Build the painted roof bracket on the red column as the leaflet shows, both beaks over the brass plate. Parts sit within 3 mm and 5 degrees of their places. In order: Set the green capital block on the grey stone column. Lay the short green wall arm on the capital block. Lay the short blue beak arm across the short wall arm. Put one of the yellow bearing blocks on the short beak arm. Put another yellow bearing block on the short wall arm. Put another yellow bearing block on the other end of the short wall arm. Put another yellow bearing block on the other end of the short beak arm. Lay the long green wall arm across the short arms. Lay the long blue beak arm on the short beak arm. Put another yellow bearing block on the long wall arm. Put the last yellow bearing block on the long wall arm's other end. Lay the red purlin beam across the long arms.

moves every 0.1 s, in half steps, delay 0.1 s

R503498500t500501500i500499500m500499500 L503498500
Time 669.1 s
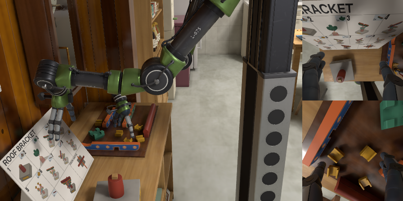C523 R458685605498600499442500582126t500425646i512574647m488574647e530599612 L415632516492600501523500597126t500575645i512426647m488426647e502582499

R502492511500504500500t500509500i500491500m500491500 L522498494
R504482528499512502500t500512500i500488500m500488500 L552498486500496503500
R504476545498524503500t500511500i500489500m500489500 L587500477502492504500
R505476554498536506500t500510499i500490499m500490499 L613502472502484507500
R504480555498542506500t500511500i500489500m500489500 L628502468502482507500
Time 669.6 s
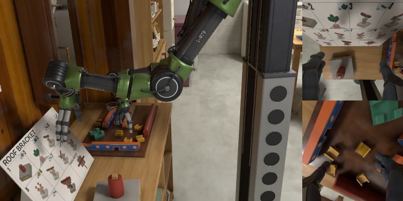C523 R458682612496600498452500588104t500439646i512560647m488560647e534600613 L427632513490599502519500598126t500575645i512426647m488426647e515591497

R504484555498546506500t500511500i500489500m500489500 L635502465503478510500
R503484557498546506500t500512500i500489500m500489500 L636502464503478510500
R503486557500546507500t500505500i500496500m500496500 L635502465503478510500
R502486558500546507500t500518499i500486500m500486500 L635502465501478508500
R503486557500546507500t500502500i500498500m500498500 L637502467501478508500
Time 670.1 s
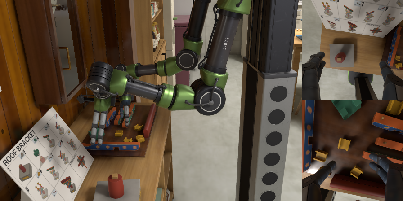C523 R458679624491600499485500599075t500454646i512546647m488546647e540602615 L456633505482598502502499600126t500575645i512426647m488426647e548602497

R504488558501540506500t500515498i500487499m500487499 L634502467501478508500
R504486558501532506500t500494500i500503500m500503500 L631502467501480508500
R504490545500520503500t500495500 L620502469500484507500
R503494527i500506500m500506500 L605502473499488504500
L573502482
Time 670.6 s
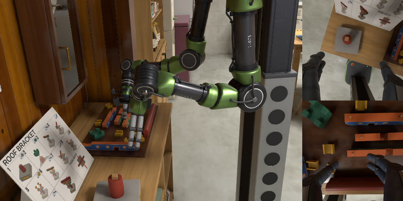C523 R459676635488599501507500600071t500455646i512544647m488544647e543602616 L483633498476597500489498599126t500575645i512426647m488426647e579602504

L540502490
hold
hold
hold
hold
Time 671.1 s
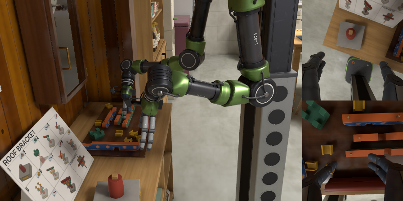C523 R459676635488599501507500600073t500454645i512545647m488545647e543602616 L487634497476597499487498599126t500575645i512426647m488426647e583601506

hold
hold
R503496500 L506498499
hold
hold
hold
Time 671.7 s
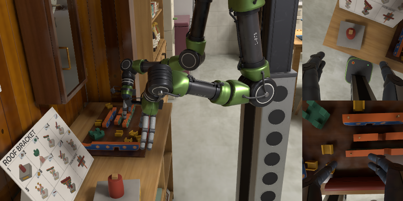C523 R459676635488599501507500600073t500454645i512545647m488545647e543602616 L488633497476597499487498599126t500575645i512426647m488426647e584601506

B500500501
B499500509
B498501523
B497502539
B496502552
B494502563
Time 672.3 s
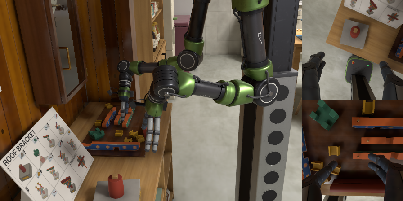C523 R454676625488599500499500600073t500454645i512545647m488545647e538602611 L494633490476597497479498598126t500575645i512426647m488426647e590601506

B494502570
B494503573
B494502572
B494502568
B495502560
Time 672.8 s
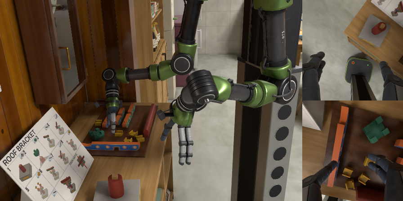C523 R444676590489599497474500597073t500454645i512545647m488545647e528602598 L517633469477597491455498589126t500575645i512426647m488426647e605601510

B496502549
B497501535
B498501519
hold
hold
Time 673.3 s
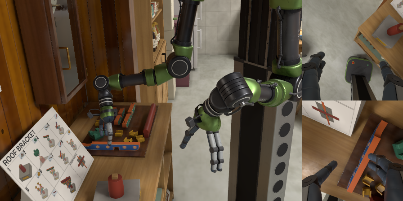C523 R442676571489599496461500592073t500454645i512545647m488545647e525602592 L531633461479597488444498583126t500575645i512426647m488426647e611601512

hold
hold
hold
hold
R493502520499506502500
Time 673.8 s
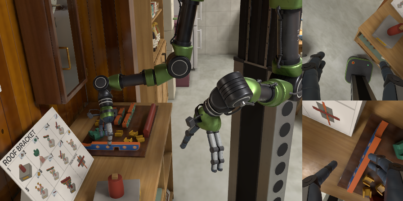C523 R442676571489599496461500592073t500454645i512545647m488545647e526602592 L530633461479597488444498583126t500575645i512426647m488426647e611601512

R483504540499516502500
R476506552499528504500
R478506551499538504500
R480506547500544507500
R482504544500546507500
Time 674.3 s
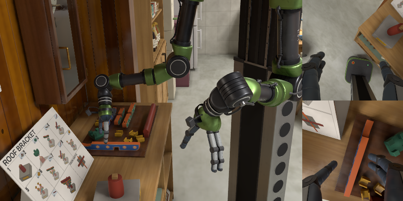C523 R437678580486599497481500598073t500454645i512545647m488545647e526602593 L530633461479597488444498583126t500575645i512426647m488426647e611601512

R484504543501546508500
R482504541501546508500
R482504541501548508500
R482506541501548508500
R482506541502546507500
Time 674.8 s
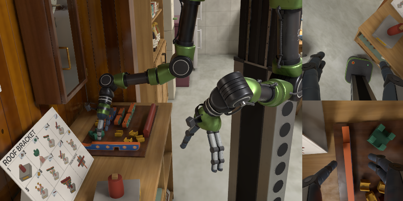C523 R433679590481598504517500599073t500454645i512545647m488545647e530603594 L530633461479597488444498583126t500575645i512426647m488426647e611601512

R482504541502546507500
R482504541502546507500
R482504541504546508500
R482504541504546508500
R482504541504546508500
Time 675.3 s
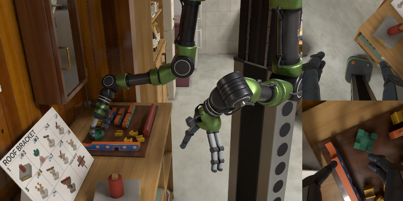C523 R428680599479597513550499587073t500454645i512545647m488545647e531603594 L530633461479597488444498583126t500575645i512426647m488426647e611601512

R481506546505546506500
R478506551505544506500
R476506552505534504500
R476504549503522502500
R484502535502512501500
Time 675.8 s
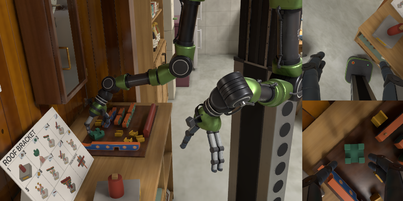C523 R423682610481596521573499569073t500454645i512545647m488545647e528602595 L530633461479597488444498583126t500575645i512426647m488426647e611601512

hold
hold
hold
hold
hold
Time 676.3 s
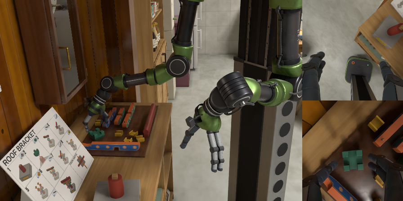C523 R422682612481596522574499567073t500454645i512545647m488545647e526602595 L530633461479597488444498583126t500575645i512426647m488426647e611601512

hold
R501500498
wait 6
R502516501
R503532502
R503544502
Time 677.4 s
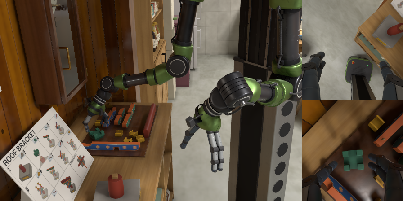C523 R422684612481596522574499567073t500454645i512545647m488545647e525602595 L530633461479597488444498583126t500575645i512426647m488426647e611601512

R502542501
R502536501
R503526500
R503514500502498501500
hold
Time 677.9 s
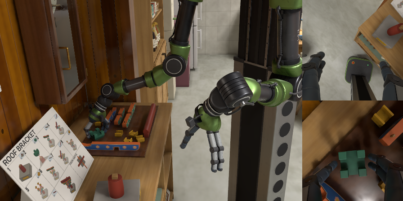C523 R422692612481596522574499567073t500454645i512545647m488545647e522601596 L530633461479597488444498583126t500575645i512426647m488426647e611601512

hold
Rt500504500i500496500m500496500
Rt500512500i500488500m500488500
Rt500508500i500493500m500493500
hold
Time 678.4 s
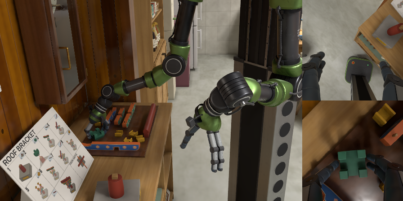C523 R422692612481595523574499568058t500462646i512537647m488537647e522601596 L530633461479597488444498583126t500575645i512426647m488426647e611601512

Rt500503500i500497500m500497500
Rt500504500
Rt500510498i500493499m500493499
Rt500515497i500489498m500489498
R502496501t500515497i500488498m500488498
R503476500t500516497i500486498m500486498
R502454497t500515497
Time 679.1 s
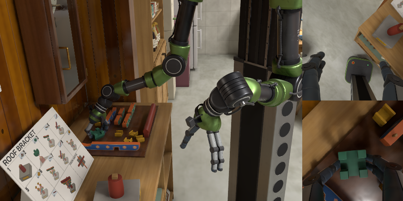C523 R422692612481595523574499568053t500466645i512536647m488535647e523601596 L530633461479597488444498583126t500575645i512426647m488426647e611601512

R507430480
R514418461500498500500
R526420432500490500500
R533432408500484500500
R538448391500478500500
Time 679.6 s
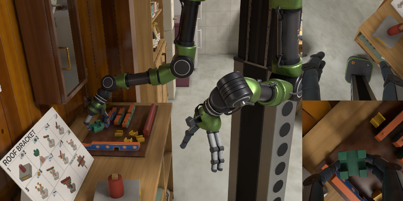C523 R425676602480595522570499571052t500465645i512535647m488535647e533603593 L530633461479597488444498583126t500575645i512426647m488426647e611601512

R540458383500476500500
R542468379498474499500
R542472379498472499500
R542476379498472499500
R542478379497472500500
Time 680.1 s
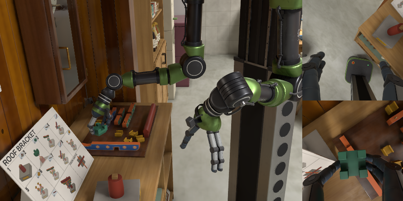C523 R434669576476595518555498583052t500465645i512535647m488535647e542603592 L530633461479597488444498583126t500575645i512426647m488426647e611601512

R540480378497474500500
R542480376497474500500
R543480378500474500500
R543480378498472499500
R542480379498472499500
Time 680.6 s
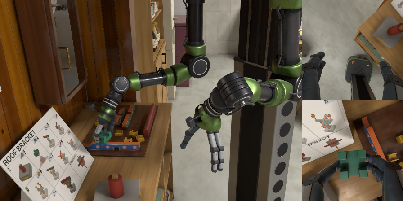C523 R442664549473595513538498593052t500465645i512535647m488535647e543603593 L530633461479597488444498583126t500575645i512426647m488426647e611601512

R540480378498472499500
R540478378498474499500
R542478376498474499500
R542478376498474499500
R540480378498472499500
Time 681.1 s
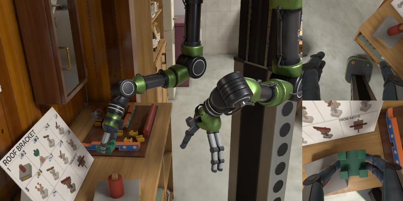C523 R451660522471596507519498598052t500465645i512535647m488535647e538603589 L530633461479597488444498583126t500575645i512426647m488426647e611601512

R541482381498472499500
R540486383498474499500
R536490390497478500500
R533498405497484500500
R524510431
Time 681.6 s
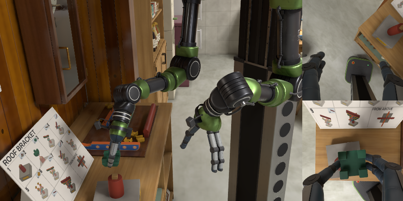C523 R459658496470596502501499600052t500465645i512535647m488535647e531602580 L530633461479597488444498583126t500575645i512426647m488426647e611601512

R516520457500496500500
R508518479
hold
hold
hold
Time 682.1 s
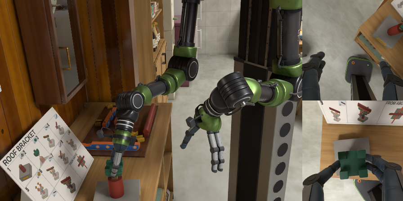C523 R461661490470596501499498600052t500465645i512535647m488535647e529601576 L530633461479597488444498583126t500575645i512426647m488426647e611600512

hold
hold
hold
R500498503
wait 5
R500504500
R501508498
R501510498500498500500
R500508500
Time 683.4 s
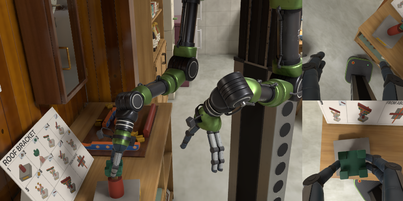C523 R461662490470596501499499600052t500465645i512535647m488535647e529601576 L530633461479597488444498583126t500575645i512426647m488426647e611601512

R502508501
R502508501
R502510501
R502512501
R502514501
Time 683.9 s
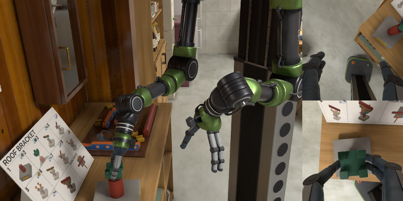C523 R461664490470596501498498600052t500465645i512535647m488535647e529601576 L530633461479597488444498583126t500575645i512426647m488426647e611600512

R502512501
hold
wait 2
Rt500511498i500490498m500490498
Rt500504500i500497500m500497500
Rt500499500i500501500m500501500
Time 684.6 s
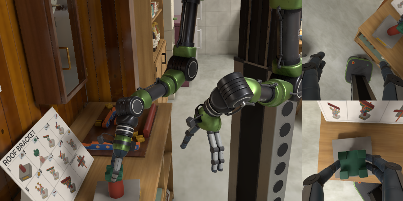C523 R461666490470596501498498600053t500465645i512535647m488535647e529601576 L530633461479597488444498583126t500575645i512426647m488426647e611601512

Rt500498500i500502500m500502500
Rt500497500i500503500m500503500
Rt500496500i500504500m500504500
Rt500495500i500504500m500504500
hold
hold
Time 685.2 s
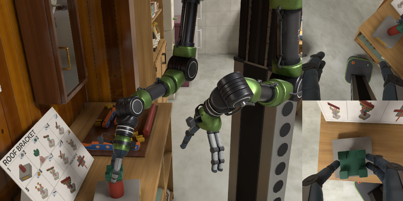C523 R461666490471596501498498600064t500459645i512540647m488540647e529601576 L530633461479597488444498583126t500575645i512426647m488426647e611601512

hold
R500496503t500497500i500503500m500503500
R500476503
R501450506i500502500
R499428522500502500500
R497420548500506500500
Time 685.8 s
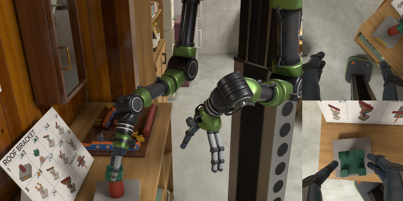C523 R461661491471596501498499600070t500456645i512543647m488543647e529601577 L530633461479597488444498583126t500575645i512426647m488426647e611601512

R495436584500516500500
R494460612500528500500t500504500i500496500m500496500
R492484628502536501500t500512500i500488500m500488500
R490498634503538500500t500512500
R490508634503538500500t500512500i500488500m500488500
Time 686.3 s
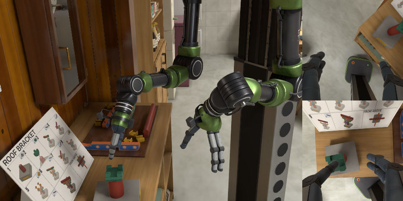C523 R459651511471596505515499599058t500462645i512537647m488537647e538603589 L531633461479597488444498583126t500575645i512426647m488426647e611601512

R490514634503538500500t500512500i500488500m500488500
R491516633502540501500t500502500i500498500m500498500
R491516633502540501500t500507499i500494499m500494499
R493518634502540501500t500504500i500495500m500495500
R493518634502540501500t500506499i500495499m500495499
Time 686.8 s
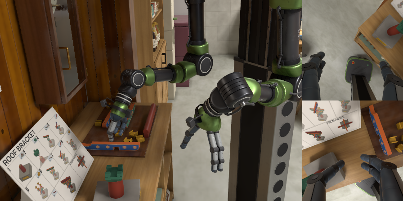C523 R457654540475596514543498590035t500474645i512526646m488526646e551603599 L530633461479597488444498583126t500575645i512426647m488426647e611601512

R492518636504538501500t500502500i500498500m500498500
R490518634504538501500t500503499i500497499m500497499
R490518634503538500500t500508498i500493499m500493499
R491518633503540500500t500501500i500499500m500499500
R490516634502540501500t500506499i500495499m500495499
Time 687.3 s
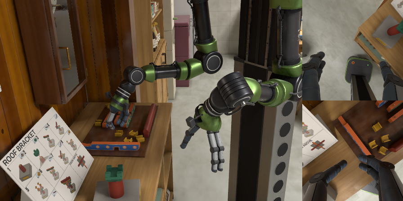C523 R455658570480596521567497574021t500481644i512519646m488519646e560601598 L530633461479597488444498583126t500575645i512426647m488426647e611601512

R490518634504540501500t500496502i500503501m500503501
R490518634503538500500
R489518633503538500500
R489518633503540500500
R489518636504540501500t500499500
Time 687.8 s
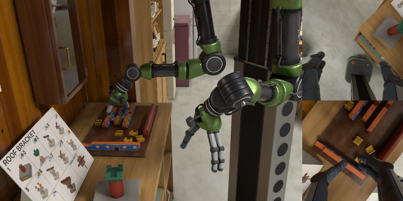C523 R453662599488596526586497551026t500478646i512521646m488521646e560601591 L530633461479597488444498583126t500575645i512426647m488426647e611601512

R489518636503540500500
R489516636503538500500
R489518636503538500500
R489516636503538500500
R489518636503540500500
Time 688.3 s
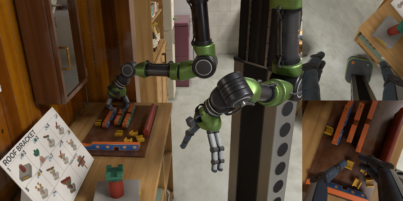C523 R451666628497595530597496524026t500478646i512521646m488521647e550603589 L530633461479597488444498583126t500575645i512426647m488426647e611601512

R487520635503540500500
R489524633503538500500
R488530628503536500500
R491536613503532500500
R493542594501524498500
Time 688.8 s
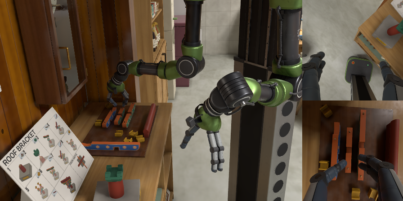C523 R449672657506595530600495495026t500478646i512521646m488521647e534603596 L530633461479597488444498583126t500575645i512426647m488426647e611601512

R495546564501514498500
R497544538
R499530514502502501500
hold
hold
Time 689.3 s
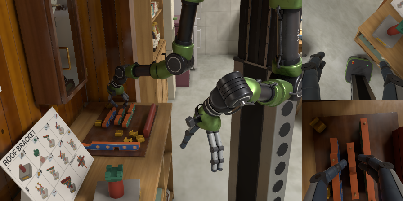C523 R448681668509595529599494487026t500478646i512521646m488521647e528602601 L530633461479597488444498583126t500575645i512426647m488426647e611601512

hold
hold
R502498501
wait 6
R502498497
hold
hold
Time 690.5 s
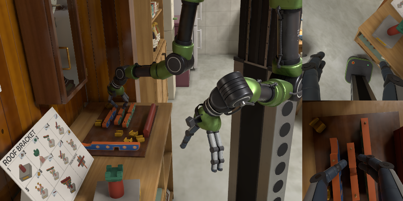C523 R448681668509595530599495487026t500478646i512521646m488521647e528602601 L530633461479597488444498583126t500575645i512426647m488426647e611601512

hold
R500516500
R500532500
R500542500502502501500
R500540500
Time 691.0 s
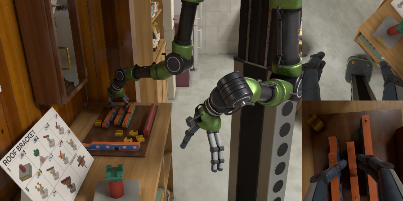C523 R448685668509595530599495486026t500478646i512521646m488521647e526602602 L530633461479597488444498583126t500575645i512426647m488426647e611601512

R500534500
R503524500
R503514500
hold
hold
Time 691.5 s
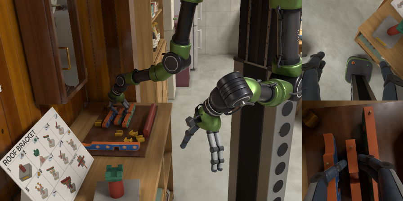C523 R447690668509595530599495486026t500478646i512521646m488521647e525601603 L530633461479597488444498583126t500575645i512426647m488426647e611601512

Rt500504500i500496500m500496500
Rt500504498i500497499m500497499
Rt500513495i500490497m500490497
Rt500503499i500498499m500498499
Rt500510497i500492498m500492498
Rt500519492i500484494m500484494
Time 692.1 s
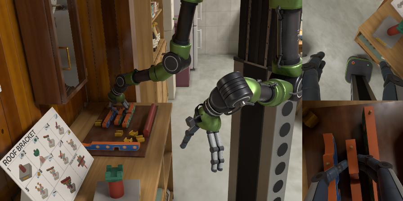C523 R447690668509595530599495486019t500482644i512518646m488518646e525601603 L530633461479597488444498583126t500575645i512426647m488426647e611601512

Rt500524488i500480492m500480492
Rt500522489i500482493m500482493
R503498500t500523489i500480492m500481492
Rt500523488i500479491m500479491
Rt500524488
hold
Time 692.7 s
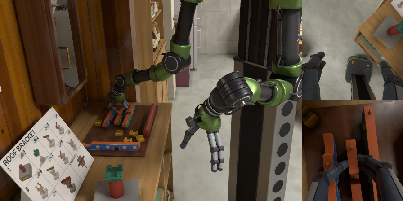C523 R448690668509595530599495486016t500484643i512517646m488517646e525601603 L530633461479597488444498583126t500575645i512426647m488426647e611601512

hold
R503472500
R502446497
R503418482500496500500
R506408462500492500500
R507414440500480500500
R509430424500466500500
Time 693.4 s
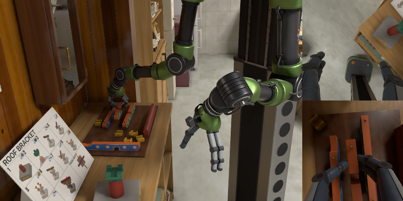C523 R448677664508595531599496489016t500484643i512517646m488517646e532603598 L530633461479597488444498583126t500575645i512426647m488426647e611601512

R510448416498456499500
R509462414498454499500
R509470414500454500500
R509476414500452500500
R510480413500452500500
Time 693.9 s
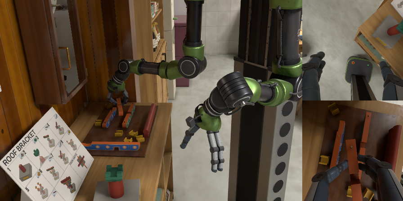C523 R449667646498595532598495520016t500484643i512517646m488517646e544603590 L530633461479597488444498583126t500575645i512426647m488426647e611601512

R510484413498452499500
R511486411498454499500
R508486412497452500500
R508488412497452500500
R508488412497452500500
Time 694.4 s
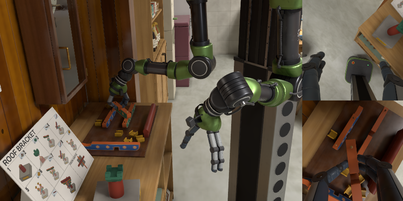C523 R450664627487595529584495554016t500484643i512517646m488517646e553602587 L530633461479597488444498583126t500575645i512426647m488426647e611601512

R510488413500454500500
R510488413500454500500
R509486414500454500500
R507486413497452500500t500523489
R510486413497452500500
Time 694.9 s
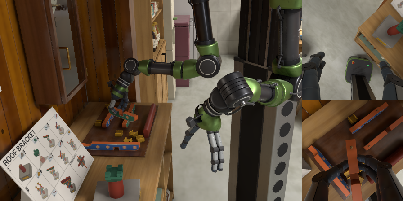C523 R452661607478595524560494580016t500484643i512517646m488517646e559602588 L530633461479597488444498583126t500575645i512426647m488426647e611601512

R507488413497452500500
R507486413498454499500
R507488413498454499500
R509486414498452499500
R509488414498452499500
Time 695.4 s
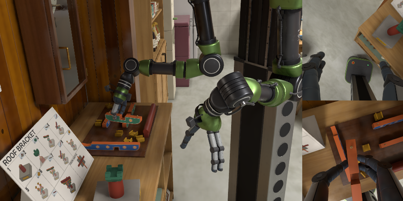C523 R453658588472595514528494596016t500484643i512517646m488517646e560601591 L530633461479597488444498583126t500575645i512426647m488426647e611601512

R507486413498452499500
R507486413500454500500
R507486413498454499500
R509488414497452500500
R509488414498452499500
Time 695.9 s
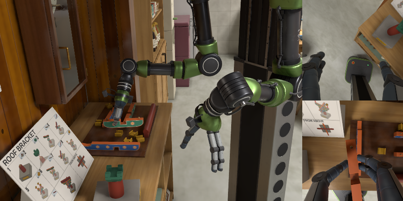C523 R454656568469595503493494600016t500484643i512517646m488517646e556602594 L530633461479597488444498583126t500575645i512426647m488426647e611601512

R507486413498452499500
R507486413498452499500
R507486413498452499500
R507488413498452499500
R507486413500454500500
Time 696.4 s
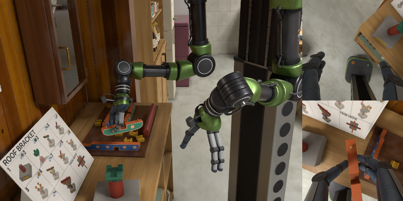C523 R456653549470595492458494591016t500484643i512517646m488517646e547603594 L530633461479597488444498583126t500575645i512426647m488426647e611601512

R507486413500454500500
R507486413498454499500
R507486413498452499500
R506486415498452499500
R506486415498452499500
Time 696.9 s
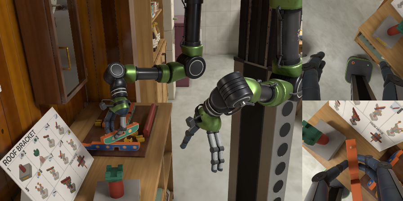C523 R457651529475595482429494570016t500484643i512517646m488517646e535603589 L530633461479597488444498583126t500575645i512426647m488426647e611601512

R506486415498454499500
R507486413500454500500
R507486413500454500500
R507486413500452500500
R507488413498452499500
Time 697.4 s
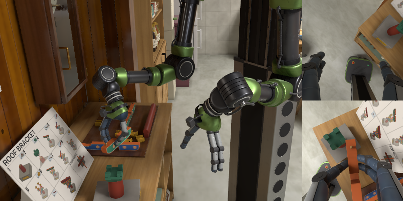C523 R458648510483595474409494541016t500484643i512517646m488517646e522600579 L530633461479597488444498583126t500575645i512426647m488426647e611601512

R507490413498452499500t500522490i500478490m500478490
R505492412500454500500
R505494412500458500500
R506500415500466500500
R506512432500478500500
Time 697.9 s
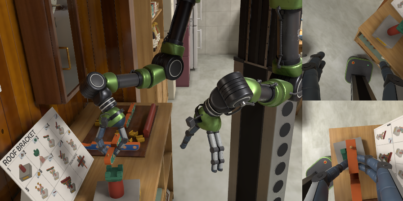C523 R459647490493595470400495508016t500484644i512517645m488517645e510594564 L530633461479597488444498583126t500575645i512426647m488426647e612600512

R506520452500488500500
R504518478
R503508492
hold
hold
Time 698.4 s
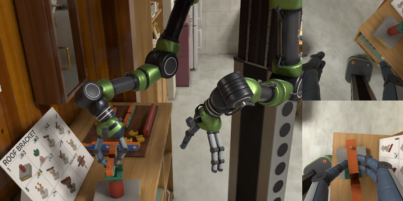C523 R460650482495595470400495500016t500484644i512517645m488517645e507591559 L530633461479597488444498583126t500575645i512426647m488426647e612600512

hold
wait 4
R502498504
hold
hold
hold
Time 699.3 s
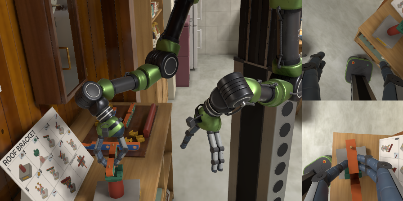C523 R460650482495595469400495500016t500484644i512517645m488517645e507591559 L530633461479597488444498583126t500575645i512426647m488426647e612600512

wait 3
R504510501500500503500
R509520502502500504500
R509524502502500504500
R506518502
R502514501
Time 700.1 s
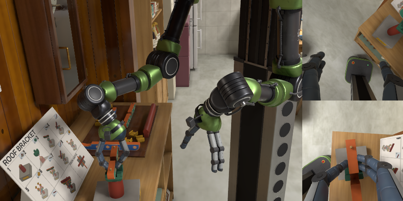C523 R461654482493595470400493500016t500484644i512517645m488517645e508591560 L530633461479597488444498583126t500575645i512426647m488426647e612600512

R500510503
R500508503
R500506503
R502510501500502500500
R502512501
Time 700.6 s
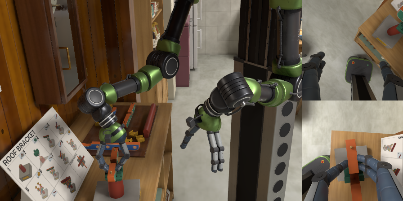C523 R461656482493595470400493500016t500484644i512517645m488517645e508591559 L530633461479597488444498583126t500575645i512426647m488426647e612600512

R502512501
R500510503
hold
hold
hold
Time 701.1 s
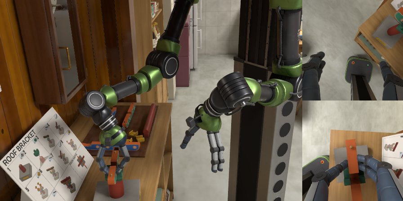C523 R460658482493595470400493501016t500484644i512517645m488517645e508591559 L530633461479597488444498583126t500575645i512426647m488426647e612600512

Rt500517493i500483493m500483493
Rt500506498i500494498m500494498
Rt500499500i500501500m500501500
R502500501t500498500i500502500m500502500
Rt500498500i500503500m500503500
hold
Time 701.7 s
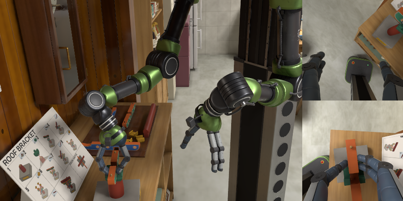C523 R460658482493595470400493501021t500481644i512519646m488519646e508591559 L530633461479597488444498583126t500575645i512426647m488426647e612600512

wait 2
R502496501t500497500i500503500m500503500
R502482501t500495501i500504501m500504501
R503466502t500494501i500504501m500504501
R503450502m500503501
R503442502t500496500i500503500m500504500
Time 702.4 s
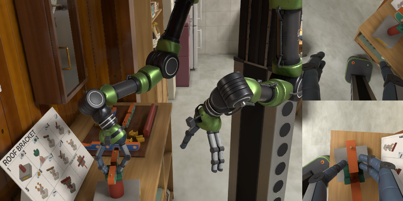C523 R461655482493595470400493501031t500476645i512524646m488524646e508591560 L530633461479597488444498583126t500575645i512426647m488426647e612600512

R502442501t500497500i500503500m500503500
R500450503
R500468503
R500484503
R502494501
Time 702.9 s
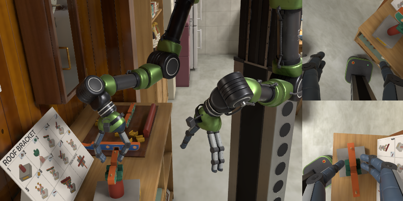C523 R461645482493595470400493501037t500472645i512527646m488527646e509592560 L530633461479597488444498583126t500575645i512426647m488426647e612600512

hold
hold
hold
B497497502
B491492506
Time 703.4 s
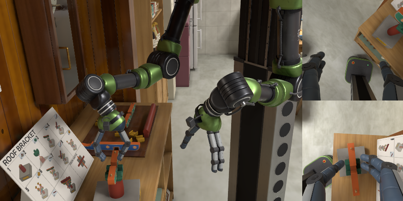C523 R461645482493595471400493501037t500472645i512527646m488527646e509592560 L531634461479597488444498583126t500575645i512426647m488426647e612600513

B484486511
B478480515
B472474519
B466469523
B462465526
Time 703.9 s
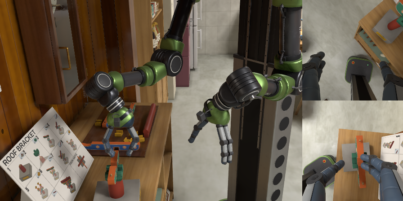C523 R471645491495595470400493495037t500472645i512527646m488527646e514592572 L542633474480597487439498579126t500575645i512426647m488426647e620600531

B458461529
B454457532
B451454534
B449452535
B448451536
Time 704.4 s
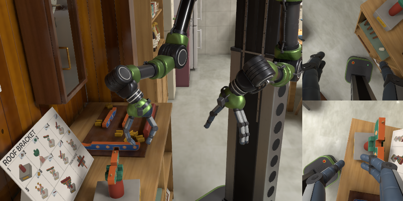C523 R488645510498595470402493483037t500472645i512527646m488527646e521592596 L560633502481597485430498571126t500575645i512426647m488426647e631600567

B447451537
B447451536
B448451535
B450453535
B453456533
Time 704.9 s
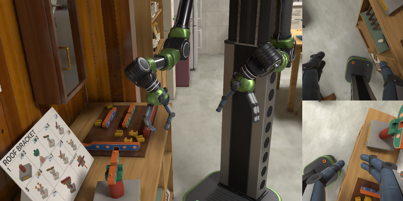C523 R504644534502595470405493470037t500472645i512527646m488527646e526592623 L577633535483597482421498561126t500575645i512426647m488426647e639601609

B456459530
B460462527
B465467525
B470472521
B475478517
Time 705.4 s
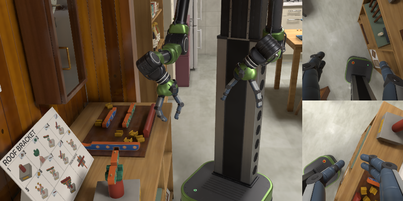C523 R514644554505595470408493461037t500472645i512527646m488527646e527591643 L587633562485597480416498553126t500575645i512426647m488426647e641601640

B481483513
B488489508
B494495504
hold
hold
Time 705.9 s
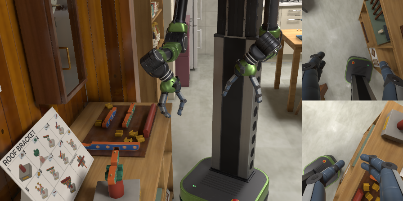C523 R517644559506595470409493459037t500472645i512527646m488527646e527591649 L589633569486597480414498551126t500575645i512426647m488426647e641601649

hold
hold
hold
hold
hold
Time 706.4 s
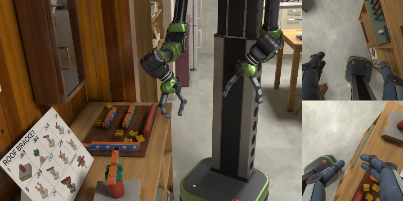C523 R517644559506595470409493459037t500472645i512527646m488527646e527592649 L589633569486597480414498551126t500575645i512426647m488426647e641600649

hold
hold
R487504520500502500500
R472512541497504500500
R450520568497510500500
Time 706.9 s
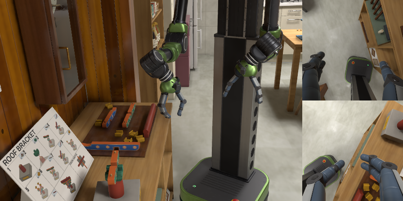C523 R515645561506595470409493460037t500472645i512527646m488527646e527593652 L589634568486597480414498551126t500575645i512426647m488426647e641600649

R438526581496514502500
R427530595496518502500
R422532602496520502500
R420534605496520502500
R420534605499520502500
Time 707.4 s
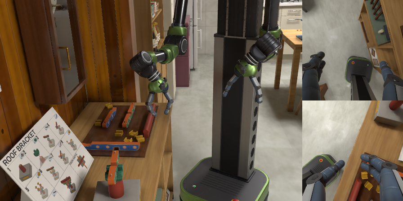C523 R499652581501594466405491472037t500472645i512527646m488527646e528599668 L589633569486597480414498551126t500575645i512426647m488426647e641600649

R420534605499520502500
R420534605499520502500
R417534605499520504500
R417534605499520504500
R420534605500518503500
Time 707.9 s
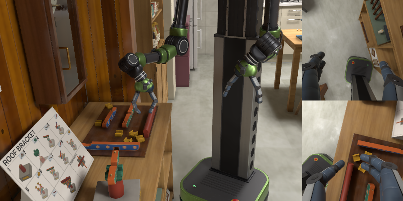C523 R481660603495594465402489486037t500472645i512527646m488527646e530602679 L589633569486597480414498551126t500575645i512426647m488426647e641601649

R420534605502518501500
R420536605502518501500
R418534604502518501500
R418534604502518501500
R418534604503516500500
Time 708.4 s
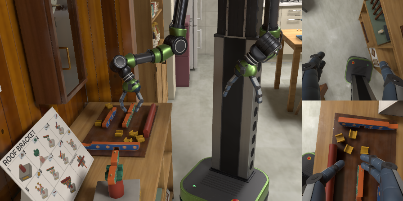C523 R463667626490594466401489500037t500472645i512527646m488527646e527602684 L589633569486597480414498551126t500575645i512426647m488426647e641601649

R418534604504516498500
R418534604504516495500
R418532604503514492500
R420532602503514492500
R425528594502512494500
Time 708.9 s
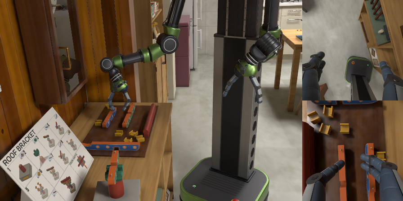C523 R445675649491595469401494510037t500472645i512527646m488527646e514598686 L589633569486597480414498551126t500575645i512426647m488426647e641601649

R437526582502510497500
R450520568
R462514551502504501500
R477508531
hold
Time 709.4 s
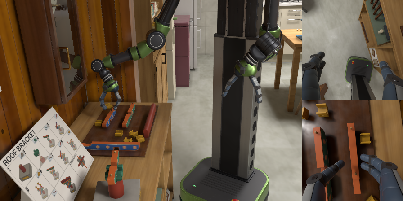C523 R433680663491595470401495515037t500472645i512527646m488527646e501593689 L589633569486597480414498551126t500575645i512426647m488426647e641601649

hold
hold
hold
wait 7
R504514501
R504532501
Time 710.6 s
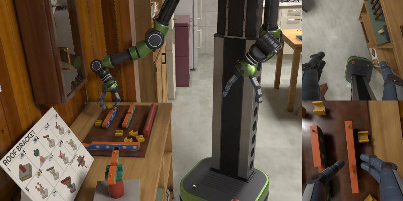C523 R433680663491595470401495515037t500472645i512527646m488527646e500593689 L589633569486597480414498551126t500575645i512426647m488426647e641601649

R504542501
R503542502500502500500
R502534501
R504526501
R503514500
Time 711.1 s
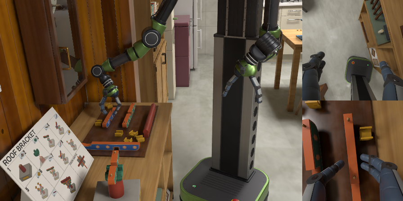C523 R433689663491595470401495516037t500472645i512527646m488527646e495590688 L589633569486597480414498551126t500575645i512426647m488426647e641601649

hold
hold
Rt500503500i500496500m500496500
Rt500511500i500488500m500488500
hold
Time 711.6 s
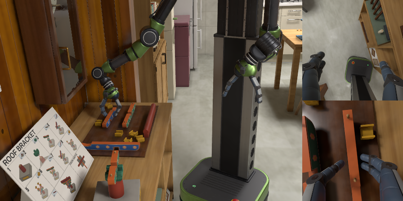C523 R434690663490595470401495516034t500474645i512525646m488525647e494589688 L589633569486597480414498551126t500575645i512426647m488426647e641601649

Rt500502500i500498500m500498500
Rt500511496i500491497m500491497
Rt500521490i500484493m500484493
R502494501t500528486i500477490m500477490
R502472501t500525488
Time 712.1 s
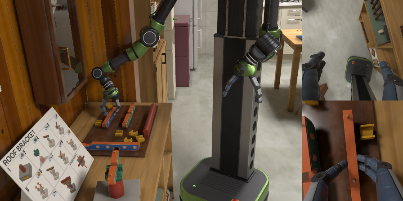C523 R434690663490595470401495516016t500483644i512517646m488517646e494589688 L589633569486597480414498551126t500575645i512426647m488426647e641601649

R503448500
R508420489
R516402472500504503500
R528398446501516506500
R540406423500530507500
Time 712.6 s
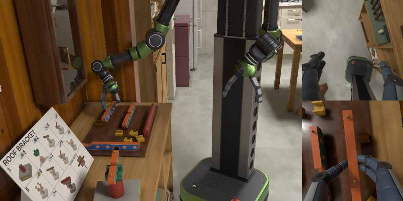C523 R434677661489595471402494518015t500484643i512517646m488517646e507596688 L589633569486597480414498551126t500575645i512426647m488426647e641601649

R548420401499536502500
R552432389498536496500
R555444382498536493500
R556454380498538496500
R559460377497540498500
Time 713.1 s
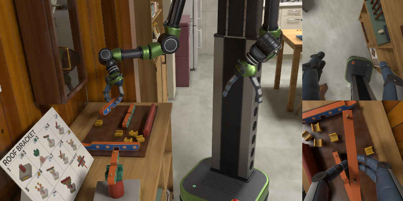C523 R444661639482595475410494543015t500484643i512517646m488517646e522601685 L589633569486597480414498551126t500575645i512426647m488426647e641601649

R559462377497542500500
R560462375497542500500
R560462375497542500500
R559464377497540500500
R557464376497540500500
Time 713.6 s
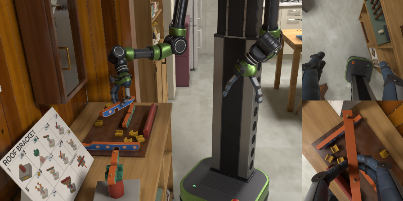C523 R457653612476595482427494568015t500484643i512517646m488517646e529602682 L589633569486597480414498551126t500575645i512426647m488426647e641601649

R557464376497540500500
R558464374497542500500
R557464376497542500500
R557462376499542502500
R558464378499540502500
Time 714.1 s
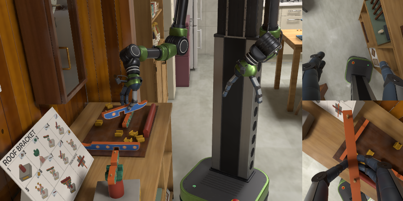C523 R468646585471595490452494587015t500484643i512517646m488517646e529600672 L589633569486597480414498551126t500575645i512426647m488426647e641601649

R556464380497538500500
R552466389497534500500
R546470400497528500500
R538474421499520502500
R528480441
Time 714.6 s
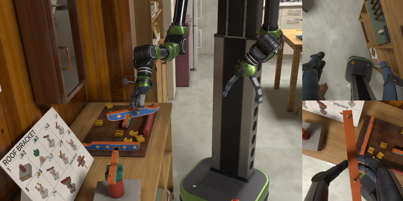C523 R479639560469595498476494597015t500484643i512517646m488517646e528595655 L589633568486597480414498551126t500575645i512426647m488426647e641600649

R518486466
hold
R503496500498500499500t500523489
hold
hold
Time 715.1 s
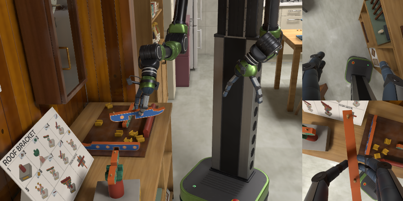C523 R482637554469595499479495598016t500484643i512517646m488517646e527593652 L589633569486597480414498551126t500575645i512426647m488426647e641600649

hold
hold
R500500503
R499500504
hold
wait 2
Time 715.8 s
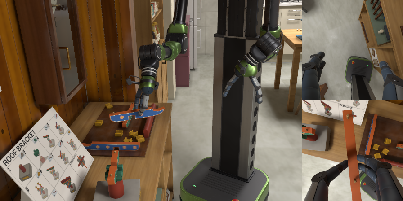C523 R482637554469595498479495598016t500484643i512517646m488517646e527593652 L589633569486597480414498551126t500575645i512426647m488426647e641600649

hold
B504504498
B510511495
B518519492
B525527489
B531534485
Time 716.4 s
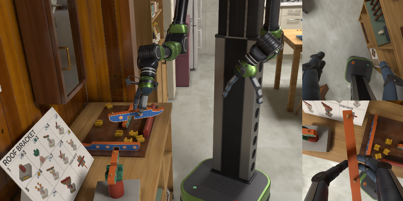C523 R481637550469595498481495598016t500484643i512517646m488517646e529593644 L588633563486597480415498553126t500575645i512426647m488426647e642601639

B537539482
B541543481
B545547480
B547550478
B548550477
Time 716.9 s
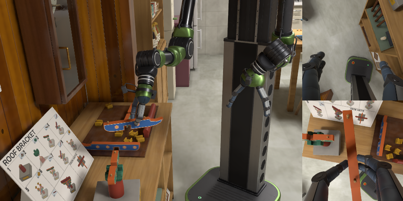C523 R478637527469595501488495599016t500484643i512517646m488517646e532593618 L586633532484597481419498558126t500575645i512426647m488426647e645601604

B547550477
B546548478
B544546480
B540542482
B534537484
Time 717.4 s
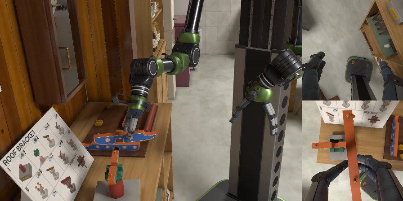C523 R473637502469595504496495600016t500484643i512517646m488517646e534593589 L581634499483597483424498565126t500575645i512426647m488426647e645600567

B528530486
B522523490
R500496507 B515515493
Rt500522490i500477490m500478490 B507508497
hold
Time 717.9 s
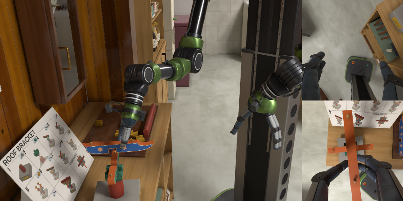C523 R470637490469595505500495600016t500484643i512517646m488517646e534593577 L577634482482597484426498568126t500575645i512426647m488426647e645600551

hold
hold
hold
hold
hold
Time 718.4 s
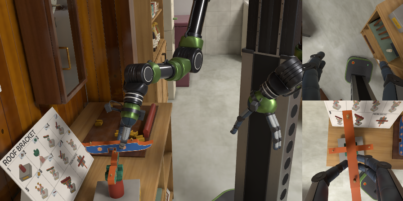C523 R470637490469595505500495600015t500484644i512516646m488516646e534593577 L578633483482597483426498567126t500575645i512426647m488426647e645601551

hold
hold
hold
hold
hold
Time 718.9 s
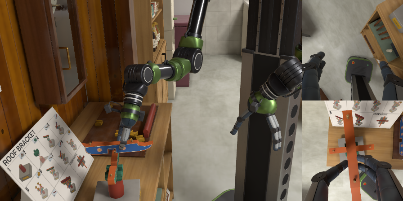C523 R470637490469595505500495600015t500484644i512516646m488516646e534593577 L578633483482597483426498567126t500575645i512426647m488426647e645600551

hold
R500514503
R499528504
R499538504
R499536504
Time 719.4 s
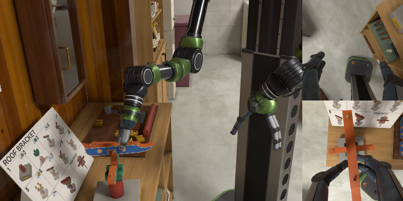C523 R469640490469595505500495600015t500484644i512516646m488516646e534593577 L577633482482597484426498567126t500575645i512426647m488426647e645600551

R500526503499500502500
R500512503
hold
hold
hold
hold
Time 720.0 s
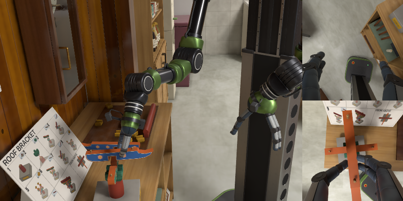C523 R469645490469595505500495600015t500484644i512516646m488516646e534594578 L578633482482597484426498567126t500575645i512426647m488426647e645600551

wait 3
R500508503503502502500
R502518501505502504500
R502522501
R502520501
R502514501
R502512501
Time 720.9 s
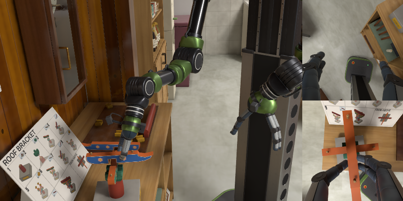C523 R469648490468594507501493600015t500484644i512516646m488516646e534593577 L578633482482597484426498567126t500575645i512426647m488426647e645600551

R502512501
R500514503
R500516503
R502518504
R502516501
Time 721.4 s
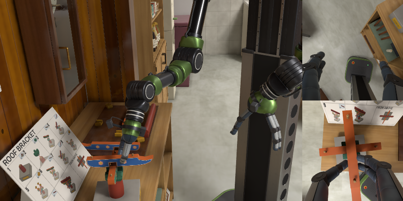C523 R469652490468594507501493600015t500484644i512516646m488516646e534593577 L578633482482597484426498567126t500575645i512426647m488426647e645600551

R502512501
R502508501
R500506503
R500510503
R500516503500502500500
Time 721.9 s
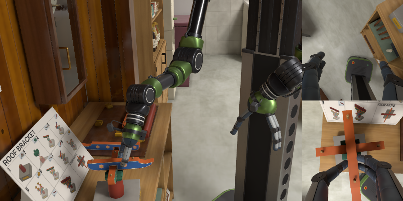C523 R469655490468594507501493600015t500484644i512516646m488516646e534593577 L578633482482597484426498567126t500575645i512426647m488426647e645600551

R502518501
R502516501
R502510501
hold
hold
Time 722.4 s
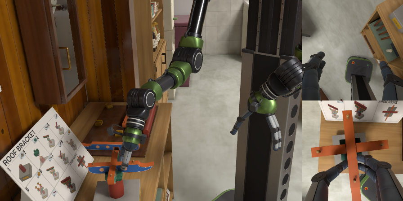C523 R469658490468594507501493600015t500484644i512516646m488516646e534593576 L577633482482597484426498567126t500575645i512426647m488426647e645600551

hold
Rt500511496i500488496m500488496
Rt500501500i500499500m500499500
Rt500499500i500501500m500501500
Rt500498500i500503500m500503500
Rt500498500
hold
Rm500501500
Ri500502500m500502500
R500486503t500496500i500505500m500505500
R500464503t500495501i500505500
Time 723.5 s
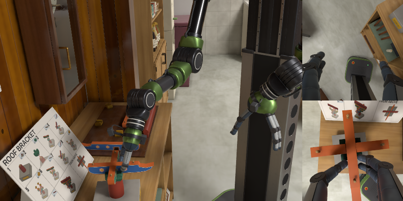C523 R469658490468594507501493600023t500480644i512520646m488520646e534593576 L577633482482597484426498567126t500575645i512426647m488426647e645600551

R499440512t500495501m500504500
R496426532i500502500
R491434563
R486456597500502500500t500499500
R482484619500504500500t500491500i500508500m500508500
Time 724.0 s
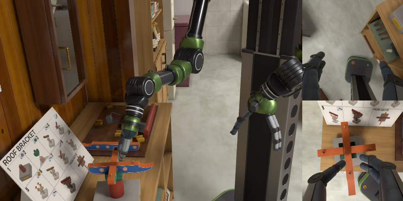C523 R468646497468594507501493600033t500475645i512525646m488525646e536596583 L578633482482597484426498568126t500575645i512426647m488426647e645600551

R481506630500506500500
R480518632
R481526630499504502500
R481530630499504502500
R482532629499506502500
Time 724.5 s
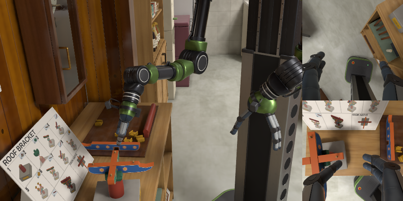C523 R464648524468594507504494600049t500466645i512532646m488533646e545602601 L577633483482597484426498568126t500575645i512426647m488426647e645601551

R482532629
R482532629500506500500
R481532630500506500500
R481530630499506502500
R482530629
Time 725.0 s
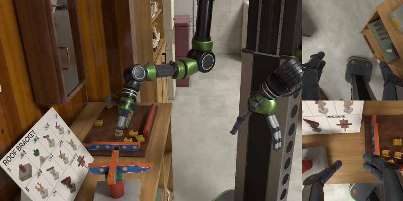C523 R459655553468594507508495600050t500466645i512533646m488533646e554603611 L577633483482597484426498568126t500575645i512426647m488426647e644601551

R482530629500504503500
R481532627500506503500
R482532629
R482534629500506500500
R482536629500506500500
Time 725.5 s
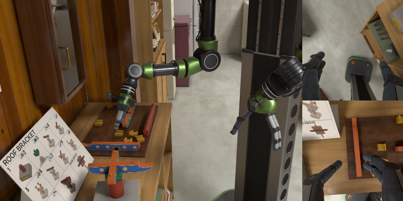C523 R455662581467594507512497599050t500466645i512533646m488533646e560603613 L577633483482597484426498568126t500575645i512426647m488426647e644601551

R483540624499506502500
R484546620
R485554608500504500500
R488560590502504501500
R491562566
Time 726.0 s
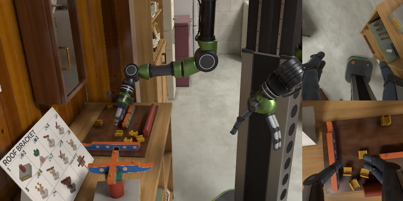C523 R451673607467594507515498599050t500466645i512533646m488533646e556603613 L577633483482597484426498568126t500575645i512426647m488426647e644601551

R496558539502502501500
R499542519
R502524507
hold
hold
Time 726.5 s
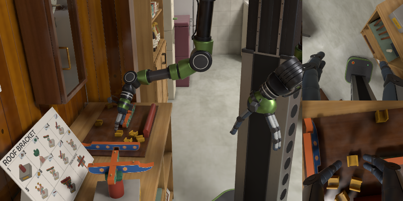C523 R450683614467594508516497599050t500466645i512533646m488533646e553603613 L577633483482597483426498567126t500575645i512426647m488426647e644601551

hold
hold
hold
R501498498
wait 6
R504516501
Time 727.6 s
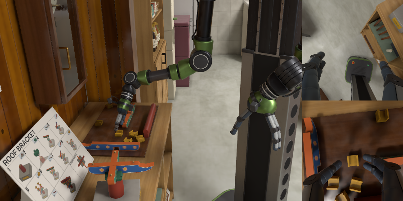C523 R450683613467594508516497599050t500466645i512533646m488533646e553603613 L577633483482597483426498567126t500575645i512426647m488426647e644601551

R504532501
R504544501498502499500
R502544501
R503538502
R503528502
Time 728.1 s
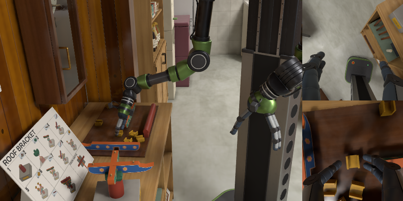C523 R450691613467594508517498599050t500466645i512533646m488533646e550603614 L577633483482597483426498567126t500575645i512426647m488426647e644601551

R502514501
hold
hold
R503500500t500504500i500496500m500496500
Rt500511500i500488500m500489500
Rt500512500m500489500
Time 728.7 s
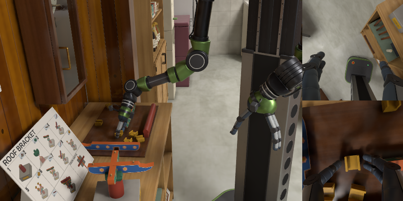C523 R450693613467594508517498598047t500467645i512531646m488531646e549603614 L577633483482597483426498567126t500575645i512426647m488426647e644601551

Rt500502500i500499500m500499500
Rt500506499i500496499m500496499
Rt500510497i500493498m500493498
R502494501t500513496i500489498m500489498
R503476500i500490498m500490498
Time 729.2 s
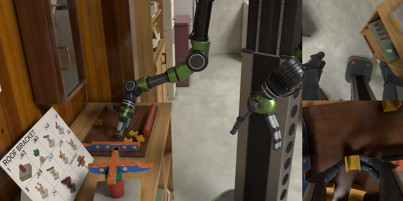C523 R450693613467594508517498599030t500477645i512523646m488524646e549603614 L577633483482597483426498567126t500575645i512426647m488426647e644601551

R502452497t500511497m500490498
R500428483i500490497
R498412466
R498412439500498500500
R496416415500496500500
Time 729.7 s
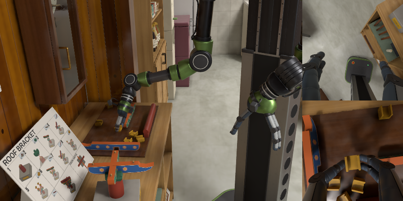C523 R450681610467594508517498599029t500477645i512523646m488523646e554603613 L577633483482597483426498567126t500575645i512426647m488426647e644601551

R497430396500494500500
R494440386499494502500
R494450381499494502500
R493456378499494502500
R493462375
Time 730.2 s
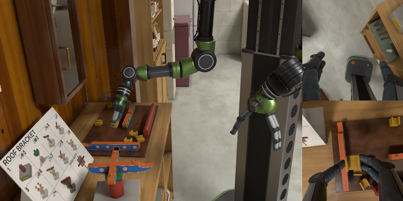C523 R449667586466594507513497599029t500477645i512523646m488523646e554603612 L577633483482597483426498567126t500575645i512426647m488426647e644601551

R495464375498494499500
R494464374498494499500
R495464375498494499500
R495466375497494500500
R495466375499494502500
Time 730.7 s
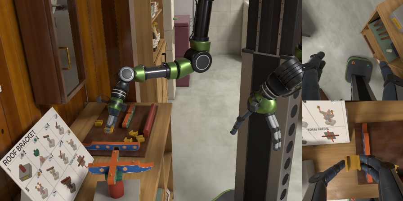C523 R447659559467594506509497600029t500477645i512523646m488523646e545602607 L577633482482597483426498567126t500575645i512426647m488426647e644601551

R494466376499494502500
R493464375500494500500
R493464375498494499500
R494464374498494499500
R495466375497494500500
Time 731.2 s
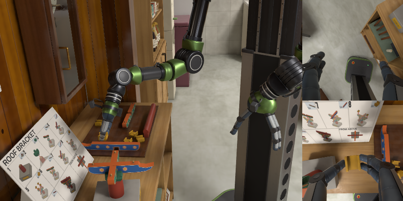C523 R445652531466594504505497600029t500477645i512523646m488523646e534599595 L577633483482597483426498567126t500575645i512426647m488426647e645600551

R495466375
R494468376499494502500
R495470379
R495478389500496500500
R497486403498496499500
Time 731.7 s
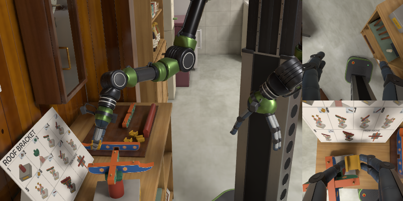C523 R443646504466594503501497600029t500477645i512523646m488523646e524590579 L577633482482597483426498567126t500575645i512426647m488426647e645600551

R498502429
R500514453
R499514477
R502506491
hold
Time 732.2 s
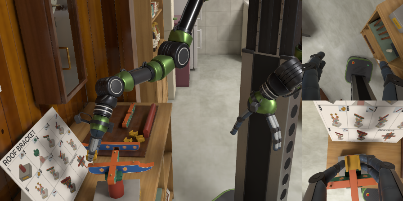C523 R443647491466594502500498600029t500477645i512523646m488523646e519585571 L577633482482597484426498567126t500575645i512426647m488426647e645600551

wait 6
R500498503
hold
hold
R502506501503502500500
R502514501503504500500
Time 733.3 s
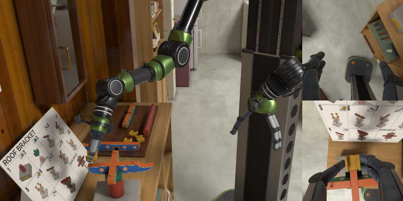C523 R443647491466594502500498600029t500477645i512523646m488523646e519585571 L577633482482597484426498567126t500575645i512426647m488426647e645600551

R503516500503504500500
R500512500
R500508500
R502506501
R503506502
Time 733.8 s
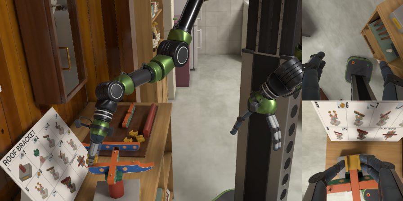C523 R443650490467594504502496600029t500477645i512523646m488523646e519583569 L577633482482597484426498567126t500575645i512426647m488426647e645600551

R503506502
R502506501
R502506501
hold
R502502501
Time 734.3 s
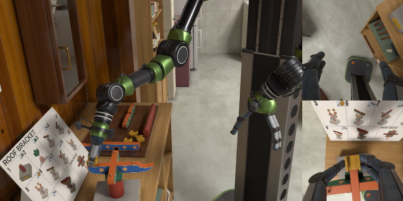C523 R443652490467594504502496600029t500477645i512523646m488523646e519583569 L578633482482597484426498567126t500575645i512426647m488426647e645600551

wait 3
Rt500505499i500495499m500495499
Rt500501500i500499500m500499500
Rt500499500i500502500m500502500
Rt500497500i500503500m500503500
Rt500496500i500504500m500504500
hold
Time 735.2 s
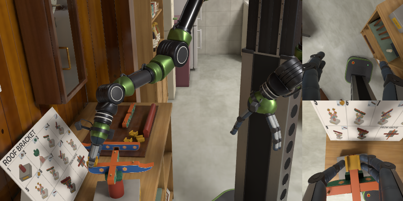C523 R443652490467594504502496600034t500474645i512525647m488525647e519583569 L578633482482597484426498567126t500575645i512426647m488426647e645600551

Ri500503500
Rt500498500m500502500
R502486501t500496500i500504500m500504500
R502462501
R505440514500496500500
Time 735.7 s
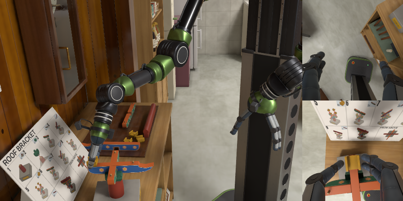C523 R443650490467594504502496600044t500469645i512530647m488530647e519584569 L577633482482597484426498567126t500575645i512426647m488426647e645600551

R513426537501492498500
R518434556501482496500
R521458565500468493500
R520484564502458491500t500498500i500502500m500502500
R518500560502454491500
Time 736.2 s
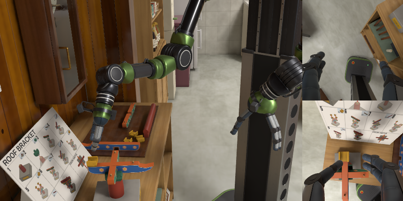C523 R446639500469595499485496599047t500468645i512531647m488532647e523590579 L578633483482597484426498568126t500575645i512426647m488426647e645600551

R514506555503452492500
R515508553503452492500
R515508553503452492500
R518510553504454491500
R515510553504454491500
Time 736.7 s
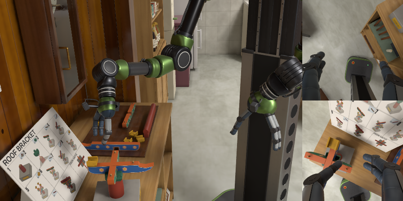C523 R450641512476597491451496587049t500466645i512533647m488533647e522592585 L577633482482597484426498568126t500575645i512426647m488426647e645600551

R516512552504454491500
R516514552506452492500
R516514552506452492500
R515514551506452495500
R515514551506454495500
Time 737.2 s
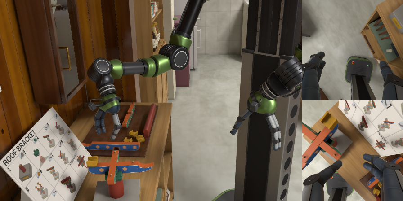C523 R453644523485598488423497564049t500466645i512533647m488533647e520592588 L577633483482597484426498567126t500575645i512426647m488426647e645600551

R518514550507454498500
R518514553506456499500
R521516555503458510500
R522518558500462520500
R523518559499466529500
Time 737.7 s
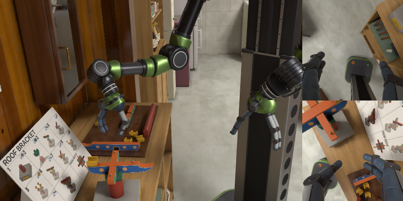C523 R457648534486598486407491536049t500466645i512533647m488533647e523594592 L577633482482597484426498568126t500575645i512426647m488426647e645600551

R523516557499466532500
R521516553501466533500
R519516549505464531500
R518514546509462529500
R517514545510462527500
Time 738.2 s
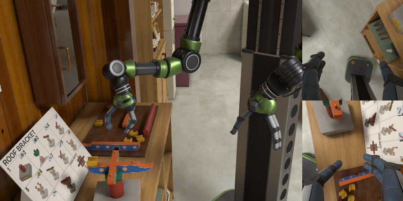C523 R460651546468593481405469510050t500466645i512533647m488533647e537600601 L578633483482597483426498567126t500575645i512426647m488426647e645601551

R516512542512460524500
R515512541513460522500
R514512538516458519500
R514512538517458517500
R514512538519458514500
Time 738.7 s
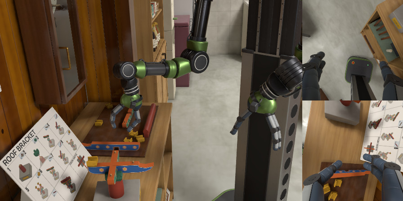C523 R463654554459589478414455477050t500466645i512533647m488533647e545602606 L577633483482597483426498567126t500575645i512426647m488426647e645601551

R514510538520458513500
R514510538520460510500
R513510537521460508500
R513510537522458507500
R513510537524458505500
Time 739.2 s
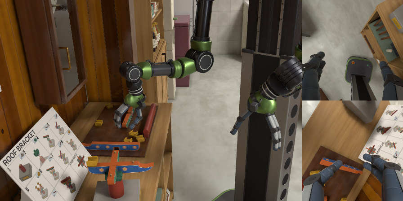C523 R466657562460589479430455445050t500466645i512533647m488533647e550603608 L577633483482597483426498567126t500575645i512426647m488426647e644601551

R513510537525460503500
R513512540526460499500
R515512541527460497500
R514512542526462495500
R514512542528462493500
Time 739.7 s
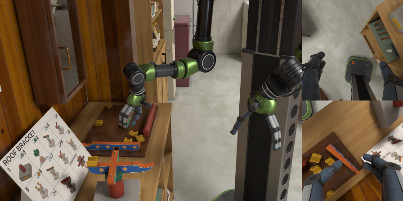C523 R469660571466593484451468419050t500466645i512533647m488533647e553603610 L577633482482597484426498567126t500575645i512426647m488426647e644601551

R514514545530464490500
R516516546530464487500
R516518549529466484500
R516520552526466485500
R516522552521464488500
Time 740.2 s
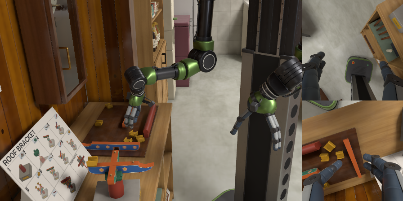C523 R472664581478598497474491404050t500466645i512533647m488533647e554603610 L577633482482597484426498567126t500575645i512426647m488426647e644601551

R518524550514460495500
R519526549509456502500
R518528546502454507500
R517530545501454508500
R515536543500454510500
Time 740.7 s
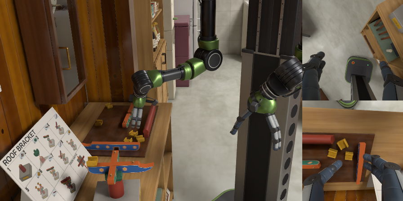C523 R475670592479598496506497400050t500466645i512533647m488533647e564603616 L578633483482597483426498567126t500575645i512426647m488426647e644601551

R515546541498456509500
R514554535498462509500
R510556527498476506500
R507546515499488504500
R502526507
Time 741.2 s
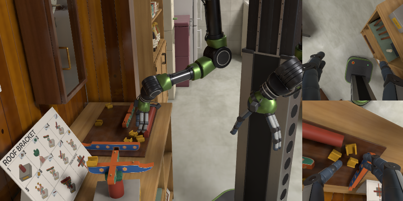C523 R477681598477597490530497405050t500466645i512533647m488533647e572602619 L578633483482597483426498567126t500575645i512426647m488426647e644601551

hold
R502502501500500500500
hold
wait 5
R503516500
R503534500
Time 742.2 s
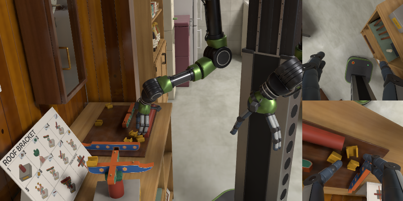C523 R477682598476597490531497405050t500466645i512533647m488533647e572602619 L577633483482597483426498567126t500575645i512426647m488426647e644601551

R503546500
R500546500
R502538501
R502530501
hold
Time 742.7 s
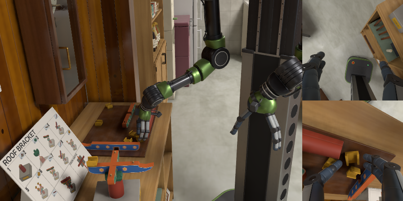C523 R478691598477597490531497405050t500466645i512533647m488533647e569602617 L577633483482597483426498567126t500575645i512426647m488426647e644601551

R500506500499500502500
hold
Rt500504500i500496500m500496500
Rt500512500i500488500m500488500
Ri500488500m500488500
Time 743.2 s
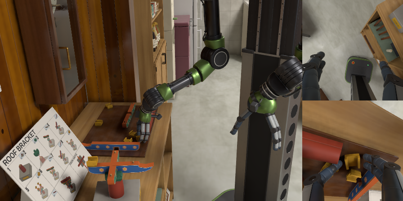C523 R478693598476596489531497405046t500468645i512531647m488532647e569602617 L577633483482597483426498567126t500575645i512426647m488426647e644601551

Rt500502500i500498500m500498500
Rt500506499i500495499m500495499
Rt500511496i500492497m500492497
R503496500t500514496i500489497m500489497
R503476500
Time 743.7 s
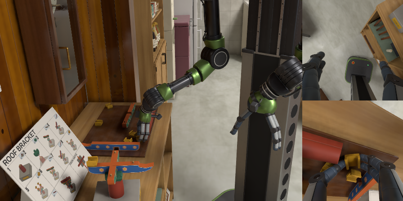C523 R478693598476596489531497405029t500477645i512523646m488523646e569602617 L577633483482597483426498567126t500575645i512426647m488426647e644601551

R501452496i500490497
R497426483500496500500m500490497
R495410466500490500500
R490408443500478500500
R486416425500466500500
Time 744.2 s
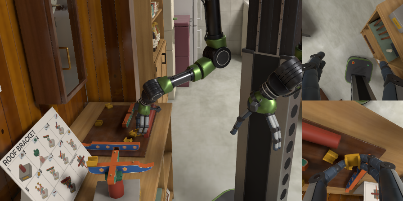C523 R477678593476596488536498407029t500477645i512523646m488523646e572602619 L578633483482597483426498567126t500575645i512426647m488426647e644601551

R482428410500458500500
R480438403500454500500
R479446400500452500500
R480452399500452500500
R480456396500452500500
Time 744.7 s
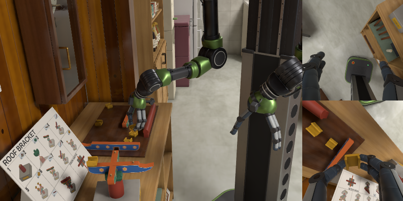C523 R473664572482597482565498424029t500477645i512523646m488523646e565603618 L577633483482597483426498567126t500575645i512426647m488426647e644601551

R480458393500454500500
R480460393498452499500
R480460393498452499500
R480460393497452500500
R478460395497454500500
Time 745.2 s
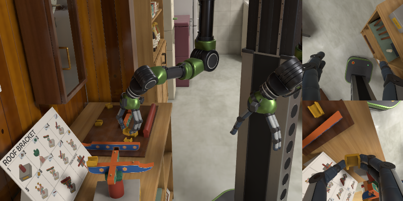C523 R468656548489597477588498452029t500477645i512523646m488523646e554603610 L577633482482597483426498567126t500575645i512426647m488426647e644601551

R478460395499454502500
R480462393500454500500
R480462393500452500500
R480464393498454499500
R482470397498458499500
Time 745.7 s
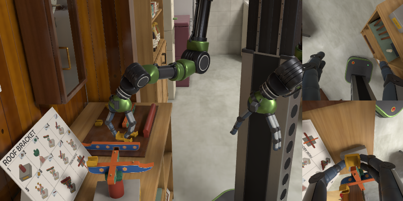C523 R463648524498597475599498485029t500477645i512523646m488523646e542601597 L577633482482597483426498567126t500575645i512426647m488426647e645601551

R481478404497466500500
R486494425499478502500
R492508447
R497512473
R500508490
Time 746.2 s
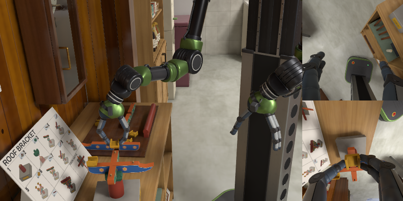C523 R460647509502597475600498501029t500477645i512523646m488523646e535597587 L577633482482597484426498567126t500575645i512426647m488426647e645600551

hold
hold
hold
hold
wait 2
R499504502498500496500
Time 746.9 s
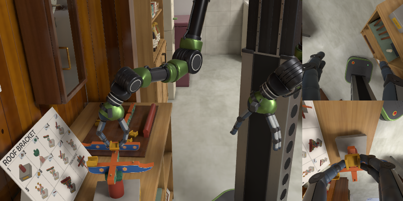C523 R460647508502597474600498501029t500477645i512523646m488523646e535597587 L577633482482597484426498567126t500575645i512426647m488426647e645600551

R497510500499498494500
R497512500
R499510502500500497500
R500508503
R502504501
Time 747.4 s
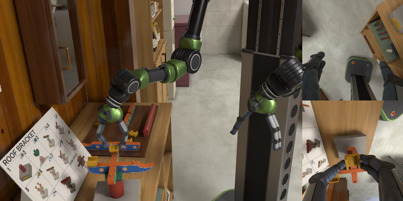C523 R459650508505596474600495502029t500477645i512523646m488523646e533596587 L577633482482597484426498567126t500575645i512426647m488426647e645600551

R502504501
R502506501
R502506501
R502506501
R502504501
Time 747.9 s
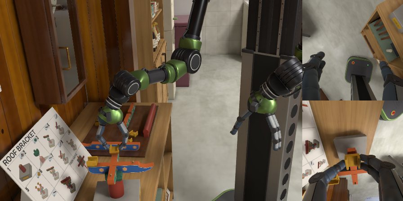C523 R460651508505596474600495501029t500477645i512523646m488523646e533596586 L577633482482597484426498567126t500575645i512426647m488426647e645600551

R502504501
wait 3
Rt500508497i500492498m500492498
Rt500503499i500497499m500497499
Rt500499500i500501500m500501500
Rt500498500i500502500m500502500
Rt500497500i500503500m500503500
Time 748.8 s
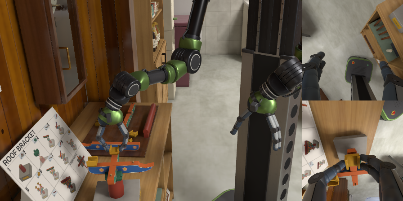C523 R460652508505596474600495501032t500475645i512525646m488525646e533596586 L577633482482597484426498567126t500575645i512426647m488426647e645600551

Rt500497500i500503500m500503500
hold
Rt500497500i500502500m500502500
R502494501t500495500i500504500m500504500
R502476501
R502452504
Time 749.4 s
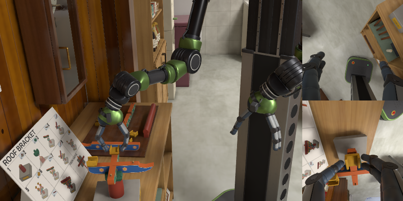C523 R460651508505596474600495501043t500469645i512530646m488530646e533596586 L577633482482597484426498567126t500575645i512426647m488426647e645600551

R501434523t500498500
R503432547t500499501i500501500
R503458584499504502500
R505488611497506500500t500498500i500502500m500502500
R507520629497510500500t500499500
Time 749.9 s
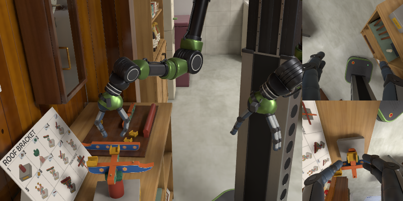C523 R460640520504596473600496500047t500467645i512531646m488531646e538599594 L577633482482597484426498568126t500575645i512426647m488426647e645600551

R505534631497510500500t500499500
R505544628497512500500
R506548626497512500500
R507552625497512500500
R507552625496512502500
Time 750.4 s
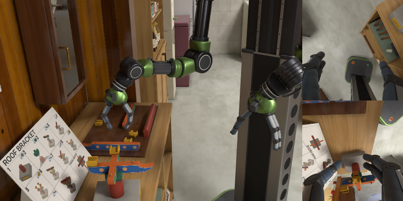C523 R461649548501595470600496491049t500466645i512533646m488533646e551603608 L577633483482597484426498567126t500575645i512426647m488426647e645601551

R506552626498512503500
R506552626498512503500
R506554624498512503500
R505558621498512503500
R506566616499512502500
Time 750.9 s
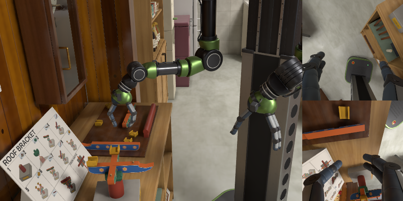C523 R461661575497594467598497483049t500466645i512533646m488533646e563603614 L577633483482597484426498568126t500575645i512426647m488426647e644601551

R506572609499512502500
R505578591499510502500
R504578568499508502500
R504570542
R502558524
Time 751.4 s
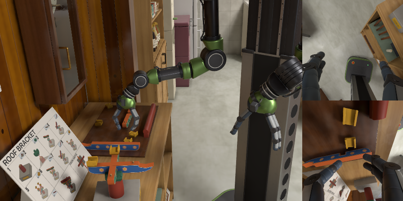C523 R462678593494594466597497476049t500466645i512533646m488533646e566603613 L577633483482597483426498567126t500575645i512426647m488426647e644601551

R502536511
hold
R502504501
hold
hold
hold
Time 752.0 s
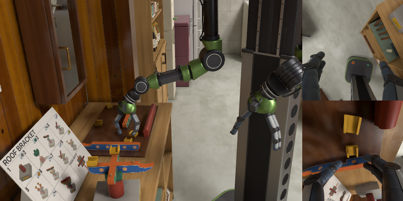C523 R462683594494594467597498476049t500466645i512533646m488533646e565603613 L577633483482597483426498567126t500575645i512426647m488426647e644601551

hold
R500498500
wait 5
R504516501499502502500
R506534502
R506546502
R503544502
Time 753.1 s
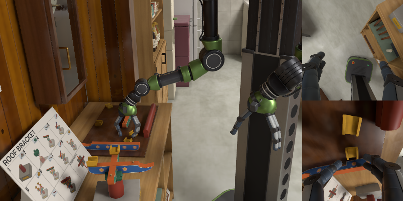C523 R463687594493594466597498475049t500466645i512533646m488533646e564603613 L577633483482597483426498567126t500575645i512426647m488426647e644601551

R502536501
R502528501
R502516501
hold
hold
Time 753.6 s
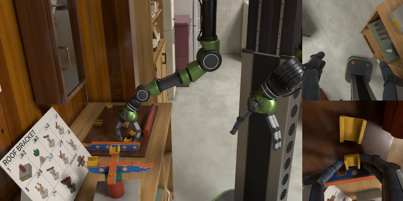C523 R463693594493594466597498475049t500466645i512533646m488533646e561603613 L577633483482597483426498567126t500575645i512426647m488426647e644601551

Rt500504500i500496500m500496500
Rt500512500i500488500m500488500
Rt500512500
Rt500503499i500498500m500498500
Rt500506498i500496499m500496499
Rt500511497i500492498m500492498
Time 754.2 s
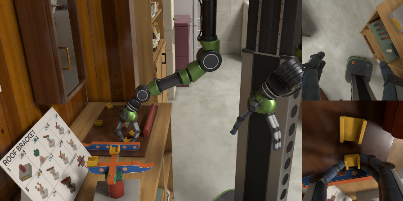C523 R463693594493594466597498475033t500475645i512525647m488525647e561603613 L577633483482597483426498567126t500575645i512426647m488426647e644601551

R503496500t500513496i500490497m500490497
R503476500i500490497m500490497
R501450498i500490497
R501420498
R502400497
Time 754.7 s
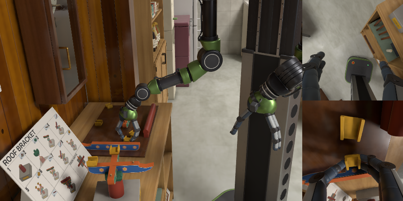C523 R463688594493594466597498475029t500477644i512523646m488523646e564603613 L577633483482597483426498567126t500575645i512426647m488426647e644601551

R502384491500498500500
R501374486498494499500
R501370476498492499500
R499372467498492499500
R501378451500492500500
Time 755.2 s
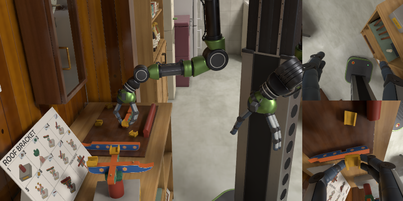C523 R463662591494594466597498478029t500477644i512523646m488523646e569603614 L577633483482597483426498567126t500575645i512426647m488426647e644601551

R501386438500492500500
R501398418
R499414404498494499500
R498436389498492499500
R498456379498492499500
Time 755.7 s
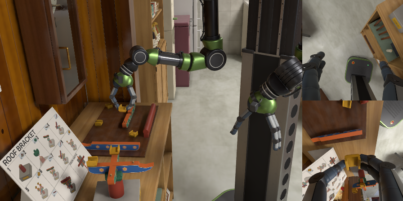C523 R462640575495594466598498483029t500477644i512523646m488523646e563603614 L577633483482597483426498567126t500575645i512426647m488426647e644601551

R498476372500492500500
R497488369500492500500
R499494367500492500500
R500496368498494499500
R500498368498494499500
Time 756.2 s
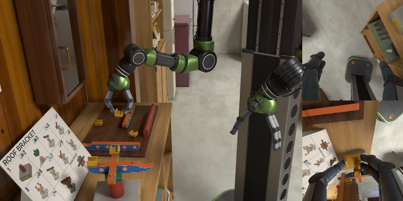C523 R461636547498594466599498489029t500477644i512523646m488523646e550603607 L577633482482597483426498567126t500575645i512426647m488426647e644601551

R499498370498492499500
R497498369499492502500
R497496369499492502500
R500498368499494502500
R500496368498494499500
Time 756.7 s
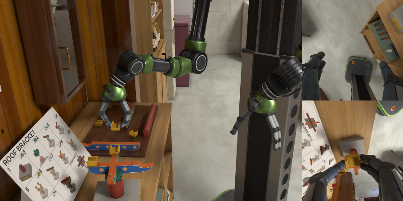C523 R461636517500594466600498494029t500477644i512523646m488523646e538599593 L577633482482597483426498567126t500575645i512426647m488426647e645600551

R500500368498492499500
R497502369497492500500
R498510372499492502500
R499518377499494502500
R500530393
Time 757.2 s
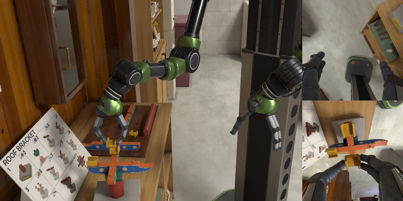C523 R460637488502594466600498499029t500477644i512523646m488523646e529590574 L577633482482597483426498567126t500575645i512426647m488426647e645600551

R500542416499496502500
R499548447
R500546473
R500532493
hold
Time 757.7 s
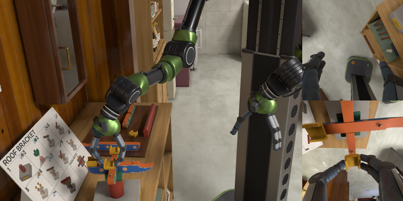C523 R460646473502594466600498502029t500477644i512523646m488523646e525583564 L578633482482597484426498567126t500575645i512426647m488426647e645600551

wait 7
R500498503
hold
hold
R502504501500500497500
R502510501499498494500
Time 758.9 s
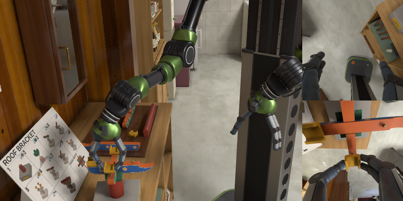C523 R460648473502594466600498502029t500477644i512523646m488523646e524583564 L578633482482597484426498567126t500575645i512426647m488426647e645600551

R502514501
R502510501
R502506501
R502506501
R500506503
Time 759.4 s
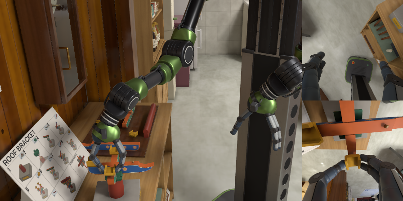C523 R460650473505594465600496503029t500477644i512523646m488523646e523582563 L577633482482597484426498567126t500575645i512426647m488426647e645600551

R500506503
R500504503
R503504502
R503504502
R503504502
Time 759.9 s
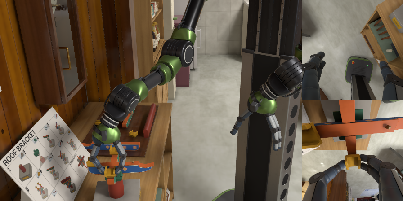C523 R460652473505594465600496502029t500477644i512523646m488523646e523582563 L578633482482597484426498567126t500575645i512426647m488426647e645600551

hold
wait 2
R500498503t500505499i500495499m500495499
Rt500499500i500499500m500499500
Rt500499500i500502500m500502500
Rt500498500i500503500m500503500
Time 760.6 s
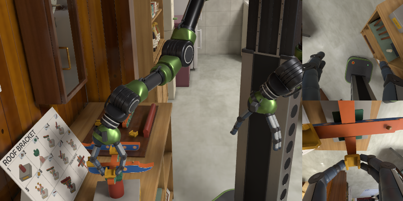C523 R460652473505594465600496503032t500475645i512524646m488524646e523582563 L578633482482597484426498567126t500575645i512426647m488426647e645600551

Rt500497500i500504500m500504500
hold
Rt500497500
Rt500498500
R502486501t500495500i500504500m500504500
R502464501
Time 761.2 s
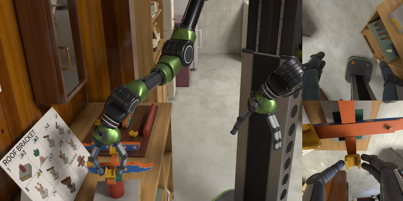C523 R460652473505594465600496503039t500471645i512528646m488528646e523582563 L578633482482597484426498567126t500575645i512426647m488426647e645600551

R502438511
R502422531501504498500
R505426561501512498500
R508448590503526500500
R510472612503536500500t500498500i500502500m500502500
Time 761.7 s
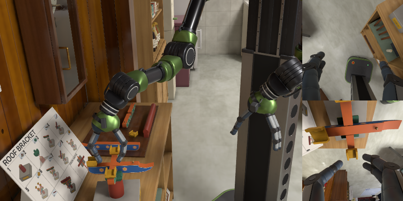C523 R460639479504594466600496498047t500468645i512531646m488531646e527588571 L578633482482597484426498568126t500575645i512426647m488426647e645600551

R509490619506544499500
R509500619506546499500i500501500m500501500
R509508616506546499500
R509512616506546499500
R508516618504546498500
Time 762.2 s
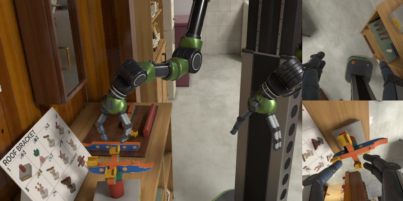C523 R462638504493595469594496467050t500466645i512533646m488533646e536597585 L578633482482597484426498567126t500575645i512426647m488426647e645600551

R508516618504546498500
R509516616504548498500
R509516616507548498500
R509516616507546498500
R507516615505546496500
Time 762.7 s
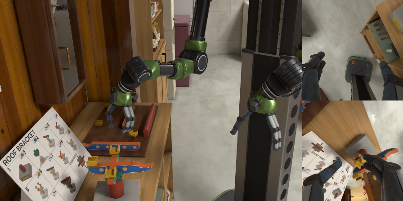C523 R463641530485596475577496436050t500466645i512533646m488533646e543601597 L578633483482597484426498568126t500575645i512426647m488426647e645600551

R508514613504546498500
R508514613504546498500
R510514614504546498500
R510516614504546495500
R507516615504546495500
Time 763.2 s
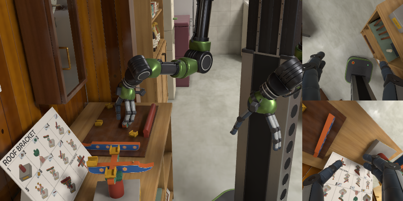C523 R465645555479597484550496414050t500466645i512533646m488533646e550603606 L577633483482597484426498568126t500575645i512426647m488426647e645601551

R507514615504546495500
R507514615502546497500
R508516613502546497500
R508518613502546497500
R510526612504546495500
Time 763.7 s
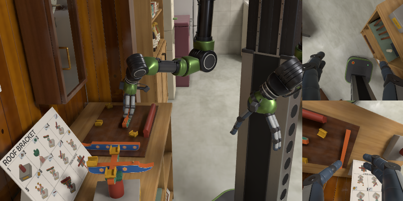C523 R466648580478597492518496402050t500466645i512533646m488533646e555603611 L577633483482597484426498568126t500575645i512426647m488426647e644601551

R509534609504546495500
R508548600502546497500
R508562593502546497500
R508578580501546496500
R506590566501546496500
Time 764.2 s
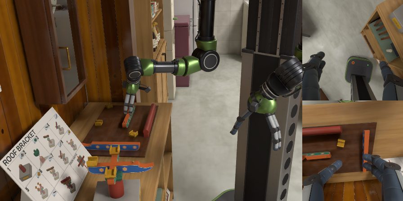C523 R468658602481598501483497402050t500466645i512533646m488533646e557603612 L577633483482597484426498568126t500575645i512426647m488426647e644601551

R504594548500544497500
R503594532501536498500
R503584520501526498500
R503570510
R502548504500506500500
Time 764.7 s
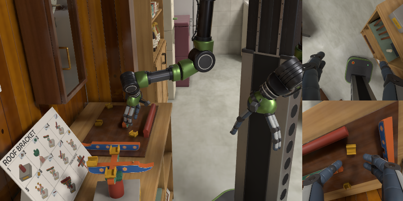C523 R468678611484599506456498410050t500466645i512533646m488533646e551603611 L577633483482597483426498567126t500575645i512426647m488426647e644601551

R503526502
hold
hold
hold
hold
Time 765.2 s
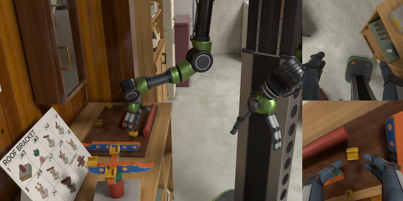C523 R468683611484599506455498411050t500466645i512533646m488533646e550603611 L577633483482597483426498567126t500575645i512426647m488426647e644601551

hold
R501498498
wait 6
R502516501
R503534500499502502500
R503548500
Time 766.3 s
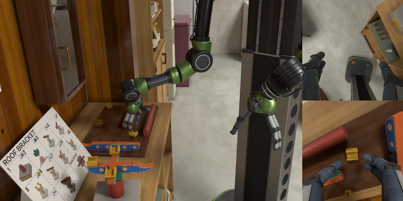C523 R469686611484598506455498411050t500466645i512533646m488533646e549603611 L577633483482597483426498567126t500575645i512426647m488426647e644601551

R502546501
R502538501
R502528501
R503516500
hold
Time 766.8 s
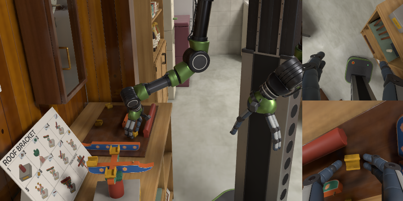C523 R468694611483598506454497411050t500466645i512533646m488533646e546603610 L577633483482597483426498567126t500575645i512426647m488426647e644601551

hold
Rt500503500i500496500m500496500
Rt500511500i500488500m500488500
hold
Rt500501500i500499500m500499500
R502500501t500505499i500496499m500496499
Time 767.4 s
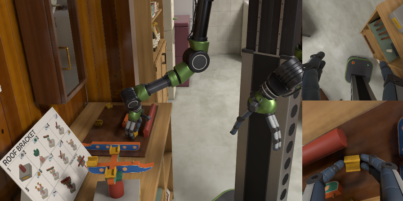C523 R469694611483598506454497411032t500474645i512524646m488524646e546603610 L577633483482597483426498567126t500575645i512426647m488426647e644601551

Rt500509497i500494498m500493498
R502496501t500514496i500489497m500489497
R502474501t500511497
R502448501500498500500
R502418494500494500500
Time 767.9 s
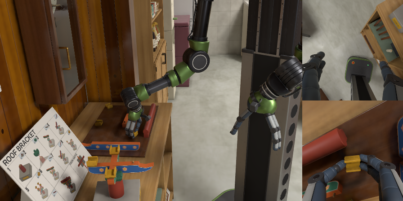C523 R469692611483598506454497411029t500477644i512523646m488523646e548603610 L577633483482597483426498567126t500575645i512426647m488426647e644601551

R503398485500488500500
R505392474500476500500
R506398462500464500500
R506410448500456500500
R508422436500452500500
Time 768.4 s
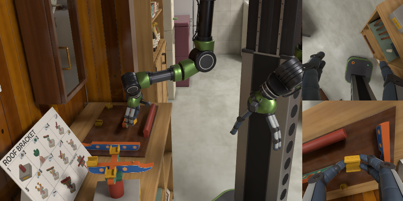C523 R469671606482598503469497405029t500477644i512523646m488523646e556603612 L577633483482597483426498567126t500575645i512426647m488426647e644601551

R506432425500450500500
R509444417500450500500
R508454412500452500500
R509464407500452500500
R509472404500452500500
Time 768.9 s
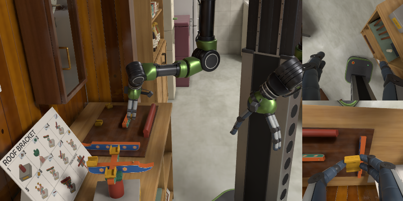C523 R470658588483598497505498400029t500477644i512523646m488523646e557603612 L577633483482597483426498567126t500575645i512426647m488426647e644601551

R508478402497452500500
R508482402497452500500
R509482400498452499500
R509484400500452500500
R509484400500452500500
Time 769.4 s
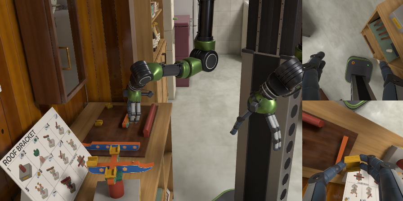C523 R472653566485598491541498409029t500477644i512523646m488523646e554603609 L577633482482597483426498567126t500575645i512426647m488426647e644601551

R508484402497452500500
R508484402497452500500
R508484402497452500500
R509484400500452500500
R509484400500452500500
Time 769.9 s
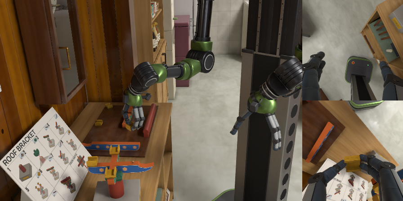C523 R473650544489598486570498429029t500477644i512523646m488523646e549602603 L577633482482597483426498567126t500575645i512426647m488426647e645601551

R509484400500452500500
R508484402497452500500
R506484400497452500500
R508484402498452499500
R509484400500452500500
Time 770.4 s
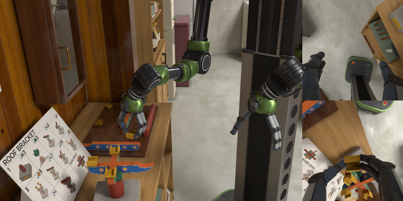C523 R475647522495598483591498459029t500477644i512523646m488523646e544600593 L577633482482597483426498567126t500575645i512426647m488426647e645601551

R509486400498452499500
R508488399497454500500
R508494402497458500500
R507500406499464502500
R506512428499476502500
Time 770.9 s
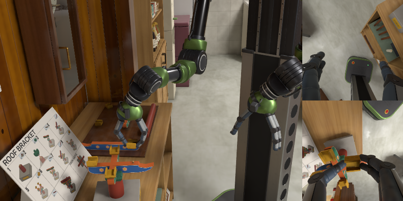C523 R477645500501599483600498492029t500477644i512523646m488523646e538596580 L577633482482597483426498567126t500575645i512426647m488426647e645600551

R505520449
R503518475
hold
hold
hold
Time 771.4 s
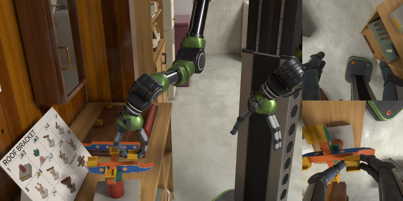C523 R477648491502598483600498500029t500477644i512523646m488523646e537593576 L578633482482597484426498567126t500575645i512426647m488426647e645600551

hold
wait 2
R502504501497500498500
R502510501494500498500
R500514503494500498500
R500512503
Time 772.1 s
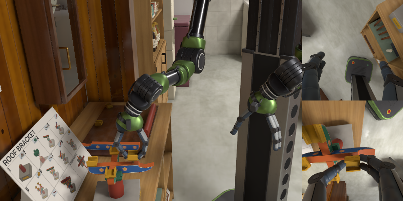C523 R478649490503598480600497500029t500477644i512523646m488523646e537594577 L578633482482597484426498567126t500575645i512426647m488426647e645600551

R500508503
R502506501
R500506503
R500506503
R500506503500498500500
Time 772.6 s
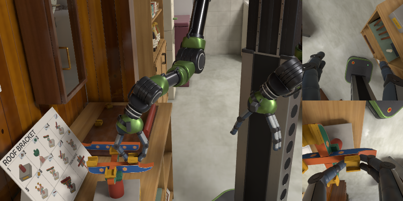C523 R478652490503598480600497500029t500477644i512523646m488523646e537594577 L578633482482597484426498567126t500575645i512426647m488426647e645600551

R500506503
R500504503
R500502503
hold
hold
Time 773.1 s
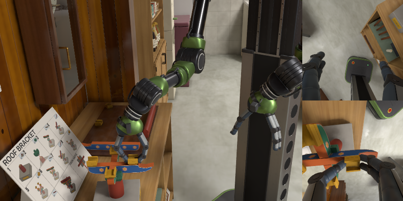C523 R477653491503598480600497501029t500477644i512523646m488523646e537594577 L578633482482597484426498567126t500575645i512426647m488426647e645600551

hold
Rt500505499i500495499m500495499
Rt500501500i500499500m500499500
Rt500499500i500502500m500502500
Rt500497500i500503500m500503500
Ri500503500m500503500
Rt500498500
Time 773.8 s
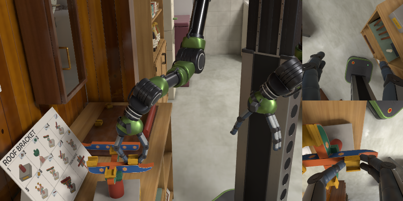C523 R477653491503598480600497501034t500474645i512525646m488525646e537594577 L578633482482597484426498567126t500575645i512426647m488426647e645600551

Rt500498500i500502500m500502500
Ri500502500m500502500
R502486501t500495500i500505500m500505500
R502462501t500496501
R499438514t500496501
R498424536500504500500
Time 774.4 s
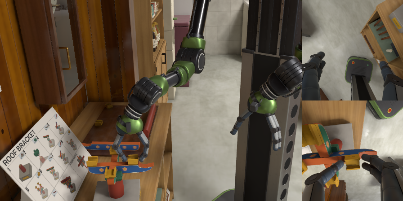C523 R477649491503598480600497501045t500469645i512531646m488531646e537594577 L577633482482597484426498567126t500575645i512426647m488426647e645600551

R496432562500514500500
R495452581498528499500
R494476592498540499500t500501500
R493492594498546499500t500505499i500497500m500497500
R492502591500548500500t500503500
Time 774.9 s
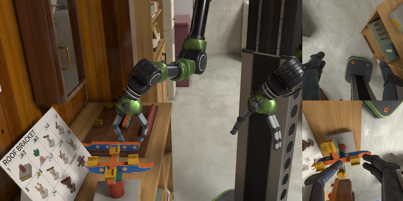C523 R476638505500598478599497484046t500468646i512531646m488531646e541598587 L578633483482597484426498568126t500575645i512426647m488426647e645600551

R492508588500546500500t500503499i500498500m500498500
R492512588500546500500t500508498i500494499m500494499
R493514590500546500500t500501500i500499500m500499500
R495514588500548500500t500505499i500496499m500496499
R495514588500548500500t500497502i500500501m500500501
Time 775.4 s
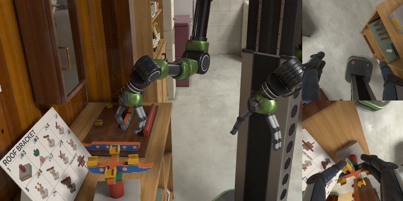C523 R474640525492597479587496451035t500474644i512527646m488527646e545601597 L577633482482597484426498567126t500575645i512426647m488426647e645601551

R495516588500546500500t500498501
R495516588500546500500t500497501i500501501m500501501
R495516588500546500500
R495514588499546502500
R493514587500546503500
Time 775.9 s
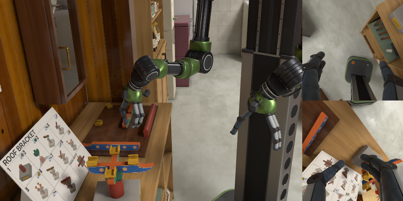C523 R472644544485597482564495424037t500472645i512527647m488527647e550603604 L577633482482597484426498567126t500575645i512426647m488426647e645601551

R493516587500546503500
R493516587502548501500
R495516588500548500500
R495514588500546500500
R495516588500546500500
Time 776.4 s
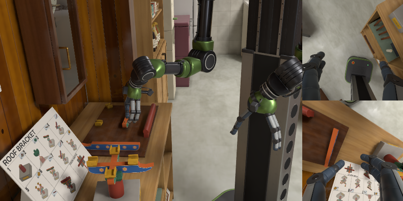C523 R471648563479597488533495406037t500472645i512527647m488527647e554603610 L577633482482597484426498567126t500575645i512426647m488426647e644601551

R493514587500546503500
R493516587500548503500
R493516587502548501500
R493516587502546501500
R493514587502546501500
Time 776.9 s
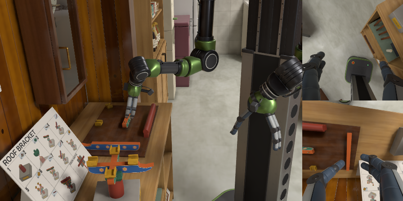C523 R469651582475597496499495400037t500472645i512527647m488527647e556603612 L577633482482597484426498567126t500575645i512426647m488426647e644601551

R495514588502546501500
R495516588500548503500
R495516591499546504500
R494516592500546507500
R494516592500546507500
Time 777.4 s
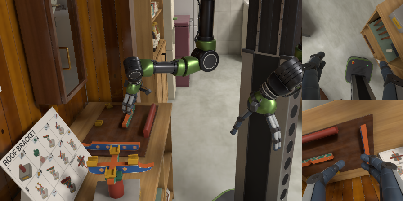C523 R467655601473596504465494407037t500472645i512527647m488527647e557603612 L577633482482597484426498568126t500575645i512426647m488426647e644601551

R494516592500546507500
R494516592500546507500
R494516592501546506500
R492516591501546506500
R492516591501546506500
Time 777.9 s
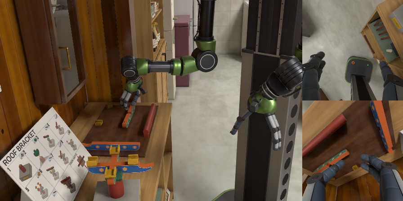C523 R465659622472595513435491424037t500472645i512527647m488527647e555603612 L577633483482597484426498568126t500575645i512426647m488426647e644601551

R492516591500546507500
R492516591500548507500
R492514591500548507500
R492516588501546506500
R493518587501546506500
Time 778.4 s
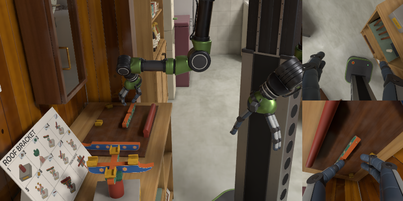C523 R463663642474594523413487452037t500472645i512527647m488527647e548603614 L577633483482597484426498568126t500575645i512426647m488426647e644601551

R493520584500546503500
R494524582499546502500
R495526578498546499500
R494532572500546497500
R494538565499544492500
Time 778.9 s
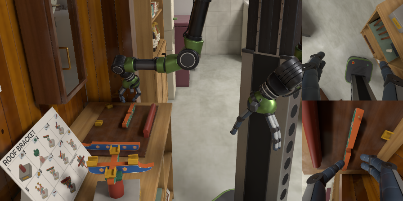C523 R461668660482594530402486485037t500472645i512527647m488527647e535600619 L577633483482597484426498568126t500575645i512426647m488426647e644601551

R493546557496542485500
R495548544495532484500
R499548529497520488500
R501538516
R504522505
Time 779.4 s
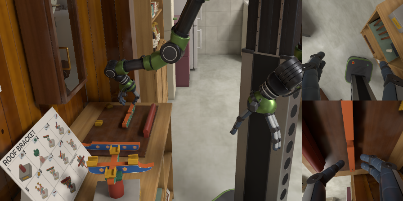C523 R460679671498595531401495510037t500472645i512527647m488527647e519594627 L577633483482597483426498568126t500575645i512426647m488426647e644601551

hold
hold
hold
hold
R500498500
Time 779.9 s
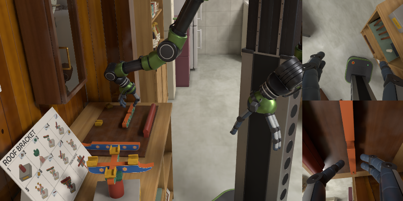C523 R460681671499595531401495510037t500472645i512527647m488527647e518594627 L577633483482597483426498567126t500575645i512426647m488426647e644601551

hold
hold
hold
R503514500
R504532498502502501500
R503542500
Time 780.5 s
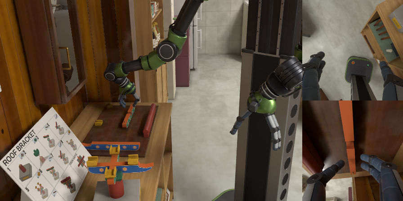C523 R460682671499595531401495510037t500472645i512527647m488527647e517593628 L577633483482597483426498567126t500575645i512426647m488426647e644601551

R503542500
R503534500
R503524500
R503512500
R503504500
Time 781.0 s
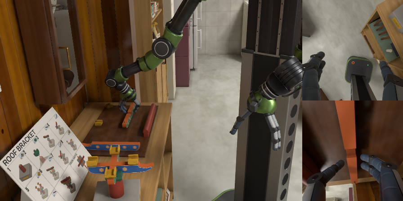C523 R460690671499595532401495511037t500472645i512527647m488527647e512590630 L577633483482597483426498567126t500575645i512426647m488426647e644601551

hold
Rt500504500i500496500m500496500
Rt500512500i500488500m500488500
Ri500488500m500488500
Rt500508498i500494498m500494498
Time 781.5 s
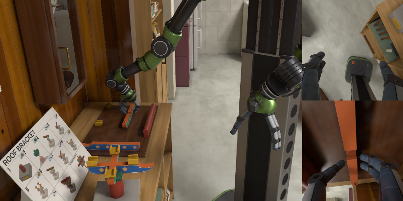C523 R460691671499595531401495511025t500479646i512521647m488521647e512590630 L577633483482597483426498567126t500575645i512426647m488426647e644601551

Rt500517493i500487495m500487495
Rt500521490i500484493m500484493
R503494500t500523488i500481492m500480492
R503472500t500525487i500479491m500478491
R503446500t500526486i500477490m500477490
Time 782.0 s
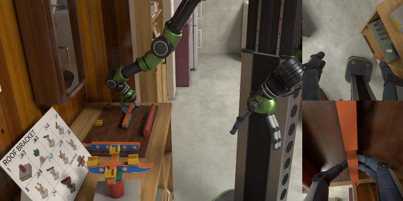C523 R460690671499595531401495511016t500484644i512517646m488517646e513590629 L577633483482597483426498567126t500575645i512426647m488426647e644601551

R502418497500496503500
R503402492502492507500
R505404486503480512500
R507412480505470516500
R507422473508460516500
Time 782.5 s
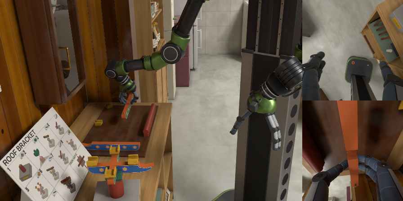C523 R460673669492594532401490503015t500484643i512517646m488517646e528598623 L577633483482597483426498567126t500575645i512426647m488426647e644601551

R505426466508456513500
R505430456507454508500
R504434448506454505500
R504440438506454502500
R505446429506452499500
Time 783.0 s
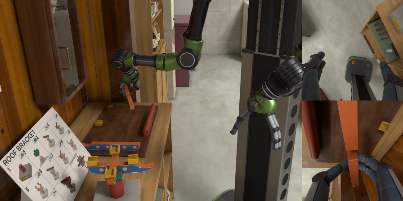C523 R460657661474591531406483470015t500484643i512517646m488517646e543602616 L577633483482597483426498567126t500575645i512426647m488426647e644601551

R504454421504452498500
R504462414505452496500
R502470407504454495500
R502478400502454494500
R502484397500454493500
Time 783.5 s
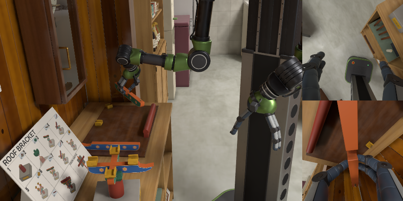C523 R460648642466591523422487438015t500484643i512517646m488517646e552603613 L577633483482597483426498567126t500575645i512426647m488426647e644601551

R503488395500452493500
R501488394500452493500
R501488394502452491500
R501488394502454491500
R502488392502454491500
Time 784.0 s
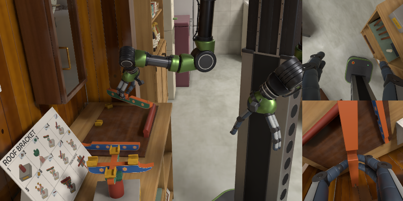C523 R460646618466593513448492415015t500484643i512517646m488517646e555603612 L577633483482597483426498567126t500575645i512426647m488426647e644601551

R502488392502454491500t500525488m500476490
R501488391500454493500
R500488396499452494500
R500488398498452496500
R501488404500452497500
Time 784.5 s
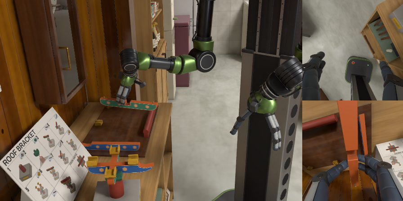C523 R460644594468595502481496402015t500484644i512517646m488517646e552603610 L577633482482597483426498567126t500575645i512426647m488426647e644601551

R501488404498452499500
R503490405500452500500
R503490405497452500500
R501490404498452499500
R500490406498452499500
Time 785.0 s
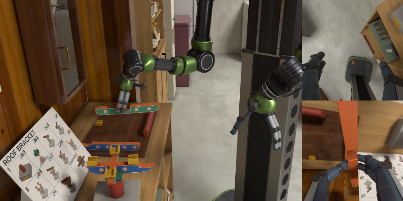C523 R460642573470595491517496401015t500484644i512517646m488517646e550603607 L577633483482597483426498567126t500575645i512426647m488426647e645601551

R500488406500452500500
R500488406499452502500
R501488404497452500500
R501490404498454499500
R501488404498454499500
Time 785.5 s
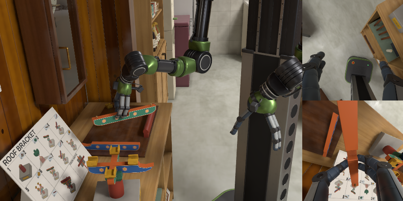C523 R460640551476595481551496414015t500484644i512517646m488517646e546602602 L577633482482597483426498567126t500575645i512426647m488426647e645601551

R500490406500452500500
R500488406499452502500
R500490406499452502500
R501488404498452499500
R501488404498452499500
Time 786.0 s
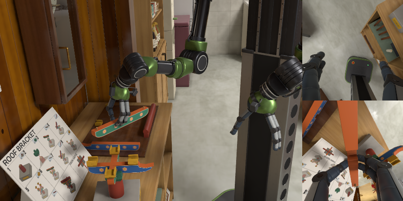C523 R460638530484595474578496437015t500484644i512517646m488517646e540600594 L577633482482597483426498567126t500575645i512426647m488426647e645600551

R500488406498452499500
R500490406497454500500
R499490404499454502500
R500490403499454502500
R500490403500452500500
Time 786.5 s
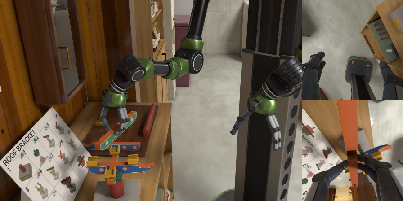C523 R460636508495595470595495468015t500484644i512517646m488517646e534596584 L577633482482597483426498567126t500575645i512426647m488426647e645600551

R501494404498452499500
R499498407498458499500
R501504411498466499500
R499514430497478500500
R500522453
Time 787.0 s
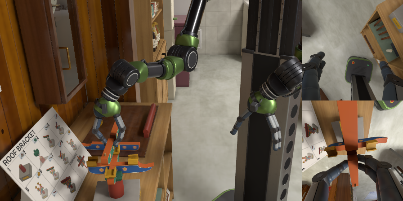C523 R460636487505595470600495500015t500484644i512517646m488517646e527588572 L577633482482597483426498567126t500575645i512426647m488426647e645600551

R502520477
hold
R502500501500500500500
hold
R500498503
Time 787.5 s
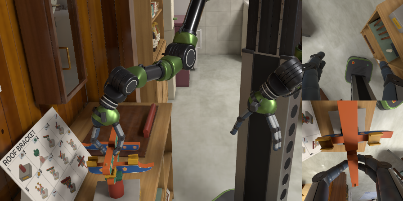C523 R460639483506595470600495503015t500484644i512517646m488517646e526587570 L578633482482597483426498567126t500575645i512426647m488426647e645600551

hold
hold
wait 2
R502506504
R502514507501500498500
R501516506
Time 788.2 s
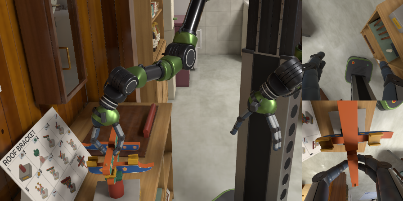C523 R460641483506595470600494503015t500484644i512517646m488517646e526587570 L578633482482597484426498567126t500575645i512426647m488426647e645600551

R500514503
R502510501
R503508502
R502506501
R500506503t500524488i500476489m500476489
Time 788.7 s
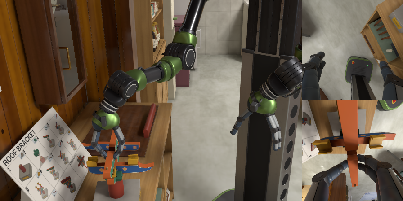C523 R460644483507595470600494503015t500484644i512517646m488517646e526587570 L577633482482597484426498567126t500575645i512426647m488426647e645600551

R500504503
R500506503
R502506501
R502508501500498500500
R502506501
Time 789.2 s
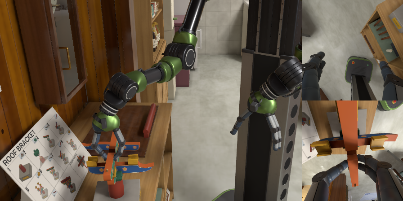C523 R460645483507595470600494503015t500484644i512517646m488517646e525587570 L577633482482597484426498567126t500575645i512426647m488426647e645600551

hold
hold
R500500503
hold
hold
hold
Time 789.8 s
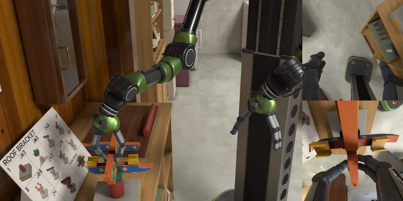C523 R460646483507595470600494503015t500484644i512517646m488517646e525587570 L578633482482597484426498567126t500575645i512426647m488426647e645600551

Rt500519492i500482493m500481492
Rt500506498i500494498m500493498
Rt500499500i500501500m500501500
Rt500498500i500502500m500502500
Rt500498500i500503500m500503500
Rt500498500m500502500
Rm500502500
Ri500501500m500502500
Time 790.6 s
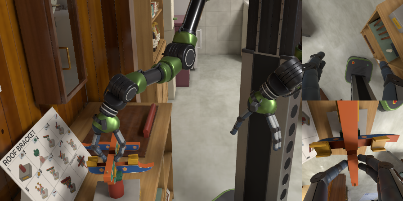C523 R460646483507595470600494503023t500480644i512520646m488521646e525587570 L577633482482597484426498567126t500575645i512426647m488426647e645600551

R503494502t500495500i500504500m500505500
R503474502t500495500i500505500
R501452506t500495501
R501430523500504500500t500497501
R499424549500508500500
R498440580500520500500
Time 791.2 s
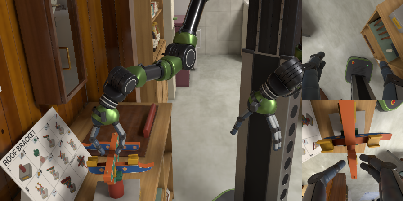C523 R460636486506595470600494501034t500474645i512525646m488525646e527588572 L577633482482597484426498568126t500575645i512426647m488426647e645600551

R496466604498532499500t500498500i500502500m500502500
R497492615498542499500
R497506615498546499500
R497514615500548500500
R497518612500548500500
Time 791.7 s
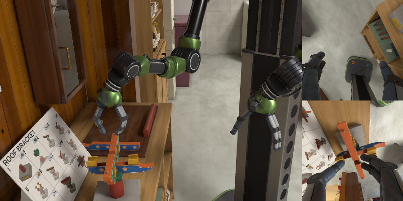C523 R459633510497595468596493473037t500472645i512527646m488527646e534596586 L578633483482597484426498567126t500575645i512426647m488426647e645600551

R497522612499548502500
R497524612499548502500
R497524612500548503500
R497522612502548501500
R498522610502548501500
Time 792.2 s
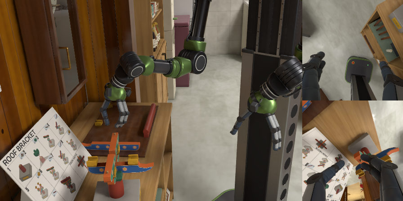C523 R457638534485594470580494441038t500472645i512527646m488527646e542601598 L577633483482597484426498568126t500575645i512426647m488426647e645600551

R498522610500546500500
R496524609499546502500
R496526609499546502500
R493532607500548503500
R488540603502548501500
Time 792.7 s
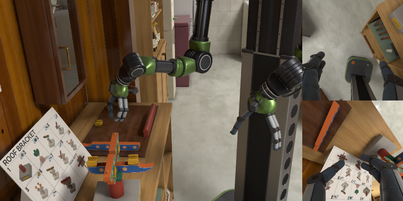C523 R456644558475594477554494416038t500472645i512527646m488527646e549603606 L577633483482597484426498568126t500575645i512426647m488426647e645601551

R481550596502548501500
R477560588502548501500
R470570577502548501500
R464578565500548503500
R459586552500546503500
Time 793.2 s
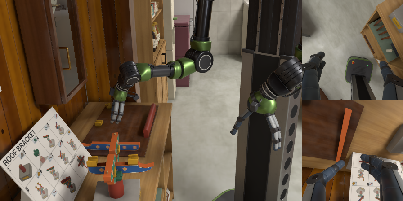C523 R450658577468594487521494402038t500472645i512527646m488527646e548603607 L577633482482597484426498567126t500575645i512426647m488426647e644601551

R457590541500546503500
R457590528502542501500
R459584519502534501500
R464570511502522501500
R472556507
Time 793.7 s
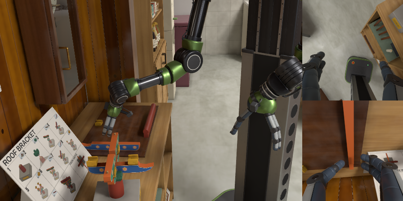C523 R440677583464593498493495400038t500472645i512527646m488527646e534600602 L577633482482597483426498568126t500575645i512426647m488426647e645601551

R483532503
R493514502500502500500
hold
hold
hold
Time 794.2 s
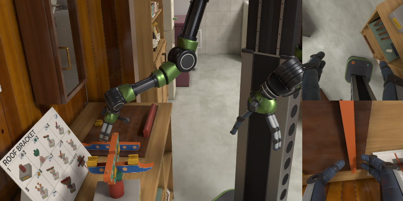C523 R438681583464593499490495401038t500472645i512527646m488527646e530598600 L577633483482597483426498567126t500575645i512426647m488426647e645600551

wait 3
R501516498
R501532498499500502500
R501544498
R500542500
R500534500
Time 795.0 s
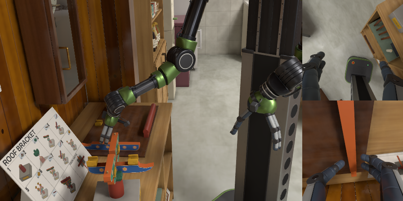C523 R438687583464593499490495401038t500472645i512527646m488527646e527597599 L577633483482597483426498567126t500575645i512426647m488426647e645601551

R502526501
R502514501
hold
hold
Rt500504500i500497500m500496500
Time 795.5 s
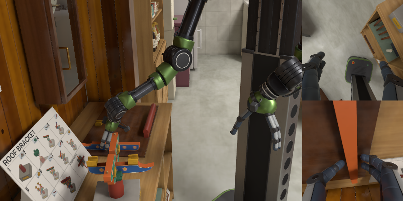C523 R438692583464593498490495401038t500472645i512527646m488527646e525596598 L577633483482597483426498567126t500575645i512426647m488426647e645600551

Rt500512500i500489500m500489500
Rm500489500
Rt500501500i500499500m500499500
Rt500508497i500494498m500494498
Rt500518492i500487495m500486495
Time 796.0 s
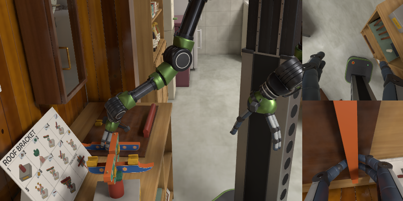C523 R438692583464593498490495401022t500480646i512520646m488519646e525596598 L577633483482597483426498567126t500575645i512426647m488426647e645600551

Rt500528486i500478492m500477491
Ri500479492m500478491
Rt500525487m500478491
hold
hold
R502474501
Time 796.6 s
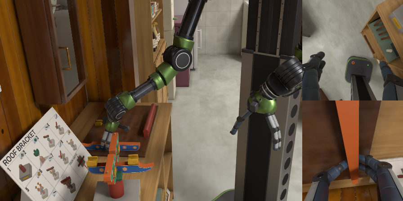C523 R438692583464593498490495401016t500484644i512517646m488517646e525596598 L577633483482597483426498567126t500575645i512426647m488426647e645600551

R502446501
R503414500502502501500
R502394497502508501500
R505394494500522500500
R505404494500536500500
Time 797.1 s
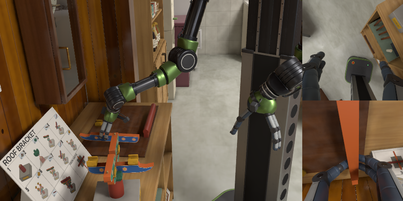C523 R438675583463593501486495401016t500484644i512517646m488517646e532599600 L577633483482597483426498567126t500575645i512426647m488426647e645600551

R504418491500544500500
R503426490500546500500
R504430488495544504500
R506430485491540508500
R511432486486532519500
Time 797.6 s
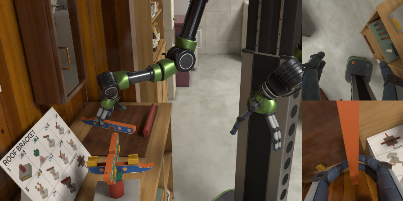C523 R439658580463592510455492411016t500484644i512517646m488517646e529598598 L577633482482597484426498568126t500575645i512426647m488426647e645601551

R512436484480526527500
R513440485475522531500
R513442482472524531500
R513446480471524529500
R513450475471526526500
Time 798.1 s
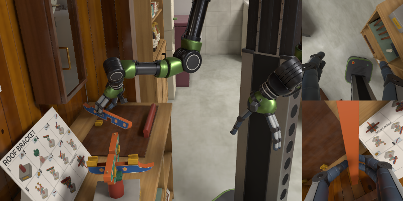C523 R441645576445584503444466425016t500484644i512517646m488517646e537601602 L578633483482597483426498567126t500575645i512426647m488426647e645600551

R515454473471528523500t500524488i500479491
R513456472467530521500
R513460472467530518500
R513464472467532515500
R516470472467532511500
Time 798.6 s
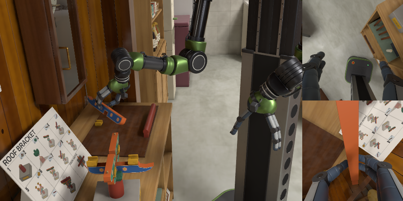C523 R443636570433574498436442449016t500484644i512517646m488517646e543602604 L577633483482597483426498567126t500575645i512426647m488426647e645601551

R514472471467532508500
R514476468466534505500
R514478468467534501500
R515480469467534498500
R514482471468534493500
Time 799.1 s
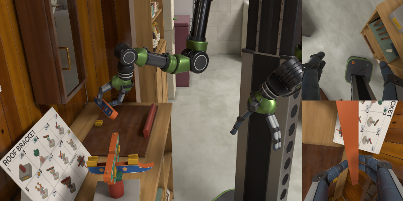C523 R446631563430572498430431483016t500484644i512517646m488517646e543602604 L577633483482597484426498567126t500575645i512426647m488426647e645601551

R513484470469536492500
R512486467471536489500
R512488467472536487500
R515492466472536484500
R515492466474536481500
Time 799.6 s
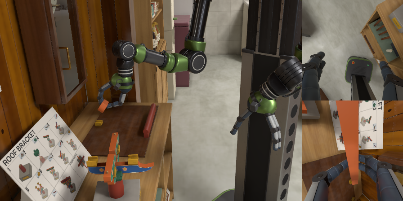C523 R448628556436577501424437518016t500484644i512517646m488517646e540601602 L577633482482597483426498567126t500575645i512426647m488426647e645601551

R513492465475536479500
R513494465479534477500
R513496462481534476500
R514496461483534473500
R515496459484534471500
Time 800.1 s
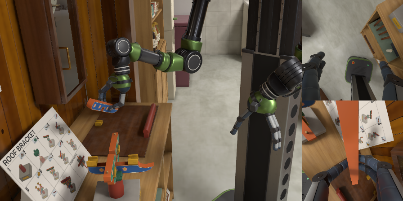C523 R451628548451587503424456547016t500484644i512517646m488517646e534599598 L577633483482597483426498567126t500575645i512426647m488426647e645601551

R515496459487534468500
R515496456491532466500
R514496453495530464500
R516496452497528463500
R517496450500528463500
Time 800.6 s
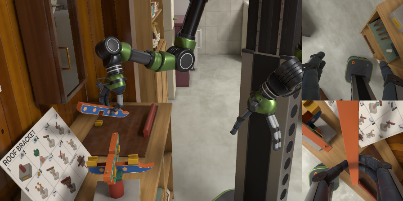C523 R455628538477597507429478568016t500484644i512517646m488517646e525595591 L577633483482597483426498567126t500575645i512426647m488426647e645600551

R518496449504526461500
R518498446510522460500
R519498444513518460500
R519498444517514460500t500523489i500478490
R519498444520512463500
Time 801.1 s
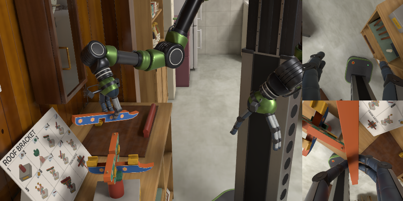C523 R459628526509598516437493578016t500484644i512517646m488517646e513586581 L577633483482597483426498567126t500575645i512426647m488426647e645600551

R520498443519514467500
R522496444515520476500
R523496442508532486500
R524498441502540494500
R525500439498546499500
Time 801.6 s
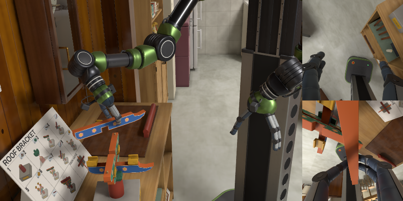C523 R464628513529593522452495587016t500484644i512517646m488517646e506577571 L577633482482597484426498568126t500575645i512426647m488426647e645600551

R525500439499548502500
R525502439499548502500
R525504439499548502500
R529508434499544502500
R529512434499540502500
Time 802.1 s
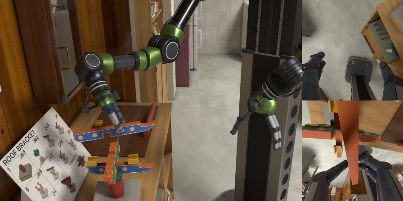C523 R469629499535593510485495599016t500484644i512517646m488517646e511579569 L577633482482597483426498567126t500575645i512426647m488426647e645600551

R526520442499528502500
R518528459499516502500
R511522478
hold
hold
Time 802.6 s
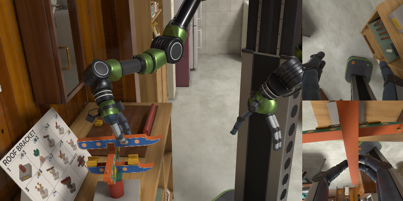C523 R473633490535593506498495600016t500484644i512517646m488517646e513579567 L577633482482597484426498567126t500575645i512426647m488426647e645600551

R502498501
hold
hold
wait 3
R499508502502500501500
R499518502505500504500
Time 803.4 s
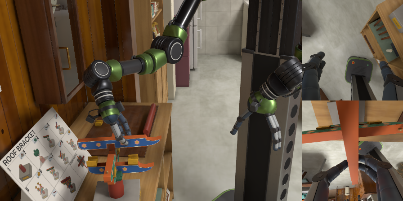C523 R473633490535593505498495600016t500484644i512517646m488517646e513578567 L577633482482597484426498567126t500575645i512426647m488426647e645600551

R499522502
R500518500
R500514500
R502512501499500502500t500523490m500477490
R503512502
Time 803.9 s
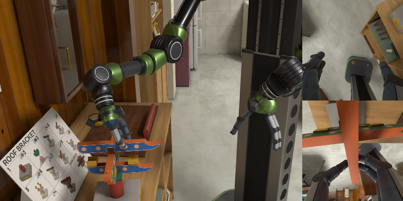C523 R472638490534594508498493600016t500484644i512517646m488517646e513578566 L577633482482597484426498567126t500575645i512426647m488426647e645600551

R503512502
R502516501
R502518501
R502516501
R502510501
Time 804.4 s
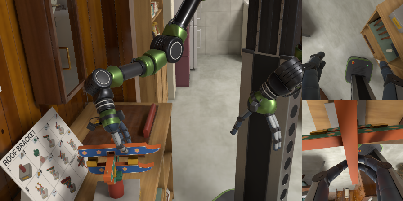C523 R472642490534594507498493600016t500483644i512516645m488516646e513577566 L577633482482597484426498567126t500575645i512426647m488426647e645600551

R502506501
R500506503
R502510504
R502516504500498500500
R502520504
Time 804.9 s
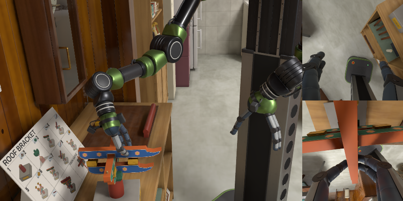C523 R472644490534594507498493600016t500483644i512516645m488516646e512577565 L578633482482597483426498567126t500575645i512426647m488426647e645600551

R500518503
R500514503
hold
hold
hold
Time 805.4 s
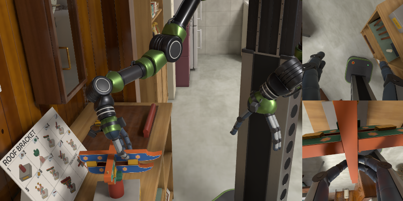C523 R472647490534594507497493600016t500483645i512516645m488516645e512577565 L577633482482597484426498567126t500575645i512426647m488426647e645600551

hold
R502498501
Rt500513495i500489496m500489496
Rt500501500i500499500m500499500
Rt500499500i500501500m500501500
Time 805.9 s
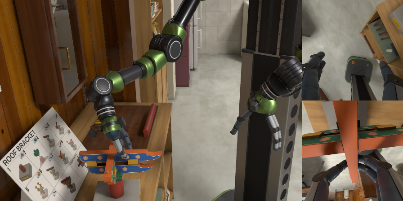C523 R472647490534594507497493600016t500483645i512516645m488516646e512576565 L577633482482597484426498567126t500575645i512426647m488426647e645600551

Rt500497500i500502500m500503500
Rt500497500i500503500m500503500
hold
hold
Rt500498500i500501500m500502500
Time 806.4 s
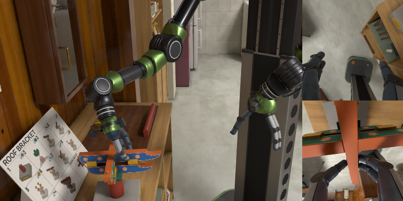C523 R472647490534594507497493600024t500479645i512520646m488520646e512576565 L577633482482597484426498567126t500575645i512426647m488426647e645600551

R502486501t500495500i500504500m500505500
R502462501i500504500
R497442518500498500500i500504500
R488432543500494500500
R479444569500484500500
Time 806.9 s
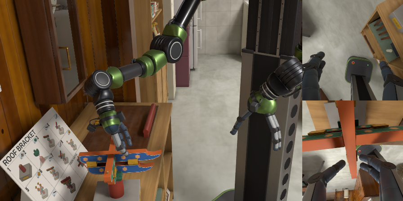C523 R472639492533594508496493600033t500474645i512525646m488525646e513579567 L577633482482597484426498568126t500575645i512426647m488426647e645600551

R474462583500470500500i500501501m500501501
R473482587501460498500t500492501i500508501m500508501
R473492584501454498500t500492500
R472498581500452497500t500493500
R473502580498452499500
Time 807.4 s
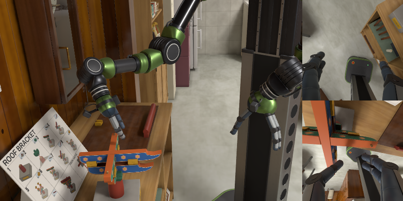C523 R466634510530594516469494595047t500467645i512532647m488532647e510580573 L577633483482597484426498567126t500575645i512426647m488426647e645600551

R475504581500452500500
R475504581500452500500
R475506581498458506500
R477506578492468514500
R481506576488478526500
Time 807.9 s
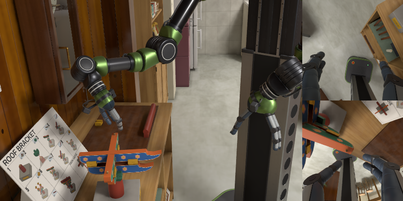C523 R459636528520595522440494580049t500466645i512532647m488533647e509582579 L577633482482597484426498568126t500575645i512426647m488426647e645600551

R483504574485484534500
R484504573484484538500
R484504573487482540500
R483506570493478540500
R484506568497474538500
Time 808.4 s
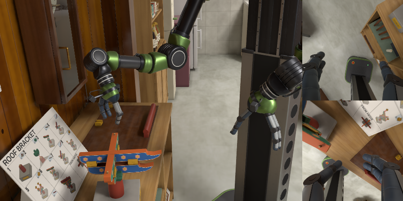C523 R454637543490599513432484572049t500466645i512532647m488533647e521594592 L578633483482597483426498567126t500575645i512426647m488426647e645600551

R484506565501470536500
R485506564505468534500
R485506561509466532500
R484506558512466531500
R487506555514464528500
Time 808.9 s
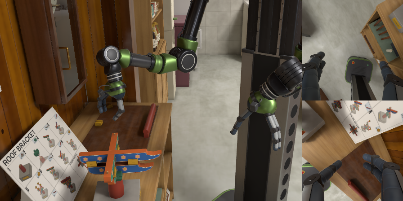C523 R450639557463592510423464553049t500466645i512532647m488533647e532599599 L577633483482597484426498567126t500575645i512426647m488426647e645600551

R487506555517464525500
R486504552519462521500
R486504549521462518500
R489506549523462517500
R487504548524462515500
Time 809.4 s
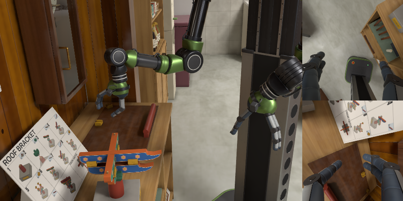C523 R446640568446584509420446524049t500466645i512532647m488533647e538601603 L577633483482597483426498567126t500575645i512426647m488426647e645601551

R489504549526462512500
R487504548526462509500
R487504548528464506500
R486504549528464503500
R486504549529464501500
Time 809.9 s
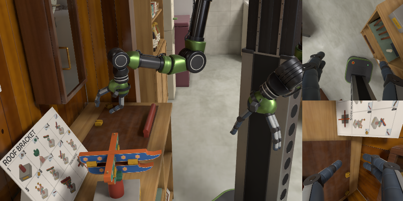C523 R443641578438578508421439489049t500466645i512532647m488533647e541602606 L577633483482597483426498567126t500575645i512426647m488426647e645601551

R486504549528464499500
R486504549530464497500
R484502553530464493500
R482502554530466490500
R482504554531466485500
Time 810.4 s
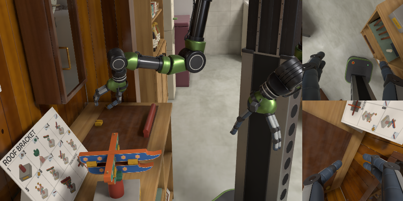C523 R439642589439579508427448455049t500466645i512532647m488533647e540602606 L577633483482597483426498567126t500575645i512426647m488426647e645601551

R481504556530468483500
R480504560530470480500
R478504563528472479500
R477504568526474475500
R474504573524474471500
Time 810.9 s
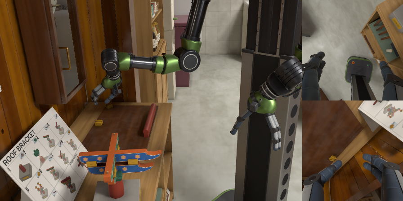C523 R434644603450585512434471430049t500466645i512532647m488533647e534600606 L577633483482597483426498568126t500575645i512426647m488426647e645601551

R473504577521478465500
R471504580518478466500
R471504583513476470500
R473506584508468479500
R474508585506462489500
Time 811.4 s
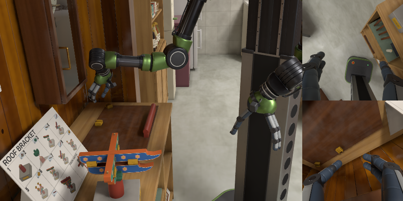C523 R428645620468594515446495416049t500466645i512532647m488533647e522596608 L577633483482597484426498568126t500575645i512426647m488426647e645600551

R475510584502456497500
R477510582503454500500
R477512582502454501500
R476518579502458501500
R479524572500466503500
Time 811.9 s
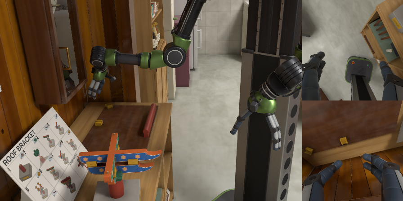C523 R422648638467594505476497403049t500466645i512532647m488533647e523597614 L577633483482597483426498567126t500575645i512426647m488426647e645601551

R483528557500478503500
R490526537
hold
hold
hold
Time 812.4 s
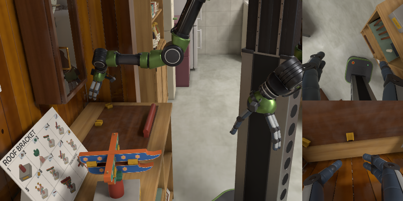C523 R419653646466594502486497401049t500466645i512532647m488533647e522596617 L577633483482597483426498567126t500575645i512426647m488426647e644601551

R503498500
hold
R502502501 L503502500
R502512501e500514500 L503512500e500514500
R503526500e500530500 L503528500e500530500
R503544500e500546500 L503546500e500544500
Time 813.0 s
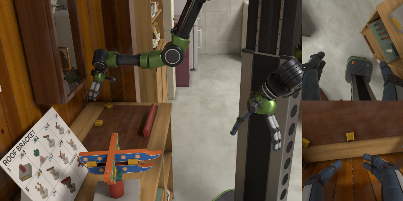C523 R419656646466594502486497401049t500466645i512532647m488533647e522598617 L577636483482597483426498567126t500575645i512426647m488426647e645602551

R503556500e500550500 L502560501e502550501
R503560500e500552500 L502562501e502552501
R502556501e500552500 L503560500e502552501
R502550501e500552500 L503552500e500552500
R503548500e500552500 L504550501e500552500
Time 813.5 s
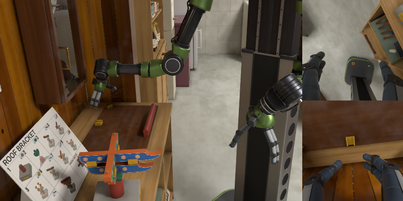C523 R419668646466594502485497401049t500466645i512532647m488533647e521609617 L577648483482597483426498568126t500575645i512426647m488426647e645614551

R503548500e500552500 L504550501e500552500
R503548500e500552500 L503550500e500552500
R503548500e500552500 L503550500e498552499
R503548500e500552500 L503550500e498552499
R503542500e500552500 L502542501e500552497
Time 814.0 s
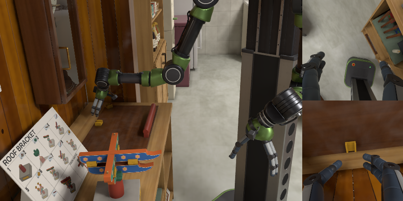C523 R419679646466594502485497401049t500466645i512532647m488533647e522621617 L577660483482597483426498568126t500575645i512426647m488426647e645625551

R502528501e500544500 L502530501e498546496
hold
L503504500
hold
R503500500
hold
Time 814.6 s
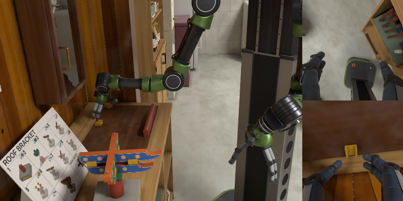C523 R419683646466594502485497401049t500466645i512532647m488533647e522626617 L577663483482597483426498567126t500575645i512426647m488426647e645631551

hold
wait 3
R504514501
R507532500
R507544500
R504542501502498501500
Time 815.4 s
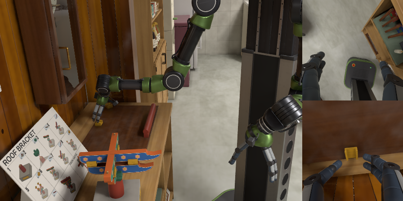C523 R420688646466594502486497401049t500466645i512532647m488533647e522626617 L577663483482597483426498567126t500575645i512426647m488426647e645631551

R502534501
R502526501
R503514500500500500500
hold
hold
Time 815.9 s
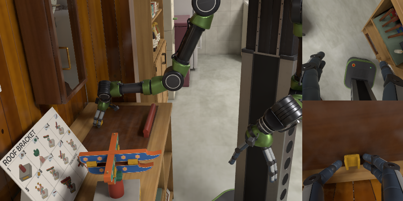C523 R420693646466594503486498401049t500466645i512532647m488533647e521626617 L577663483482597483426498567126t500575645i512426647m488426647e645631551

Rt500504500i500495500m500495500
Rt500512500i500488500m500488500
hold
Rt500503499i500497499m500497499
Rt500506498i500494498m500494498
Rt500510496i500492497m500492497
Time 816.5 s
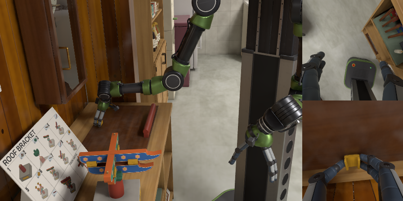C523 R420693646466594502486498401032t500474645i512524646m488524646e521626617 L577663483482597483426498567126t500575645i512426647m488426647e645631551

R502494501t500511497i500491498m500491498
R500472500t500508499i500493499m500493499
R501446498t500507499
R502414494500496500500
R506392489500492500500
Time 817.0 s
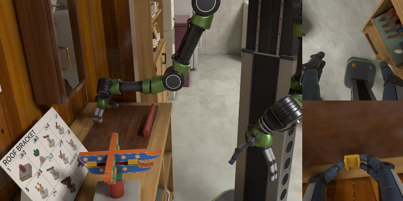C523 R420686646466594502487498401030t500476645i512523647m488522647e522626617 L577663483482597483426498567126t500575645i512426647m488426647e645631551

R508378479500484500500t500508498i500493498m500493498
R512374464500476500500t500510497i500492497m500492497
R514380443500468500500t500511496i500491497m500491497
R517388426500466500500t500512496
R523406408500464500500
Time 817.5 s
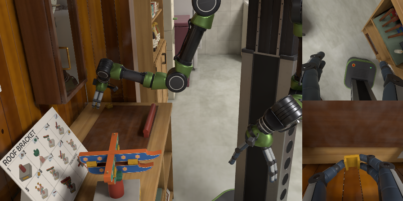C523 R422660637466594497505498400029t500476645i512522646m488522646e526628615 L577663483482597483426498567126t500575645i512426647m488426647e645631551

R527422393500466500500t500511497
R529444380498466499500
R531460374498466499500
R531472371498466499500
R532478369500466500500
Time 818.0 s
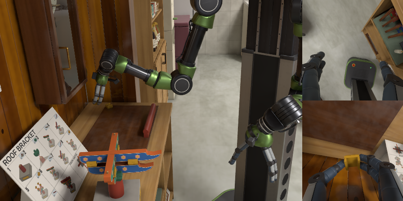C523 R428648611468594488530498405029t500476645i512522646m488522646e530629610 L577663483482597483426498567126t500575645i512426647m488426647e645631551

R530482368500466500500
R533484368498464499500
R532484369498464499500
R532484369498464499500
R530482368497466500500
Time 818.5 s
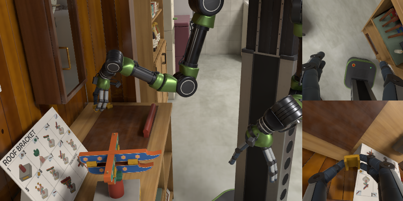C523 R434644582473594481554498416029t500476645i512522646m488522646e532629604 L577663483482597483426498567126t500575645i512426647m488426647e645631551

R530482368497466500500t500509498i500492498m500492498
R530482368497466500500t500508498i500493498m500493498
R530482368500466500500t500507498i500494498m500494498
R530482368500466500500t500508498m500493498
R532484369500466500500t500507498m500494498
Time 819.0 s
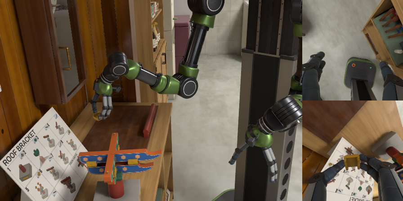C523 R441641553478594474573498432029t500476645i512522646m488522646e530628596 L578663483482597483426498567126t500575645i512426647m488426647e645631551

R532484369498466499500t500509498i500493498m500493498
R532484369498464499500t500508498
R530482368497466500500t500507498i500494498m500494498
R530482368497466500500
R530482368498466499500t500509498i500493498m500493498
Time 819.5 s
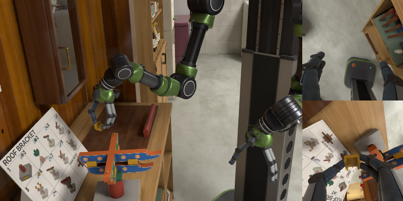C523 R447638523486594469588498453029t500476645i512522646m488522646e527624584 L578663483482597483426498567126t500575645i512426647m488426647e645631551

R531482367498466499500t500508498
R530482368500466500500t500509497m500492498
R532482369499466502500t500511497i500491498m500491498
R532484369497466500500
R532484369497466500500
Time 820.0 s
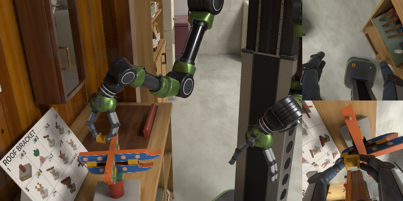C523 R454634494495594467597498477029t500476645i512522646m488522646e523616570 L578663483482597483426498567126t500575645i512426647m488426647e645631551

R529486370498466499500m500491497
R529488373500466500500
R527494383497472500500
R524502401497480500500
R518514429497488500500
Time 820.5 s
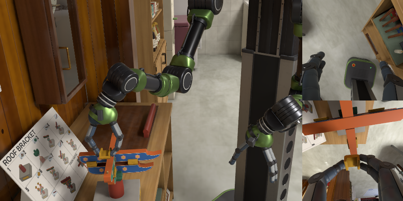C523 R460633467503594467600497500029t500476645i512522646m488522646e521604555 L578663482482597484426498567126t500575645i512426647m488426647e645630551

R512522454
R505520479
Rt500507498i500494498m500494498
hold
hold
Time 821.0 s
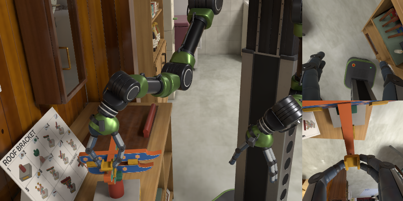C523 R461636460503594466600497503029t500476645i512522646m488522646e521602552 L578663483482597484426498567126t500575645i512426647m488426647e645630551

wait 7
R500498503
hold
hold
R498500503502500501500
R496502502
R496504502
R499506502
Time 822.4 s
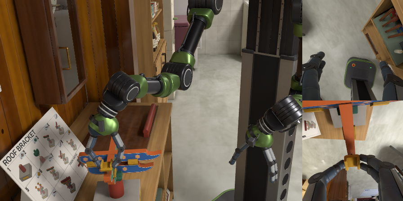C523 R460637460503594467600498503029t500476645i512522646m488522646e521601552 L578663483482597484426498567126t500575645i512426647m488426647e645630551

R500506503
R500506503
R500504503499500502500
R500504503
R500506503
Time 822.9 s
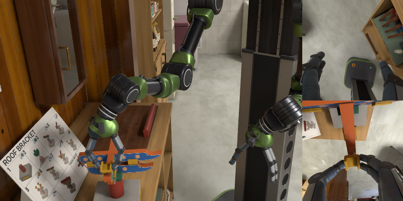C523 R460638461503594466600498503029t500476645i512522646m488522646e521602552 L578663483482597484426498567126t500575645i512426647m488426647e645630551

R503506502
R502506504
R502504504
R501504506
R501504506
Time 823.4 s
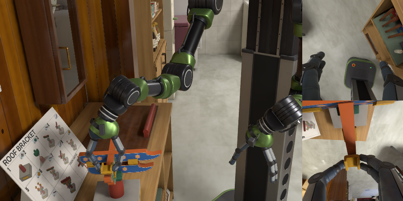C523 R460640461502594466600498503029t500476645i512522646m488522646e521602553 L578663483482597484426498567126t500575645i512426647m488426647e645630551

hold
Rt500509498i500493498m500493498
Rt500510497i500492498m500492498
Rt500511497i500491498m500491498
hold
hold
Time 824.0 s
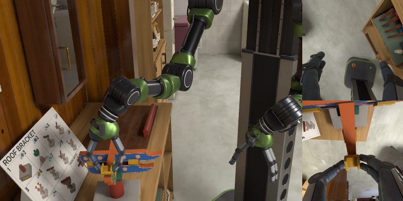C523 R460640461502594466600498503029t500476645i512522646m488522646e521603553 L578663482482597484426498567126t500575645i512426647m488426647e645630551

Ri500491497
hold
hold
R502492501503500500500
R500484500
R500478497506500499500
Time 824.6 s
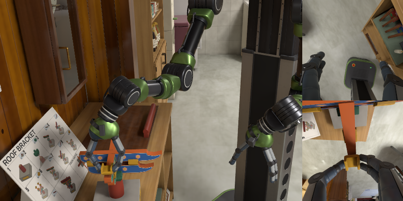C523 R461640461503594467600498503029t500476645i512522646m488522646e521602553 L578663483482597484426498567126t500575645i512426647m488426647e645630551

R501476496506500499500t500507498i500494498m500494498
R501482498
hold
hold
hold
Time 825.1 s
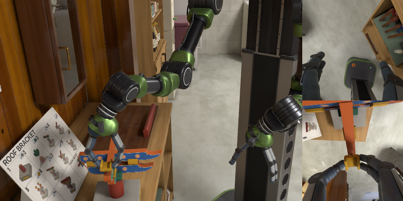C523 R460636460503595470600498502029t500476645i512522646m488522646e520600551 L578663482482597484426498568126t500575645i512426647m488426647e645630551

hold
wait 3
R500502503496500502500
R501506506493500502500
R502510504
R502508501
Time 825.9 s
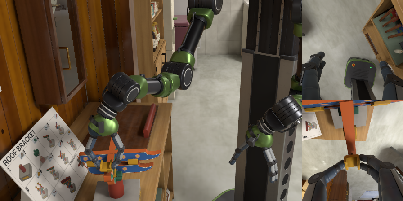C523 R460637461502595467600499503029t500476645i512522646m488522646e521601552 L578663483482597484426498567126t500575645i512426647m488426647e645630551

R502506501
R503506502
R502506504
R500506503
R500504503
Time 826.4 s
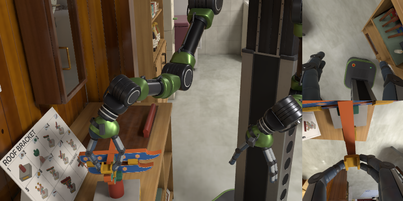C523 R461639461502594467600499503029t500476645i512522646m488522646e521602552 L578663483482597484426498567126t500575645i512426647m488426647e645630551

R500506503
hold
R500504503498502499500
hold
hold
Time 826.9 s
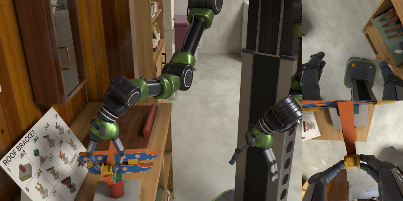C523 R460640461502594467600498502029t500476645i512522646m488522646e521602553 L578663483482597484426498567126t500575645i512426647m488426647e645630551

hold
Rt500505499i500495499m500495499
Rt500502500i500498500m500498500
Rt500499500i500501500m500501500
Rt500498500i500502500m500502500
Rt500497500i500504500m500503500
Rt500497500m500503500
Ri500503500m500504500
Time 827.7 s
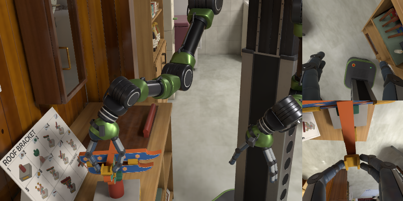C523 R460640461502594467600498502036t500472645i512526646m488525646e521602553 L578663483482597484426498567126t500575645i512426647m488426647e645630551

Ri500502500
R502494504t500496500i500504500m500505500
R502474504i500504500
R501448506
R498426526
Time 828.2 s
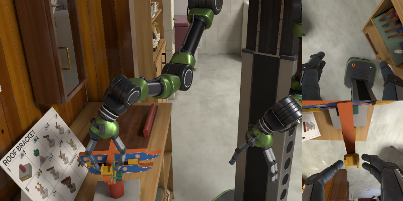C523 R461637461502594466600498502045t500468645i512530646m488531646e521602552 L578663483482597484426498567126t500575645i512426647m488426647e645630551

R494422552502502501500
R488442590502506501500
R484466615500512500500t500498500i500502500m500502500
R483494634501514498500
R482508639501516498500
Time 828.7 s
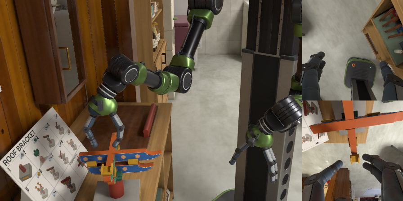C523 R458626479500594466600499496048t500467645i512532646m488532646e521609561 L578663483482597484426498568126t500575645i512426647m488426647e645630551

R482516639503516500500
R483520637503516500500
R483524637503516500500
R483524637503516500500
R482524636503516500500
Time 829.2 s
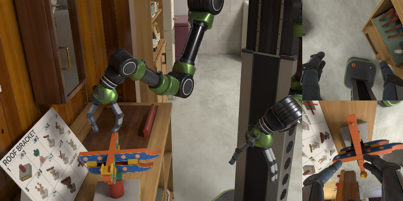C523 R454630509496595468599499484049t500466645i512533646m488533646e525621578 L578663483482597484426498568126t500575645i512426647m488426647e645631551

R482524636503516500500
R483524634501516498500
R483524634501516498500
R483524634501516498500
R483524634503516500500
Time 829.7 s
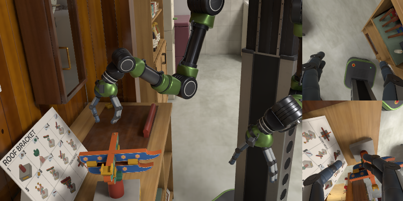C523 R450636538493595469596498472049t500466645i512533646m488533646e531627593 L578663483482597484426498568126t500575645i512426647m488426647e645631551

R483524634503516500500
R483522634503516500500
R483522634503516500500
R484522633503516500500
R484524633503516500500
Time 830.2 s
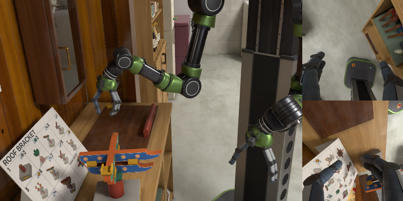C523 R445641567490595471592498461049t500466645i512533646m488533646e537631604 L578663483482597484426498568126t500575645i512426647m488426647e645631551

R484524633503516500500
R485524635502516501500
R483522634502518501500
R483522634502518501500
R483524634503516500500
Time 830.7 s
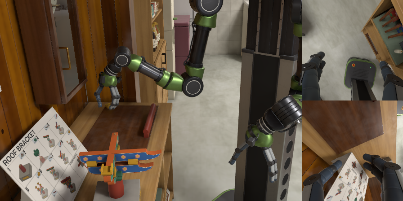C523 R441646597487595473586498450049t500466645i512533646m488533646e541632611 L578663483482597484426498568126t500575645i512426647m488426647e645631551

R484524633501516498500
R484524633501516498500
R484522633503516500500
R485522635503516500500
R485522635503516500500
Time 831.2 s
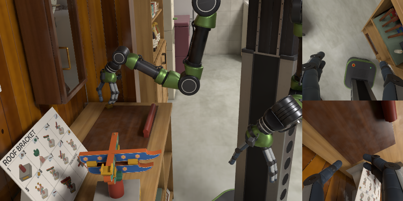C523 R437652626485596475580497440049t500466645i512533646m488533646e538631616 L577663483482597484426498568126t500575645i512426647m488426647e644631551

R484522633503518500500
R484522633503518500500
R484522633503516500500
R483522634502516501500
R483522634502516501500
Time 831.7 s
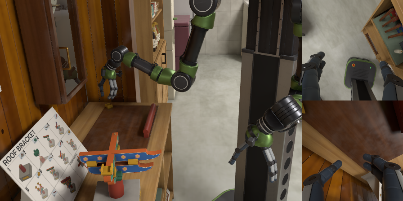C523 R433657655483596478572497430049t500466645i512533646m488533646e531629623 L577663483482597483426498568126t500575645i512426647m488426647e645631551

R484522633503516500500
R484522633503516500500
R485526631503516500500
R485534628503516500500
R487546622503516500500
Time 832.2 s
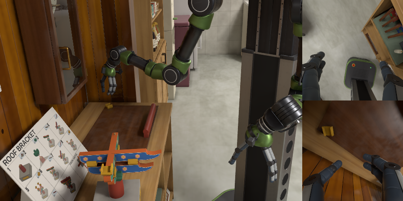C523 R429663684481596481563497422050t500466645i512533646m488533646e522624635 L577663483482597483426498568126t500575645i512426647m488426647e645631551

R487558612503516500500
R490566587502514501500
R494570562502510501500
R497566535502506501500
R500556517
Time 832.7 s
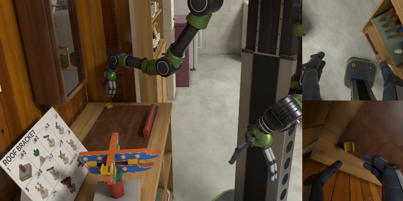C523 R427678703480596483556497417050t500466645i512533646m488533646e516617645 L577663483482597483426498568126t500575645i512426647m488426647e644631551

R501534506
hold
hold
hold
hold
hold
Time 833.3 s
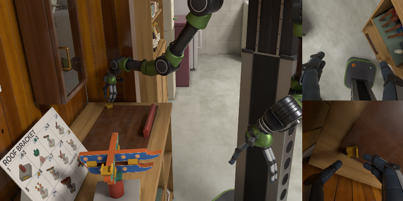C523 R426682704479596484555498417050t500466645i512533646m488533646e515617645 L577663483482597483426498567126t500575645i512426647m488426647e644631551

hold
R502498497
hold
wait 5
R503514500
R503532500
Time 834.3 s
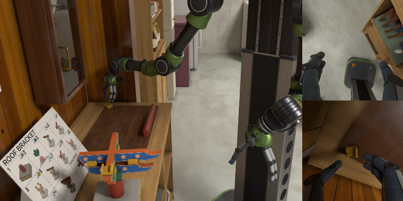C523 R426682703479596484555498417050t500466645i512533646m488533646e515617645 L577663483482597483426498567126t500575645i512426647m488426647e644631551

R504544501
R503542500
R503534500
R503526500
R503514500
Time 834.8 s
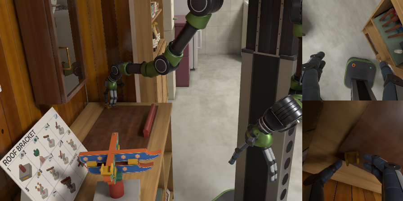C523 R427691703480596483555497417050t500466645i512533646m488533646e514616646 L577663483482597483426498568126t500575645i512426647m488426647e644631551

hold
hold
Rt500504500i500496500m500496500
Rt500512500i500488500m500488500
hold
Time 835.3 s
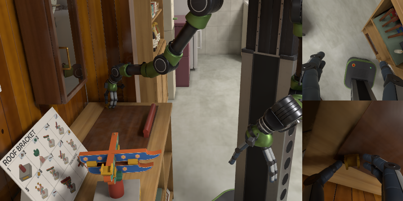C523 R427693703479596484555498417042t500470645i512529646m488529647e514616646 L577663483482597483426498567126t500575645i512426647m488426647e644631551

Rt500502500i500498500m500498500
Rt500505499i500496499m500496499
Rt500510497i500493498m500493498
R502494501t500514496i500489497m500489497
R502476501
R503456500i500490497m500490497
R501442498
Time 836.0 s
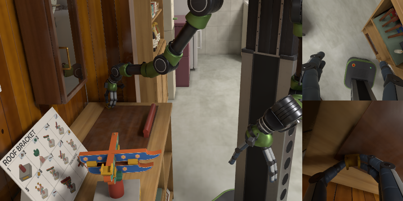C523 R427691703479596484555498417029t500477645i512523646m488523646e515616646 L577663483482597483426498567126t500575645i512426647m488426647e644631551

R501442498
R501458498
hold
R503492500
hold
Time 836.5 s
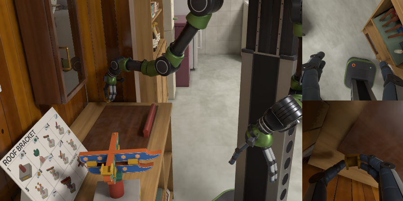C523 R427682703479596484555498417029t500477645i512523646m488523646e516617645 L577663483482597483426498567126t500575645i512426647m488426647e644631551

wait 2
R503492500e497492500 L503494500e500494500
R503480500e497480500 L503482500e500482500
R503466500e497466500 L503468500e500468500
R503454500e497454500 L503456500e500456500
R503442500e497448500 L503444500e500450497
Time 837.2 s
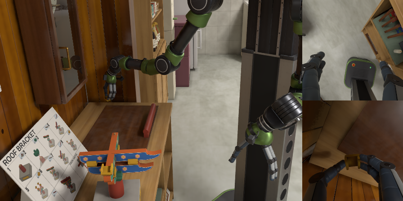C523 R427678703480596483555498417029t500477645i512523646m488523646e516613645 L577660483482597483426498568126t500575645i512426647m488426647e644626551

R503434500e497446500 L503436500e498448496
R502434501e497446500 L501436498e498448496
R503440500e497446500 L503442500e500448497
R503444500e497446500 L503446500e500448500
R503448500e497446500 L503450500e502448501
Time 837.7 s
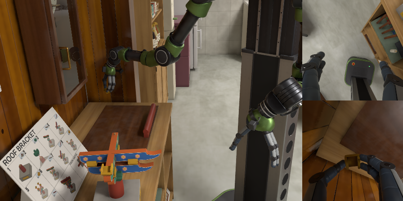C523 R427665703479596484555498417029t500477645i512523646m488523646e516601645 L577647483482597483426498568126t500575645i512426647m488426647e644615551

R503448500e497446500 L503450500e500448500
R503446500e497446500 L503448500e500448500
R501444498e497446500 L503448500e500448500
R501446498e497446500 L503448500e500448500
R503446500e497446500 L503446500e500448500
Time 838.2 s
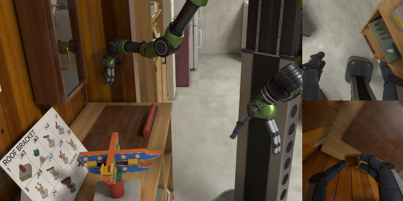C523 R427654703479596484555498417029t500477645i512523646m488523646e516590645 L577635483482597483426498568126t500575645i512426647m488426647e644603551

R503446500e497446500 L503446500e500448500
R503446500e497446500 L503448500e500448500
R503446500e497446500 L503448500e500448500
R503448500e497446500 L503450500e502448501
R503454500e497446500 L503456500e502448501
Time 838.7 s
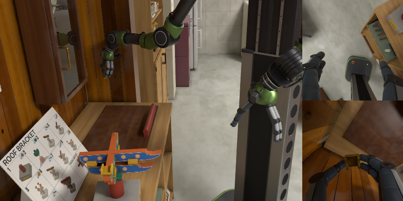C523 R427642703480596484555498417029t500477645i512523646m488523646e516578645 L577624483482597483426498568126t500575645i512426647m488426647e644592551

R503464500e496452502 L503468500e503454502
L503482500
hold
R503496500
hold
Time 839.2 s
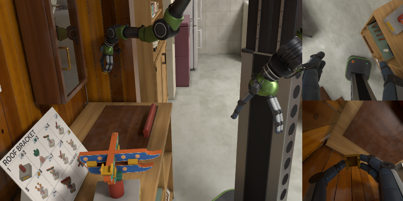C523 R427637703479596484555498417029t500477645i512523646m488523646e516572645 L577619483482597483426498567126t500575645i512426647m488426647e644586551

hold
hold
R508496476
R512496450501496498500
R517496416501492498500
R520496395500486500500
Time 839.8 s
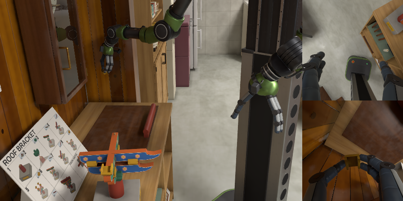C523 R428637698480597484556498417029t500477645i512523646m488523646e519576640 L577619483482597483426498567126t500575645i512426647m488426647e644586551

R523496378500480500500
R525496372500478500500
R526496367498478499500
R526498367497478500500
R527498366497476500500
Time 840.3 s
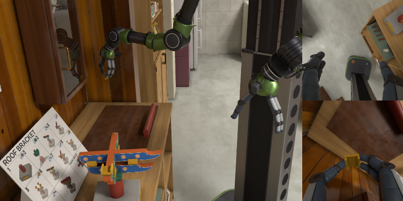C523 R432637671483597482568498426029t500477645i512523646m488523646e531584626 L577619483482597483426498567126t500575645i512426647m488426647e644586551

R527498366497476500500
R527496366498476499500
R525496365498478499500
R525496365500478500500
R527496366499478502500
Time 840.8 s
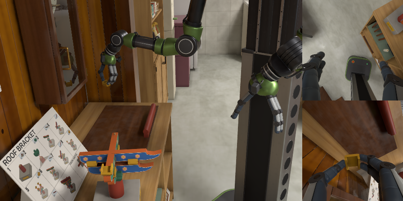C523 R437636642487597479579497439029t500477645i512523646m488523646e542587617 L577619483482597483426498567126t500575645i512426647m488426647e644586551

R526496367499476502500
R526496367497476500500
R526498367498476499500
R526498367498478499500
R526498367498478499500
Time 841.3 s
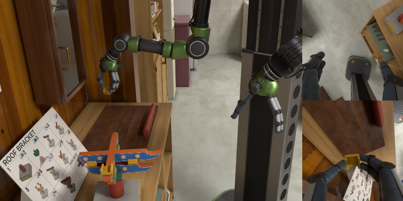C523 R443636612490597477589498454029t500477645i512523646m488523646e550588613 L577619483482597483426498567126t500575645i512426647m488426647e644586551

R525496365497478500500
R527496366497476500500
R526496367497476500500
R526496367498476499500
R524498366498478499500
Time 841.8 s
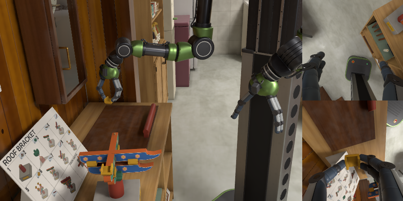C523 R448636583495597475595497470029t500477645i512523646m488523646e551588611 L577619482482597483426498567126t500575645i512426647m488426647e644586551

R524498366500478500500
R526498367497478500500
R526496367497476500500
R526496367498476499500
R526496367500478500500
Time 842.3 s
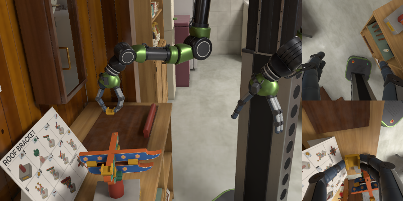C523 R453636553499597474599497487029t500477645i512523646m488523646e546588606 L577619482482597483426498567126t500575645i512426647m488426647e645586551

R523496371498478499500
R522496382497482500500
R520496395497486500500
R517496416
R514496438500496500500
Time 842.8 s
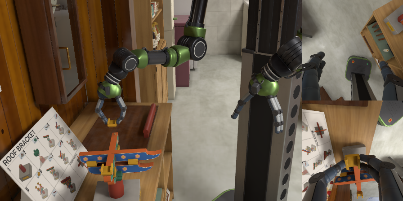C523 R458635527503597475600497501029t500477645i512523646m488523646e539585596 L577619482482597483426498567126t500575645i512426647m488426647e645586551

R509498464500498500500
hold
hold
hold
hold
hold
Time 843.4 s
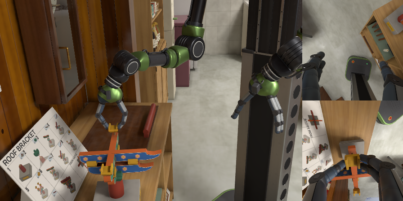C523 R459635520503597475600497502029t500477645i512523646m488523646e538585594 L578619482482597484426498567126t500575645i512426647m488426647e645586551

hold
R500498503
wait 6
R503506502498500499500
R505512504
R504514505497500500500
R502510504
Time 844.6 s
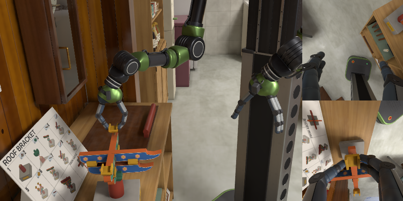C523 R459637521504596474600496502029t500477645i512523646m488523646e538585595 L578619482482597484426498567126t500575645i512426647m488426647e645586551

R502508501
R502506501
R502506501
R502504501
R503506500
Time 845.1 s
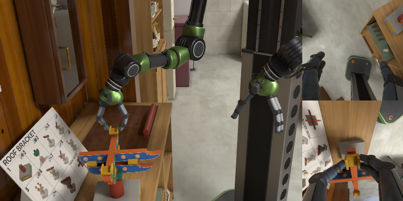C523 R459639521503596473600497502029t500477645i512523646m488523646e538585595 L578619482482597484426498567126t500575645i512426647m488426647e645586551

hold
R504504501
hold
R502502501
R502500501
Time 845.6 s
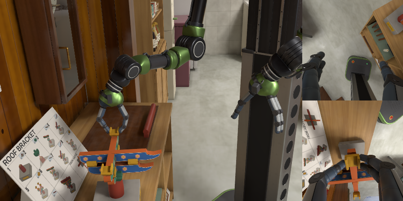C523 R459640521503596473600497502029t500477645i512523646m488523646e539585595 L578619482482597483426498567126t500575645i512426647m488426647e645586551

hold
hold
Rt500506499i500495499m500495499
Rt500501500i500499500m500499500
Rt500498500i500502500m500502500
Rt500497500i500503500m500503500
Rt500496500i500504500m500504500
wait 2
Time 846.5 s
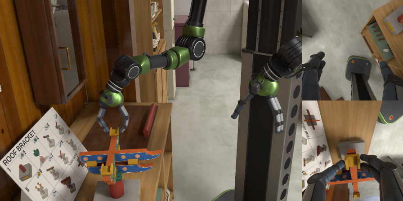C523 R459640521503596473600497502038t500472645i512527646m488527646e539585595 L578619482482597484426498567126t500575645i512426647m488426647e645586551

Rt500498500
R502486501t500496500i500504500m500504500
R502464501
R503440512500502500500
R509426534501506498500
R516436556503516500500t500499500
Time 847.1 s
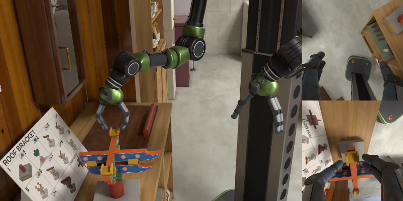C523 R460633522503596473600497501046t500468645i512531646m488531646e539585596 L578619482482597484426498567126t500575645i512426647m488426647e645586551

R519462569506530499500
R519488571508540499500t500501500
R517502567510546497500t500505500i500497500m500497500
R517508565510546497500t500503500
R516512562510546497500t500503500
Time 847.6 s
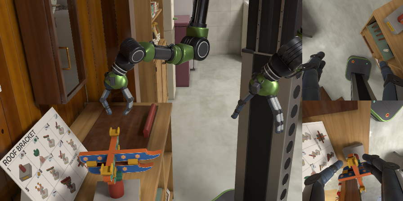C523 R463627536498597477597496476043t500470645i512530646m488530646e545587602 L578619483482597483426498567126t500575645i512426647m488426647e645586551

R516514562510546497500t500507498i500493499m500493499
R516516562508546496500t500502500i500499500m500499500
R516518562508546496500t500506499i500495499m500495499
R516518562508546496500t500497501i500501500m500501500
R516520562508546493500i500501501m500501501
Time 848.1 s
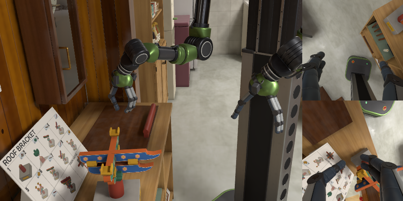C523 R466631549494599484583496444033t500476644i512525646m488525646e549588605 L578619482482597484426498567126t500575645i512426647m488426647e644586551

R515520561508546493500i500502501m500502501
R516520559508546493500
R515520561508546493500
R515520561506546492500
R515520561506546492500
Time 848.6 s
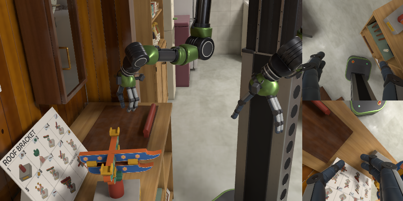C523 R469636563495599491558496419038t500472645i512527647m488527647e550588607 L578619482482597484426498567126t500575645i512426647m488426647e644586551

R516520562504546491500
R518518560503546492500
R515518561503546492500
R515518561503546492500
R515520563500546493500
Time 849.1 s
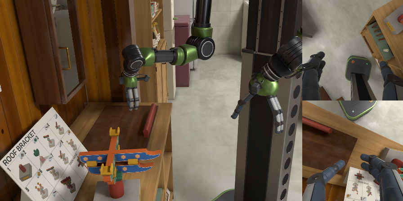C523 R473640576498600495526496404038t500472645i512527647m488527647e551588608 L578619482482597484426498567126t500575645i512426647m488426647e644586551

R517522567498546496500
R519524571496546499500
R521524573494546501500
R521524573493546502500
R519522571492546501500
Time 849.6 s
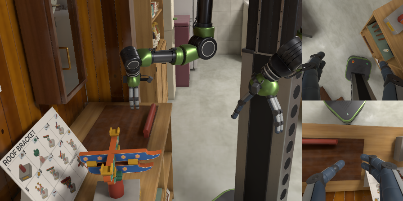C523 R476645591498600492492492401038t500472645i512527647m488527647e556589612 L578619482482597484426498568126t500575645i512426647m488426647e644586551

R518522570492546501500
R517522567492546501500
R518522566492546501500
R517520565492546501500
R517520565490546500500
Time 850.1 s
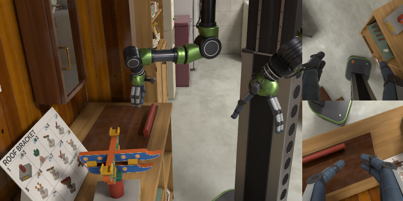C523 R480650605494599487458485410038t500472645i512527647m488527647e561589613 L578619482482597484426498567126t500575645i512426647m488426647e644586551

R518520563490546500500
R516520562491546498500
R518520560493546500500
R518522560491546498500
R518522560491546498500
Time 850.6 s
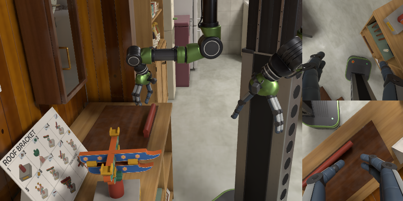C523 R483655619489598483430480432038t500472645i512527647m488527647e563588612 L578619483482597483426498567126t500575645i512426647m488426647e644586551

R516524559491546498500
R516524556492546497500
R515526553491546496500
R514528552489546494500
R512530551489544494500
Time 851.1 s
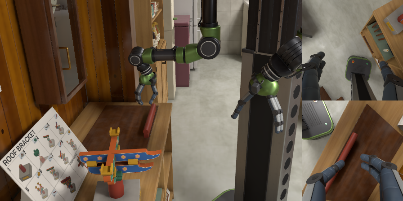C523 R486661631484597480411477462038t500472645i512527647m488527647e560589612 L578619483482597483426498568126t500575645i512426647m488426647e644586551

R513532550489544494500
R514536545489544492500
R512538541487544490500
R510544537485542487500
R507550535483538483500
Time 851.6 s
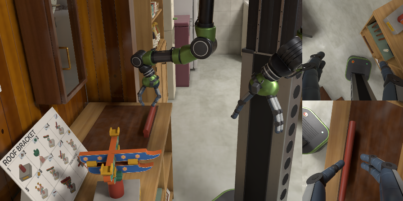C523 R488669641482596476402481496038t500472645i512527647m488527647e553588615 L578619483482597484426498568126t500575645i512426647m488426647e644586551

R507556528483530480500
R505556521485518479500
R503544510489508484500
R502524504
hold
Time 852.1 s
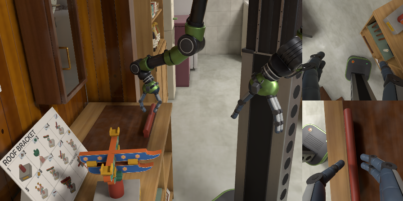C523 R489680646491594468401495514038t500472645i512527647m488527647e541586624 L577618483482597483426498568126t500575645i512426647m488426647e644586551

L503500500
hold
hold
hold
hold
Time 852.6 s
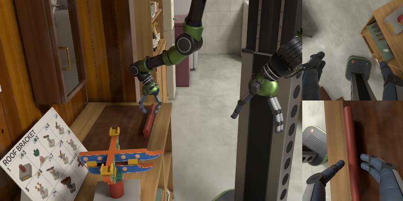C523 R490680646491594468401495514038t500472645i512527647m488527647e540586624 L577619483482597483426498567126t500575645i512426647m488426647e644586551

hold
R501498498
hold
hold
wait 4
R502520501500502500500
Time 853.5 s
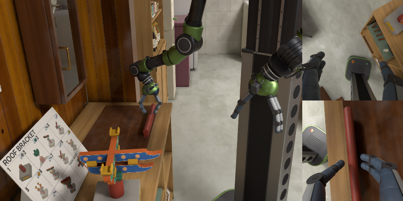C523 R489680646491594468401495514038t500472645i512527647m488527647e540586624 L577619483482597483426498567126t500575645i512426647m488426647e644586551

R499540502
R499554502
R499552502502500501500
R502544501
R503532500
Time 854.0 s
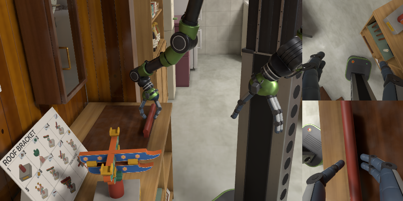C523 R489690646491594468401495514038t500472645i512527647m488527647e534584628 L577619483482597483426498568126t500575645i512426647m488426647e644586551

R503518500
hold
hold
Rt500504500i500496500m500496500
Rt500511500i500488500m500488500
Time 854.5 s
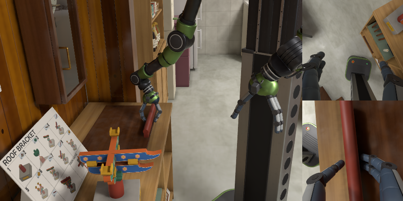C523 R489693646491594469401495514037t500473645i512526647m488527647e532583630 L577619483482597483426498567126t500575645i512426647m488426647e644586551

Rt500511500i500488500m500488500
Rt500503499i500497499m500497499
Rt500512496i500490497m500490497
Rt500521490i500484493m500484493
R503494500t500527487i500478491m500478491
R500472500
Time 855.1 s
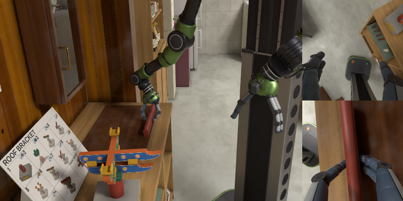C523 R489693646491594469401495514016t500483644i512517646m488517646e532584629 L577619483482597483426498567126t500575645i512426647m488426647e644586551

R501446498i500478491m500478491
R502420497503500502500
R503402492504500508500
R504396488511500518500
R501398481517498530500
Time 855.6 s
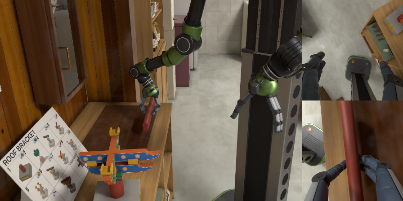C523 R489679645488595471401492514015t500484644i512516646m488516646e545587620 L577619483482597483426498567126t500575645i512426647m488426647e645586551

R501394468521498538500
R499386454520498540500
R495384436514500538500
R489390420509502534500
R484408401500504527500
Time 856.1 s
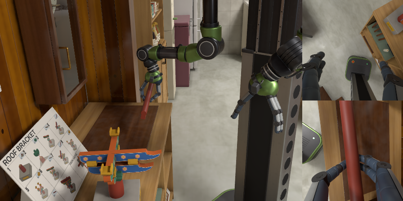C523 R488655637464592484407465511015t500484644i512516646m488516646e569588607 L577619483482597483426498567126t500575645i512426647m488426647e645586551

R480424389492506521500
R478444379483506513500
R477460373480506507500
R476472368477506501500
R474476367476504495500
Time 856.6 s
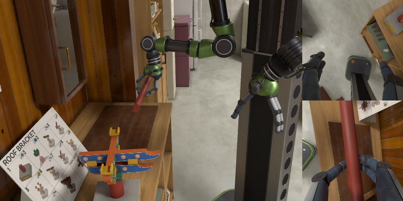C523 R483641611452586480412455518015t500484644i512516646m488516646e578586609 L578619483482597483426498567126t500575645i512426647m488426647e645586551

R474478367477502491500
R474480367480500487500
R473480365483498485500
R473480365486496485500
R473480365486494485500
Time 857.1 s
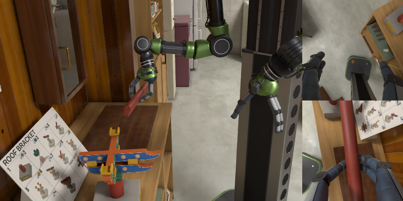C523 R477637582458586469410465524015t500484644i512516646m488516646e568588614 L577619483482597483426498567126t500575645i512426647m488426647e645586551

R474480364489494484500
R474478364492492484500
R472478363496492485500
R472478363498490486500
R472478363498490486500
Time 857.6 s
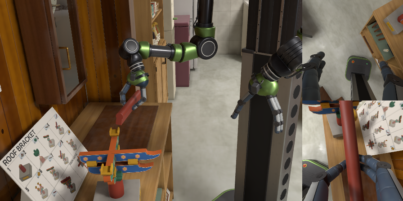C523 R471633552470588463405477521015t500484644i512516646m488516646e548588608 L577619483482597483426498567126t500575645i512426647m488426647e645586551

R473478365501488486500
R473476365503488485500
R474476364506486485500
R474476364508484486500
R474480364509482484500
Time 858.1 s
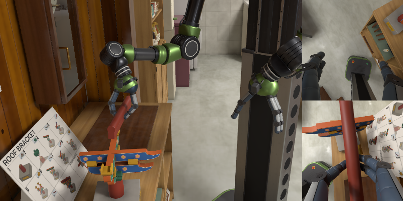C523 R465628522483592463402487512015t500484644i512516646m488516646e526581591 L577619483482597483426498567126t500575645i512426647m488426647e645586551

R473482368512482484500t500524489i500478490m500478490
R478486379508486489500
R482494397
R489508424
R494518451
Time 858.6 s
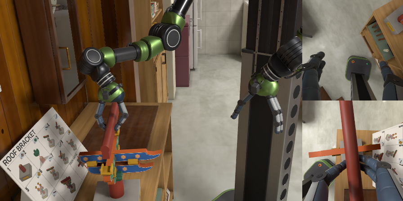C523 R460627495495595468400495501016t500484644i512516646m488516646e509563569 L577619482482597484426498567126t500575645i512426647m488426647e645586551

R497516478
hold
hold
hold
hold
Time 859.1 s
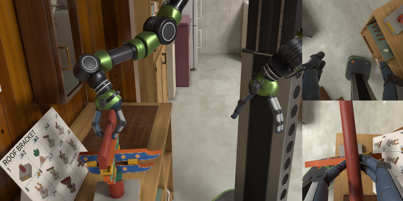C523 R459629491495595468400495501016t500484644i512516646m488516646e507559566 L577619483482597484426498567126t500575645i512426647m488426647e645586551

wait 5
R503496502
hold
hold
hold
R506504502499498502500
R510514503498498503500
R510518503
R508514503
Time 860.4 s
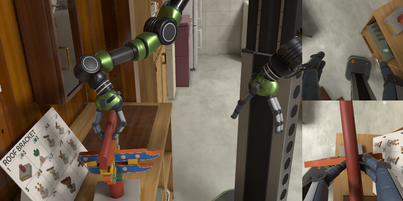C523 R460631491494594467400494501016t500484644i512516646m488516646e508561567 L577619482482597484426498567126t500575645i512426647m488426647e645586551

R503510502
R502508501
R502506501
R503504502t500523489i500477489m500477489
R503504502
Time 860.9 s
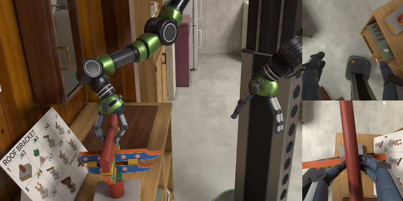C523 R460634491494594467400494501016t500483644i512516646m488516646e508560567 L577619482482597484426498567126t500575645i512426647m488426647e645586551

R503506502
R502506501
R502506501
R502504501
R502504501
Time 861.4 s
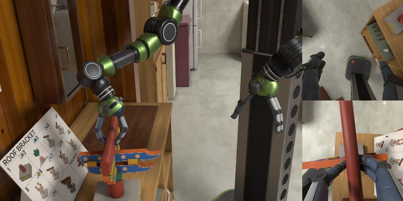C523 R460636491494594467400494501015t500483644i512516646m488516646e508560566 L577619483482597483426498567126t500575645i512426647m488426647e645586551

hold
hold
hold
R502496504
R502498504t500513495i500487495m500487495
Rt500501500i500499500m500499500
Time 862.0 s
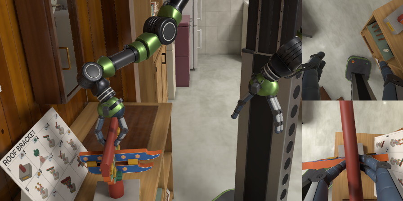C523 R460636491494594467400494501015t500483644i512516646m488516646e507559566 L577619483482597484426498567126t500575645i512426647m488426647e645586551

Rt500499500i500501500m500501500
Rt500498500i500503500m500503500
Rt500497500i500503500m500503500
hold
Ri500502500m500502500
Rt500498500i500503500m500503500
hold
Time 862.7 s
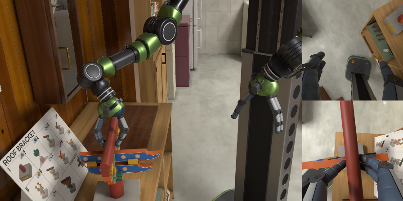C523 R460636491494594467400494501026t500478645i512521646m488521646e507559566 L577619483482597484426498567126t500575645i512426647m488426647e645586551

Rt500498501
R502488501t500492501i500508500m500508500
R502468501t500488501i500512500m500512500
R504440501
R507416500
R520402497t500497500
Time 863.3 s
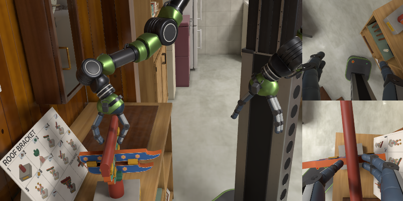C523 R460630491494594467400494501049t500467646i512533646m488533646e509562568 L577619482482597484426498567126t500575645i512426647m488426647e645586551

R541398488
R570414479
R597440470
R617468462
R627488459
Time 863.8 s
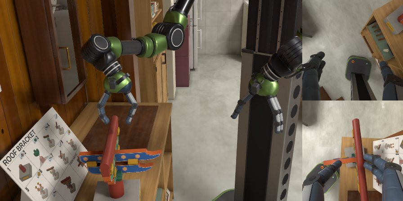C523 R473612486493594467400493501052t500465646i512534646m488534646e519568569 L577619483482597483426498567126t500575645i512426647m488426647e645586551

R627496459500500500500
R626498461
R619498464
R607498467
R591500471
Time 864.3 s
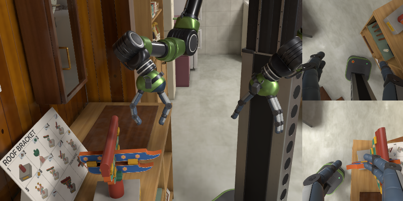C523 R500611477493594467400493501052t500465646i512534646m488534646e531573568 L578619482482597484426498567126t500575645i512426647m488426647e645586551

R574498477
R553500485
R530498493
hold
hold
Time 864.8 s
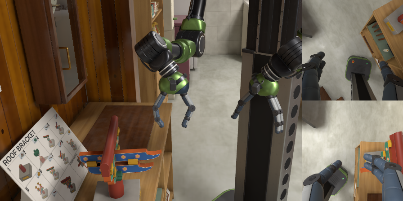C523 R512611473493594467400493501052t500465646i512534646m488534646e536574568 L578619482482597484426498567126t500575645i512426647m488426647e645586551

hold
hold
hold
hold
hold
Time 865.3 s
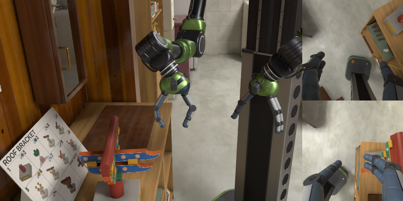C523 R513611473494594467400493501052t500465646i512534646m488534646e536574568 L578619482482597484426498567126t500575645i512426647m488426647e645586551

hold
hold
hold
hold
hold
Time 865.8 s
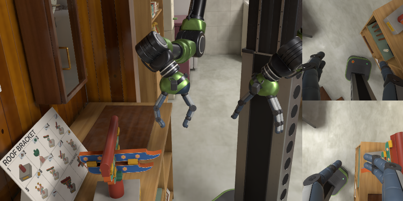C523 R513611473494594467400493501052t500465646i512534646m488534646e536574568 L578619482482597484426498567126t500575645i512426647m488426647e645586551

done
